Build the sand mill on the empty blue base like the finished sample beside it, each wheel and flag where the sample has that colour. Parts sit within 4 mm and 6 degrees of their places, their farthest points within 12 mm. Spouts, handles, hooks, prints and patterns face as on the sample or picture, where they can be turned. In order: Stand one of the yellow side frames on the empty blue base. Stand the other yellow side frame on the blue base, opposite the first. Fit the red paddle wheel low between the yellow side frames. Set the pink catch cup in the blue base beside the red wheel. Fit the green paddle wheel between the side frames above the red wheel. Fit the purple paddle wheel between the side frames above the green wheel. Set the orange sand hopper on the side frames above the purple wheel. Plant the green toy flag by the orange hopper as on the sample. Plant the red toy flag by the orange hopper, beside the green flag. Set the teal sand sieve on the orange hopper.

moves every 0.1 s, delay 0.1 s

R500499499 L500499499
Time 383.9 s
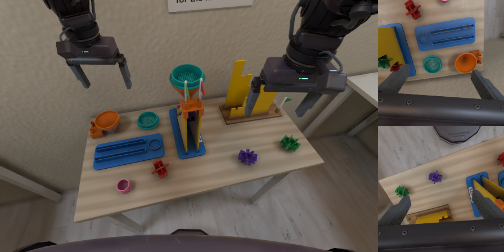C554 R552575315500600500400500503110e601495257 L444579345500600500400500503110e410500278

R500498499 L500498499
R500494498e499494502 L500494499e502495502
R500488498e499488502 L500488498e501489502
R500483498e499483503 L500483498e501484502
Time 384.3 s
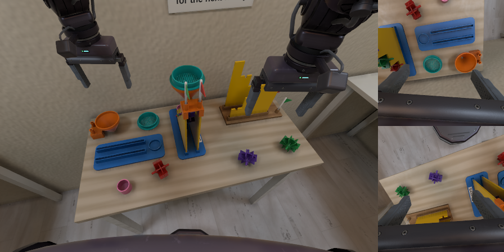C554 R552575315500600500400500503110e601495257 L444579345500600500400500503110e410501278

R500479499e498480503 L500479498e502481502
R500475499e497478501 L500474499e504478502
R500474499e497478500 L500474499e504478502
R500477499e498479502 L500477499e503480502
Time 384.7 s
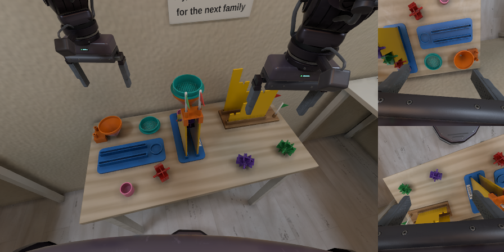C554 R552573315500600500400500502110e601495257 L445577345500600500400500503110e411501278

R500480499e498480502 L500480498e502481503
R500481499e499480503 L500481498e502481503
R500480499e499480503 L500480499e502480503
R500479498e499479502 L500479499e502480503
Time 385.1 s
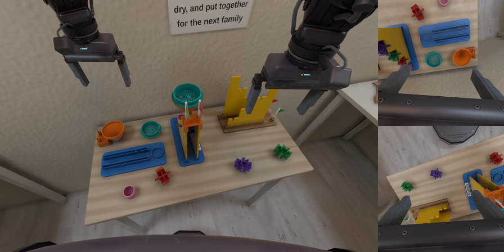C554 R552573315500600500400500502110e601495257 L444577345500600500400500503110e411501277

R500479498e498479502 L500479498e502480502
R500480498e498480503 L500480498e502481502
R500480499e498480503 L500480498e502481503
R500479499e498480503 L500479499e502480503
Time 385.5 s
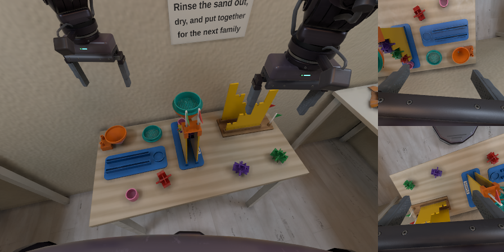C554 R552573315500600500400500502110e601495257 L444577345500600500400500503110e411501277

R500480499e499480503 L500479499e502480503
R500479499e498479502 L500479499e502480503
R500479498e498479502 L500479498e502480502
R500479498e498480502 L500479498e502480502
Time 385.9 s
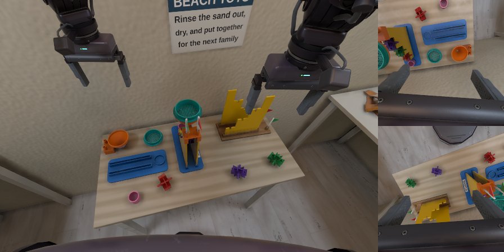C554 R552573315500600500400500503110e601495256 L444577345500600500400500503110e411501277

R500480498e499480503 L500480498e502481503
R500480499e499480503 L500481499e502481503
R500484499e499481504 L500484499e502482503
R500489499e500485505 L500488498e501485504
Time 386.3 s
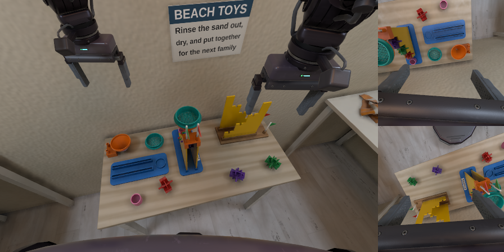C554 R552573315500600500400500502110e601495257 L444578345500600500400500503110e411501278

R500494498e499492504 L500493498
hold
L500499499
R500498499
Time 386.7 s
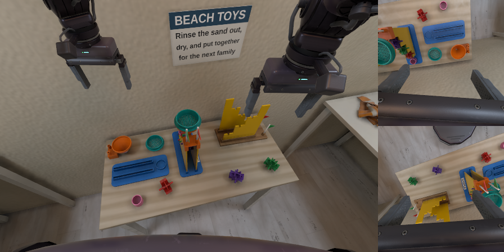C554 R552575315500600499400500502110e601495257 L444579345500600500400500503110e410500278

hold
L500499498500500500460
R502500499501498499500 L501501500500502500460
R505502501501495498500 L501505502500506500460
R510506504503489497500 L502512506500512500500
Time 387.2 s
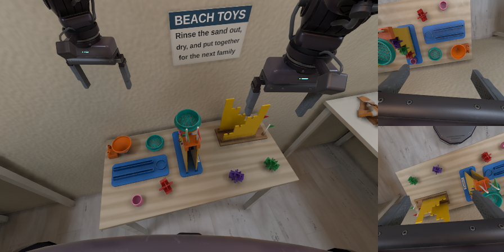C554 R552575315501600500400501501110e601494257 L445579345500600500400500504110e410500278

R516511508505482495500 L504519511501519500460
R521514512507476493500 L506525515501526500460
R523515514509472493500 L507529517500530500460e511516523
R524516515510471494500e518513498 L507532518500532500468e509523526
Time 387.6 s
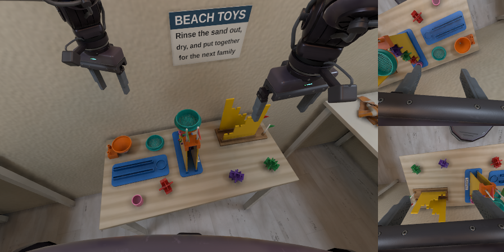C554 R558580319507599508403509476110e602494256 L446588351500600500405500531062e413503283

R524516515511471494500e526522497 L507532518501533500500e509525525
R524517515512471495500 L506531518501532500500e511524523
R523516514512471497500 L506531518501532500500e512526523
R522515514512471499500 L506531517501532500500e513528522
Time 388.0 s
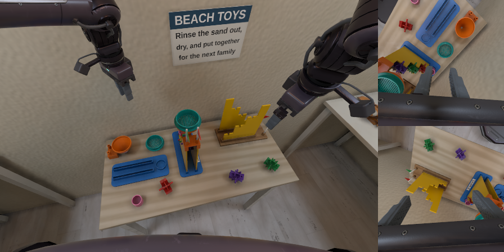C554 R569587326507596527424523439110e612503252 L449602359500600500431500573030e417513292

R521515514512471500500 L506531517500531500500e516529521
R520515513512472501500 L505530514500526500500e515527518
R520516513512472502500 L504531510501519500500e510526514
R518515512510474503500 L501527505501511500500e506522510
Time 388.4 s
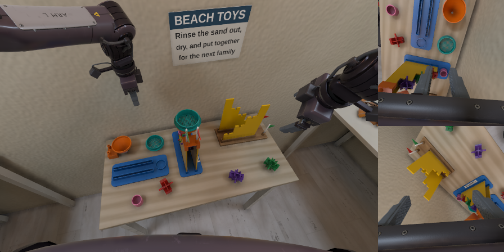C554 R578595333491589544456536418110e627522241 L452616367500600499470501595030e422524301

R515513510509477504500 L499519501
R510509506507482503500 L498510499
R505506502504488502500
R503502499502494501500
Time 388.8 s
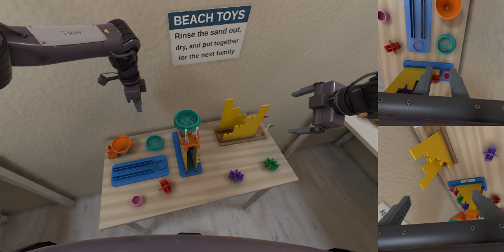C554 R584601338470582549483546413110e632551235 L452626369500600500480500598030e422531303

hold
hold
hold
hold
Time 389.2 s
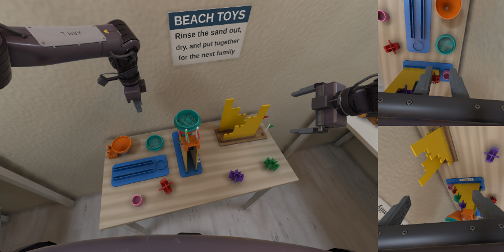C554 R586602339466581549487547413110e633554235 L452626369500600500479500598030e422531303

hold
hold
hold
L498499497
hold
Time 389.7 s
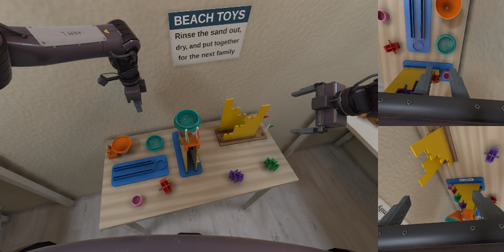C554 R586602339466581548487547413110e633554235 L452626369500600500479500598030e422531303

hold
hold
B501497500
B502492500
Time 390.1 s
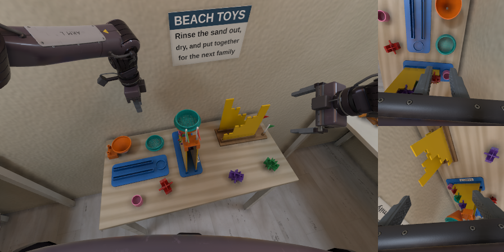C554 R586602339466581549487547413110e633554235 L452626368500600500479500598030e422531303

R501500497 B505484500
L502499499500501500500 B507476499
B509468499
L504499499 B511462499
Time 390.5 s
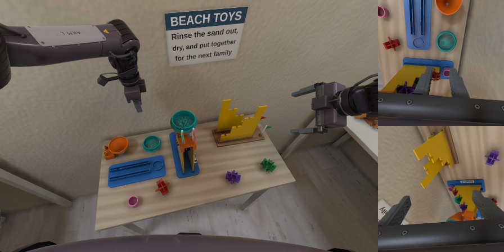C553 R586601339467581549488547413110e635554235 L453626369501600500480500598030e424531304

B513457499
B515452498
B515449499
B516446499
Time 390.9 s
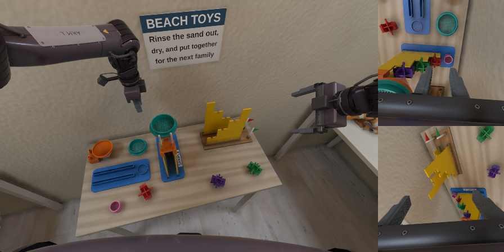C554 R586602339466581548487547413110e633554235 L452626369500600500480500598030e422531303

B517443499
R500499496 B517442498
B517442498
B517443498
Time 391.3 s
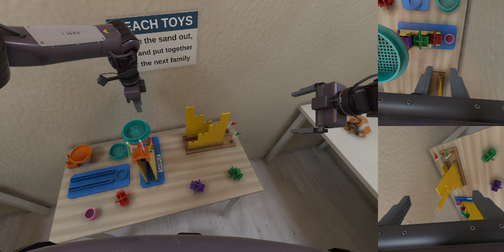C554 R586602339466581549487547413110e633554235 L452626368500600500480500598030e422531303

B516446499
B515449499
B514453499
B512458499
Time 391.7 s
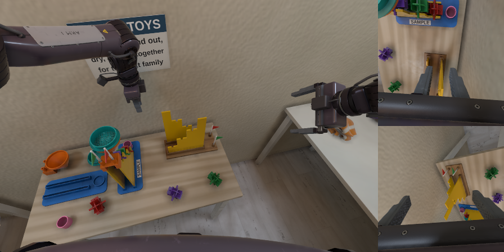C554 R585602339466581548487547413110e632554235 L451626368500600500480500598030e420530303

B511464499
B509470499
B507476499
B505484500
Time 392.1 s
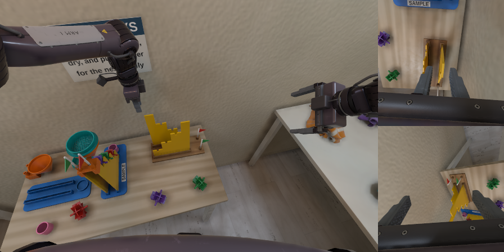C554 R585602339466581548487547413110e631554235 L451625368500600500480500598030e420530303

B503492500
hold
hold
hold
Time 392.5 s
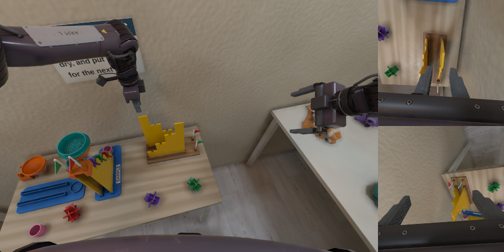C554 R585602339466581548487547413110e631554235 L451626368500600500480500598030e420530302

hold
hold
hold
hold
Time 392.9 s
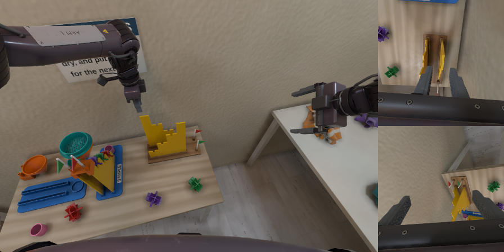C554 R586602339466581549487547413110e633554235 L452626368500600500480500598030e422531303

hold
hold
R499499496 L498504500
L499509501
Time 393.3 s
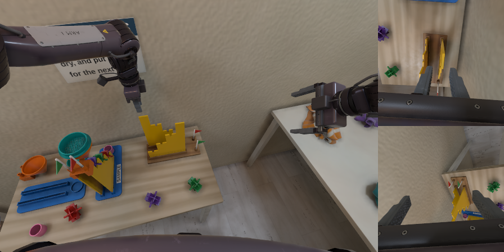C554 R586602339466581548487547413110e632554235 L452626368500600500480500598030e421531303

L500517501e504519506
L500522501
L499520500
L499512499
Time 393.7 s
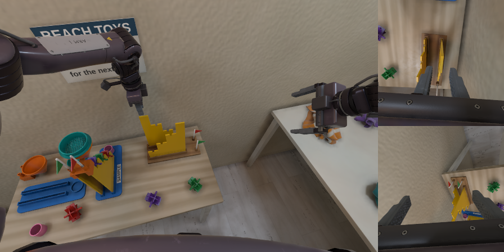C554 R586602339466581549487547413110e632555235 L452633370500600500480500598030e422537305

L498505498
hold
hold
hold
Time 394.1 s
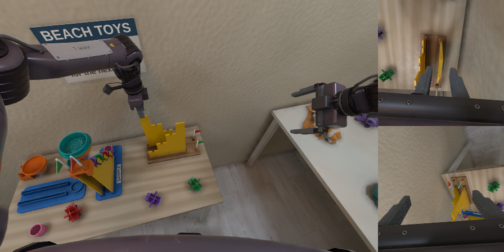C554 R586602339466581549487547413110e633555235 L452636370500600500480500598030e423538305

L499503498
L500509498
R499499497 L500516499
L500522499
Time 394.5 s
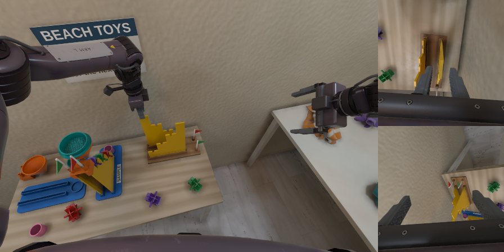C554 R586602339466581549487547413110e632555235 L452638370500600500480500598030e423540306

L499522498e505519504
L499518498e504518503
L499513498
L499509498
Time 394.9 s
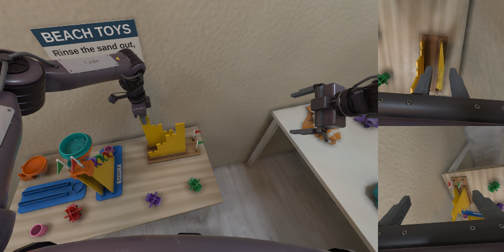C554 R586603339466581549487547413110e633555235 L452648370500600500480500598030e424547306

L499503499
hold
hold
L499499498500500500470
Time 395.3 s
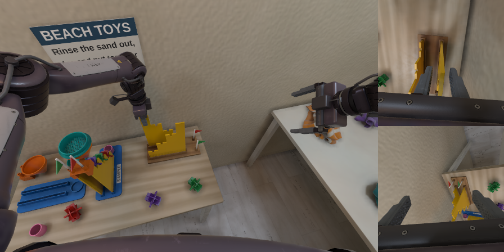C554 R586602339466581549487547413110e633554235 L453650370500600500480500598030e424548307

hold
L499500499
hold
hold
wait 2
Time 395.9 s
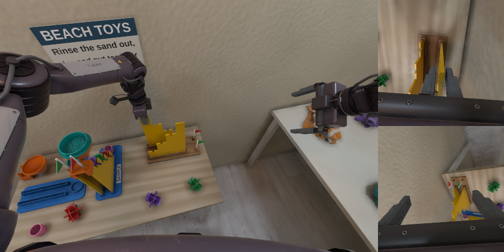C554 R586602339466581548487547413110e633554235 L453650370500600500480500598009e425548307

hold
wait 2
L498493498
L498485498
L499476499
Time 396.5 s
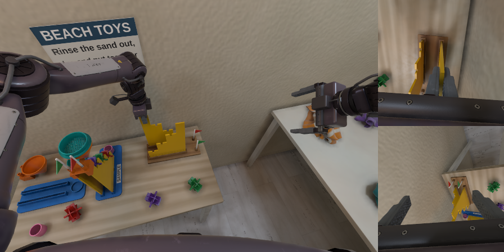C554 R586602339466581548487547413110e633554235 L452649369500600500480500598006e424547307

L500470498501500498500
L500471499503500495500
L500476499505500491500
L501478500507499488500
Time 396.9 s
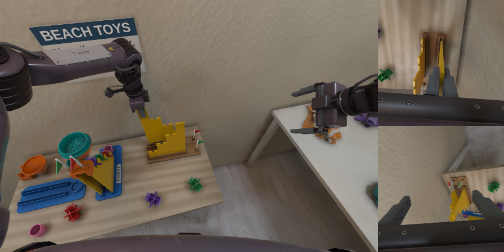C554 R586602339466581548487547413110e632554235 L453638370503600502480499598006e419541305

L500476500509499486500
L495477499509499486500
L487479497508499488500
L476483494506499493500e471498477
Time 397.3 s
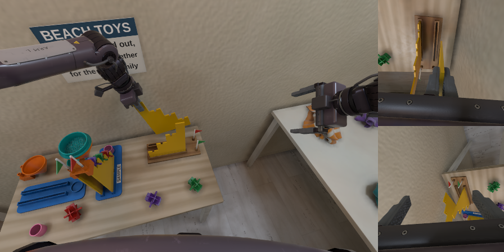C554 R586602339466581549487547413110e633554235 L453628370522596514478491597006e403540296

L465489491505498496500e474497476
L452494488504498499500
L442498485503499502500
L438499484503499503500
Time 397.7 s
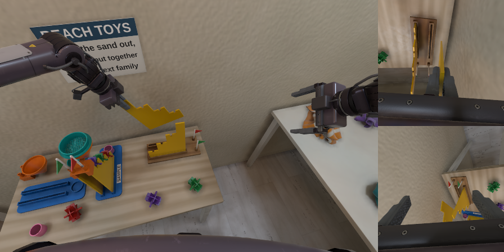C554 R586602339466581548487547413110e633554235 L438623367528593523475485596006e389539284

L436500483503498504500
L436499484503498504500
L438499484503499504500e486501474
L438499485503499504500
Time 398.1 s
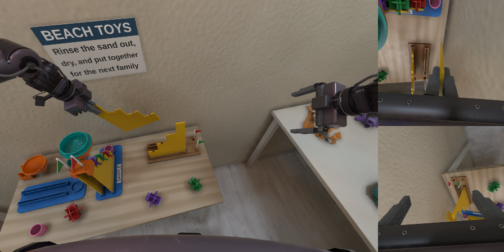C554 R586602339466581549487547413110e633554235 L410623361522594527474479594006e380542270

L438498485503498504500
L438499483503498504500
L438499483503498504500
L439498479503499504500
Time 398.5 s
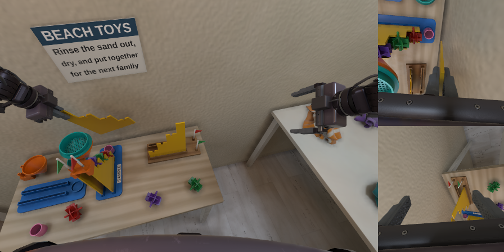C554 R586602339466581548487547413110e633554235 L382623355516594532474473593006e375544259

L441498475503499504500
L444498469502499505500
L449498463502499505500
L453498457502499505500
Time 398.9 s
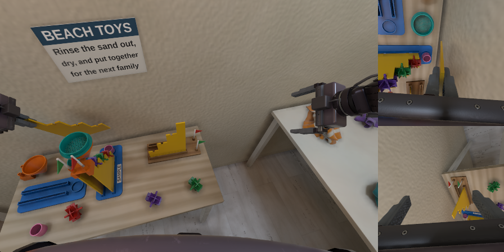C554 R586602339466581548487547413110e633554235 L356623344509593535474469591006e372548249

L457498452501499505500
L460498451501499504500
L461499450500499504500
L462502451499499504500
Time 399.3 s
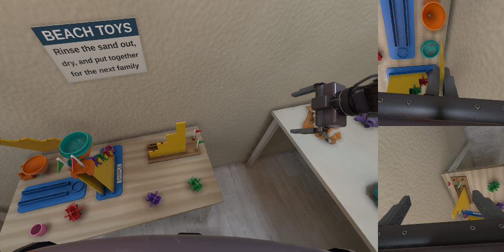C553 R586602340466581549487547413110e633554236 L336623325502593537475465590006e371554235

L466505454497499503500
L472510461494500502500
L479516469492500501500
L488523478488500498500
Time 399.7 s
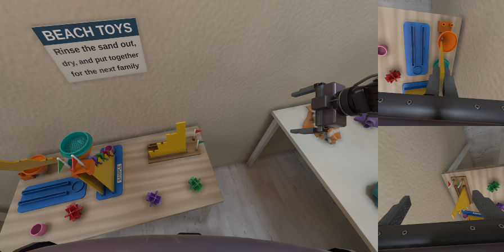C553 R586602340466581549487547413110e634553236 L320626305498595532476469592006e371556229

L494528484485500496500
L497527491485501496500
L500523494487501497500
L502516496490500498500
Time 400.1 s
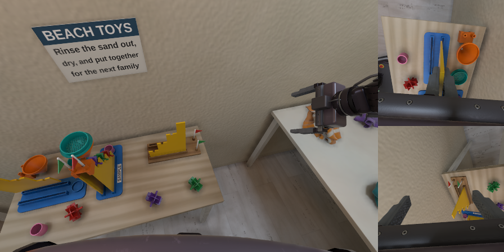C553 R586602340466581549487547413110e634553236 L316638298503599512476489597006e372551246

L502509496494500499500
hold
L502499497
hold
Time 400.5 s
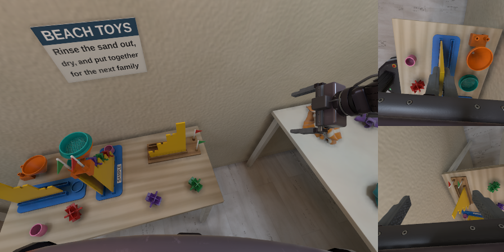C554 R586602339466581548487547413110e633554235 L316643296505600501476500597006e374553257

hold
hold
hold
L502498499
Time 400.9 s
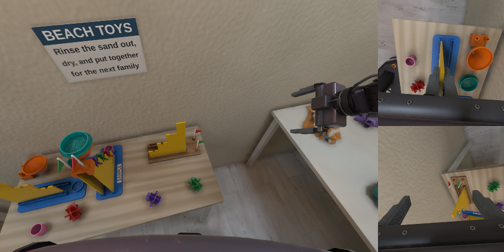C553 R586602340466581549487547413110e634554236 L316643297505600502476500597006e374553257

L504498499
L504498499
hold
L502498499
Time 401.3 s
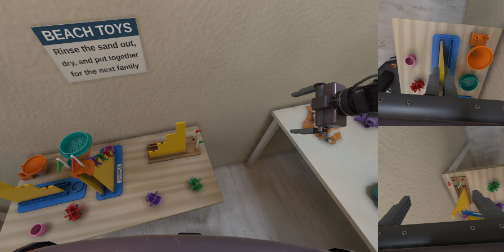C553 R586602339466581548487547413110e634554235 L317643297505600502476500597006e374552256

hold
hold
L502500498499500500500
L503503497
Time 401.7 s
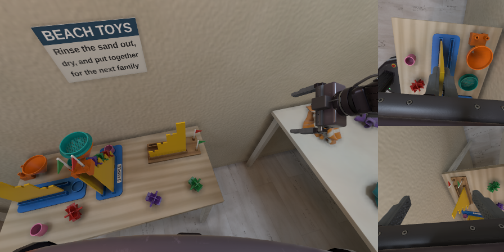C554 R586602340466581549487547413110e634554235 L317643297505600501476500597006e374552257

L503505498
L501505498
L498504498
L496502497
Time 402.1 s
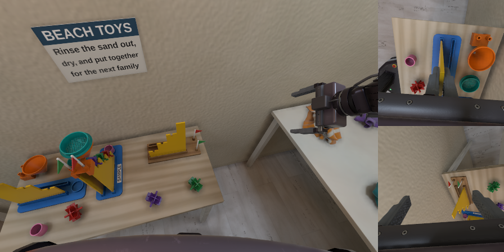C553 R586602340466581549487547413110e634554236 L317646297505600500476501597006e374553257

L498503497499500501500
L502505499499500504500
L505508499498500505500
L505509500498500504500
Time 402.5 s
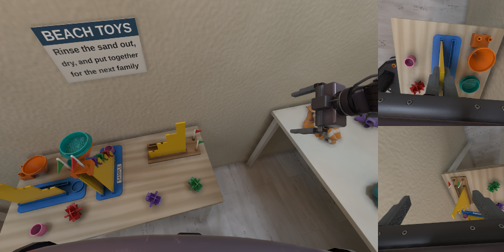C554 R586602340466581549487547413110e633554235 L316647297505600501476500597006e374554258

L505511500499500503500
L508514502
L509514503498500502500
hold
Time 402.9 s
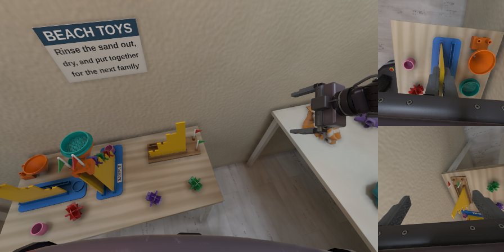C553 R586602340466581549487547413110e633553237 L317648298500600502476499597006e373554255

hold
hold
L508505502499501499500
L508500502
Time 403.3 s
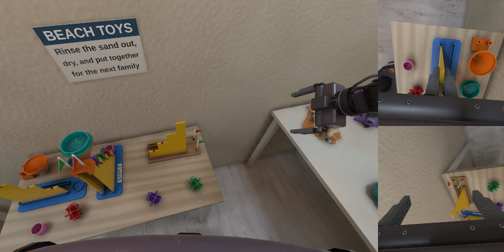C553 R586602340466581549487547413110e633553237 L317649298499600500475499597006e373553254

L507494502500501498500
L506489501500501497500
L503488500501501496500
L503491499501500495500
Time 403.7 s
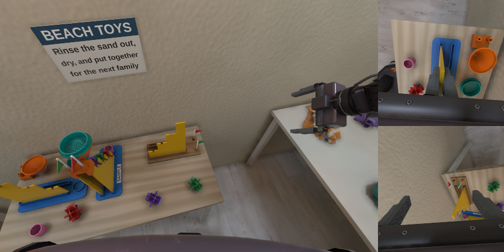C554 R586602339466581548487547413110e634553235 L319647297500600499477501597006e373553253

hold
hold
R502500497
hold
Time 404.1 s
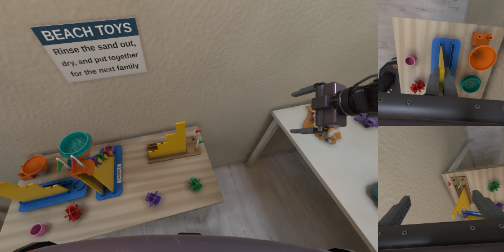C554 R586602340466581549487547413110e634554235 L319646298503600499477502597006e374553257

hold
L504496498501500500500
L506494497501500501500
L508493496501500502500
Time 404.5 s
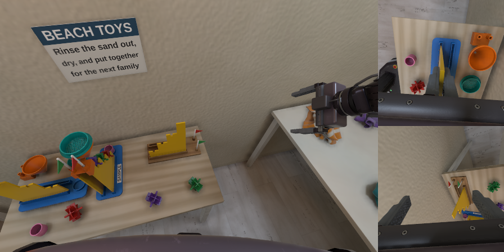C554 R586602339466581548487547413110e634554235 L319646298503600499477502597006e374553255

L510491497501500502500
L509492497501500502500
L507493498
L504495499501500499500
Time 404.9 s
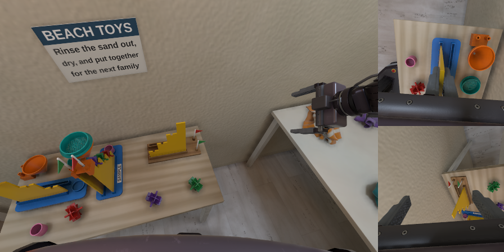C553 R586602340466581549487547413110e634554236 L321643297496600499477500597006e372552246

hold
hold
hold
hold
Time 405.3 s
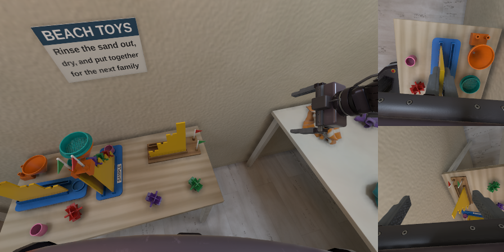C554 R586602339466581548487547413110e634554235 L322643297496600499477500597006e372552245

hold
L502497497
L502497497501500498500
hold
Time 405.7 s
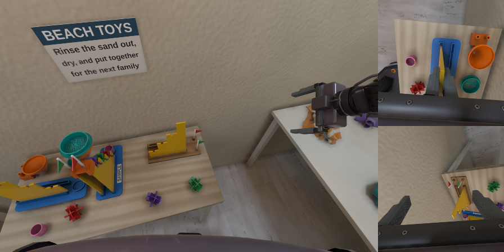C553 R586602340466581549487547413110e634554235 L322643297496600499477500597006e372552245

hold
L502498498
hold
hold
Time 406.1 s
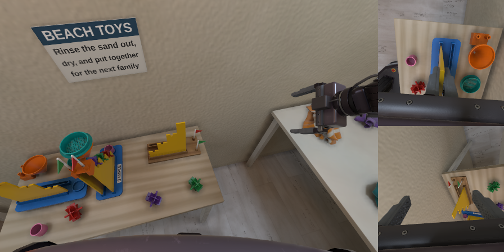C554 R586602339466581548487547413110e634554235 L322643297497600500477500597006e372552244

L501498499500499500500
L500499499500499501500
L501501499
L502503499
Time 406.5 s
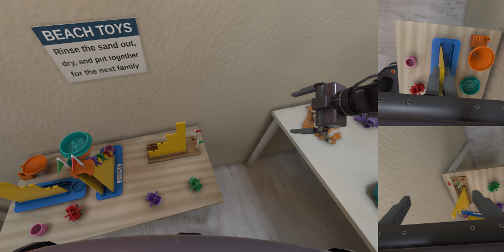C554 R586602340466581549487547413110e634554235 L321643297495600499476500597006e372552245

L502504499
L501504498
L498502498
L496501497500500500500
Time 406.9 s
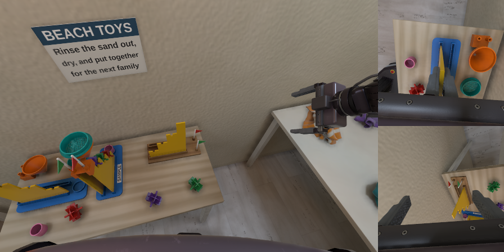C553 R586602340466581549487547413110e634554235 L321646297496600499476500597006e372552246

L499502498500500502500
L503504499499499503500
L506505500499499503500
L508508502499500504500
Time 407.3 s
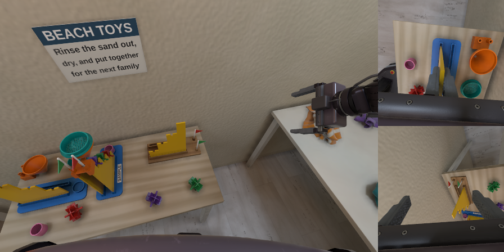C553 R586602340466581549487547413110e634554236 L321648297496600499475500597006e372552247

L508510502
L507510502499501504500
L507509501
hold
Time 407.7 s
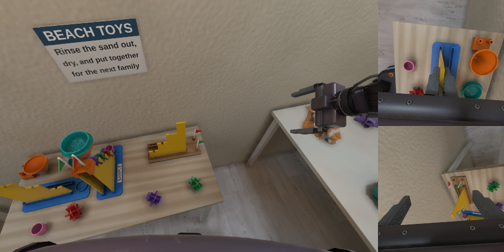C553 R586602340466581549487547413110e633553237 L321649298492600498475499597006e371553247

L507509502
hold
hold
L507505502
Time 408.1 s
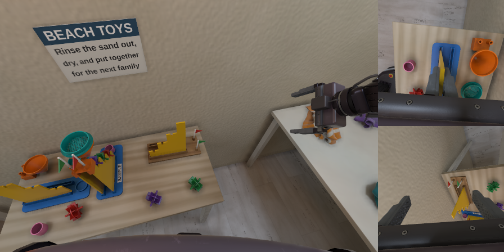C553 R586602340466581549487547413110e633553237 L321649298491600498475499597006e371553247

L508500502
L506495502500500499500
L504489501501500498500
L502488500502500496500
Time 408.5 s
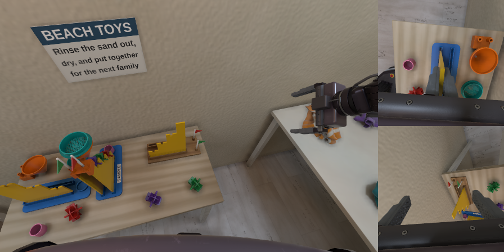C554 R586602340466581548487547413110e634553235 L323648298491600497476501597006e372552245

L501492499502500496500
L500496499501500498500
L500499499
hold
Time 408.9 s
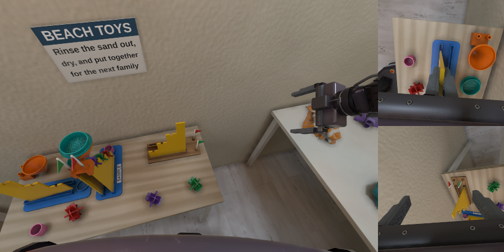C553 R586602340466581549487547413110e633554236 L323646298496600499476500597006e372552246

hold
hold
hold
L502497498500500501500
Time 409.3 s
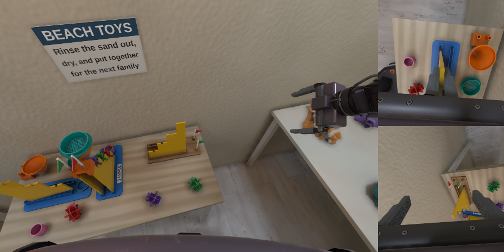C554 R586602339466581548487547413110e634554235 L323646298495600499476500597006e372552246

L501496498499501503500
L501495498498501504500
L501494498498500505500
L501494498499500504500
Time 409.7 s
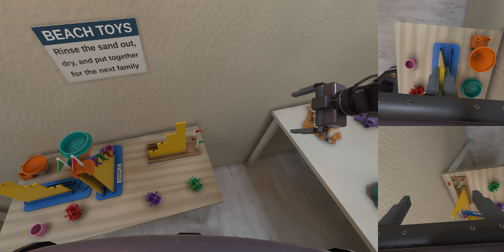C553 R586602340466581549487547413110e634554236 L323645298490599497477501597006e371552245

L501494498500500503500
hold
hold
hold
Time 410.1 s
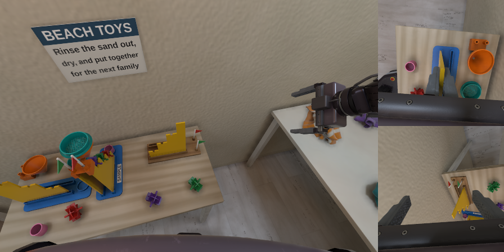C553 R586602340466581549487547413110e633554236 L322643298486599496477501597006e371552242

hold
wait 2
L501499499
hold
hold
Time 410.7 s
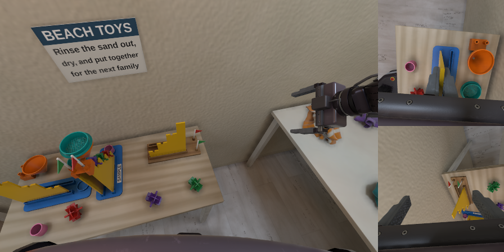C553 R586602340466581549487547413110e633554236 L322644298487599496477501597006e371552242

hold
L502498500501500499500
L502498501501499498500
L501501500
L501505499
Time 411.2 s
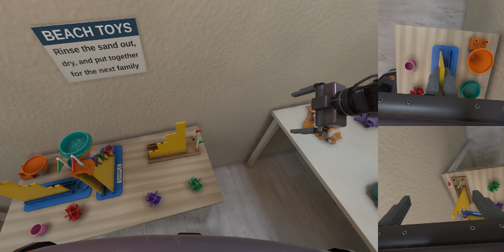C553 R586602340466581549487547413110e633554236 L322644298488599497476500597006e371552243

L501506499
L501505499
L498503498
L495501498
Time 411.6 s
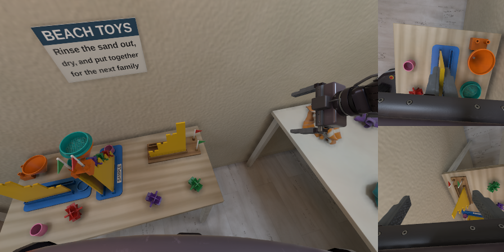C553 R586602340466581549487547413110e634554235 L322647298488599497476501597006e371552244

L498502498501500501500
L503505500500500502500
L506506500500500504500
L507506500500500504500
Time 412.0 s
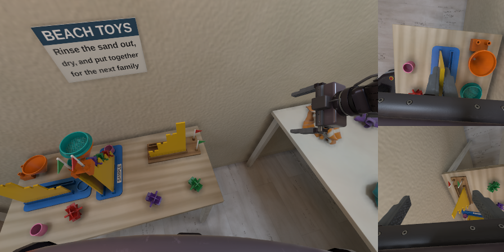C553 R586602340466581549487547413110e633554236 L321648298488599496476501597006e371552245

L506506500
L505507500500500501500
L504504500
hold
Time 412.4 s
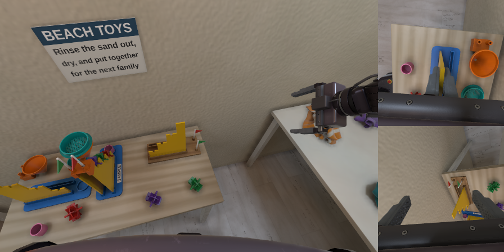C553 R586602340466581549487547413110e633554236 L324652299484599496476500597006e371553244

hold
L502501500
L501500499500500500523
hold
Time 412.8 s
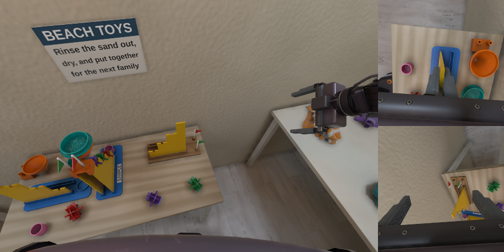C553 R586602340466581549487547413110e633553236 L324652299484599496476500597006e371553245

hold
hold
hold
hold
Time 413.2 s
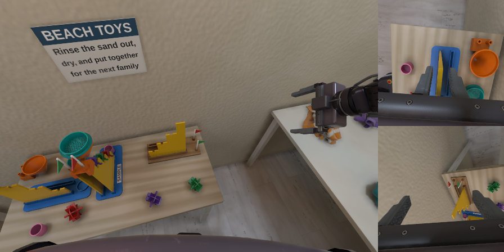C553 R586602340466581548487547413110e633554235 L324652298484599496476500597029e371553244

L501498499
hold
hold
hold
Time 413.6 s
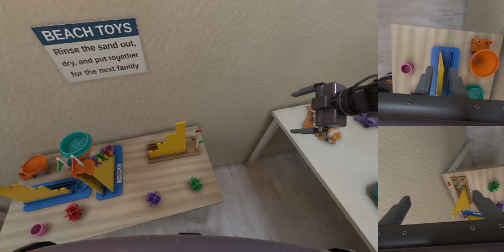C553 R586602340466581549487547413110e633554236 L324652299484599496476500597029e371553244

hold
hold
L501493499
L501485499
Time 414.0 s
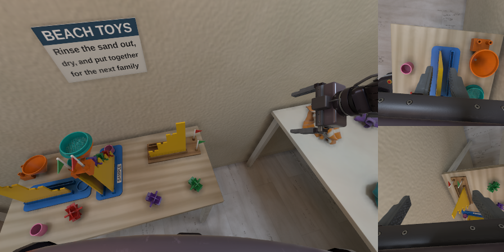C553 R586602340466581549487547413110e633554236 L324651299484599496476500597029e371553244

L501474499
L501466499
L502469499
L504477500500501500500
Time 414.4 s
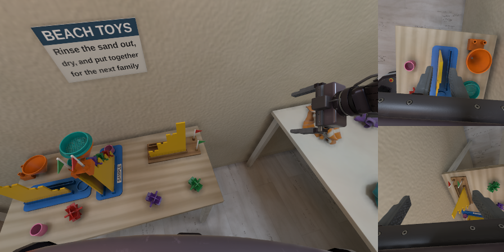C553 R586602340466581549487547413110e633554236 L324640299484599496476500597029e371552240

L508487505499506500500
L515495512499512500500
L524498520500518499500
L531498526500524498500
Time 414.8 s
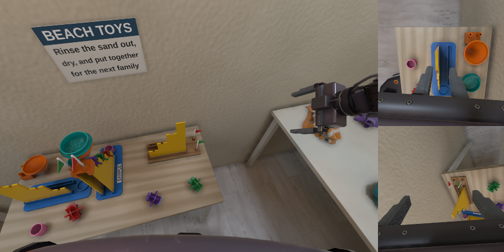C553 R586602340466581549487547413110e634554236 L329635303483599498489501599029e371552240

L537498530500529498500
L541498532500531498500
L542497533500532498500
L542497534500533498500
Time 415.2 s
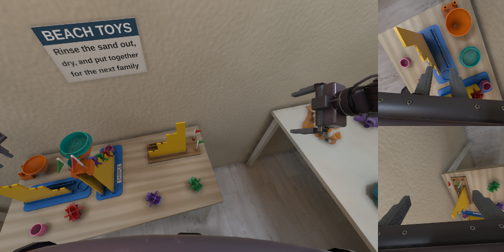C553 R586602340466581549487547413110e633554236 L345635317487599504533501594029e371551243

L542498534499533498500e505494526
Re501495500 L542498533499532499500e506492530
L541498533499532499500
L542498532499532499500
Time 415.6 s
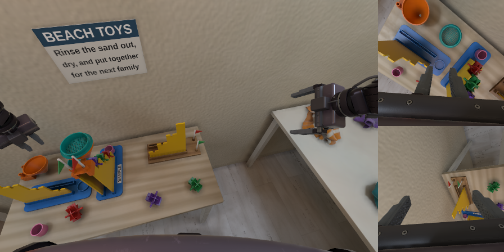C553 R586603339466581548487547413110e633554235 L363635332492599508574501567029e373550253

L546497530499532499500
L550497527498532499500e514494533
L555498522498531499500e516493533
L559497518499530499500e516493529
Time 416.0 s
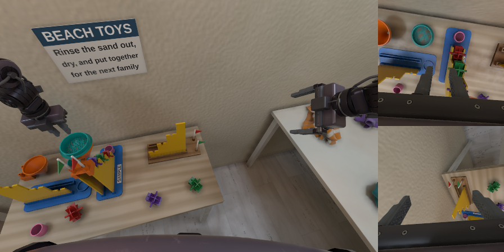C554 R586602339466581549487547413110e633554235 L384634345497600508597501523029e378547266

L562497513499529499500
L562498509499527500500
L562499506498525500500
L563498506498525500500e525493530
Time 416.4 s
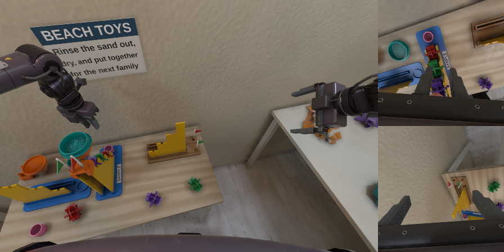C554 R586602339466581549487547413110e633554235 L411633350500600506598501480029e384545278

L563498507499525500500e531487532
L561498507499525500500e535488532
L561498507499525500500
L561499506499525500500
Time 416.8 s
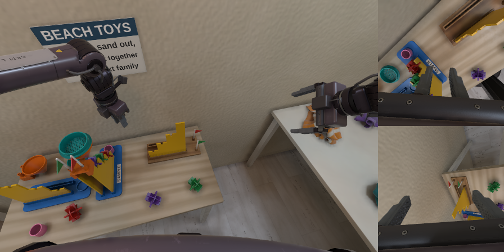C554 R586602339466581549487547413110e633554235 L439632354501600503583500444029e397540291

L561498507499525501500
L561498507499526501500
L561498507500526500500
L559498506500524500500
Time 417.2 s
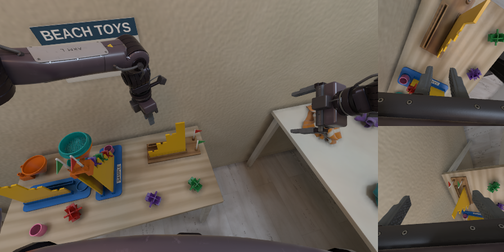C554 R586602339466581548487547413110e633554235 L466632357501600501555500416029e416539303

L553498505500522501500
L544499504500519501500
L532503503500514500500
L520507502500509500500
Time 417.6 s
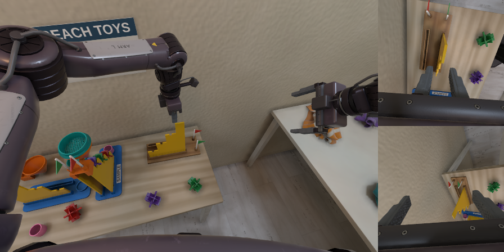C554 R586602339466581549487547413110e632554235 L488632360499600500526500403029e437539308

L509510500
L502511499500502500500
L499507499
hold
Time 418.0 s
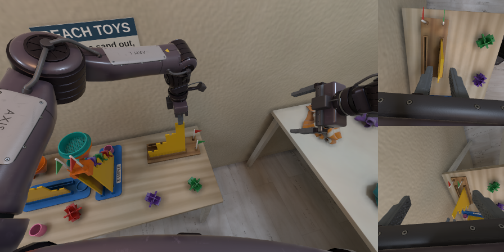C554 R585602339466581549487547413110e632554235 L493636360499600499519500402029e444541309

L499499498
hold
L498500498
L498505499500499499500
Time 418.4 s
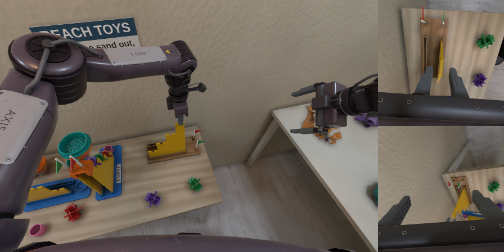C554 R586602339466581549487547413110e632554235 L493636360499600500519500402029e444542309

L498513498
L498521498501500499500
L498526497
L499522497
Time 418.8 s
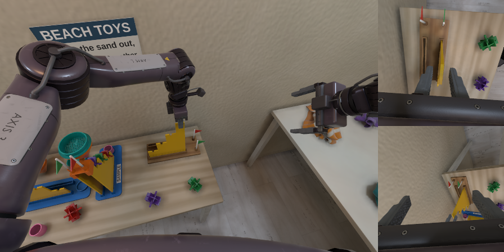C554 R586602339466581549487547413110e632554235 L493644360500600500520500402029e444545310

L499514498
L499506499
hold
hold
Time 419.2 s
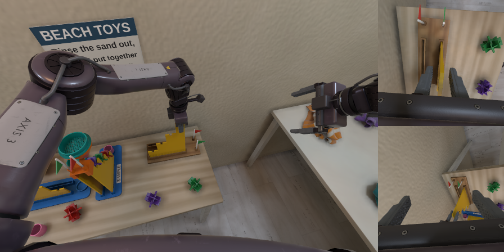C554 R586602339466581549487547413110e632554235 L493649360500600500520500402029e445549310

L498499498500500499471
hold
L498500499
hold
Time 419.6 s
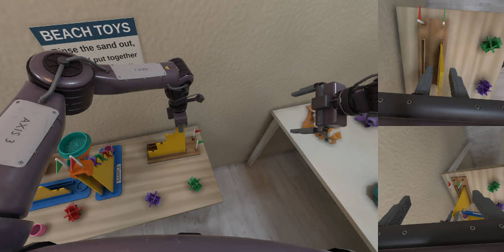C554 R586602339466581549487547413110e632554235 L493649360501600500520500402029e444549310

hold
hold
L499499498
hold
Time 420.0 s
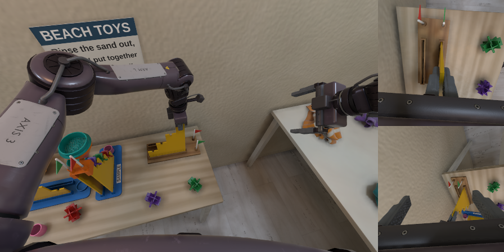C554 R586602339466581549487547413110e632554235 L493649360501600500520500402006e444549310

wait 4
L497499498
L496499497
L497499498
hold
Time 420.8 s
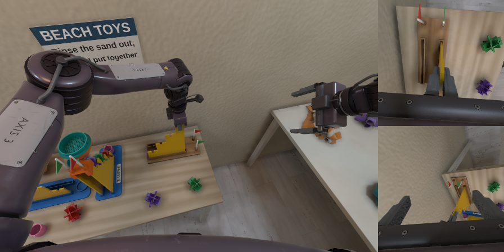C554 R586602339466581549487547413110e632554235 L492649360501600500520500402006e443549310

hold
L499493498
L499484498
L498471498
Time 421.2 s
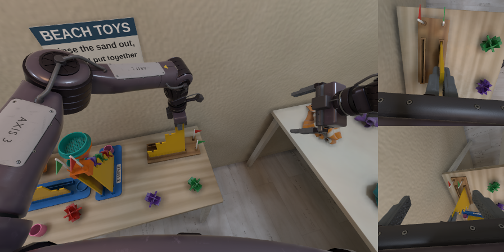C554 R586602339466581548487547413110e632554235 L492648360501600500520500402006e443549310

L498462497
L498460496500498500500
L497465492499496500500
L494468484498492499500e490480496
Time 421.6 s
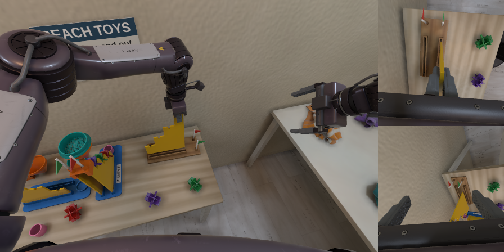C554 R586602339466581549487547413110e632554235 L492632359501600500522500402006e440540309

L490469476497487499500e483475493
L486464467496481498500e474469488
L484458460495477496500e467466482
L483455456495476496500e463469478
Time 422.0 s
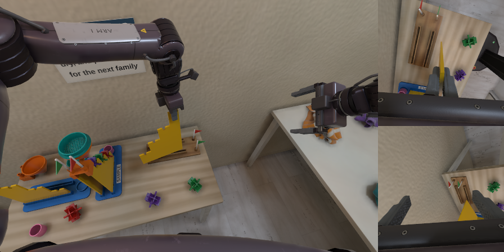C554 R586602339466581548487547413110e632554235 L487617347505600496544494410006e430529305

L483455455494475496500e462474474
L484453456495475495500e461475469
L484453457496475494500e460481466
L484453458496475494500e461484461
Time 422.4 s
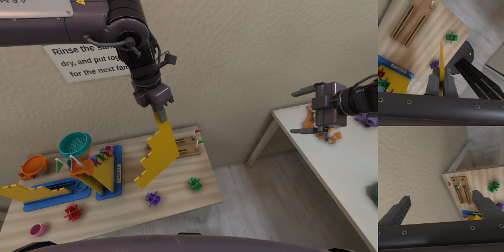C554 R586602339466581549487547413110e633554235 L481597329515599493573484434006e412517293

L484454458497475494500e463490459
L484454458498475494500e463496457
L484454458498475494500e466499454
L484454459498476493500e470506456
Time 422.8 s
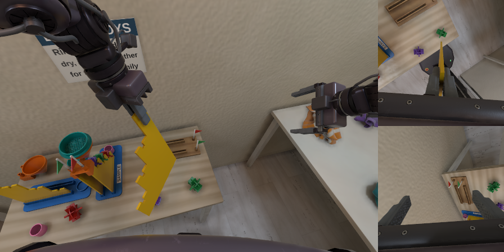C554 R586602339466581549487547413110e633554235 L474578311526596497591474467006e394512274

L485455462499477493500e474512461
L487462467500480495500e481511469
L490469474500484496500
L493478483500489497500
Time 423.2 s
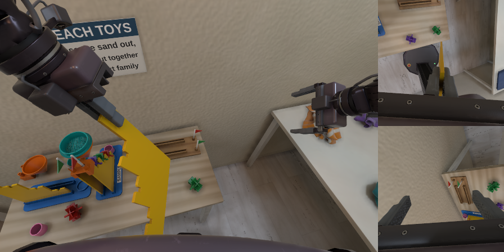C553 R586602340466581549487547413110e633554236 L468560296534594507594466497006e382517257

L496487490500493498500
L498493495
hold
hold
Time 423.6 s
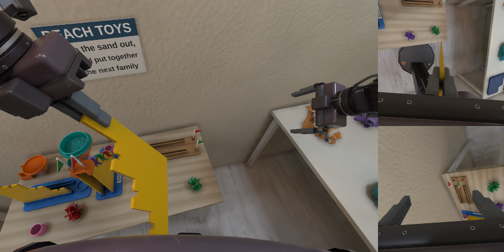C553 R586602340466581548487547413110e633553236 L467555292535593510593464505006e380518252

L499499498500500499500
hold
hold
hold
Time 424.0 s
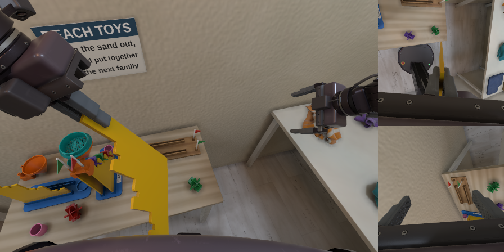C553 R586602340466581549487547413110e633554236 L467555292536593510593464505006e379519252

B501505502
B502513505
B504522509
B505531512
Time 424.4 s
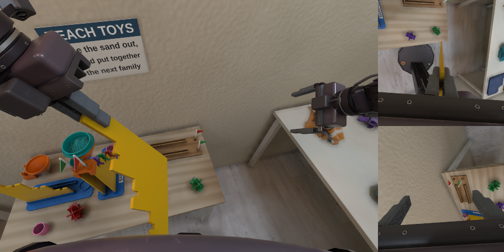C553 R585602340466580549487547413110e632554235 L466555292535593510593464505006e378519252

B507540516
B508547518
B508552521
B509557522
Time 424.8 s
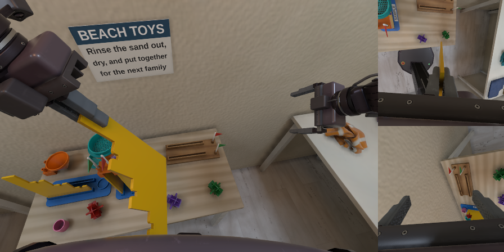C553 R585602339466581548488547413110e635553234 L466555293536593510593463506006e382520252

B509560524
B510562524
B509562525
B509561525
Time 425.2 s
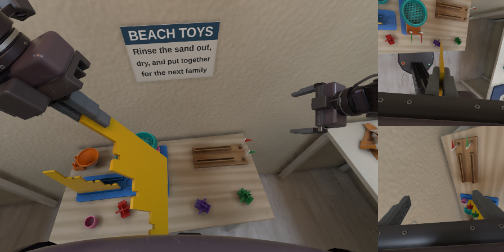C553 R586602340466581549487547413110e636554234 L467555292536593510593464505006e383519252

B509560524
B509556522
B509551520
B508545518
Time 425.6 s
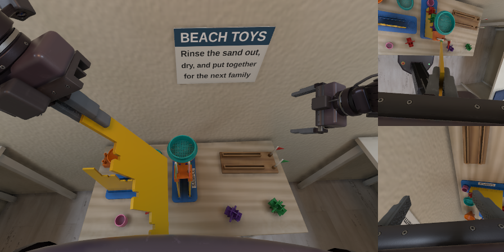C554 R586602339466581548487547413110e637554234 L467555292536593510593463505006e383519252

B506538515
B505530512
B504522509
B502513505
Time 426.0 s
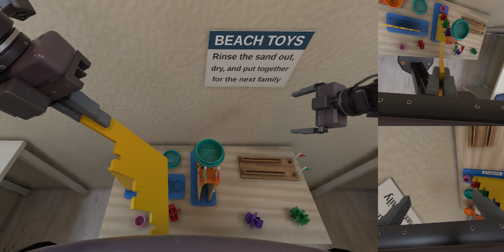C554 R587602339467581548488547413110e636554234 L467555292536593510593463505006e382519252

hold
hold
L502503500500497501500 B500500500
L496509504499494501500
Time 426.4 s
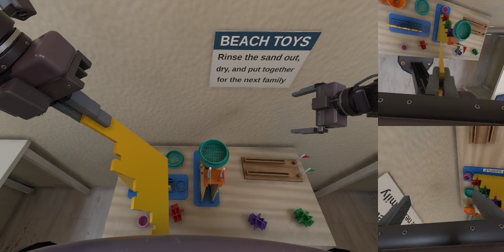C553 R586602340466581549487547413110e633554236 L467555292536593510593464506006e380519252

L488517509498488502500
L483526513498482504500
L480535517497477505500
L480541519495472505500e502502509
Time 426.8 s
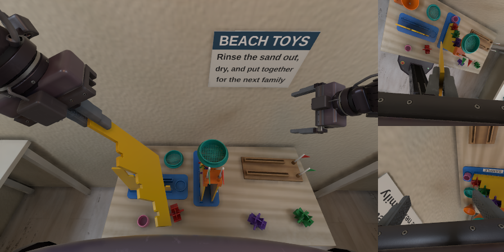C553 R586602340466581548487547413110e633553236 L462565298528595515591469527006e379520253

L480544520494469506500e503497509
L479545521494469506500e506496513
L478545521493469505500e508496516
L478545520493469503500e509496517
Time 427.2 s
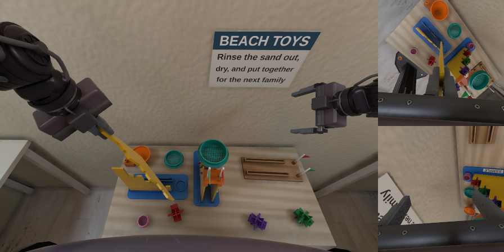C553 R586602340466581549487547413110e633554236 L453585307513598515571480568006e380521258

L477545520492468502500e510499521
L478546520492469502500
L480550519492471501500
L483554516493474500500
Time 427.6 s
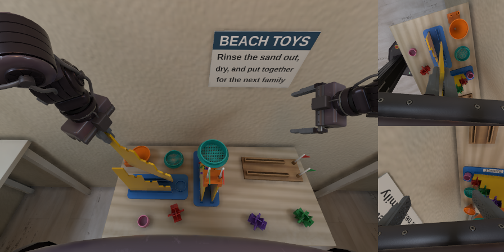C553 R586602340466581549487547413110e633554235 L444605317503600507532492594006e384521266

L486557512495480499500
L490557508497486499500e503529521
L494551504498491499500e501533517
L497543501e500533512
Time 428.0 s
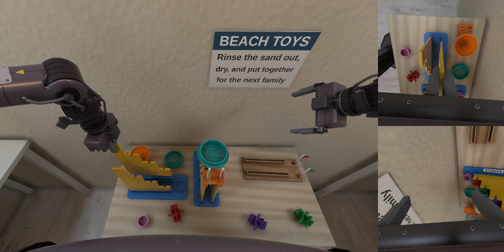C554 R586602339466581549487547413110e633554235 L439631321502600500505500600006e385531275

L499530500500499499500
L500517499
L500507499
L500501499
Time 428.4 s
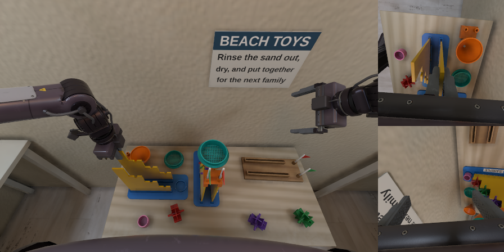C554 R586602339466581549487547413110e633554235 L438643322503600500503500600006e385540279

hold
hold
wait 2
L498502498501499500500
L496506498
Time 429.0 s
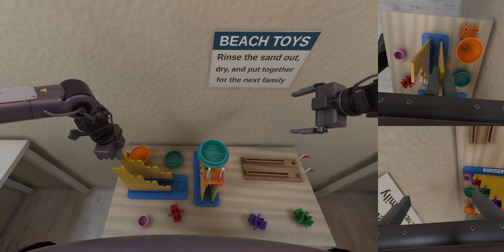C554 R586602339466581548487547413110e633554235 L438643322503600500503500600006e385541279

L496507498500499499500
L497506498e498507499
L496504499e497509498
L493502499e497507497
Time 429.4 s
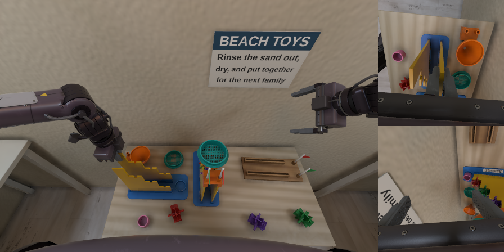C554 R586602339466581549487547413110e633554235 L437646322504600500501500600006e385543278

L493502499
hold
L499503499500500504500
L502504499
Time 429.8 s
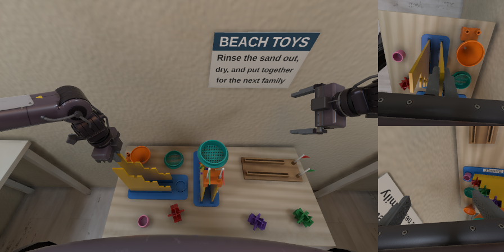C553 R586603339466581549487547413110e633554235 L436647322506600500501500600006e383545276

L502504499500500504500
hold
hold
hold
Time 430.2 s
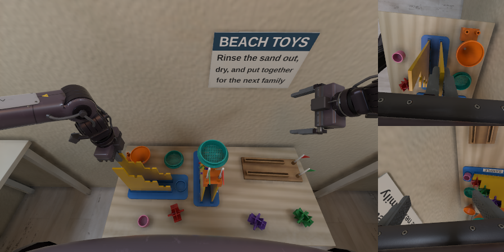C553 R586603340466581549487547413110e633554236 L436647323503600500502500600006e384545279

L502508498501500503500
L505512498501500505500
L506514498
L508515498500500503500
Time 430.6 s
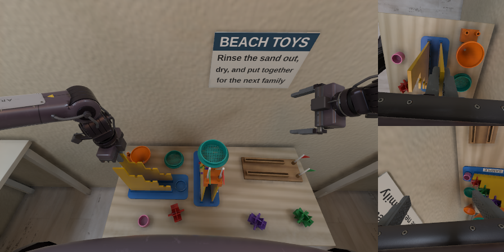C553 R586602340466581549487547413110e633554236 L437648323500600500502500600006e386545281

L509515499
hold
hold
hold
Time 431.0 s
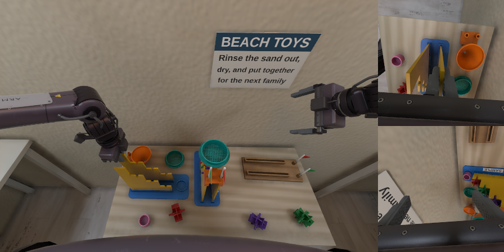C553 R587602340466581549487547413110e634554236 L438649324498600500502500600006e389546284

L509507497
L508502497
L503495498
L499488499
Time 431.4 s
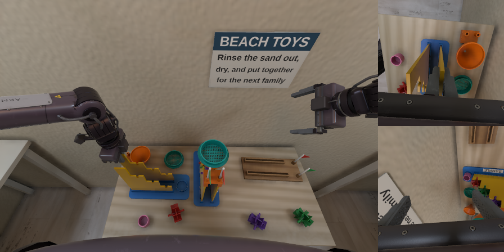C553 R586603340466581548487547413110e633554236 L438649322498600500502500600006e388545283

L497484498501499498500
L497486497501499497500
L499491497500500497500
L501495499500501497500
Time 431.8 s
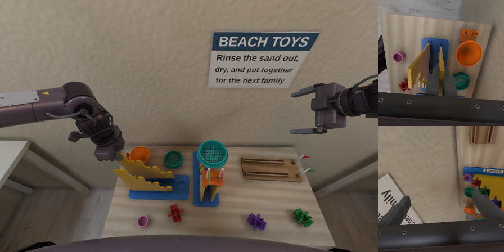C554 R586602339466581549487547413110e633555235 L437644322501600500501500600006e385544279

hold
L501499500500500499500
hold
hold
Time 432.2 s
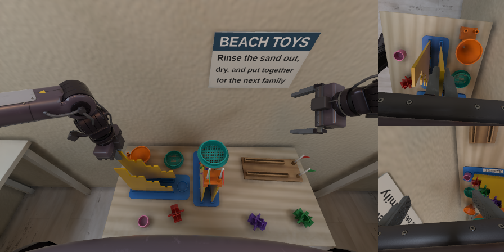C554 R586603339466581548487547413110e633554235 L438643322503600500502500600006e384544278

L502501498500501503500
L504502499500501507500
L504504500
L501506500
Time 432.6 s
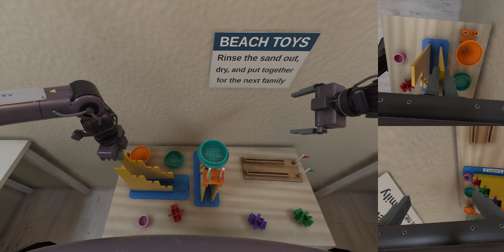C553 R586602339466581549487547413110e633554235 L439644322496600500503500600006e387544282

L498507499
L497506497
L495504497
L493502499
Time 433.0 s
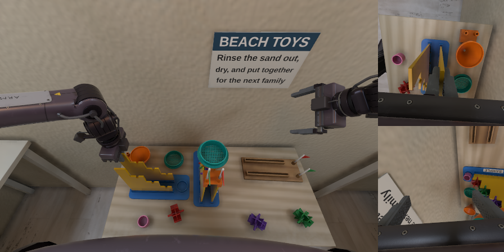C554 R586603339466581548487547413110e633555235 L439647322496600500503500600006e388545283

L494501499
L497501499e504497503
L500503499500500502500e506497507
L503503499500500504500
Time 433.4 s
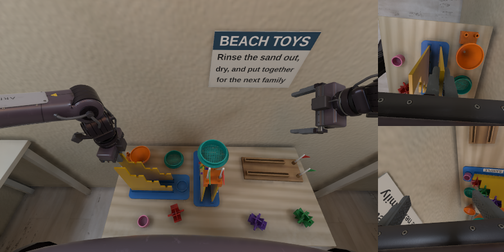C554 R586602339466581548487547413110e633554235 L437647322497600500503500600006e387544282

L502501499
hold
hold
hold
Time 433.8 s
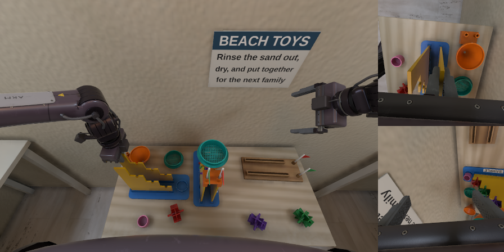C554 R586602339466581548487547413110e632554235 L438648322494600500503500600006e388544284

L502504498500500502500
L505508498500500504500
L506509499
L505507499500500502500
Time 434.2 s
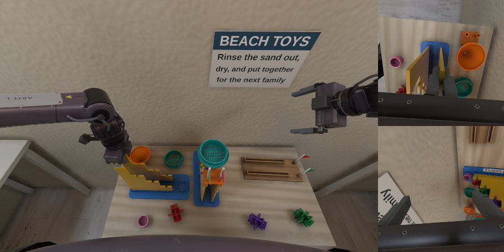C554 R586602339466581549487547413110e633554235 L440651322492600500502500600006e391545286

L503504499
hold
hold
hold
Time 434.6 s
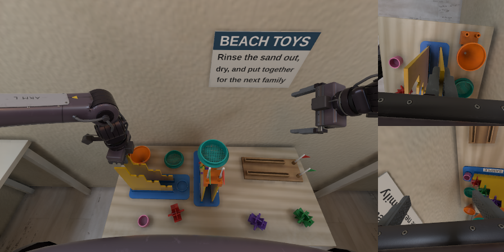C553 R586602340466581549487547413110e633554236 L441651323490600500503500600006e393545289

L501502499
L499501500500500500523
hold
L499501499501500500500
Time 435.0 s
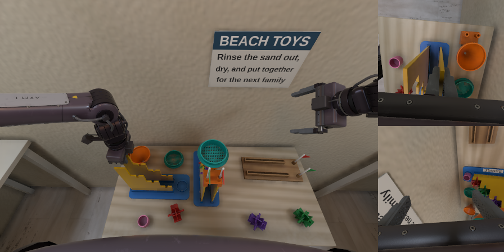C554 R586602339466581548487547413110e633554235 L440651323490600500502500600006e393545288

hold
hold
hold
hold
hold
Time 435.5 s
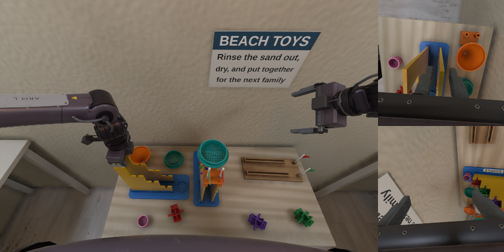C554 R586602339466581549487547413110e633554235 L440652322490600501502500600029e392545288

hold
hold
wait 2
L500493499
L500485499
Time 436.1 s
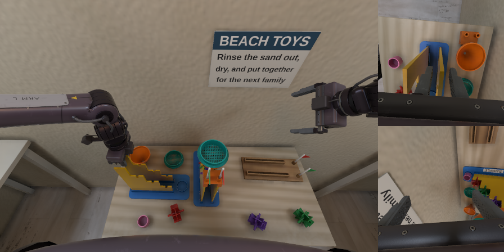C554 R586602339466581549487547413110e633554235 L440652322490600501502499600029e392545288

L499474499
L498465498500500500540
L500463498500500500540e496483493
L501469497500501500540e502481497
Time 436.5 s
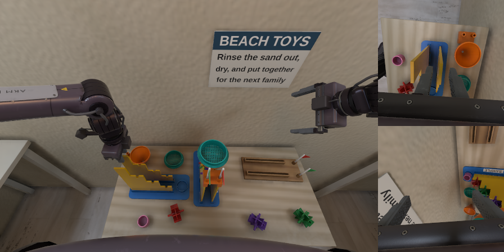C554 R586602339466581548487547413110e633554235 L440641322491600501503499600029e390541285

L503482496500503500540e504484500
L507496493499506501540e508490506
L514509488500511501540e511498511
L521518482500516502537
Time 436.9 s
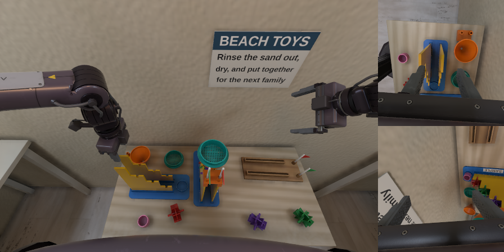C553 R586602339466581549487547413110e633554235 L442633321490600501507499600063e391535285

L528526476501521502500
L533532472501526503500
L536534470501528503500
L538535469502529503500
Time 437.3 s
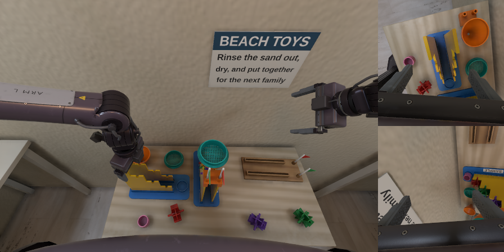C554 R586602339466581548487547413110e633554235 L454644312487599506538499593100e401538294

L539536469502529503500
L539536469502528502500
L538535469503528502500
L536535470503527501500
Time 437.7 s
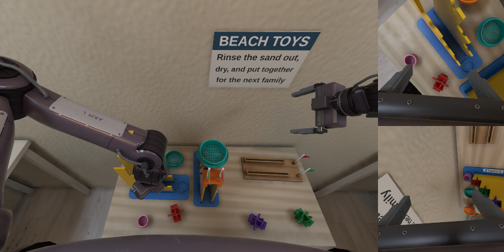C554 R586602339466581548487547413110e632554235 L471660298487598514574500567100e422550306

L531536475502523501500
L524538480502518501500e533537498
L515539487502512500500e511542492
L507537492501506499500e495542488
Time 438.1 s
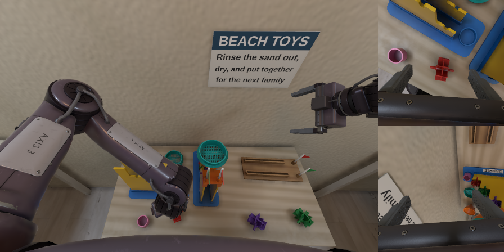C553 R586602339466581549487547413110e632554235 L485676288491597522593501537100e442565309

L501528496500503499500e489532488
L499517499500501500500e489521491
L499508500e493511495
hold
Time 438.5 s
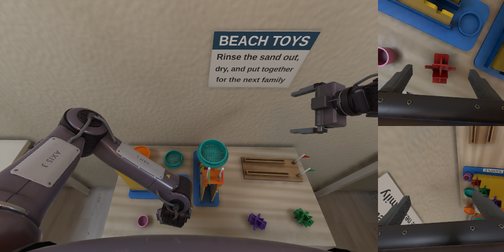C554 R586602339466581549487547413110e633554235 L487689286492597523595500531100e439580304

hold
hold
L499503499
L499508499
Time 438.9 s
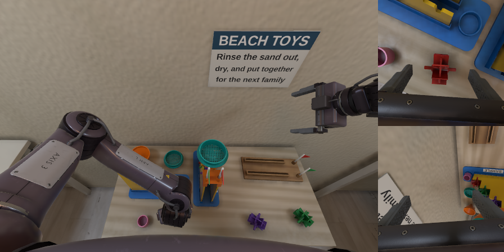C554 R586602339466581549487547413110e632554235 L487689286492597523595500531100e438581304

L499516499e498512494
L499522499e494518490
L499522498e496516491
L499518499e497513492
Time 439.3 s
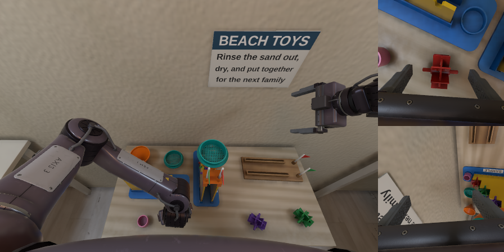C554 R586602339466581549487547413110e632554235 L487696286492597523595500531100e437586301

L499513499e496511493
L499509499e496508495
hold
hold
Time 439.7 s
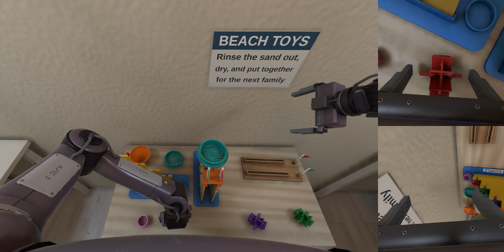C554 R586602339466581549487547413110e632554235 L487703286492597523595500531100e436591298

hold
L499500500501500500460
L499501499501500500460
L499500499500500499460
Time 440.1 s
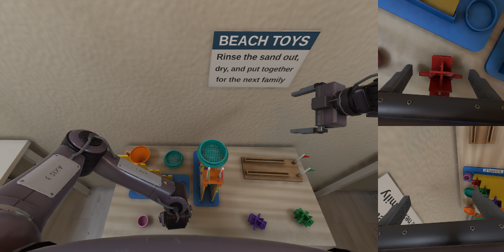C554 R586602339466581549487547413110e632554235 L487703286492597523595500531100e436591298

hold
L499500499500500500460
L499500499500500500460
L500500499500500500490
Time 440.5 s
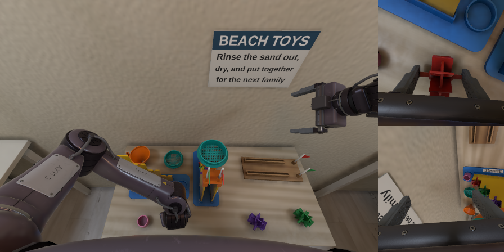C554 R586602339466581549487547413110e632554235 L487703286493597523595499532072e436591298

L499500499500500500490
L499500499500500500490
hold
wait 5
L499494499
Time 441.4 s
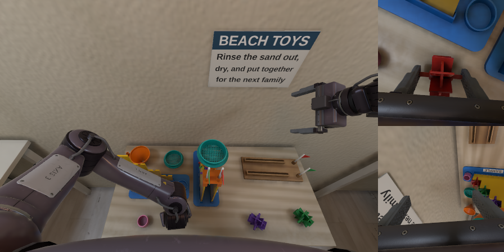C553 R586602339466581549487547413110e632554235 L487703286493597523595499532071e435591298

L499487499
L500475499
L499465500500499500500
L498463502500497500500
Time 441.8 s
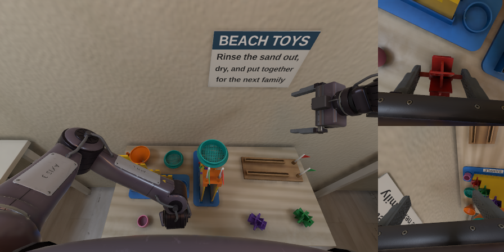C554 R586602339466581549487547413110e632554235 L487697285493597523595499531071e434589299

L497466504500494500500
L496473510500488501500
L494480516500481501500e504486508
L492483521501475500500e508475513
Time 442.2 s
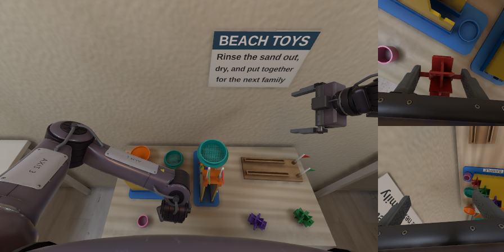C553 R586602339466581549487547413110e632554235 L487683288491597522591500541071e431585300

L491484525501471500500e510468515
L490484525500469500500e510466514
L490484525500469500500e508465512
L490484525500469500500e503471508
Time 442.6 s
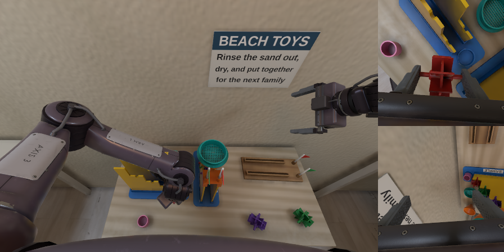C554 R586602339466581548487547413110e632554235 L483676299482597517566499575071e434572306

L491484524500469500500e500477505
L491486523500471500500e499482503
L492490521501475500500e498491501
L494499515501481500500e498499500
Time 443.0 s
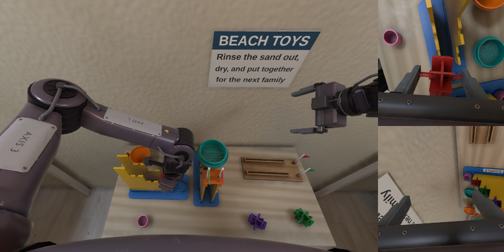C554 R586602339466581549487547413110e632554235 L479669310476597507525499597071e434561309

L496509509500487500500
L497520505500492500500
L498527502
L499524500
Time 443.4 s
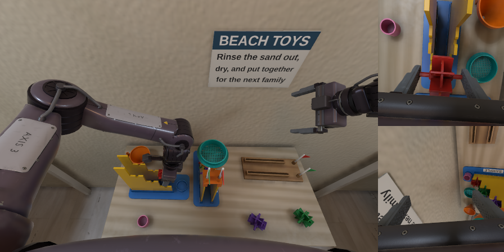C554 R586602339466581549487547413110e632554235 L478673315475597501503499600071e435564308

L499516499
L498507498
L499501499
hold
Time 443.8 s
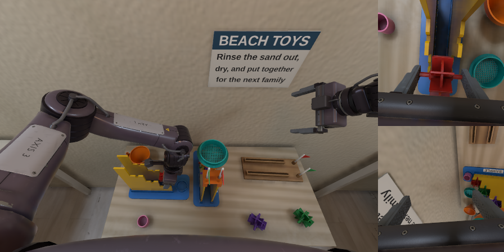C554 R586602339466581549487547413110e632554235 L477680315475597502503499600071e436568307

L499499499500499500500
hold
hold
L498505499
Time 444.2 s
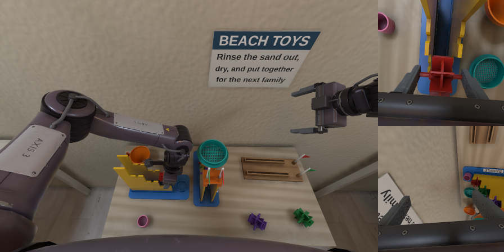C554 R586602339466581549487547413110e632554235 L477680315475597501502499600071e436569307

L496512499500500499500
L494517498
L494519499
L496518499
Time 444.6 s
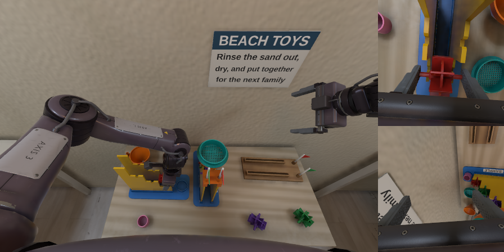C554 R586602339466581549487547413110e632554235 L476686315476597501502499600071e436571307

L498515499
L499513499
L499510499
L499505499
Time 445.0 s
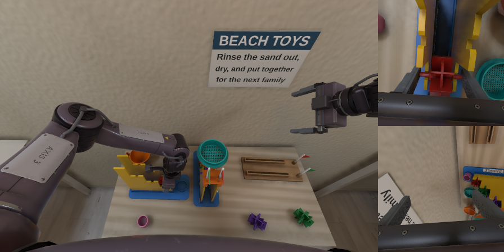C554 R586602339466581549487547413110e632554235 L475693315476597501502499600071e438576305

L499501499
hold
hold
L499501499500500500519
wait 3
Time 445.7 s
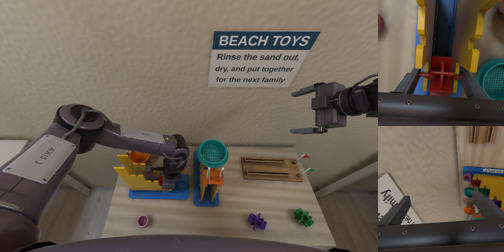C554 R586602339466581549487547413110e632554235 L476694316476597501502499600071e438577305

hold
hold
hold
hold
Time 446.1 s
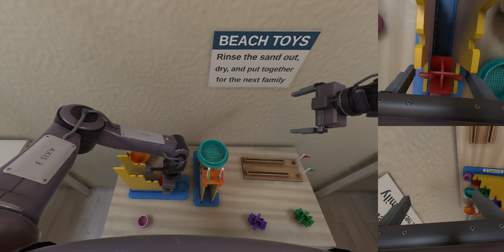C554 R586602339466581548487547413110e632554235 L476694315476597501502499600090e438577305

hold
hold
hold
hold
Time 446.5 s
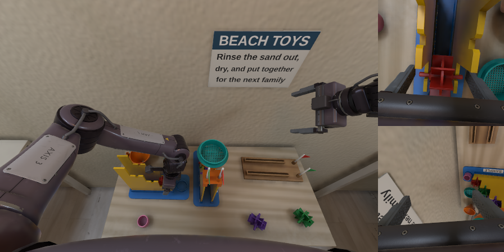C554 R586602339466581549487547413110e632554235 L476694315476597501502499600090e438577305

L499493499
L499484499500500500485e499488504
L499472499
L499461498
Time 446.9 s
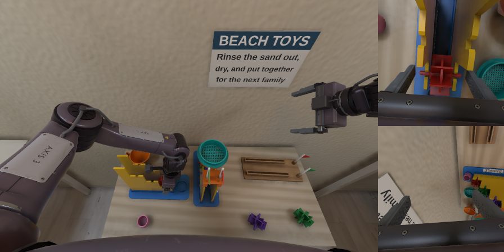C554 R586602339466581549487547413110e632554235 L476691315476597501502499600090e438574306

L498456497500499499500
L496457495
L492466487500500498500
L487477479500500496500e474484496
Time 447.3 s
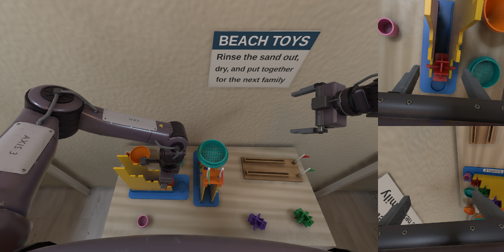C554 R586602339466581549487547413110e632554235 L475673314477597501501499600075e431564307

L480486468500500494500
L475490458499500493500
L471492451499500492500
L470492449500500491500
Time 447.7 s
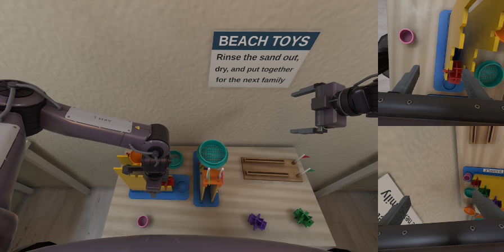C554 R586602339466581548487547413110e632554235 L467666301485599501502499600075e414559303

L473493453500500491500e451495465
L479496461499500493500e457501464
L485503473499500495500e468509466
L490511483500500497500e480511475
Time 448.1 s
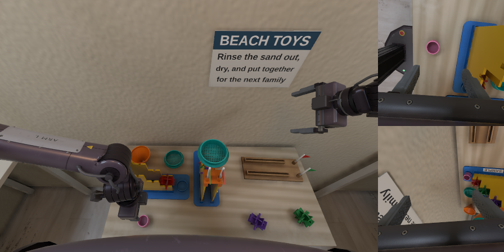C553 R586602339466581549487547413110e633554236 L456662282497600501501499600075e393558289

L494515491e489513485
L498514496e496514492
L499508499
hold
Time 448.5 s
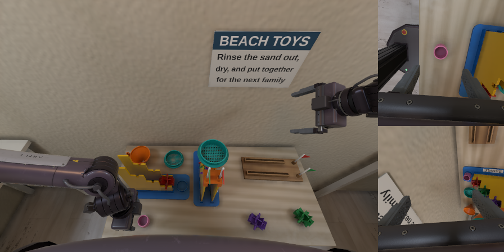C553 R586602340466581548487547413110e633554236 L454668277500600501501499600075e387564280

hold
hold
R499501497e500498500 L499502499e500503500
R499508497e500504500 L499509499e499509499
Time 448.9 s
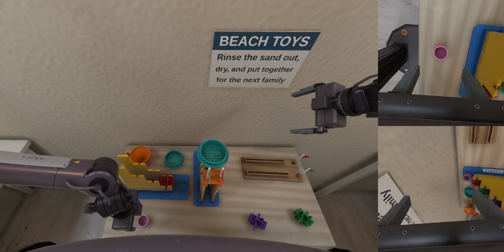C553 R586602340466581549487547413110e633554236 L454669277500600501501499600075e387564280

R500516498e500511500 L499517499e500515500
R500521498e500516500 L500521499e500518502
R500520498e500517500 L500520499e500519501
R499517498e500515500 L499518499e500517500
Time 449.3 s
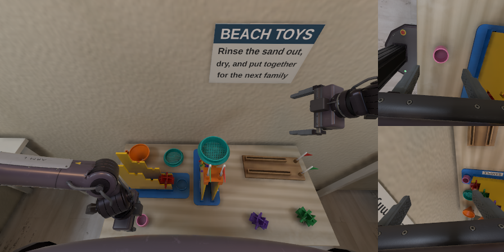C553 R586604339466581548487547413110e633554235 L454671277500600501501499600075e387565280

R499513497e500512500 L499515499e500515500
R500512497e500510500 L499513499e500514501
R500511497e500509501 L499510499e499513501
Re500504501 L499505499e498509500
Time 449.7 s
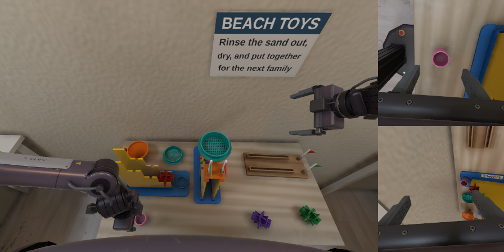C553 R586604340466581548487547413110e633554235 L453671278500600501501499600075e387565280

Le499502501
hold
hold
hold
L500504499499500500500
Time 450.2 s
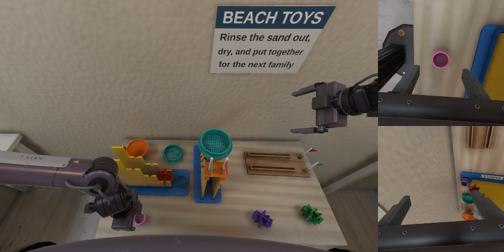C553 R586602340466581549487547413110e633554236 L453669278500600501501499600075e387564280

L501509499
L500516499
L499520499
L499517498
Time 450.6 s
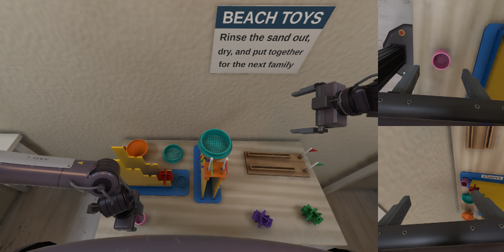C553 R586602340466581549487547413110e633554236 L454673277500600500501500600075e388566281

L500511499
L500505499
hold
L499500499
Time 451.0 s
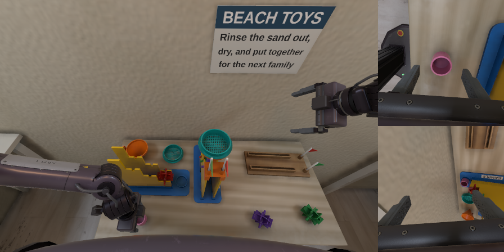C553 R586602340466581549487547413110e633554236 L454678277500600500501500600075e389569281

hold
L499501499
L499505499
L499511499500501500500
L499518500
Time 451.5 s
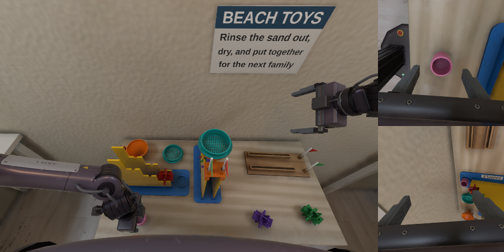C553 R586602340466581549487547413110e633554236 L454679277500600500501500600075e389570281

L499522500
L499519499
L499513499
hold
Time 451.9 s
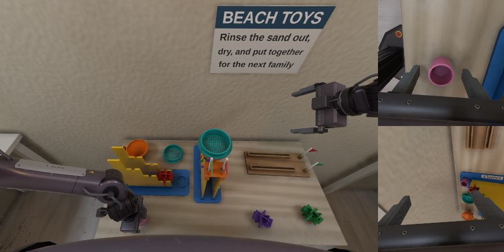C554 R586602340466581549487547413110e633554235 L454688277500600500502500600075e391574282

L500501499
hold
L499500500500500500460
L499500500500500500460
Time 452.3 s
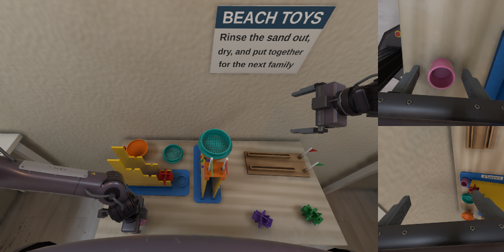C553 R586602340466581549487547413110e633554236 L454689277500600500502500600075e392575282

L499500499500500500460
hold
L499500499
hold
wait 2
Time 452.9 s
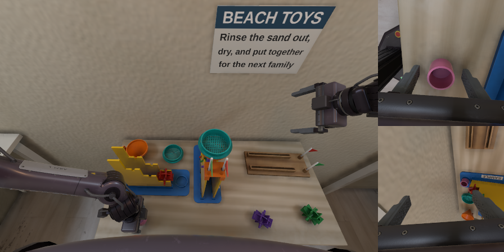C553 R586602340466581549487547413110e633554236 L454689278500600500502500600070e392575282

L500500499500500500460
L500500499500500500460
L499500499500500500490
L499500499500500499490
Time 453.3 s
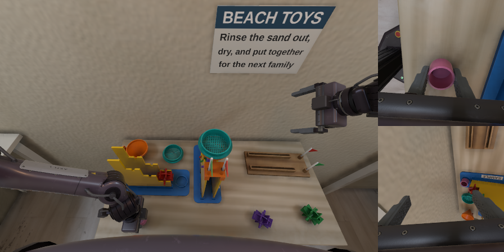C553 R586602340466581549487547413110e633554236 L454690278500600500502500600042e392575282

L499500499500500499490e502497503
Le503498504
hold
hold
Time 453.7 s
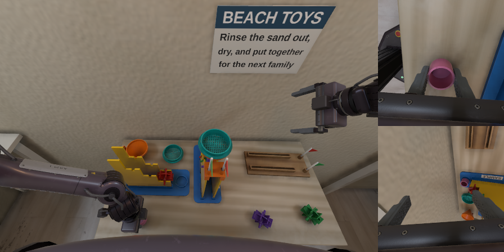C553 R586602340466581549487547413110e633554236 L454689277500600499502501600042e392574283

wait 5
L500501500
hold
hold
L499495500
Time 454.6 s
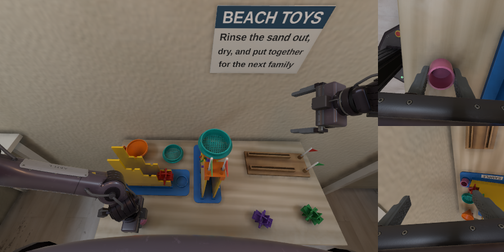C553 R586602340466581549487547413110e633554236 L454689278500600499502501600042e392574283

L499487500
L499473499
L501462499
L503459502
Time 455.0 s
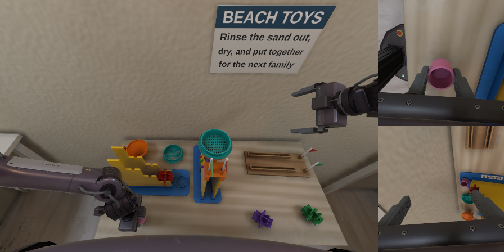C554 R586602339466581548487547413110e633554235 L454681278501600500502500600042e390571281

L506463506500500501500
L515472514e514489520
L524481522
L533485532
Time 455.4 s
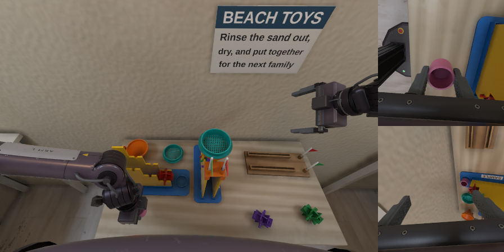C553 R586602340466581549487547413110e633554236 L459667283500600500502500600042e391565285

L540487537
L543488540
L543488541501500500500
L540488538e543493523
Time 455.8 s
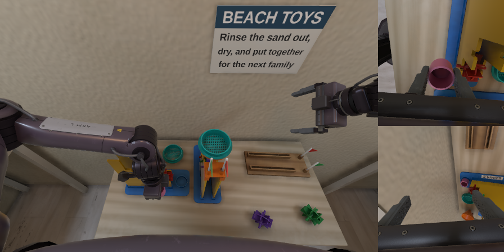C554 R586602339466581548487547413110e633554235 L476661299499600499502501600042e406564298

L536490533501499500500e541490519
L528498527501499500500e534495513
L519508519e526501508
L510522511
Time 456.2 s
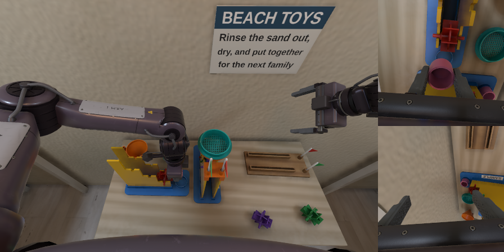C554 R586602339466581549487547413110e632554235 L491659313499600500501500600042e423561306

L504533505
L500540501
L499540500
L499530499
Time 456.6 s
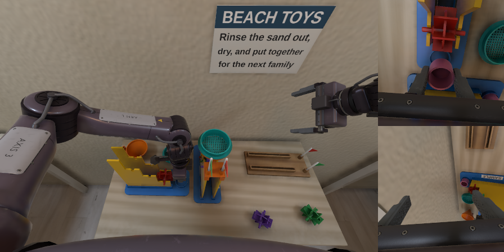C554 R586602339466581549487547413110e632554235 L493674316499600500501500600042e429568306

L499517499
L499508499
hold
hold
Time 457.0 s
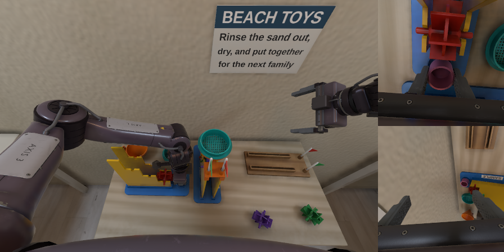C554 R586602339466581549487547413110e632554235 L493682315499600500501500600042e431573305

hold
hold
hold
L498498499
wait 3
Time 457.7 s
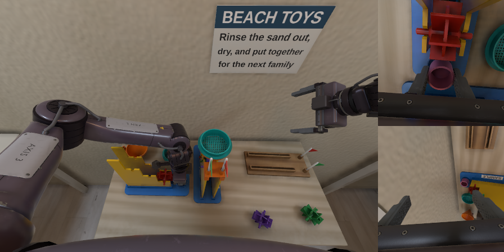C554 R586602339466581549487547413110e632554235 L493681316499600500501500600042e431573305

L500502498
L500506497499500499500
L499510497
L499511498
L499510499
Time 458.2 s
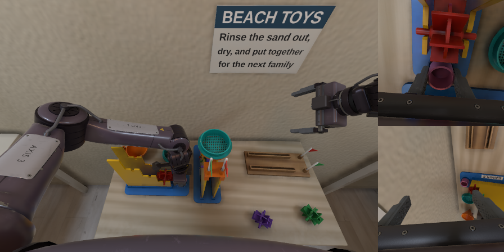C554 R586602339466581549487547413110e632554235 L493684315500600499501501600042e431575305

L499509499
hold
hold
hold
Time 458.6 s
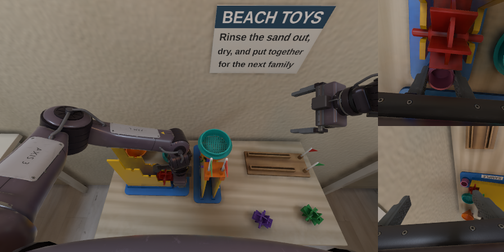C554 R586602339466581549487547413110e632554235 L493687315500600500501500600042e432577304

L499500499
L499500499500501500523
hold
hold
hold
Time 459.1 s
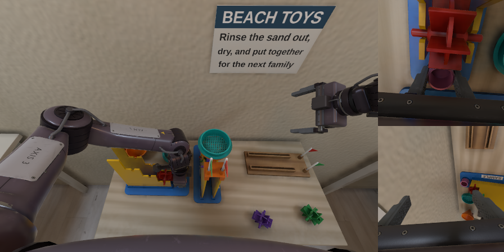C554 R586602339466581549487547413110e632554235 L493687315500600500502501600049e432577304

hold
R499499497
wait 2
Le503497501
R499494497e500489500 L499495499e503493501
R499486497e500482500 L499486500e502486501
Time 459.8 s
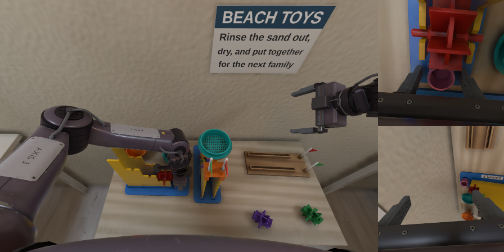C554 R586602339466581549487547413110e632554235 L493688315500600499502501600065e433576304

R499478497e500475500 L499478500e501481501
R500474497e500472500 L499475499e500479501
R500478497e500474500 L499478498e500481500
R499480497e500475501 L499480499e501481500
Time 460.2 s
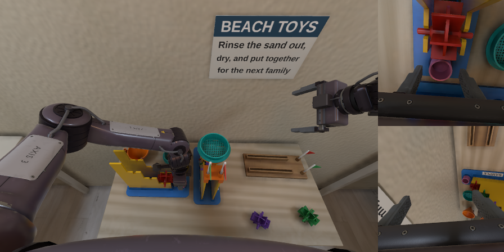C554 R586600339466581549487547413110e632553235 L493686315500600500502500600065e432575305

R499483498e500477500 L499483499e503482500
R499489498e500482500 L500489499e504486499
hold
L499500499
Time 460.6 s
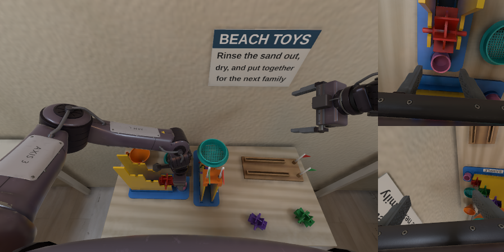C554 R586602339466581549487547413110e632554235 L493687315500600499502501600065e433576305

hold
hold
hold
hold
hold
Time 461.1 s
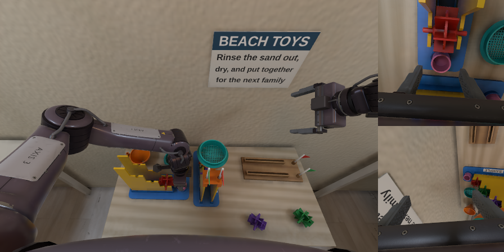C554 R586602339466581549487547413110e632554235 L493688315500600499502501600065e433576304

R499499496501499500500
R498500496501498499500
R497500497501497499500
R496499497501495499500e500493501
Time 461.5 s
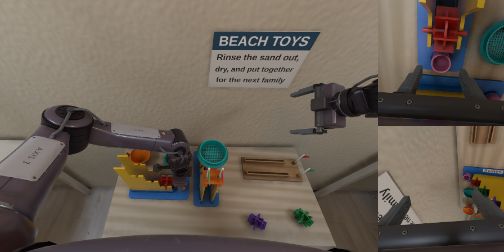C554 R585602339466580549490548413110e632556235 L493688315500600499502501600065e433576304

R495500496501495499500e500499502
R494500496502494499500e500501502
R492501495502493499500e500502503
R491501495502492499500
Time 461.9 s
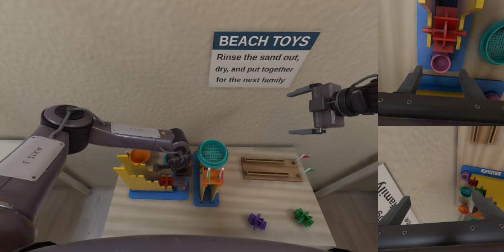C554 R583603339463580547498550413110e632555236 L493688315500600499502501600065e433576304

R490500495503491498500
R489500496503490498500e499507505
R487500496503489498500e499507508
R485499497504487498500e498510509
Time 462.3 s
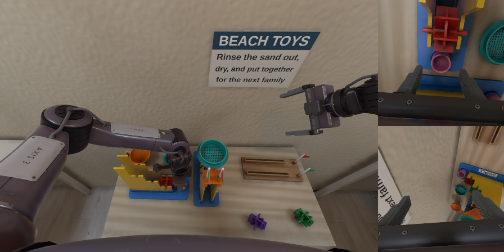C554 R579603338458579544511553416110e632556237 L493688315500600499502501600065e433576304

R483499497505486498500e498511510
R482499497505486497500e498509511
R480499497505485497500e498507512
R479497497505484497500e497507515
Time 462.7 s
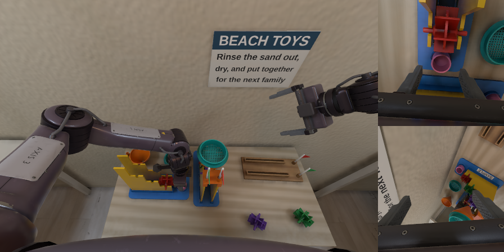C554 R571603338452578540531558425110e632558240 L493688315500600499502501600065e433576304

R479497497506483496500e497505515
R479497496506483495500e496504518
R479496496507482495500e496502518
R479496496507481495500e496499518
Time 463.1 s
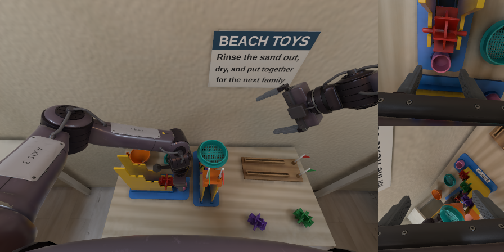C554 R563602337447578534553561441110e631560246 L493688315500600499502501600065e433577304

R481497496507481494500e496496519
R482496496507481493500e496493518
R483495496507481493500e495493518
R485495495507482493500e495492518
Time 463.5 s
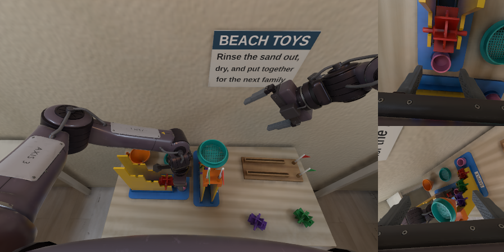C554 R555601336446580526572560466110e629557253 L493687315500600499502501600065e433576304

R488496495507482492500e495489515
R491496495507482491500e495485515
R493496495507483491500e495485513
R496496495506483491500e495485513
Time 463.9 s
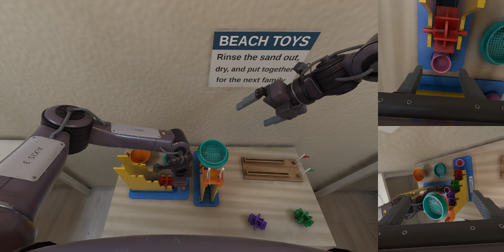C554 R550599334450584521585552495110e628552259 L493688315500600499502501600065e433576304

R499496496505484491500e494482512
R501495497505485491500e495481510
R503495497505486491500e495482508
R505496497505487491500e495482506
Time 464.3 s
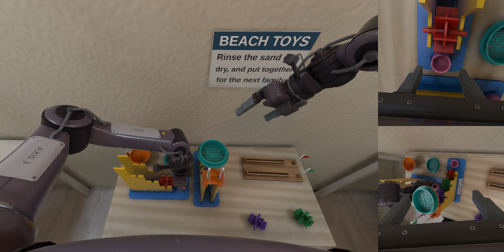C554 R551598333457589516590540520110e626545263 L493688315500600499502501600065e433576304

R507496497505489491500e495482504
R508495497504490491500e495483504
R509494498503491492500e495483503
R509495498503491493500e495484502
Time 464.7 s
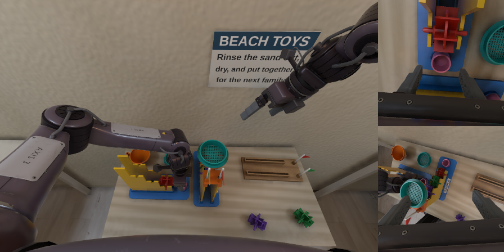C554 R554596332467593516589526538110e624537264 L493688315500600499502501600065e433576304

R509495498502492493500e496485501
R509495498502494493500e495485501
R509495498502495494500e496488500
R508495498502495495500e497490500
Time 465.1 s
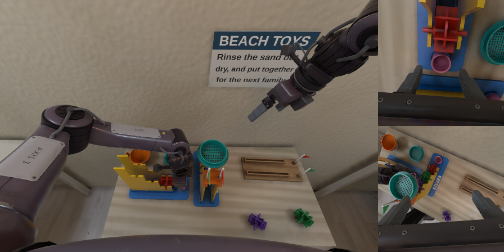C554 R559594332474595516586515548110e623531263 L494688315500600499502501600065e433576304

R507496498501496496500e497492501
R505496499501497497500e497493501
R503497499501498498500e497496502
R501498499500499498500e498496502
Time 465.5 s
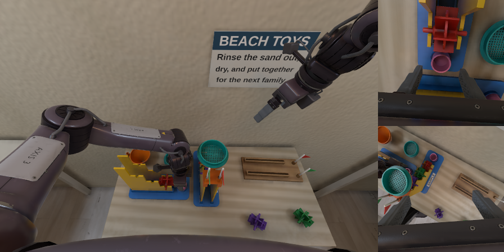C554 R562593332479596516584510553110e622527262 L493688315500600499502501600065e433576304

R500499498
hold
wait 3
R498499498
R497498497
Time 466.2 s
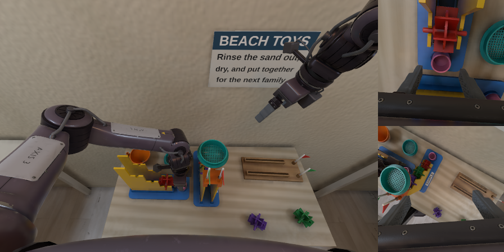C554 R563593332480597516584509554110e622526262 L493688315500600499502501600065e433576304

hold
hold
hold
R502504496500500500490 L499493499
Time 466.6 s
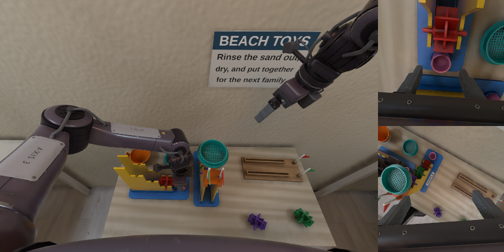C554 R563593332480597516584509554110e622526262 L493688315500600499502501600065e433576304

R507511492499500499500 L498486499
R513521486497500497500 L493476501502500499500
R519530481495500496500 L487469504503500498500
R525539475493500495500 L476464508505500496500
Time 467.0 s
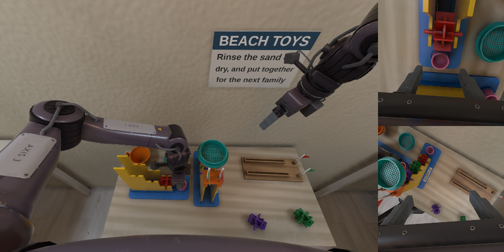C554 R567600328482598512584508554100e623529260 L492680315501600501502499600065e429573305

R530545471493500493500 L468463510506501495500e455471491
R531548469493500493500 L462460513507501495500
R532549469492500493500e506515493 L459457514508501494500
R533548469492500493500e503512496 L459456514508501493500
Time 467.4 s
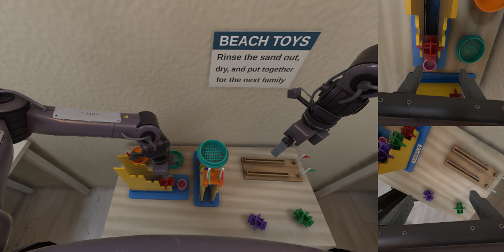C554 R581620316491600501585507553100e628537255 L478663321508599511503488599065e410561300

R533548470493500493500e502511497 L459456514508500494500
R533548470493500493500e502514498 L459456515508500494500
R533547470492500493500e503519499 L459457514508500494500
R533548470492500493500e502520501 L459456515509500494500
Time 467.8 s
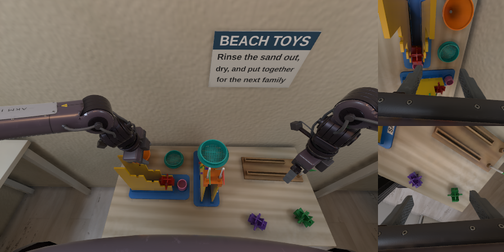C554 R596642303502599489585504552100e630543253 L460643328518596523502476597065e388551283

R533548470493500493500e501518503 L459456515508500493500
R533548470493499493500 L458456514508499493500
R533547470493499494500 L459455514508499494500
R532546471493500494500e496520508 L459456514507499494500
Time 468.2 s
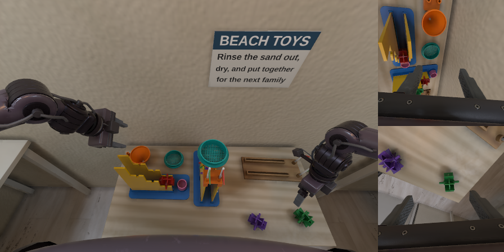C553 R611664290512597477585502552100e630551253 L442624335527589536498463593065e374548259

R530544474493500494500e496525507 L461458514507499494500
R523541479495499495500 L467463512507499494500
R515536486497499497500 L473470509505499495500
R507527492e493517511 L481480506503499497500
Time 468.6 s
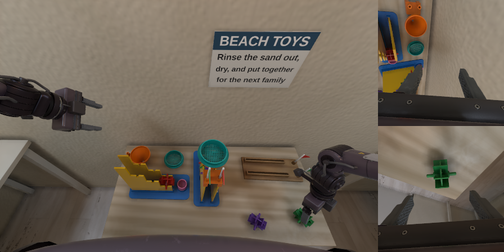C553 R622683280519593469585500553100e628560258 L426606341535582545493454589065e371550243

R502518497500500499500 L488488504502499499500
R500508498 L495494501
L499498499
hold
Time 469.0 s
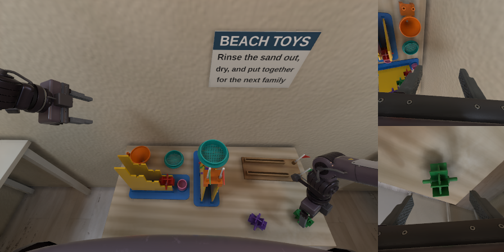C554 R624690278520592468585500553100e626565261 L422602343536581547491453588065e371551240

hold
hold
hold
R500500500
R501500500 L500500498
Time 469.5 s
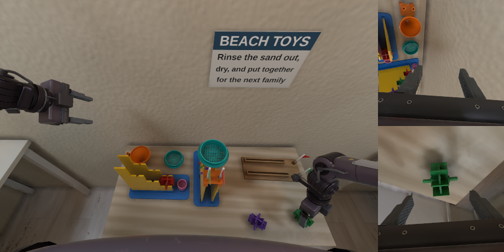C553 R624690278520592468585500553100e626565261 L422602343536581547491453588065e371551240

hold
L500500499
hold
hold
R499506500
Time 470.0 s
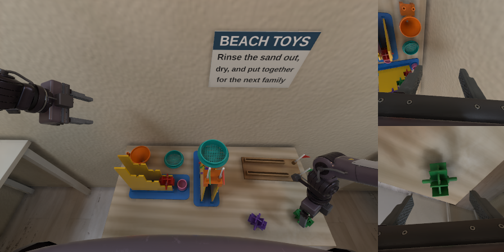C553 R624690279520593468585500553100e626565261 L422602343536581547491453588065e371551240

R499514500
R499522500
R499526500
R499523500
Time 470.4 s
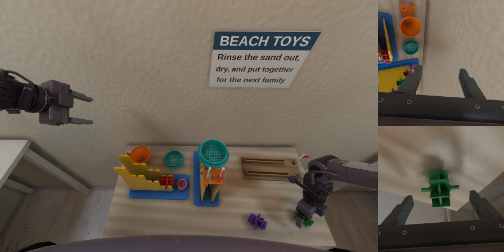C553 R624697279520592468585500553100e624569264 L422602343536581547491453588065e371551240

R499515500
R499506499
hold
L500499498
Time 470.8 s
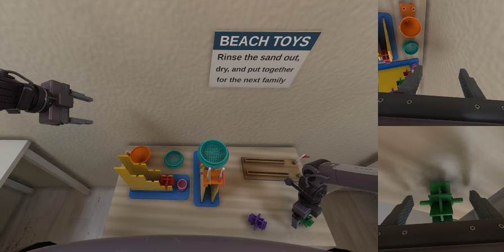C554 R623703279520592468585500553100e621574267 L422602343536581547491453588065e371551240

R501500499500500500460
R501500500500500500460
R500500499500500500460
hold
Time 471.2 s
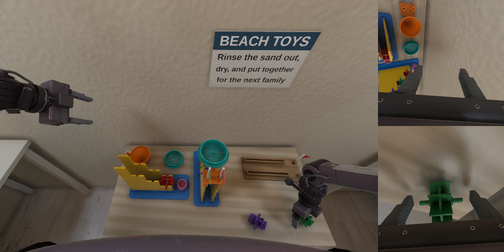C553 R623703279520592468585500553098e621574267 L422602343536581547491453588065e371551240

R500500499500500500460
R500500499500500500460
R500500499500500500490
R500500499500500500490
R500500499500500500490
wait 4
R499494499
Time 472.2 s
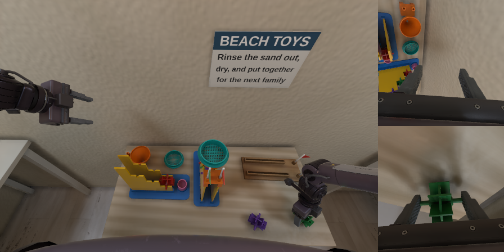C553 R623703279520592468585500553071e621574267 L422602343536581547491453588065e371551240

R498488498
R492485495
R484486490501499501500
R472488484
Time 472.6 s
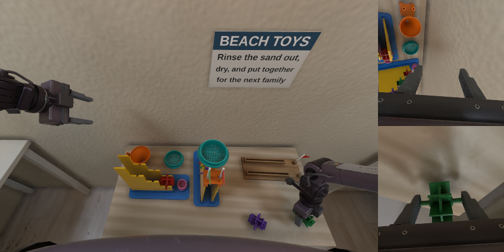C554 R622699278520592468585500553071e622571265 L422602343536581547491453588065e370551240

R461489478501498501500
R452489473501497501500
R448488471501498501500
R446488470502498501500
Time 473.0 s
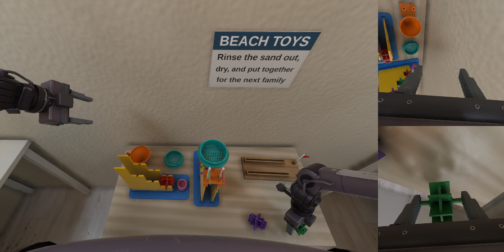C553 R605694270520593470583500556071e625569262 L422602343536581547491453588065e370551240

R446488470502497501500e493507511
R446488470501497502500
R447488471501498502500
R447488470501498501500
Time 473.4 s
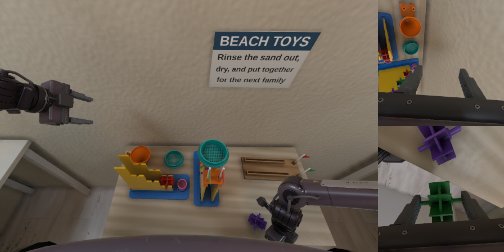C553 R582689257519594473581500559071e622573265 L422602343536581547491453588065e371551240

R447488471502498501500
R446488470502498502500
R446487471501497502500e454532529
R445487478502496502500e439526537
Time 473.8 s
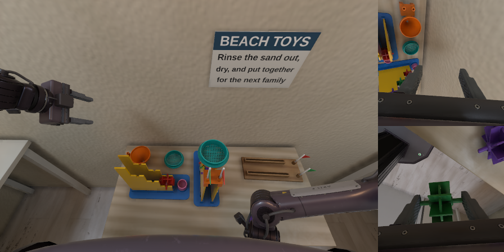C553 R558684244518596477579500562071e611584275 L422602343536581547491453588065e371551240

R446487486503495502500e426514543
R450487499504493504500e425496542
R454488512505492505500e432480538
R458488527506490506500e446467532
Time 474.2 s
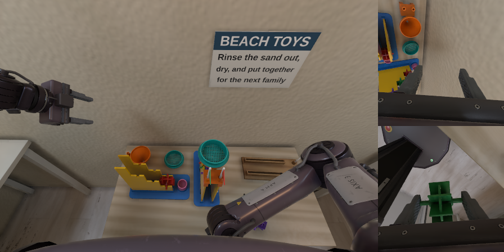C553 R534678239516597483573500568071e581591292 L422602343536581547491453588065e371551240

R460487539507487508500e466466522
R462487546507486509500
R462487549507486510500
R462487550506486510500
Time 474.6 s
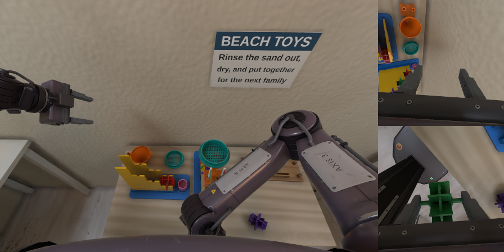C553 R517672255508600494559500580071e565577302 L423602343536581547491453588065e372551240

R462487550506486510500e507484505
R462487549505486511500e509486503
R462487549505485511500e508486503
R462487549505485512500e506485503
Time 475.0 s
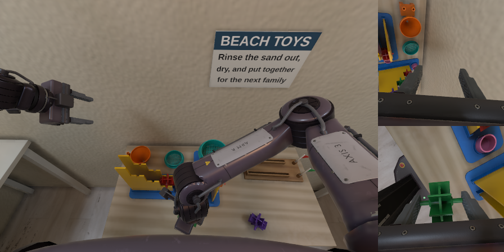C554 R499667277492600503541501591071e566569305 L423602343536581547491453588065e371551240

R463487548504486512500e503488502
R463486548503486511500
R464486545502486511500
R469489537501488510500
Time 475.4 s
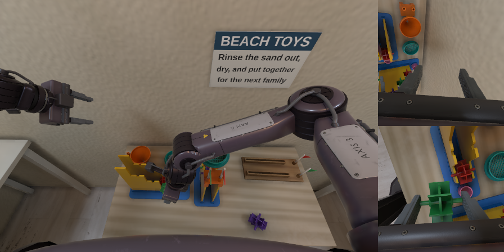C554 R482661299475597505520500598071e567564306 L423602343536581547491453588065e371551240

R476493530501491508500
R484501521501494506500
R490509512501496504500
R495514505
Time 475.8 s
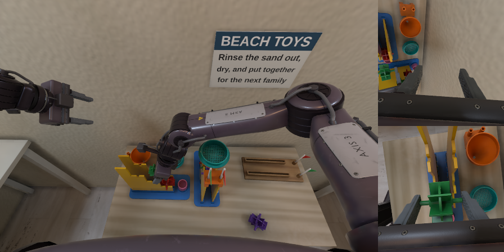C554 R471659314463593501505501600071e565563306 L423602342536581547491453588065e372551240

R499513501
R501508499500500500500
hold
hold
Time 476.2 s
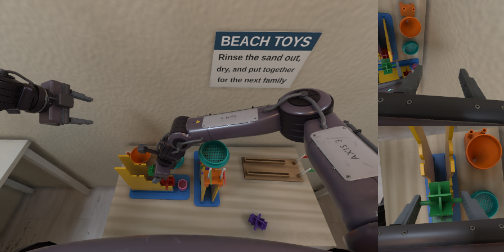C554 R469664315461592501503500600071e563566305 L423602342536581547491453588065e371551240

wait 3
R502499499
R503499498
hold
R501499499
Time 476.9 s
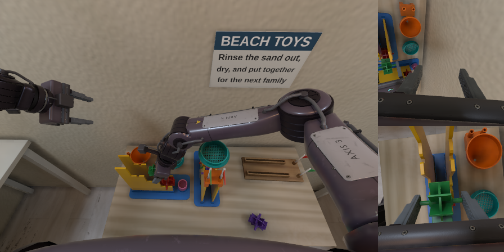C554 R469664315461592501503500600071e563566305 L423602342536581547491453588065e371551240

hold
hold
R498503499
R495507499
R492512499
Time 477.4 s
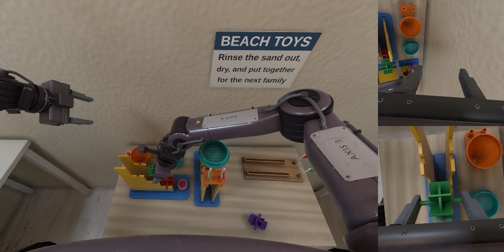C554 R469665315461592501503500600071e562567305 L423602342536581547491453588065e371551240

R490516499501500500500
R491517499
R495515499
R499513499
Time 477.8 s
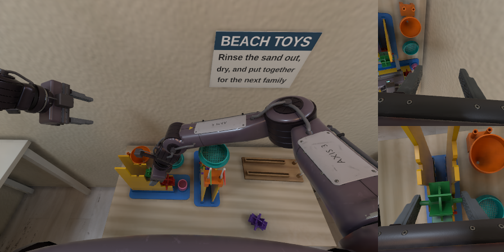C554 R464672315462592501503500600071e557571304 L423602342536581547491453588065e372551240

R500512499
R501511499
R501509499
R501504499
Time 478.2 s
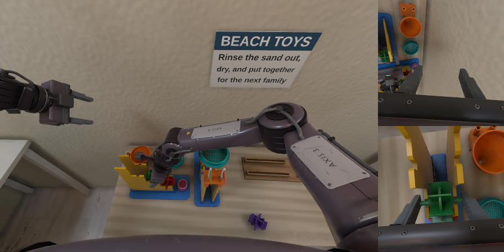C554 R464678315461592501503500600071e554575303 L423602342536581547491453588065e371551240

hold
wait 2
R501500499500500500519
hold
hold
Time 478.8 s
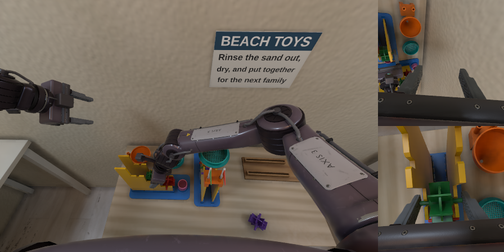C554 R464679316461592501503500600071e554575303 L423602342536581547491453588065e371551240

hold
R501499499
hold
hold
hold
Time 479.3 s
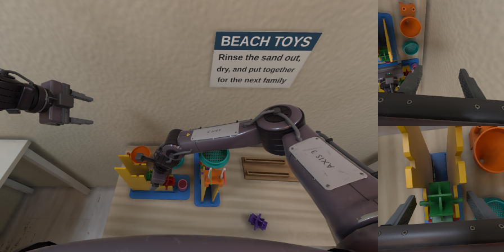C554 R464679315462592501503500600090e554575303 L423602342536581547491453588065e372551240

R501493499
R501485499
R501473499
R502463499500500500510
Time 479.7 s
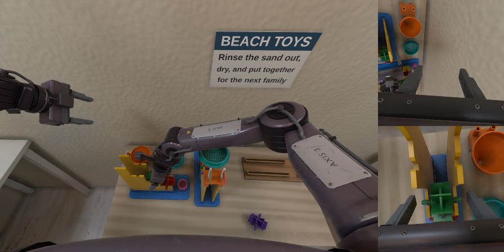C554 R464675315462592501503500600090e555574304 L423602342536581547491453588065e372551240

R502460498
R504464495
R507475489
R511487481500500499500
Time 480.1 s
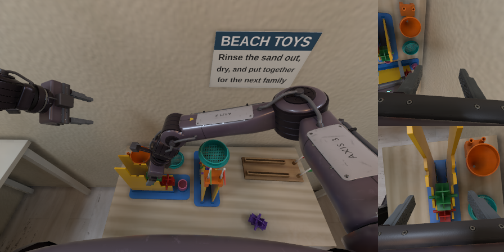C554 R465659314461592501503500600100e560565306 L423602342536581547491453588065e371551240

R518499470500501498500
R523507462
R528513454500502498500
R531514449500502498500
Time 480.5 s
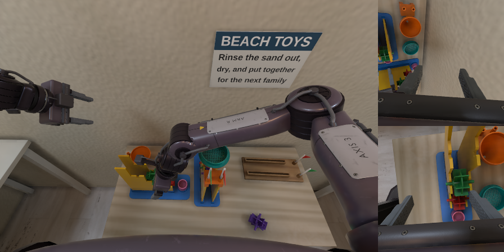C554 R473659300464593502505499600100e566564306 L423602342536581547491453588065e372551240

R532514447500502498500
R532514447499502498500
R532514448499502497500e509512495
R532514449500502497500e507513495
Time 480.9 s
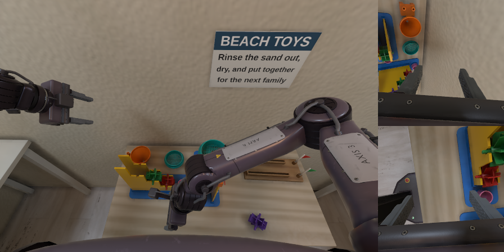C554 R486666278467594503508500600100e573570303 L423602343536581547491453588065e371551240

R536514454500503497500
R541515462499504495500
R546515474499505493500
R549515486499507492500e529507488 L502499499
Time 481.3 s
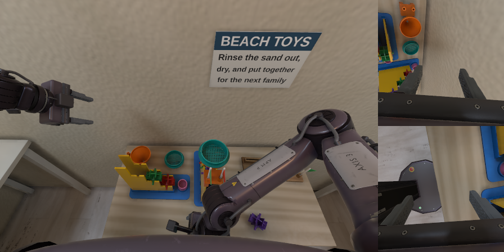C553 R503672259473596504513500599100e579576300 L423602343536581547491453588065e371551240

R553515500498509490500e546511476
R558515510497510489500e551505471
R561515516497510488500e546497472
R561514519496510488500e536491477
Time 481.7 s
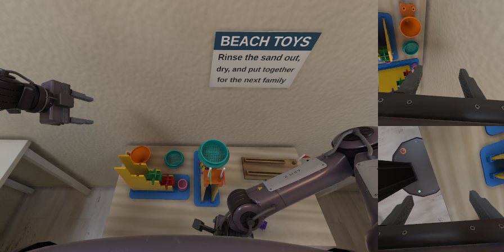C553 R526679261489599503527500596100e596579291 L423602343536581547491453588065e371551240

R560514519495511488500e531492477
R559513519496511488500e526493478
R559513517495511488500
R556512517495510489500
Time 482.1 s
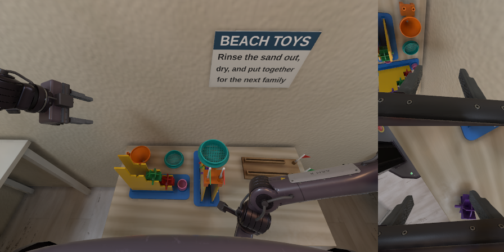C553 R553685269507600496542500591100e611576280 L422602343536581547491453588065e371551240

R548510515496508491500
R538508511496507493500
R526506507497505495500
R515503504499503497500
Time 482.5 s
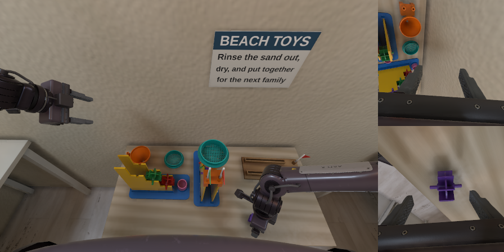C554 R572689275518598488553501585100e615572276 L422602343536581547491453588065e371551240

R507501501
R502500500500500499500
hold
hold
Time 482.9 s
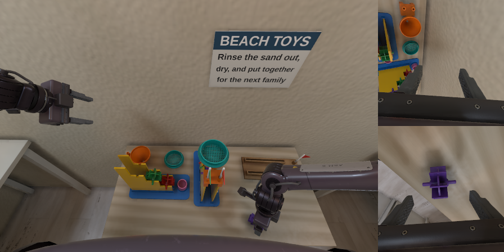C553 R574690276520597487555500584100e616572276 L422602343536581547491453588065e371551240

hold
hold
R500500499
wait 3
R500504499
R500509499
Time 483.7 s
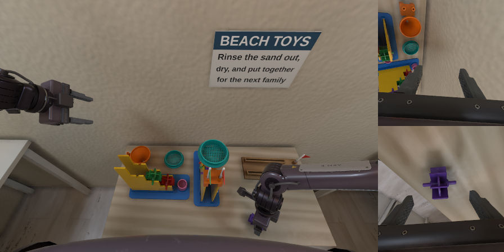C553 R574690276520597487555500584100e615572276 L422602343536581547491453588065e371551240

R500516499
R500522499
R500521499
R500518498
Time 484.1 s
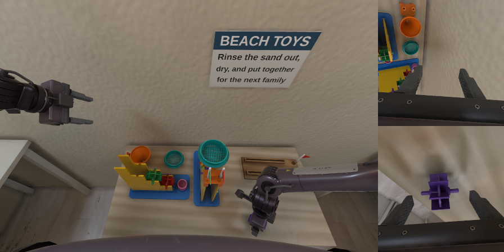C554 R574698276520597487555500584100e613576277 L422602343536581547491453588065e371551240

R500513498
R500509499
hold
R501501499
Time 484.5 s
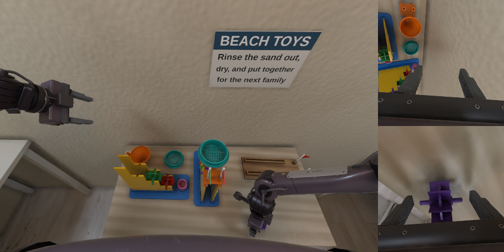C554 R574703276520597487555500584100e610580278 L422602343536581547491453588065e371551240

R501500499500500500460
R501500499500500500460
R501500499500500500460
hold
R500500499500500501460
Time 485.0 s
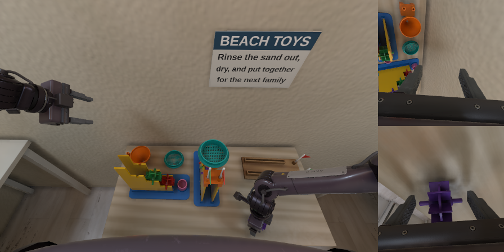C554 R574703276520597487555500584084e610580278 L422602343536581547491453588065e371551240

R500500499501500501460
R500500499501500500490
R501500499500500500490
R501500499500500500490
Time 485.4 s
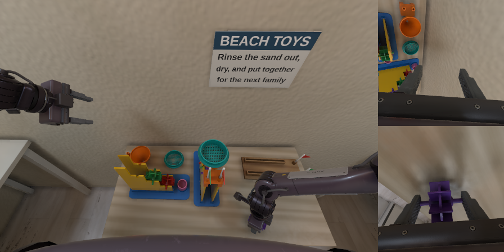C553 R574703276520597487555500584071e610580278 L422602343536581547491453588065e371551240

hold
hold
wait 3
R500493499
R500485499
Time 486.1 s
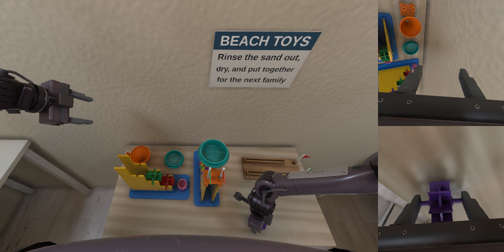C554 R574703276520597487555500584071e610580278 L422602343536581547491453588065e371551240

R501477500
R499472499
R492475496501499502500
R483482494502497504500
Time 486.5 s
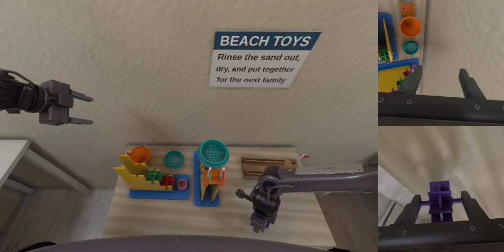C554 R573693276519597488554500584071e614575276 L422602343536581547491453588065e371551240

R471486491504494506500e498497504
R459486488505493509500
R449484484506491512500
R442483481506490513500
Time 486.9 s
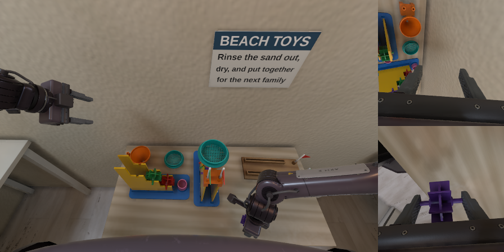C554 R558686272509599495546500589071e614573277 L422602343536581547491453588065e371551240

R439481479506489514500
R439480479506489515500
R439480480505489515500e482511512
R439480480504489515500e478512514
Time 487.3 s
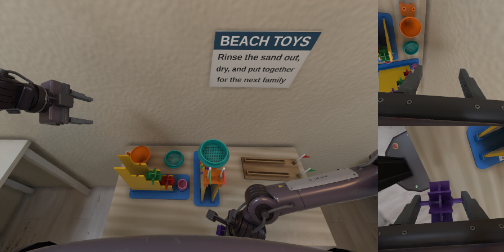C553 R531678263488599504531500595071e610578280 L422602343536581547491453588065e371551240

R439480483504490515500e476513514
R441479489503490515500
R446478500502491513500
R451478513501493510500
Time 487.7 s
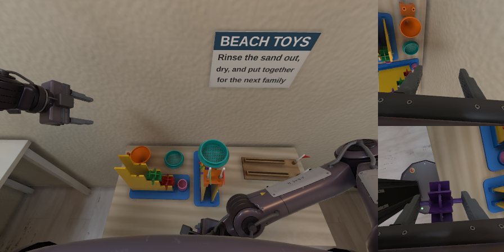C553 R505669258466594505516500599071e599584286 L422602343536581547491453588065e371551240

R455479527501495508500
R459479539501496506500
R464479547500497504500
R467479550500498503500
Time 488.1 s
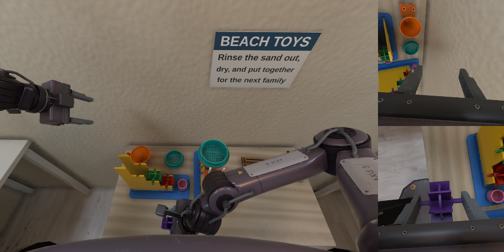C553 R485660272456590504508500600071e588583294 L423602343536581547491453588065e371551240

R468480550501499503500
R468480550501499503500
R467479550500498503500
R468480549500498503500
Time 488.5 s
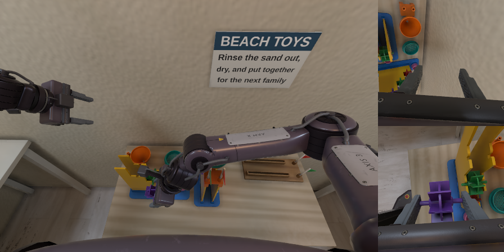C554 R470651294452588503506500600071e578577300 L423602343536581547491453588065e371551240

R472482544501498503500
R477486536
R484497526501499502500
R490507516
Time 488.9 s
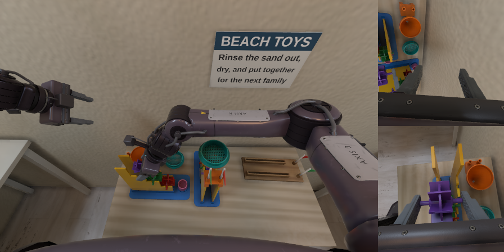C554 R458645313449586502503500600071e568572304 L423602342536581547491453588065e372551240

R497512507
R500512502
R501508500
hold
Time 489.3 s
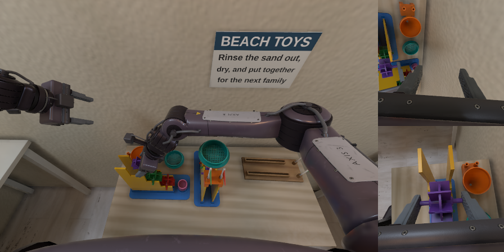C554 R456650316448586502502500600071e564573304 L423602342536581547491453588065e371551240

hold
hold
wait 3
R502498498
hold
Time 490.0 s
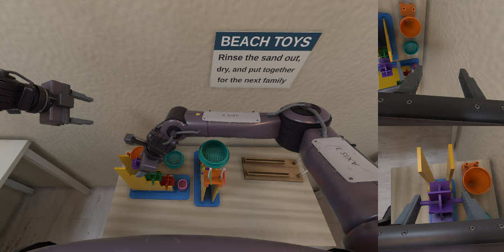C554 R456650316448586502503499600071e564574303 L423602342536581547491453588065e371551240

R501499499
hold
hold
R498503498
R495507498
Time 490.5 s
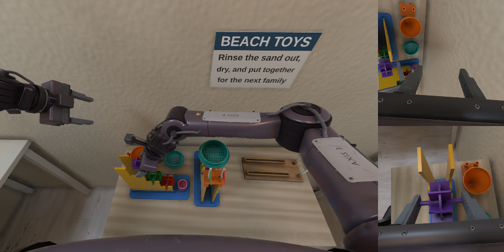C554 R456650316448586502503499600071e564574303 L423602342536581547491453588065e371551240

R492512498499500500500
R490514498
R492515498
R495514498
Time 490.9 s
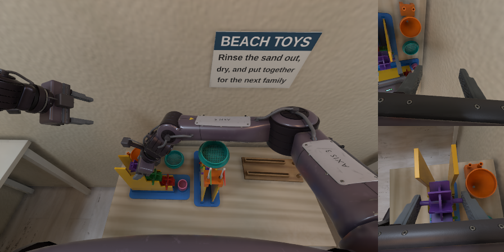C554 R452656316449586501502501600071e560576303 L423602342536581547491453588065e371551240

R499514499
R500512499
R501510499
R502508499
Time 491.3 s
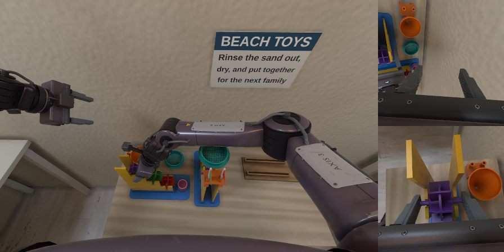C554 R451662316449586501502501600071e557579302 L423602342536581547491453588065e371551240

R501504499
hold
hold
hold
R501500499500500500519
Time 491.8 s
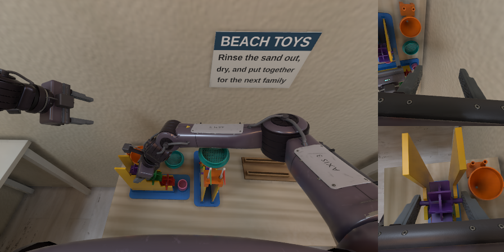C554 R451664316448586501503500600071e557580301 L423602343536581547491453588065e371551240

hold
hold
hold
hold
hold
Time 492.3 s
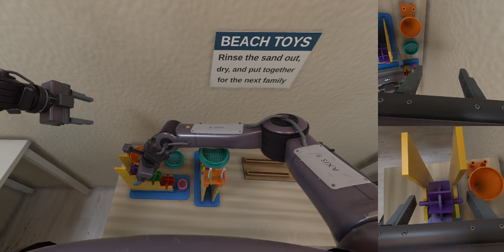C554 R451664316448586501503500600090e557580301 L423602342536581547491453588065e372551240

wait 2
R502493499 L502504499500500500530
R501484499 L502510499498500501500
R501473499 L502520500496501503500
R502466499 L503530502495501505500
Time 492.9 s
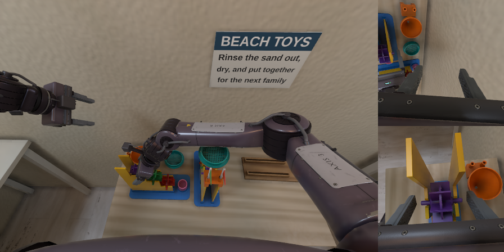C554 R451661316448586501503500600090e558579302 L423605343535581546492454588065e372550241

R505468501500502500500 L505542503493501507500
R510476502499505499500 L505551503491501508500
R518484506497510497500 L505555504490501509500
R527487510496515495500e504498501 L504557504490501509500e515499546
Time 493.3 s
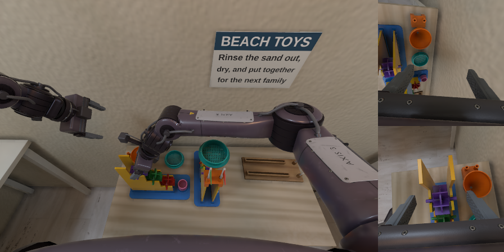C554 R453648317449586503506501600090e561573304 L424623344528589536497463593095e373549252

R538488514495521494500e519493501 L504558503490500509500
R546486515493526494500 L504557504490499509500
R550484517492528494500 L505557503489499509500
R550484517491529494500 L505556503489499509500
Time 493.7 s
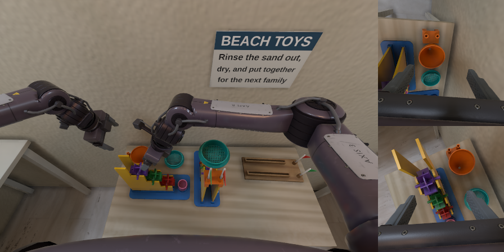C554 R468642322458590510537507593090e570570304 L426649346516597521501479598095e381551272

R550484517490530495500 L504554503489499508500e539522544
R550484517489530497500e524485497 L504552502490499507500e543523539
R550484516489530498500e526477496 L503544502494499505500
R549484515489530499500e527474494 L502536500497499503500
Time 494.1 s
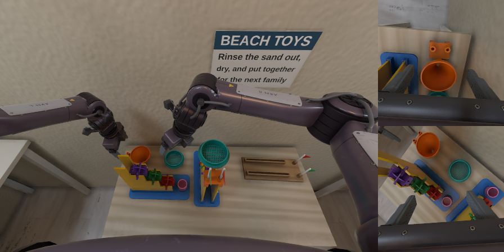C554 R490635330470595512574516565090e581565302 L427674348504600504502496600095e397560291

R548483514489530501500e528476491 L501525498498500502500
R548482513489530502500e530479487 L501514498
R548483510490530504500e531481485 L500505499
R549483507490531505500e533487481 L500500499
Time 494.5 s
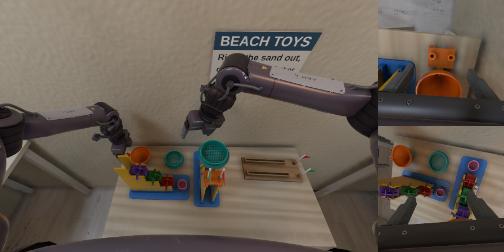C554 R511628337473596509595524522090e595555297 L427686348500600500502500600095e405567295

R549483503491531506500e535495477 L501498499
R549483500492531507500
R550484498492531508500
R550483497493531509500
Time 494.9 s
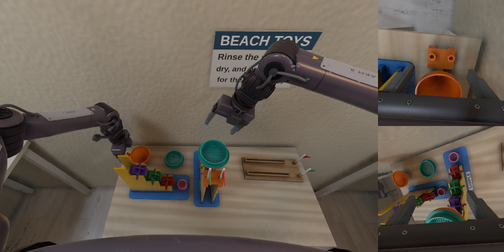C554 R532621339469595509590533473090e611551285 L427686348500600500502500600095e405567295

R549483497495532509500
R549483497496532509500
R549482498497532510500
R549482499498532511500
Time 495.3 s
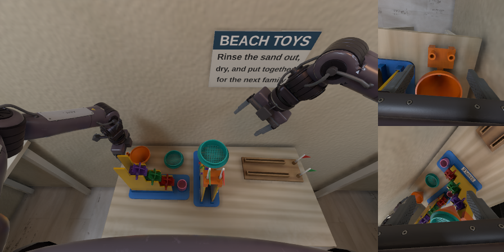C554 R554613339462591519561540431090e625552266 L427686348500600500502500600095e405567295

R549483499500532511500
R548483499501531510500
R542485499501527509500
R534487499502522507500
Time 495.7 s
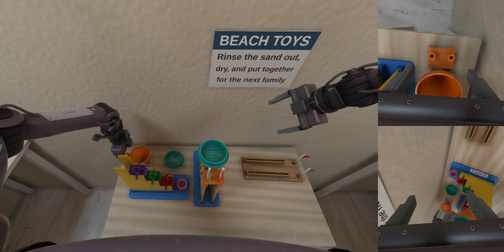C554 R576606339461584537514545412090e632551244 L427686349500600500502500600095e405567296

R523491500502515504500
R513495500501509502500
R505498499500504501500
L499500499
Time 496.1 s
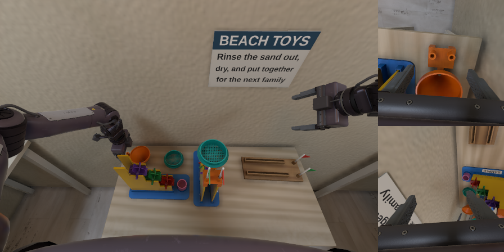C554 R587602339465580548488547413090e633550234 L427686349500600500502500600095e405568296

hold
hold
hold
hold
R498499499 L499499499
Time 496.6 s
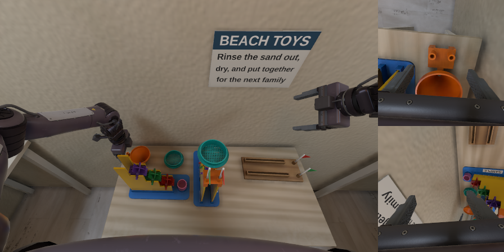C554 R588602339466580548488547413090e633550233 L427686349500600500502500600095e405568296

R497499499
R497499499 L499499499
hold
hold
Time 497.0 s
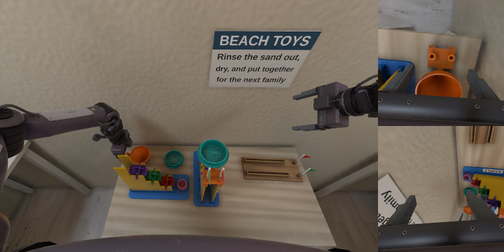C554 R587602339466581548488547413090e633550234 L427686349500600500502500600095e405567296

L498505499
L497512499
L497523498
L498531499
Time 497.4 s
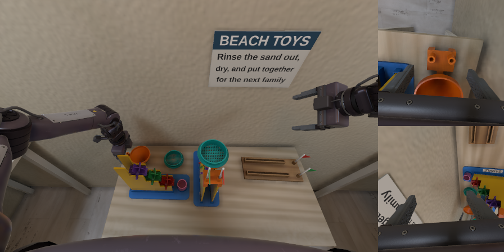C554 R587602339466580548488547413090e633550234 L426690349500600500502500600095e406569296

L499532499
L499528499
L499521499
L500513498
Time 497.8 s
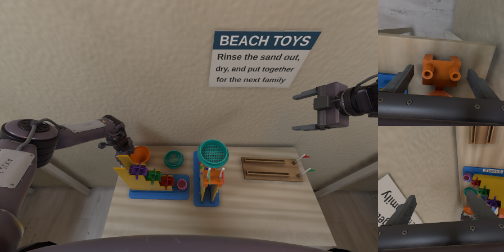C554 R587602339466581548488547413090e633550234 L426704349500600500502500600095e414579296

L500505498
hold
L499499499
L499499499500499500460
L499500499500499500460
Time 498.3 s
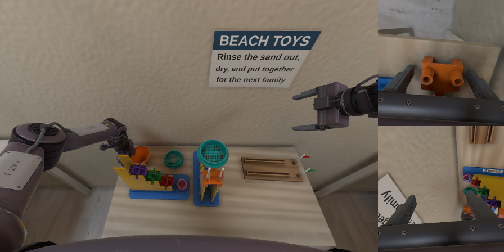C554 R587602339466580548488547413090e633550234 L426706349500600500502500600095e416582296

L500500499500500500460
hold
hold
L499499499501500500460
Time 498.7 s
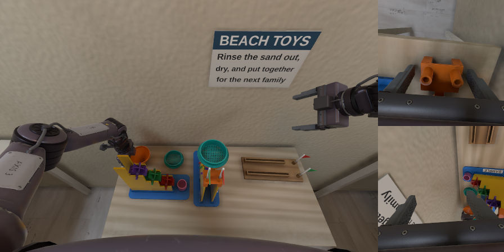C554 R587602339466581548488547413090e633550234 L426706349500600500501500600085e417583296

L499499499501500500460
L499499499500500500490
L499499499500500500490
L499499498500500500490
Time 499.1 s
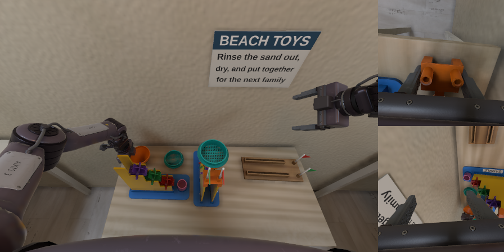C554 R587602339466581548488547413090e633550234 L426706349500600500501500600062e416583296

hold
hold
L500499499
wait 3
L499493498
L499485498
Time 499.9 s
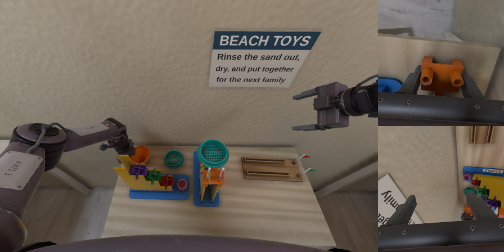C554 R587602339466581548488547413090e633550234 L426706349500600500501500600062e416583296

L499473499
L500461498
L499450499e478466499
L499443499e478463496
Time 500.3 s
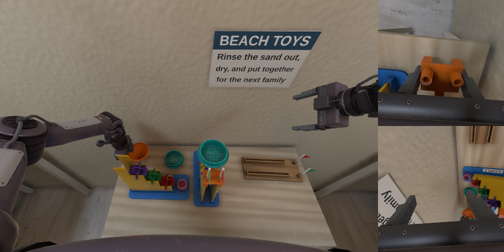C554 R587602339465581548488547413090e633550234 L426695349500600501501499600062e408574296

L500439498e480464495
L500438498
L500438499
L500439498
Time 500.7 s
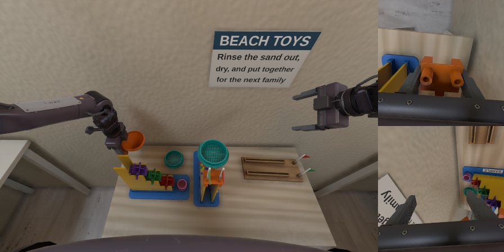C554 R587602339465581548488547413090e633550234 L426669349500600501501499600062e398558292

L502442493
L505447487e491476490
L509455477
L514464468e488482485
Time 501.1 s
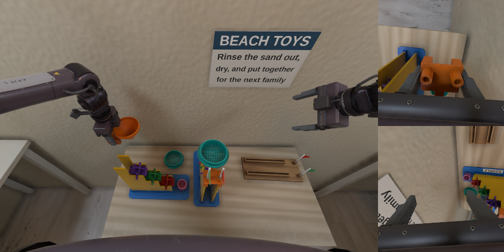C554 R587602339465581548488547413090e633550234 L427644346500600501501499600062e391546287

L519474458e488485484
L521481452499501499500e488489483
L520488454e492490487
L517493462e496491492
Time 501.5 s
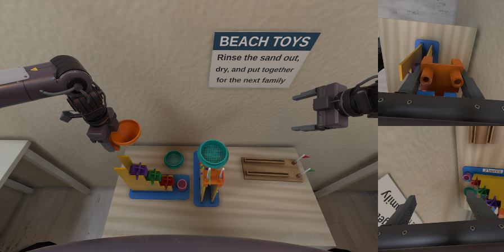C554 R587602339465581548488547413090e633550234 L435632329500600501502499600062e385540279

L512502473
L508510482
L504514490
L501513496
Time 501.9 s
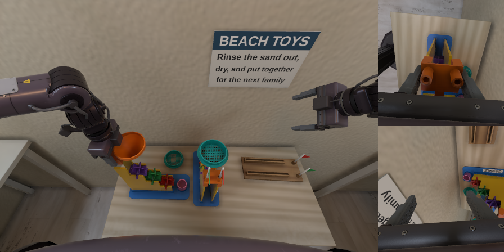C553 R587602340465580548488547413090e633550235 L440632317500600500502500600062e383539276

L500507499
L499502498
hold
hold
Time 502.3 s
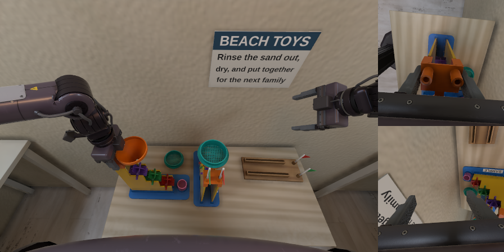C554 R587602339466581548488547413090e633550234 L441636316500600500502500600062e384540277

L499503499
L499508500
L500511500501501500500
L500512499
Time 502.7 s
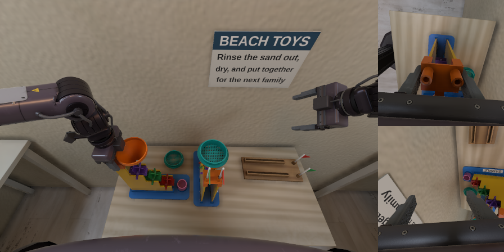C553 R587602339466580548488547413090e633550234 L441638316500600500502500600062e384541277

L499511499
L499510499
hold
L500505499
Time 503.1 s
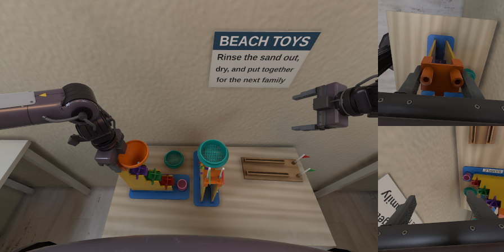C553 R587602339466580548488547413090e633550234 L441642317500600500503500600062e384543279

hold
hold
L499506499
L500509498
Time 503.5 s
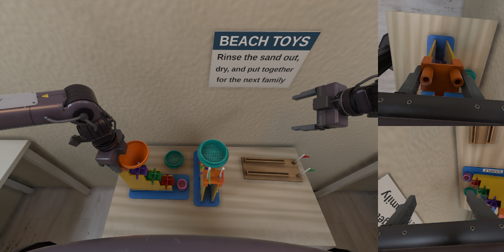C553 R587602340466581548488547413090e633550235 L441643317500600500503500600062e385543279

L500512498
L500514499
L499514499
L499511499
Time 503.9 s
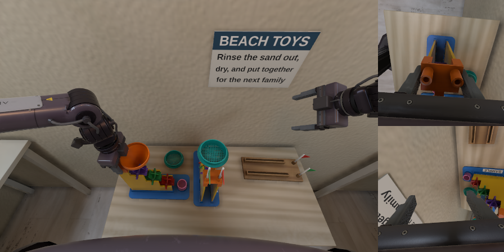C553 R587602340466580548488547413090e633550235 L441646317500600500503500600062e385545280

L499512498e501502502
Le501502502
hold
hold
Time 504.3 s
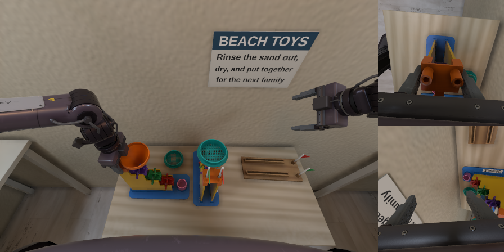C553 R587602340465580548488547413090e633550236 L440647318500600500503500600062e385544281

hold
hold
L499509497
L499506497
L500503497
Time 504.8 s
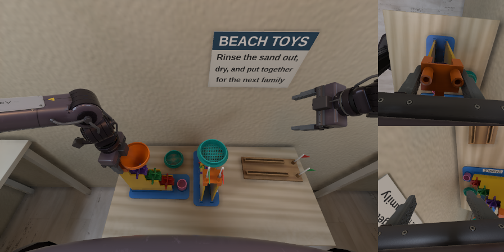C553 R587602340465580548488547413090e633550236 L440646318500600500503500600062e385544281

L500501497501500500523
hold
hold
hold
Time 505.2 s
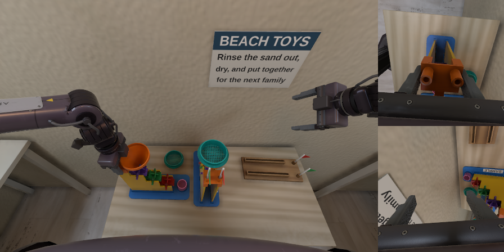C554 R587602339466581548488547413090e633550234 L441646316500600501503499600065e385544279

hold
hold
hold
hold
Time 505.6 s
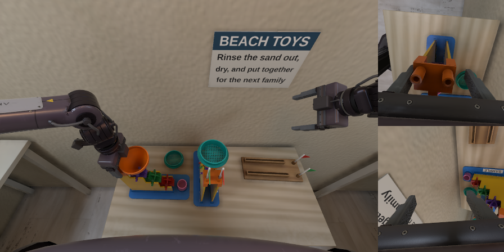C554 R587602339466580548488547413090e633550234 L441646316500600501503499600085e385544280

hold
hold
L499499499
hold
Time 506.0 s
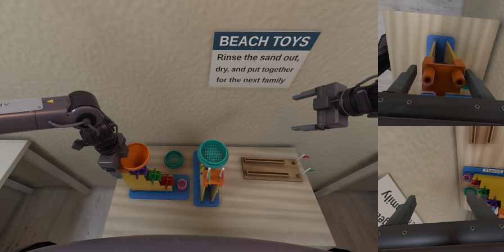C554 R587602339466581548488547413090e633550234 L441647316500600501503499600085e385544279

R501501498500500500460 L499497499
R504505498499500499460 L499491499
R509512496498500498460 L500482499
R516522494496500497500 L499471499
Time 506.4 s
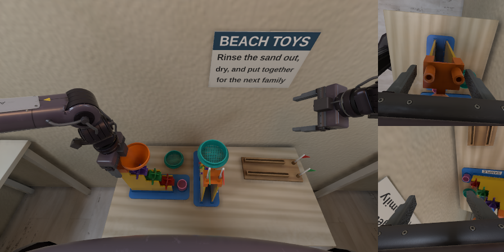C554 R588604339466581547488546412090e633550234 L441644316500600501503499600085e385544279

R525532493494499495500 L499464499
R531541491492499494460 L499465500501501499500e498486492
R536547490490499493470 L497471504502501498500
R538550490489499493500 L492478509505501496500
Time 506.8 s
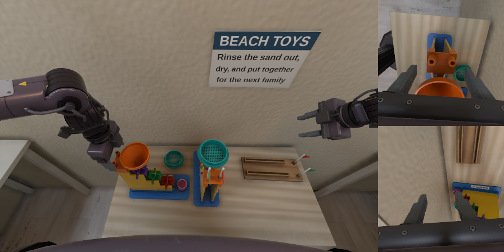C553 R600619336472588538492537408050e633551236 L440629317501600503503497600085e383539275

R538550489489499493500 L487481515508501494500
R537550488490500493500 L483480520511501491500
R538549488490501492500 L481477524513500490500
R538549489489500492500e493511530 L481475524514500489500
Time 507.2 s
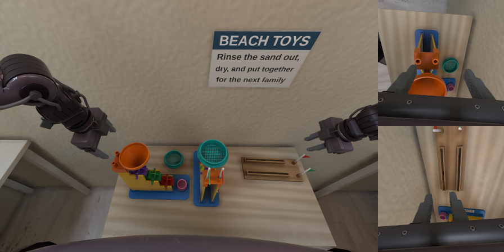C554 R618642331481596522496522403030e632554243 L435620324512598516504484599085e376540263

R537548489489500493500e491512533 L481475525514500489500
R536545491490501493500 L481475526514499489500
R531543492491501494500 L482476524513499490500
R522539494494501496500 L484478521511499491500
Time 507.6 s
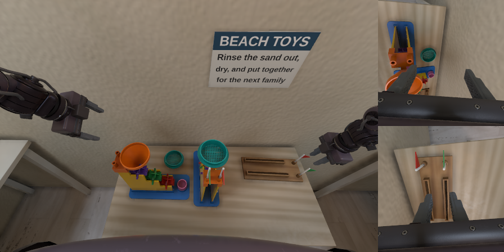C553 R634664327491599506497506400030e629560256 L427609336528589536498463593085e371547248

R513532496497501497500 L487482516509498492500
R506523497 L491487510506498494500
R501513498500500499500 L494492505504499497500
L497496501502500499500
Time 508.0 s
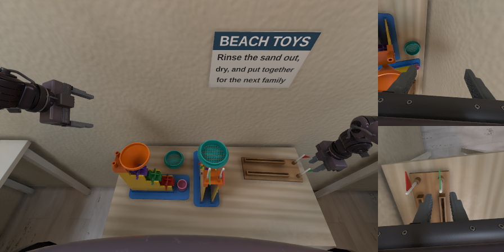C554 R639677326494600501497501400030e624567264 L422602343536581546492453588085e371550241

R500500499
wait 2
L500500499
hold
L500500499
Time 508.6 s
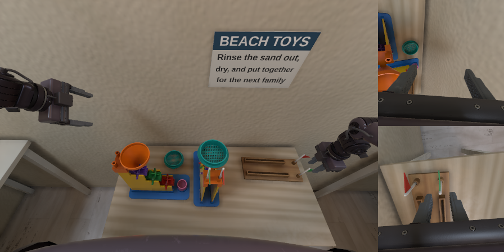C554 R639678326494600501497501400030e623568265 L422602344536581547492453588085e370551241

hold
L500500498
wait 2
R499505500499501500500
R499513500499501499500
R498520500499501499500
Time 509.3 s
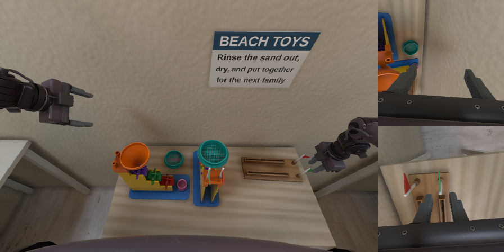C553 R640678326494600501496501400030e623569266 L422602343536581547492453588085e370551241

R499524499498501498500
R499520499
R499513499
R499506499
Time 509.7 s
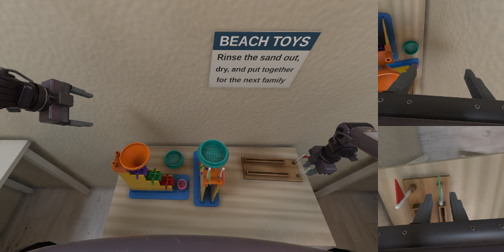C554 R639688326496600498495498400030e618575271 L422602343536581547492453588085e371551241

L500499498
hold
R500499499500500500470
hold
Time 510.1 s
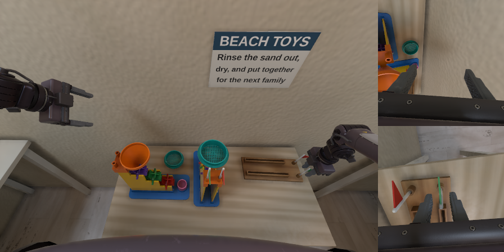C554 R639690326496600499495498400030e617576272 L422602343536581547492452588085e371551241

hold
hold
hold
hold
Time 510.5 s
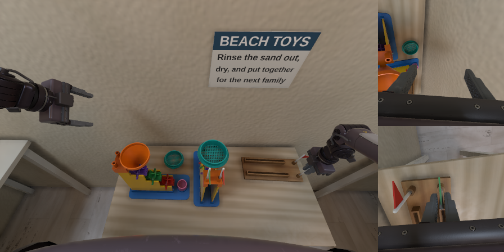C554 R639690326496600498495498400006e617576272 L422602343536581547492453588085e371550241

hold
hold
R499493498
R499485498
R500474498
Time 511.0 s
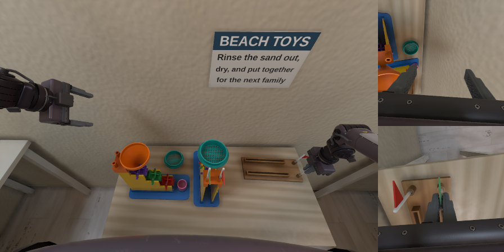C554 R639689326497600499495498400006e617575271 L422602343536581547492453588085e370551241

R499467498
R496467499500498500500
R492473499501496500500
R483479501501491499500
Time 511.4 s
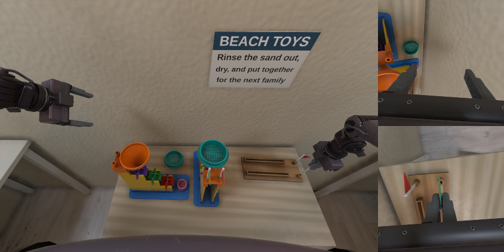C554 R638676326497600499496499400006e623568266 L422602343536581547492453588085e370551241

R473482501501485498500
R462480503502479497500e504488498
R454476503502475497500
R448473504503471496500
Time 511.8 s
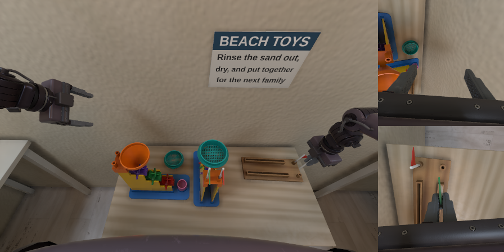C554 R627668327500600501518501402006e626563262 L422602344536581547492453588085e370550241

R445473505503470497500
R445472505504470497500
R444472506504469498500
R444473505504469499500
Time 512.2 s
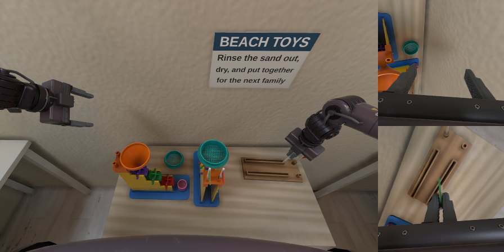C554 R604656330504600507559503419006e627559262 L422602343536581547492453588085e371551241

R444473505504469499500
R445472505505470499500e491494519
R444472505505470500500e490491521
R443472505505469501500
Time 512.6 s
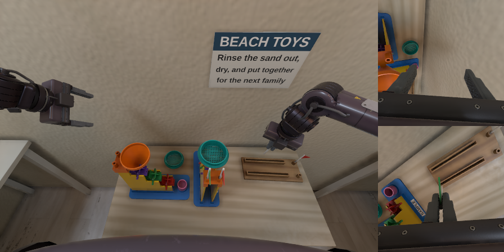C554 R579644333501599515589506456006e624557267 L422602344536581547492453588085e371551241

R443472505504469501500
R443472504504469502500 L501499499
R444473504504470503500
R444472504505470503500
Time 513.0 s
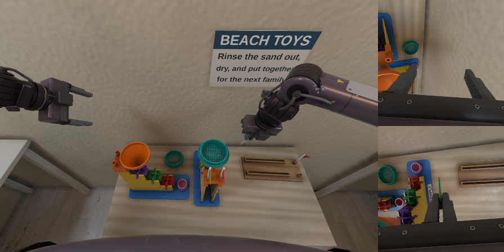C554 R554631336491598520600509503006e618553278 L422601344536581547492453588085e371550241

R443472503504469503500e476484525 Le500498503
R443472502503469504500e473477525
R444471503503469504500
R445473502503470504500
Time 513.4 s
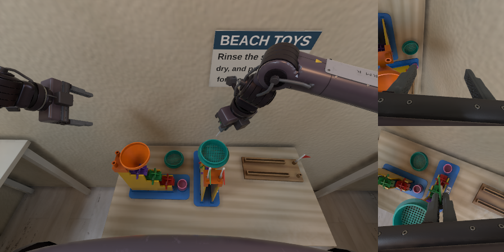C554 R529619338477596518587511548006e608546288 L422601343536581547492453588085e371550241

R448474501502472505500
R457478501501476504500
R467482500501481503500
R479488499501487503500
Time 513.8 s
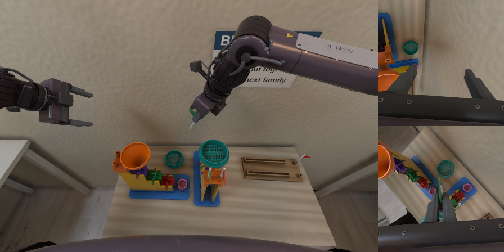C554 R506608339466594509558514580006e595542297 L422602343536581547492453588085e371550241

R488492499500492502500
hold
hold
hold
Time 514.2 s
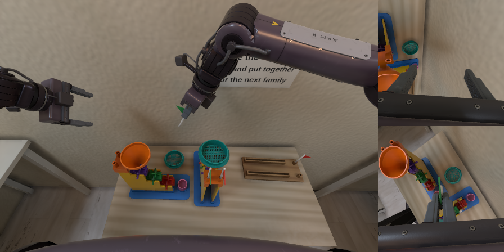C554 R499604339463593504546515587006e590540300 L423602343536581547492453588085e371550241

hold
hold
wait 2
R503500499
hold
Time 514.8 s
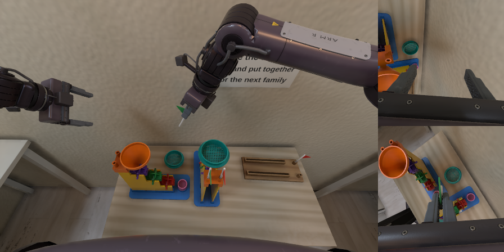C554 R499604339463593504546515587006e590540300 L422602343536581547492453588085e371550241

hold
R501499498
hold
B500500503
B500500512
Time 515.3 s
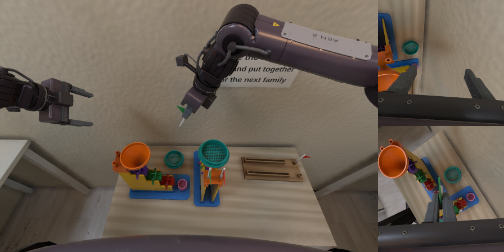C554 R500605339463593504546515587006e590540299 L422602343536581547492453588085e371550241

B500500526
B500501541
B500501553
B499501562
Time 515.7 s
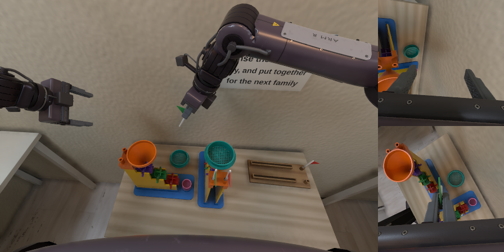C554 R499605339463593504546515587006e589540299 L422601343536581547492453588085e370550240

B499500568
B500500571
B500501571
L503499499500500500500 B500501568
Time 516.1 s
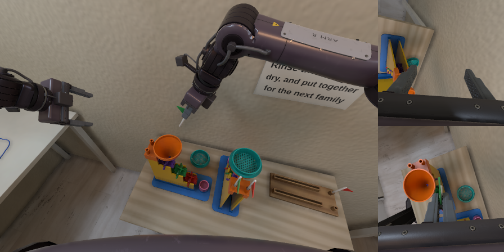C554 R500604339463593504546515587006e590540299 L422602343536581547492453588085e372551240

B499501562
B499500553
B500500542
B500500528
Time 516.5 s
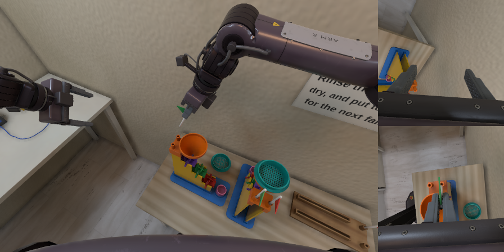C554 R500605339463593504546515587006e591540299 L423602343536580547492453588085e372550240

B500501513
hold
hold
L501499499
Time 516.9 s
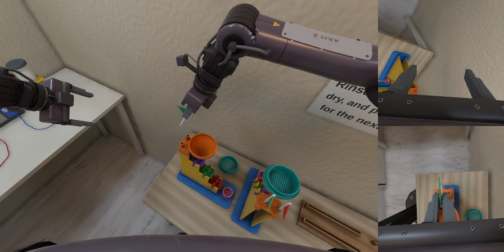C554 R500604339463593504546515587006e591540300 L423602344536580547492453588085e372550241

hold
hold
R501500498500500498500
R502501499499501494500e487489504
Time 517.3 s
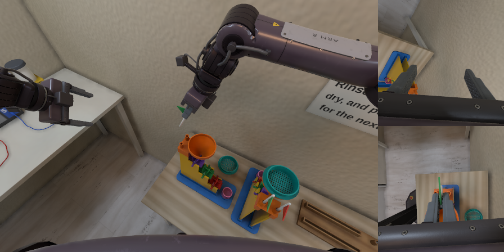C554 R499605339463593504546515587006e590540299 L422602343536581547492453588085e371550241

R502503499499501490500e475480506
R501504498499501486500e466474506
R502505498499501484500e460473505
R502505498499501484500e458476503
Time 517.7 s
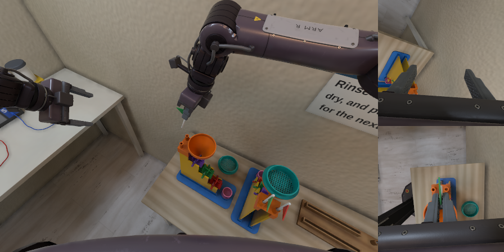C554 R500606339477597503549510587006e581532301 L422602343536581547492453588085e371550241

R503510498499500487500e463484502
R503516498499500491500e472492501
R503517499500500495500e482496500
R503514499e490500501 L503499499
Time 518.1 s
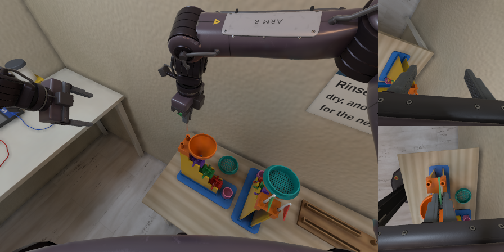C554 R501611339496600501551501586006e567525302 L423602343536581547492453588085e372550241

R502508499
hold
hold
hold
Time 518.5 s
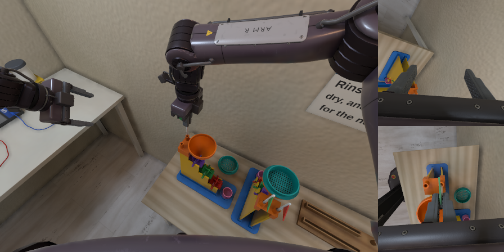C554 R501615339498600501551500586006e565525302 L423602343536581547492453588085e371550241

R501499498
R501500498
R502503499
R502506499
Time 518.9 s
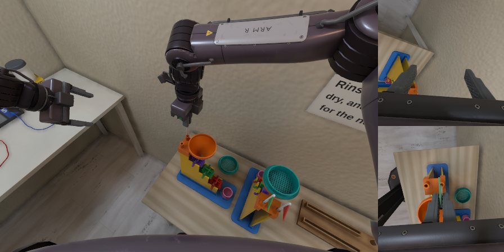C554 R501615339498600501551500586006e565525302 L423602343536581547492453588085e372550241

R502509498
R502511498
R502510498
R502508499
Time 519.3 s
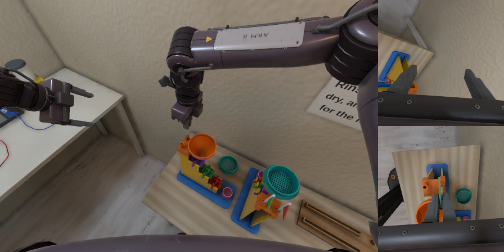C554 R501619339498600501551500586006e565527303 L423602343536581547492453588085e371550241

R502505499
hold
R502501498
hold
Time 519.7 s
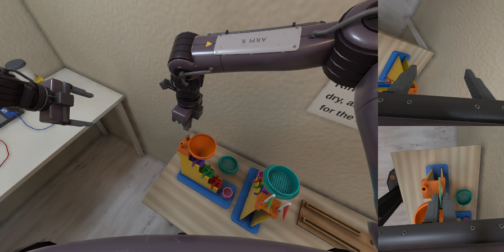C554 R501622339498600501551500586006e565528304 L423602343536581547492453588085e371550241

hold
R501504498500499500500
R501508497
R501509497
R501509497
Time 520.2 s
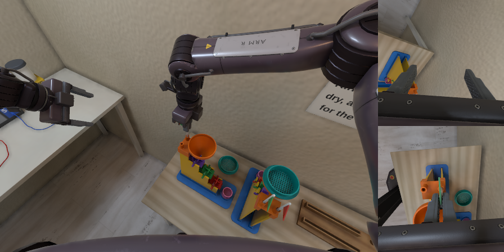C554 R501623339498600501550500587006e565529304 L423602343536581547492453588085e371550241

R501506498
hold
hold
hold
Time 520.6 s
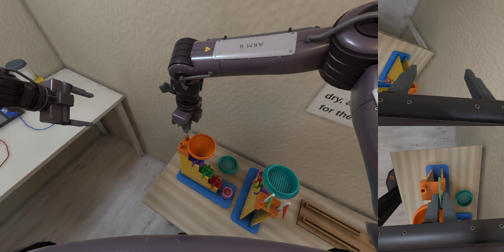C553 R500624339498600502550500587006e564530305 L423602344536580547492453588085e371550242

R501503498
R501501498500500501518
R501500498
hold
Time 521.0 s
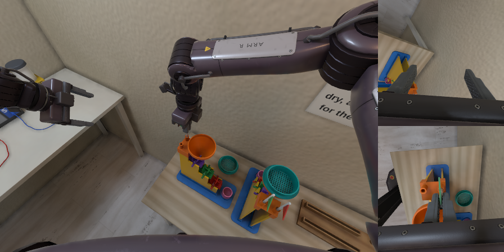C554 R501624339497600501550500587006e565530304 L423602344536581547492453588085e371550241

R501500498500500500500
hold
hold
hold
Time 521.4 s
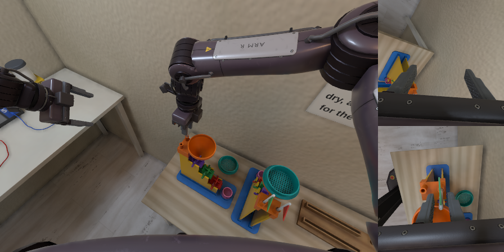C554 R501624339497600501550500587024e565530304 L423602343536581547492453588085e371550241

hold
hold
R501493499
R501485499
R501473498
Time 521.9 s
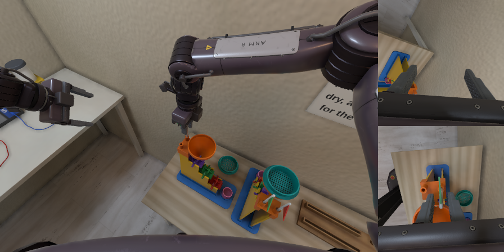C554 R500622339497600501550500587024e565529304 L423602343536581547492453588085e371550241

R502464497500500500506e498477492
R503464498500501500500e497476491
R504471498500502500500e497480491
R509484496500506500500e502486493
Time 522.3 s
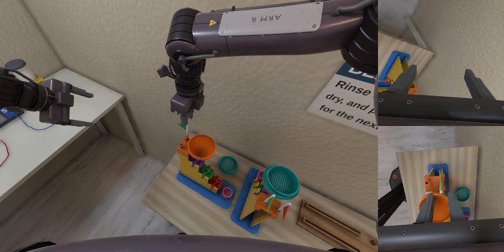C554 R501608338497600501551500586024e566521301 L423602343536581547492453588085e371550241

R517496495499512500500e509494496
R526505493499519500500
R534511491500525499500
R540514488499529499500
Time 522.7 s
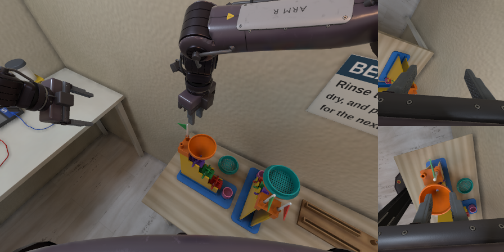C554 R509607336498600501569501573030e572517298 L423602343536581547492453588085e372550241

R543514487499532500500e532504492
R543515487499533500500e531502489
R542515487499533499500
R542515487499533499500
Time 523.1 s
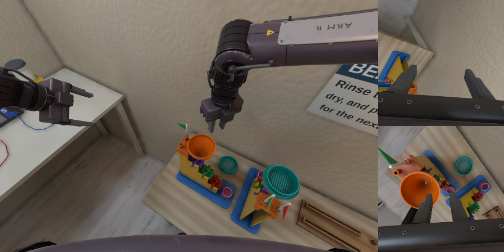C554 R527614331499600500595501532030e586519294 L423601343536581547492453588085e371550241

R543515487499533500500
R543515487499533500500
R543515488499533500500
R543515488499532500500e528513481
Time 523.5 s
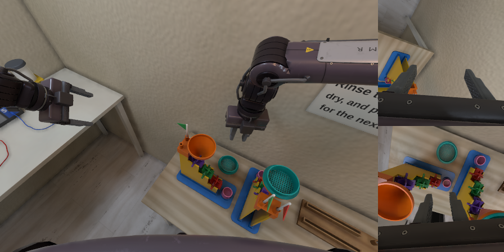C554 R545621326499600499598501481030e602526288 L422601343536581547492453588085e371550241

R543515487499532501500e528512477
R542514487499533501500
R542515487499533500500
R542515488499532500500
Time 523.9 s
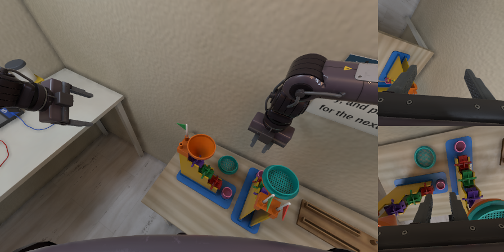C554 R564628321498600498577501436030e616532277 L422602344536581547492453588085e371550241

R542515488499532501500
R542515488499533501500
R543515487499533501500
R546517485500532501500
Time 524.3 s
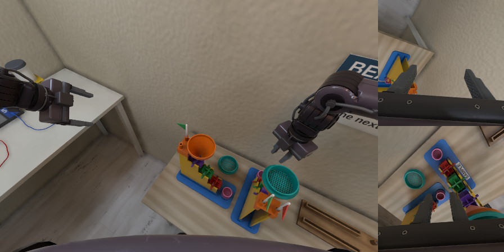C554 R582635316495600498536500407030e626540263 L422602344536581547492453588085e371550241

R550519481500531500500
R552520477500527500500
R553520474500522501500
R552520471500516501500
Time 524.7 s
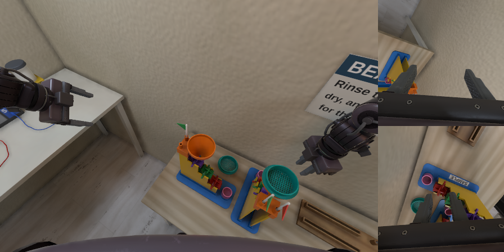C554 R604643308494600500493500400030e632549245 L422602344536581547492453588085e371550241

R551520470500511500500
R550521469500509499500
R550520469500508499500
R550520469500508500500
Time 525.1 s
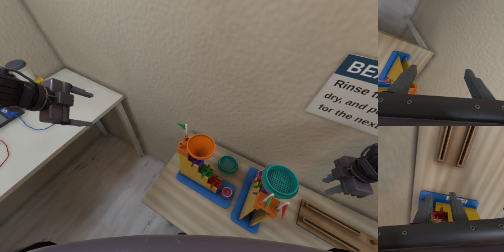C553 R627653295494600501475500403030e633555227 L422602344536581547492453588085e370550242

R550521468500508500500
R550521468500508500500
R550520468500508500500
R550520468500508500500e501494505
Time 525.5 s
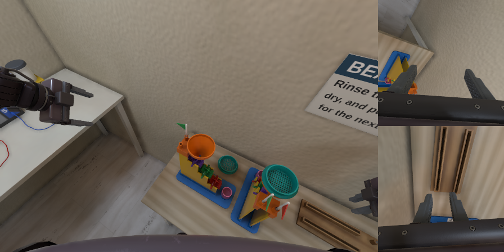C553 R649662281493600502463499407030e632556219 L422602344536581547492453588085e370550242

R550520468500508499500e503491514
R550520469500508499500e503493522
R548519470501507500500e503499527
R543517473501506500500
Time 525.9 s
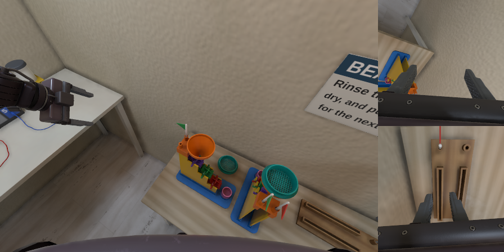C553 R671672267493600503452499412030e632553225 L422602344536581547492453588085e370550242

R536513477500506499500
R524509484500504499500
R513505490500503499500
R505502495
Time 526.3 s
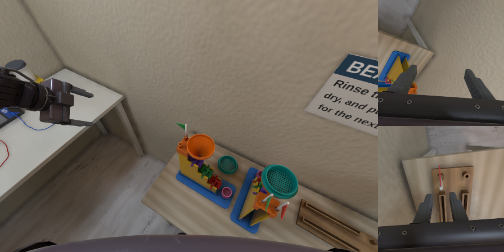C553 R685677258493600503446499416030e632556236 L422602344536581547492453588085e370550242

hold
hold
hold
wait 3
R498498499
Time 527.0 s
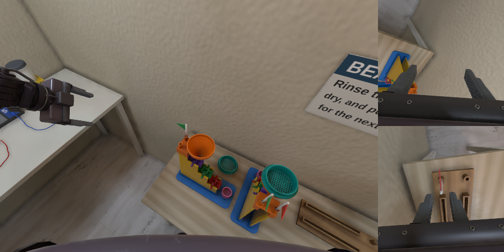C553 R686678258494600503445499416030e632557237 L422602344536581547492453588085e370550242

hold
hold
hold
R499505499
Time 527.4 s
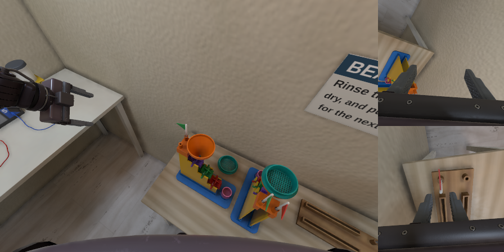C553 R686678258494600503445500416030e632557236 L422602344536581547492453588085e370550242

R499512499
R500519499499500499500
R500523499499500498500
R499520499
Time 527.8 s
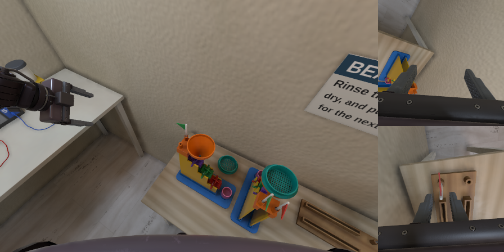C553 R686684258495600502445499416030e632560240 L422602344536581547492453588085e370550242

R498513499
R499505498500500500500
hold
R499499499
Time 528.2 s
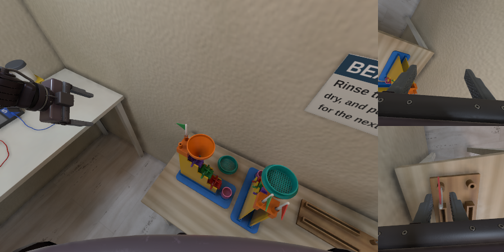C553 R686689257495600502445499416030e630566243 L422602344536581547492453588085e370550242

R499500500500500500470
hold
Re500502497
hold
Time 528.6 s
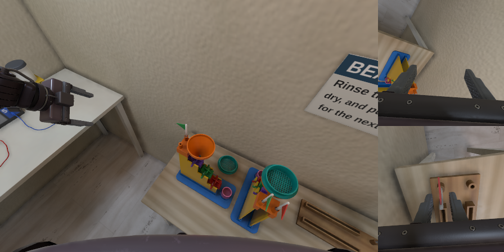C553 R686690258495600502445499416021e630567244 L422602344536581547492453588085e370550242

R499499498
hold
hold
hold
R499492499
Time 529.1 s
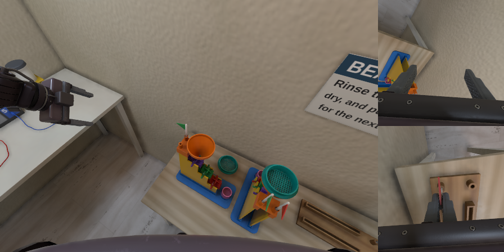C553 R686690258495600502445499416006e630567243 L422602344536581547492453588085e370550242

R499484499
R500470499
R499460499
R495457500500499500500
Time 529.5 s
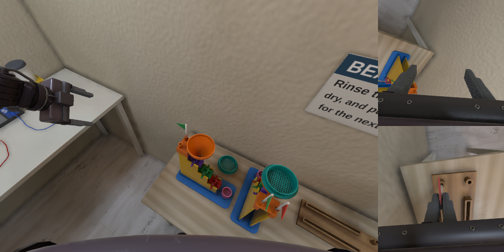C553 R686680258495600502445499416006e632560239 L422602344536581547492453588085e370550242

R490459502
R482466507500498501500
R473474513500496501500e498486479
R461478521499494500500
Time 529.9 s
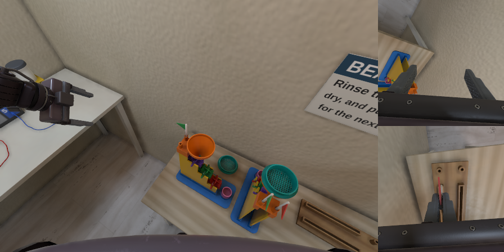C553 R680665261495600503447500415006e632551226 L422602344536581547492453588085e370550242

R452479526499493500500
R448478528500492500500
R447477528501492500500
R446478527500492500500
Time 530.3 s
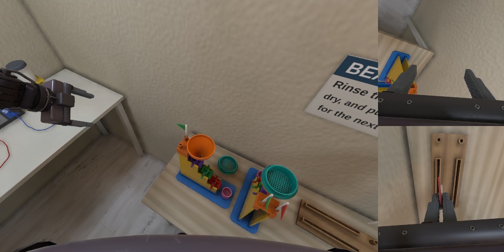C553 R660656272495600501457499410006e631547217 L422603344536581547492453588085e370550242

R446478527500492500500
R446478528500492501500
R446478528500492501500
R447479528500492500500
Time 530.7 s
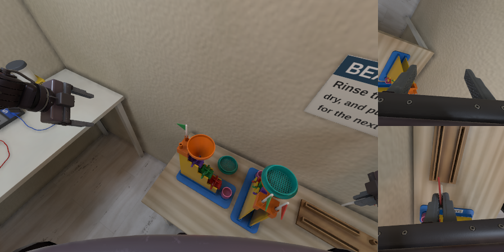C553 R636646285495600501469499405006e631547217 L422603344536581547492453588085e370550242

R447479528500492500500
R446478528500492500500
R449479526500492500500
R467486516500494500500
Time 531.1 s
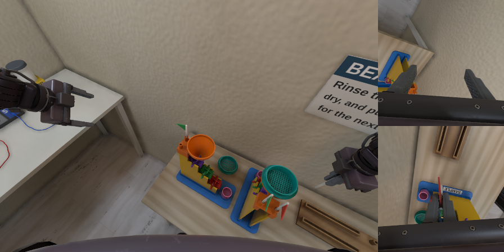C553 R613637298496600500481500402006e633549226 L422603344536581547492453588085e371550242

R484493507500496501500
R492496502500497501500
R494497501500498500500
R493497502500498500500
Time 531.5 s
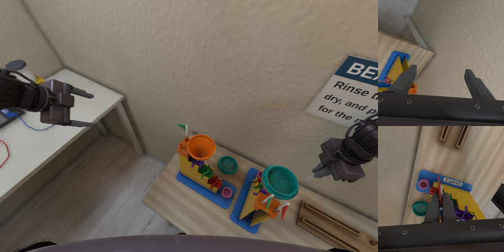C553 R606634301496600500487499401006e633551233 L422603344536581547492453588085e371550241

R492497503500497500500
R491497503500497501500
R491497503500498500500
R492496502500498500500
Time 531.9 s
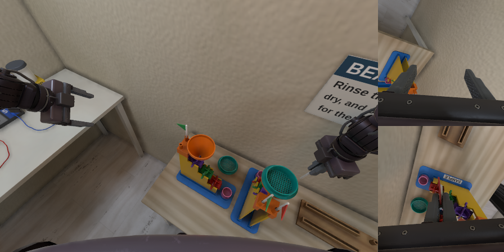C553 R602632303495600500491499400006e633551236 L422603344536581547492453588085e371550241

R493496502500497500500e500502508
R493496502500497500500e499495509 Le500500502
R493496502500498500500e499494509
R492495503500498500500e499493509
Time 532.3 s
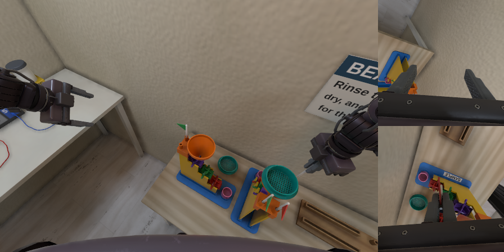C553 R599631304495600499494499400006e633551239 L422602344536581547492453588085e371550241

R490495503500496500500e498494511
R475490508500488499500e496489524
R457483514500477499500e491480541
R449480514500470499500e485473548
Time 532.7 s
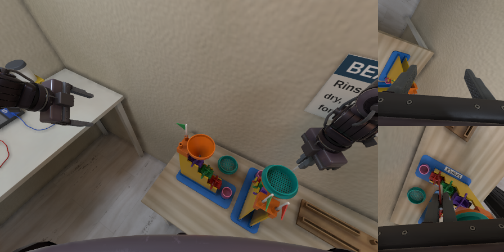C553 R590627308496600499508499400006e632548245 L422602344536581547492453588085e370550242

R451481511500467500500e482469542
R454483508500467500500e478466538
R458483507500467500500e475469535
R459483507501467500500e473474533
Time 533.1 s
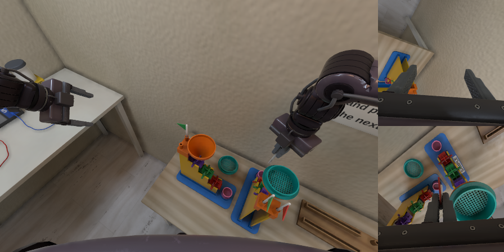C554 R570619313499600497555498417006e625534264 L422602344536581547492453588085e371550241

R458484508501467501500e468472531
R457484508500467501500e465471528
R457484508500467500500
R457484508501467500500
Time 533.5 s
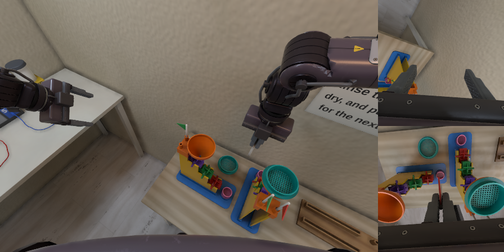C554 R551612317500600497589499454006e611521277 L422602344536581547492453588085e371550241

R458483508501467501500
R459483508501467501500
R459484508501467501500e460483515
R458484508501467500500
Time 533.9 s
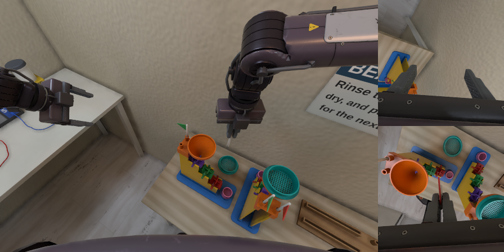C554 R532605321501600498600499504006e596514286 L422602343536581547492453588085e371550241

R458483508501467500500
R458484508500467501500
R458485508500467501500
R461491508501469501500
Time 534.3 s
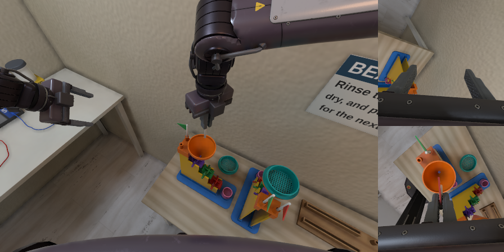C554 R513598325501600499585499552006e578508291 L422602344536581547492453588085e371550241

R465499507501472501500
R473511505500477501500
R480523503500483501500
R487533502501489501500
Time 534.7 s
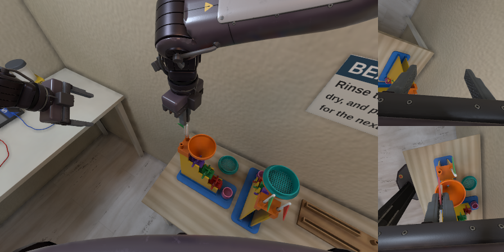C554 R498600329501600500558500581006e563507293 L423602344536581547492453588085e372550241

R494538501501493500500
R498532500
R500521499
R501509498500500501500
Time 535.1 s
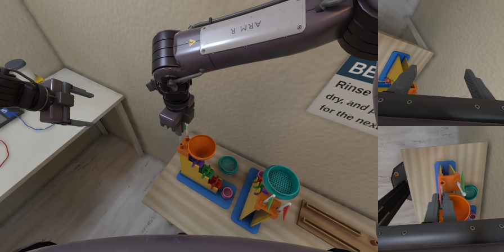C554 R495615329501600500551499586006e557514297 L423602343536581547492453588085e372550241

hold
hold
hold
hold
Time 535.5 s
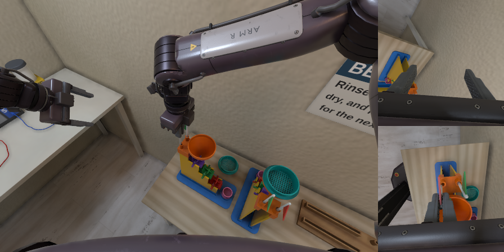C554 R495617329500600500551500586006e557515299 L423602343536581547492453588085e371550241

hold
R502500499
R503500499
hold
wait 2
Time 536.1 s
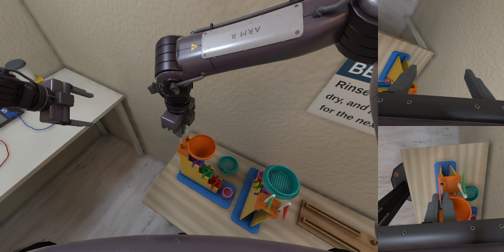C554 R495617329500600500551500586006e558515299 L423602343536581547492453588085e371550241

R502499500501501501500
R503501501501502502500
R503505501
R502509499
R501510499
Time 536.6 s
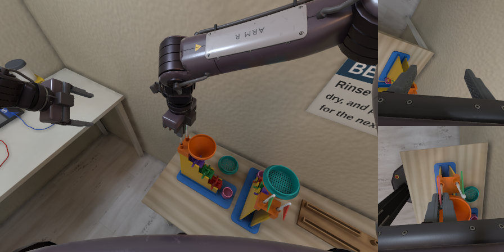C554 R496618330499600501552500585006e559516299 L423602343536581547492453588085e372550241

R501509499
hold
R501502498
hold
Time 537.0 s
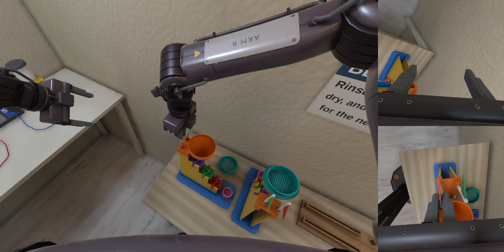C554 R496621330499600501552500585006e559518300 L423602343536581547492453588085e372550241

hold
R502504499
R502508499
R501510499
R501510499
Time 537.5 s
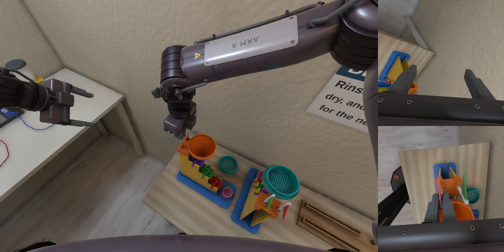C554 R496623330498600501552500585006e559519300 L423602344536581547492453588085e372550241

R502506499
hold
hold
hold
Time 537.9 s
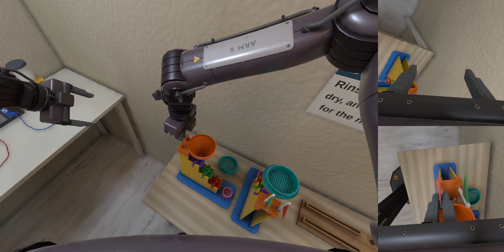C553 R496624331498600501552500585006e558520301 L423602344536581547492453588085e371550241

R502502499
R502500499501500500518
hold
hold
hold
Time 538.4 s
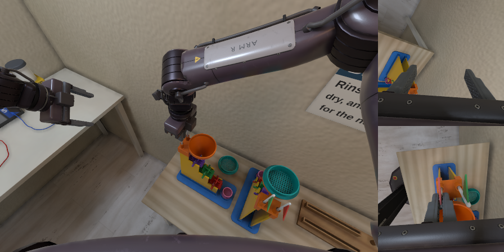C554 R496624331498600502552499585007e559520301 L423602344536581547492453588085e372550241

hold
hold
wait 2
R501493499
R501485499
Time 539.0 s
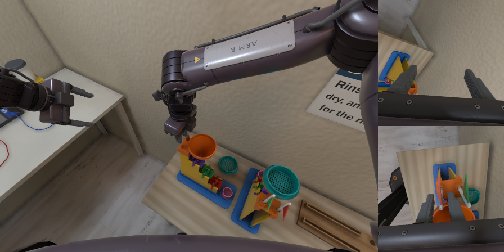C554 R496625330498600502552499585024e559520301 L423602343536581547492453588085e372550241

R502473498
R502463498500500500540
R503463499500500500540
R505471499499500500540
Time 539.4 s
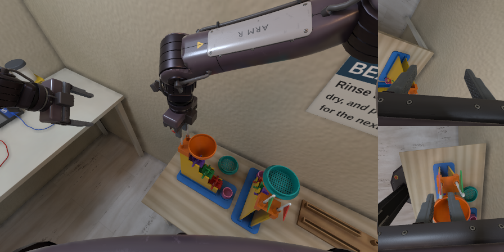C554 R496614330498600502552499585024e561514298 L423602343536581547492453588085e372550241

R511485501499500500540
R520497503500500500540
R534507506500499500540
R545514508500499500540
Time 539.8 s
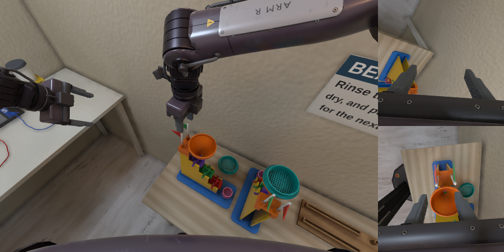C554 R501606332498600501552500585055e565511296 L423602344536581547492453588085e372550241

R554518509500499499540
R558519509499499499540e530505495
R559519509499499500529e532509495
R558521510500498500500e536520497
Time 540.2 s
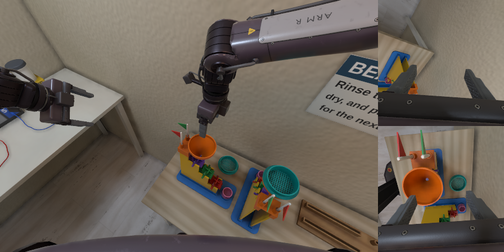C554 R522614336499600500551500586095e579513294 L423602343536581547492453588085e371550241

R554528509e534531500
R548536508500499499500e529537502
R538544506e522542505
R527552504e511542508
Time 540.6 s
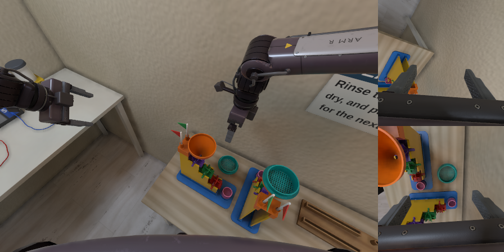C554 R546626340499600500549500587110e595524292 L422602343536581547492453588085e371550241

R515557502
R506560500
R501561499e488540512
R500562499500500500500e487545511
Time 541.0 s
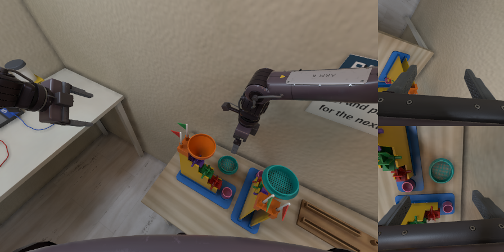C554 R553651342500600500549500587110e597541296 L422602343536581547492453588085e371550241

R501562499
R501560499
R500553499e481538503
R500544498e485537499
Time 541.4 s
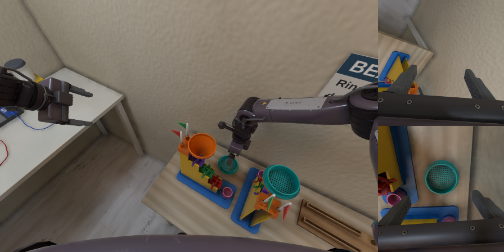C554 R554678342500600499549501587110e591559299 L422601343536581547492453588085e371550241

R500530498
R500518498
R501507500
hold
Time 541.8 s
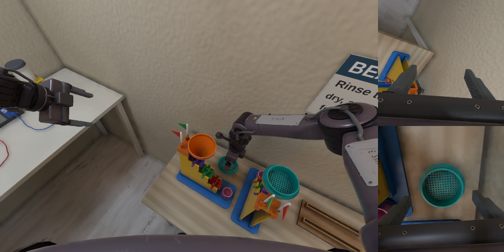C554 R553694341500600499549501587110e586571299 L422602343536581547492453588085e371551240

hold
hold
R501504500
R501510500
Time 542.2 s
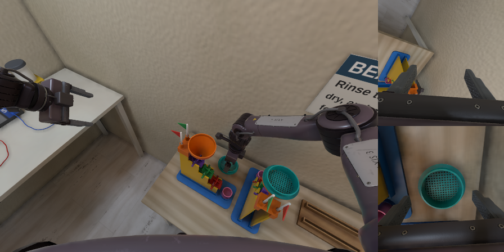C554 R553694342500600500549500587110e586571299 L422602343536581547492453588085e371550241

R501517500
R502520501501500500500
R501517500
R501511499
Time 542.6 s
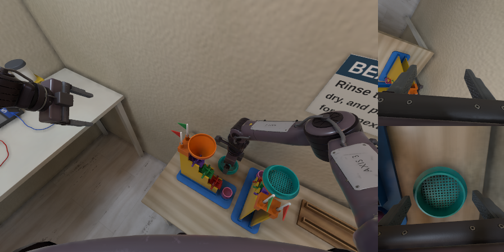C554 R554702342500600500549500587110e582576299 L422602343536581547492453588085e371550241

R500505498
R501501498
hold
R501499499500500500460
R501499499500500500460
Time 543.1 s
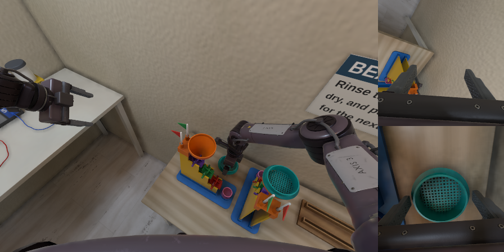C554 R554704342500600500549500587110e580579298 L422602343536581547492453588085e371550241

R501500499500500500460
hold
hold
R501499499500500500460
R501499499500500500490
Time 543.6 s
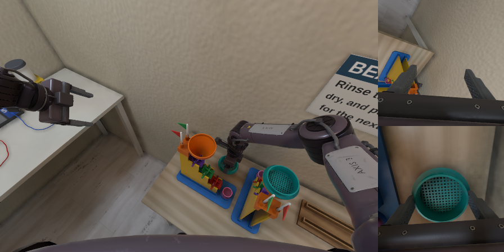C554 R554705342500600500549500587090e580579298 L422602343536581547492453588085e371550241

R501499499500500500490
R500499499500500500490
hold
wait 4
R501493499
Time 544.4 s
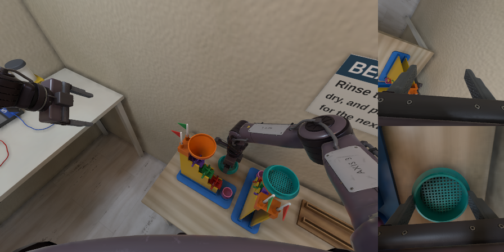C554 R553705342500600500549500587090e580579298 L422602343536581547492453588085e371550241

R501485499
R501471499
R502459497
R502447498
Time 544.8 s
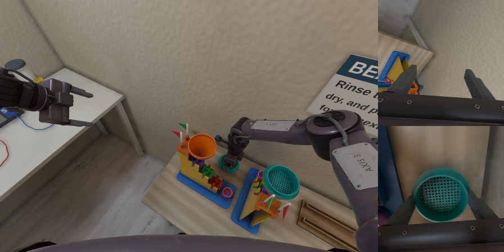C554 R553698342500600500549500587090e584574299 L422602343536581547492453588085e371550240

R501440498500500500500
R501437498
R501436498
R501436498
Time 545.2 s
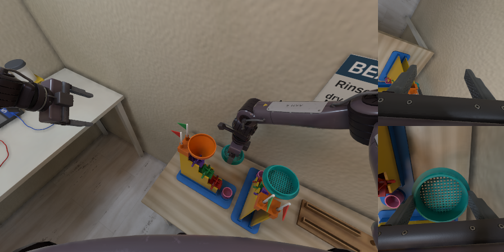C554 R554673342500600501549499587090e594558298 L422602343536581547492453588085e371550240

R501436498
R500436498
R498437497e504467493
R491442494
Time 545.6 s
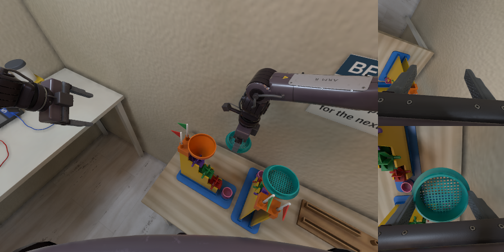C554 R553645342500600501549499587090e601543293 L422602343536581547492453588085e371550241

R483449490e493472498
R471459485499501501500e486471501
R461467482499502501500e478470504
R452477478e472479509
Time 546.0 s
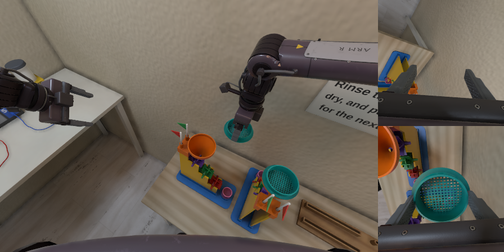C554 R545622338499600500549500587090e599530291 L422602343536581547492453588085e371550241

R447485476499502501500e469488512
R451490477e468487510
R459494481500501501500e470489508
R471503485500501501500e478498508
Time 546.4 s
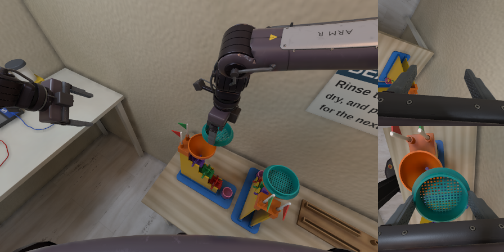C554 R524614329499600499552501586090e587521295 L422602343536581547492453588085e371550241

R482511490
R493514495
R498513498
R501508499
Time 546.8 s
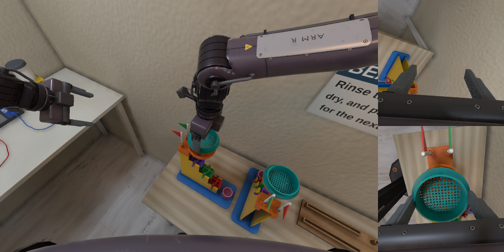C554 R514618325498600499552502585090e581522298 L423602344536581547492453588085e372550241

hold
hold
hold
R501503499
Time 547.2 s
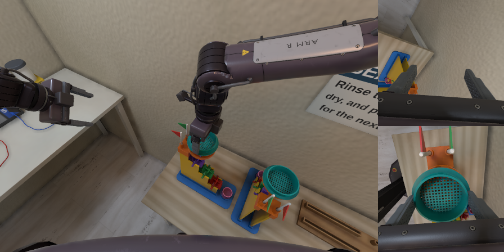C554 R514620324498600499552502585090e580523299 L423602343536581547492453588085e371550241

R501507500500501499500
R500510500
R500511500
R501510499
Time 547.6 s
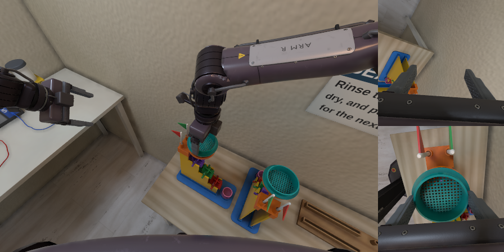C554 R514623325499600499553501585090e579525300 L423602344536581547492453588085e371550241

R502508498
R502504498
hold
hold
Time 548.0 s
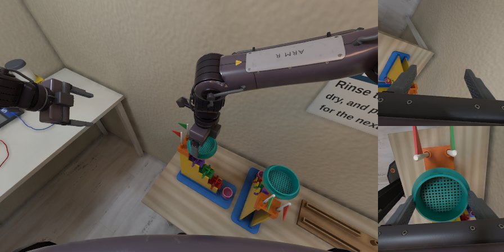C554 R514627325499600499553501585090e578527301 L423602343536581547492453588085e371550241

R501500499
hold
hold
R501500499500500501520
hold
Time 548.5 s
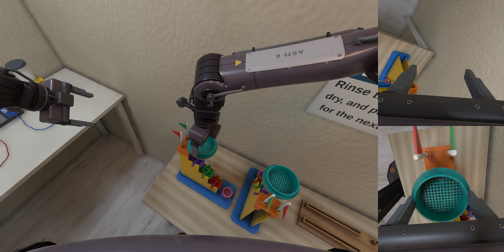C554 R514627325499600499553501585090e578527301 L423602344536581547492453588085e371550241

hold
hold
hold
hold
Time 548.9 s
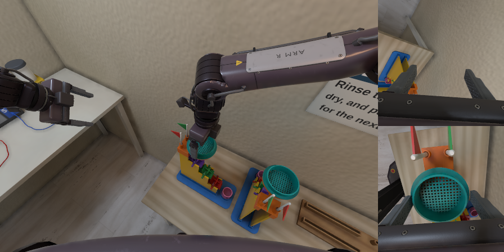C554 R514627325499600499553501585109e579527301 L423602343536581547492453588085e371550241

hold
hold
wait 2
R501494499
R502488498
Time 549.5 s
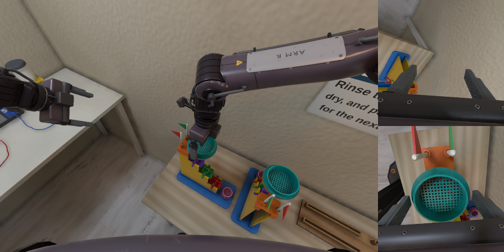C554 R514627325499600499553501585110e579527301 L423602343536581547492453588085e371550241

R504482497
R508480494
R518484490
R529488485
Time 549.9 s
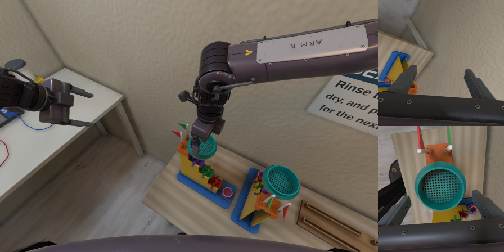C554 R516619324499600499553501585110e582524298 L423602343536581547492453588085e372550241

R539489480
R546488476
R544489477e536495473
R536491481
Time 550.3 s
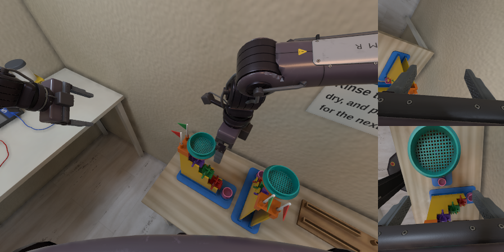C554 R533614315498600500553501585110e597522289 L423602343536581547492453588085e371550241

R524493486
R514496491
R506498496
hold
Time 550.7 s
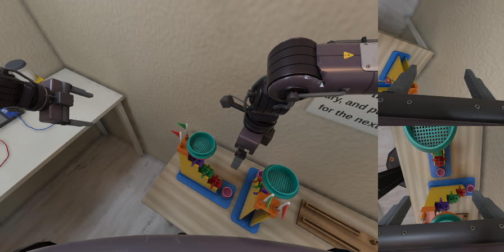C553 R542612310498600499553501585110e607521281 L422602344536581547492453588085e371550241

hold
R502500499
hold
hold
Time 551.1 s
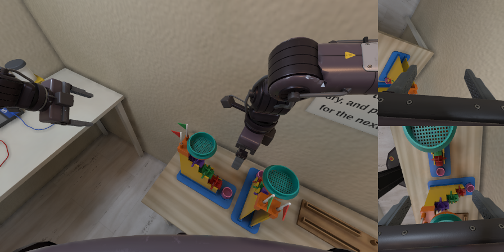C554 R543612310499600499553501585110e608521280 L422602344536581547492453588085e371550241

hold
hold
hold
hold
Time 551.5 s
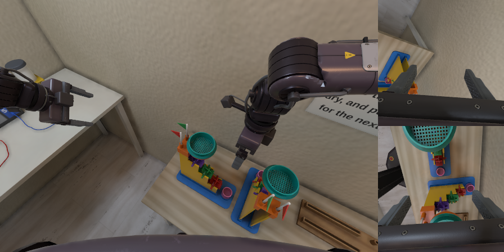C554 R543612310499600499553501585110e608521280 L422602344536581547492453588085e371550241

hold
R501499498
hold
hold
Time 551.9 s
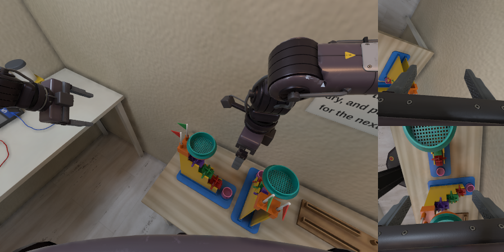C554 R542612310499600499553501585110e608521280 L422602344536581547492453588085e371550241

done
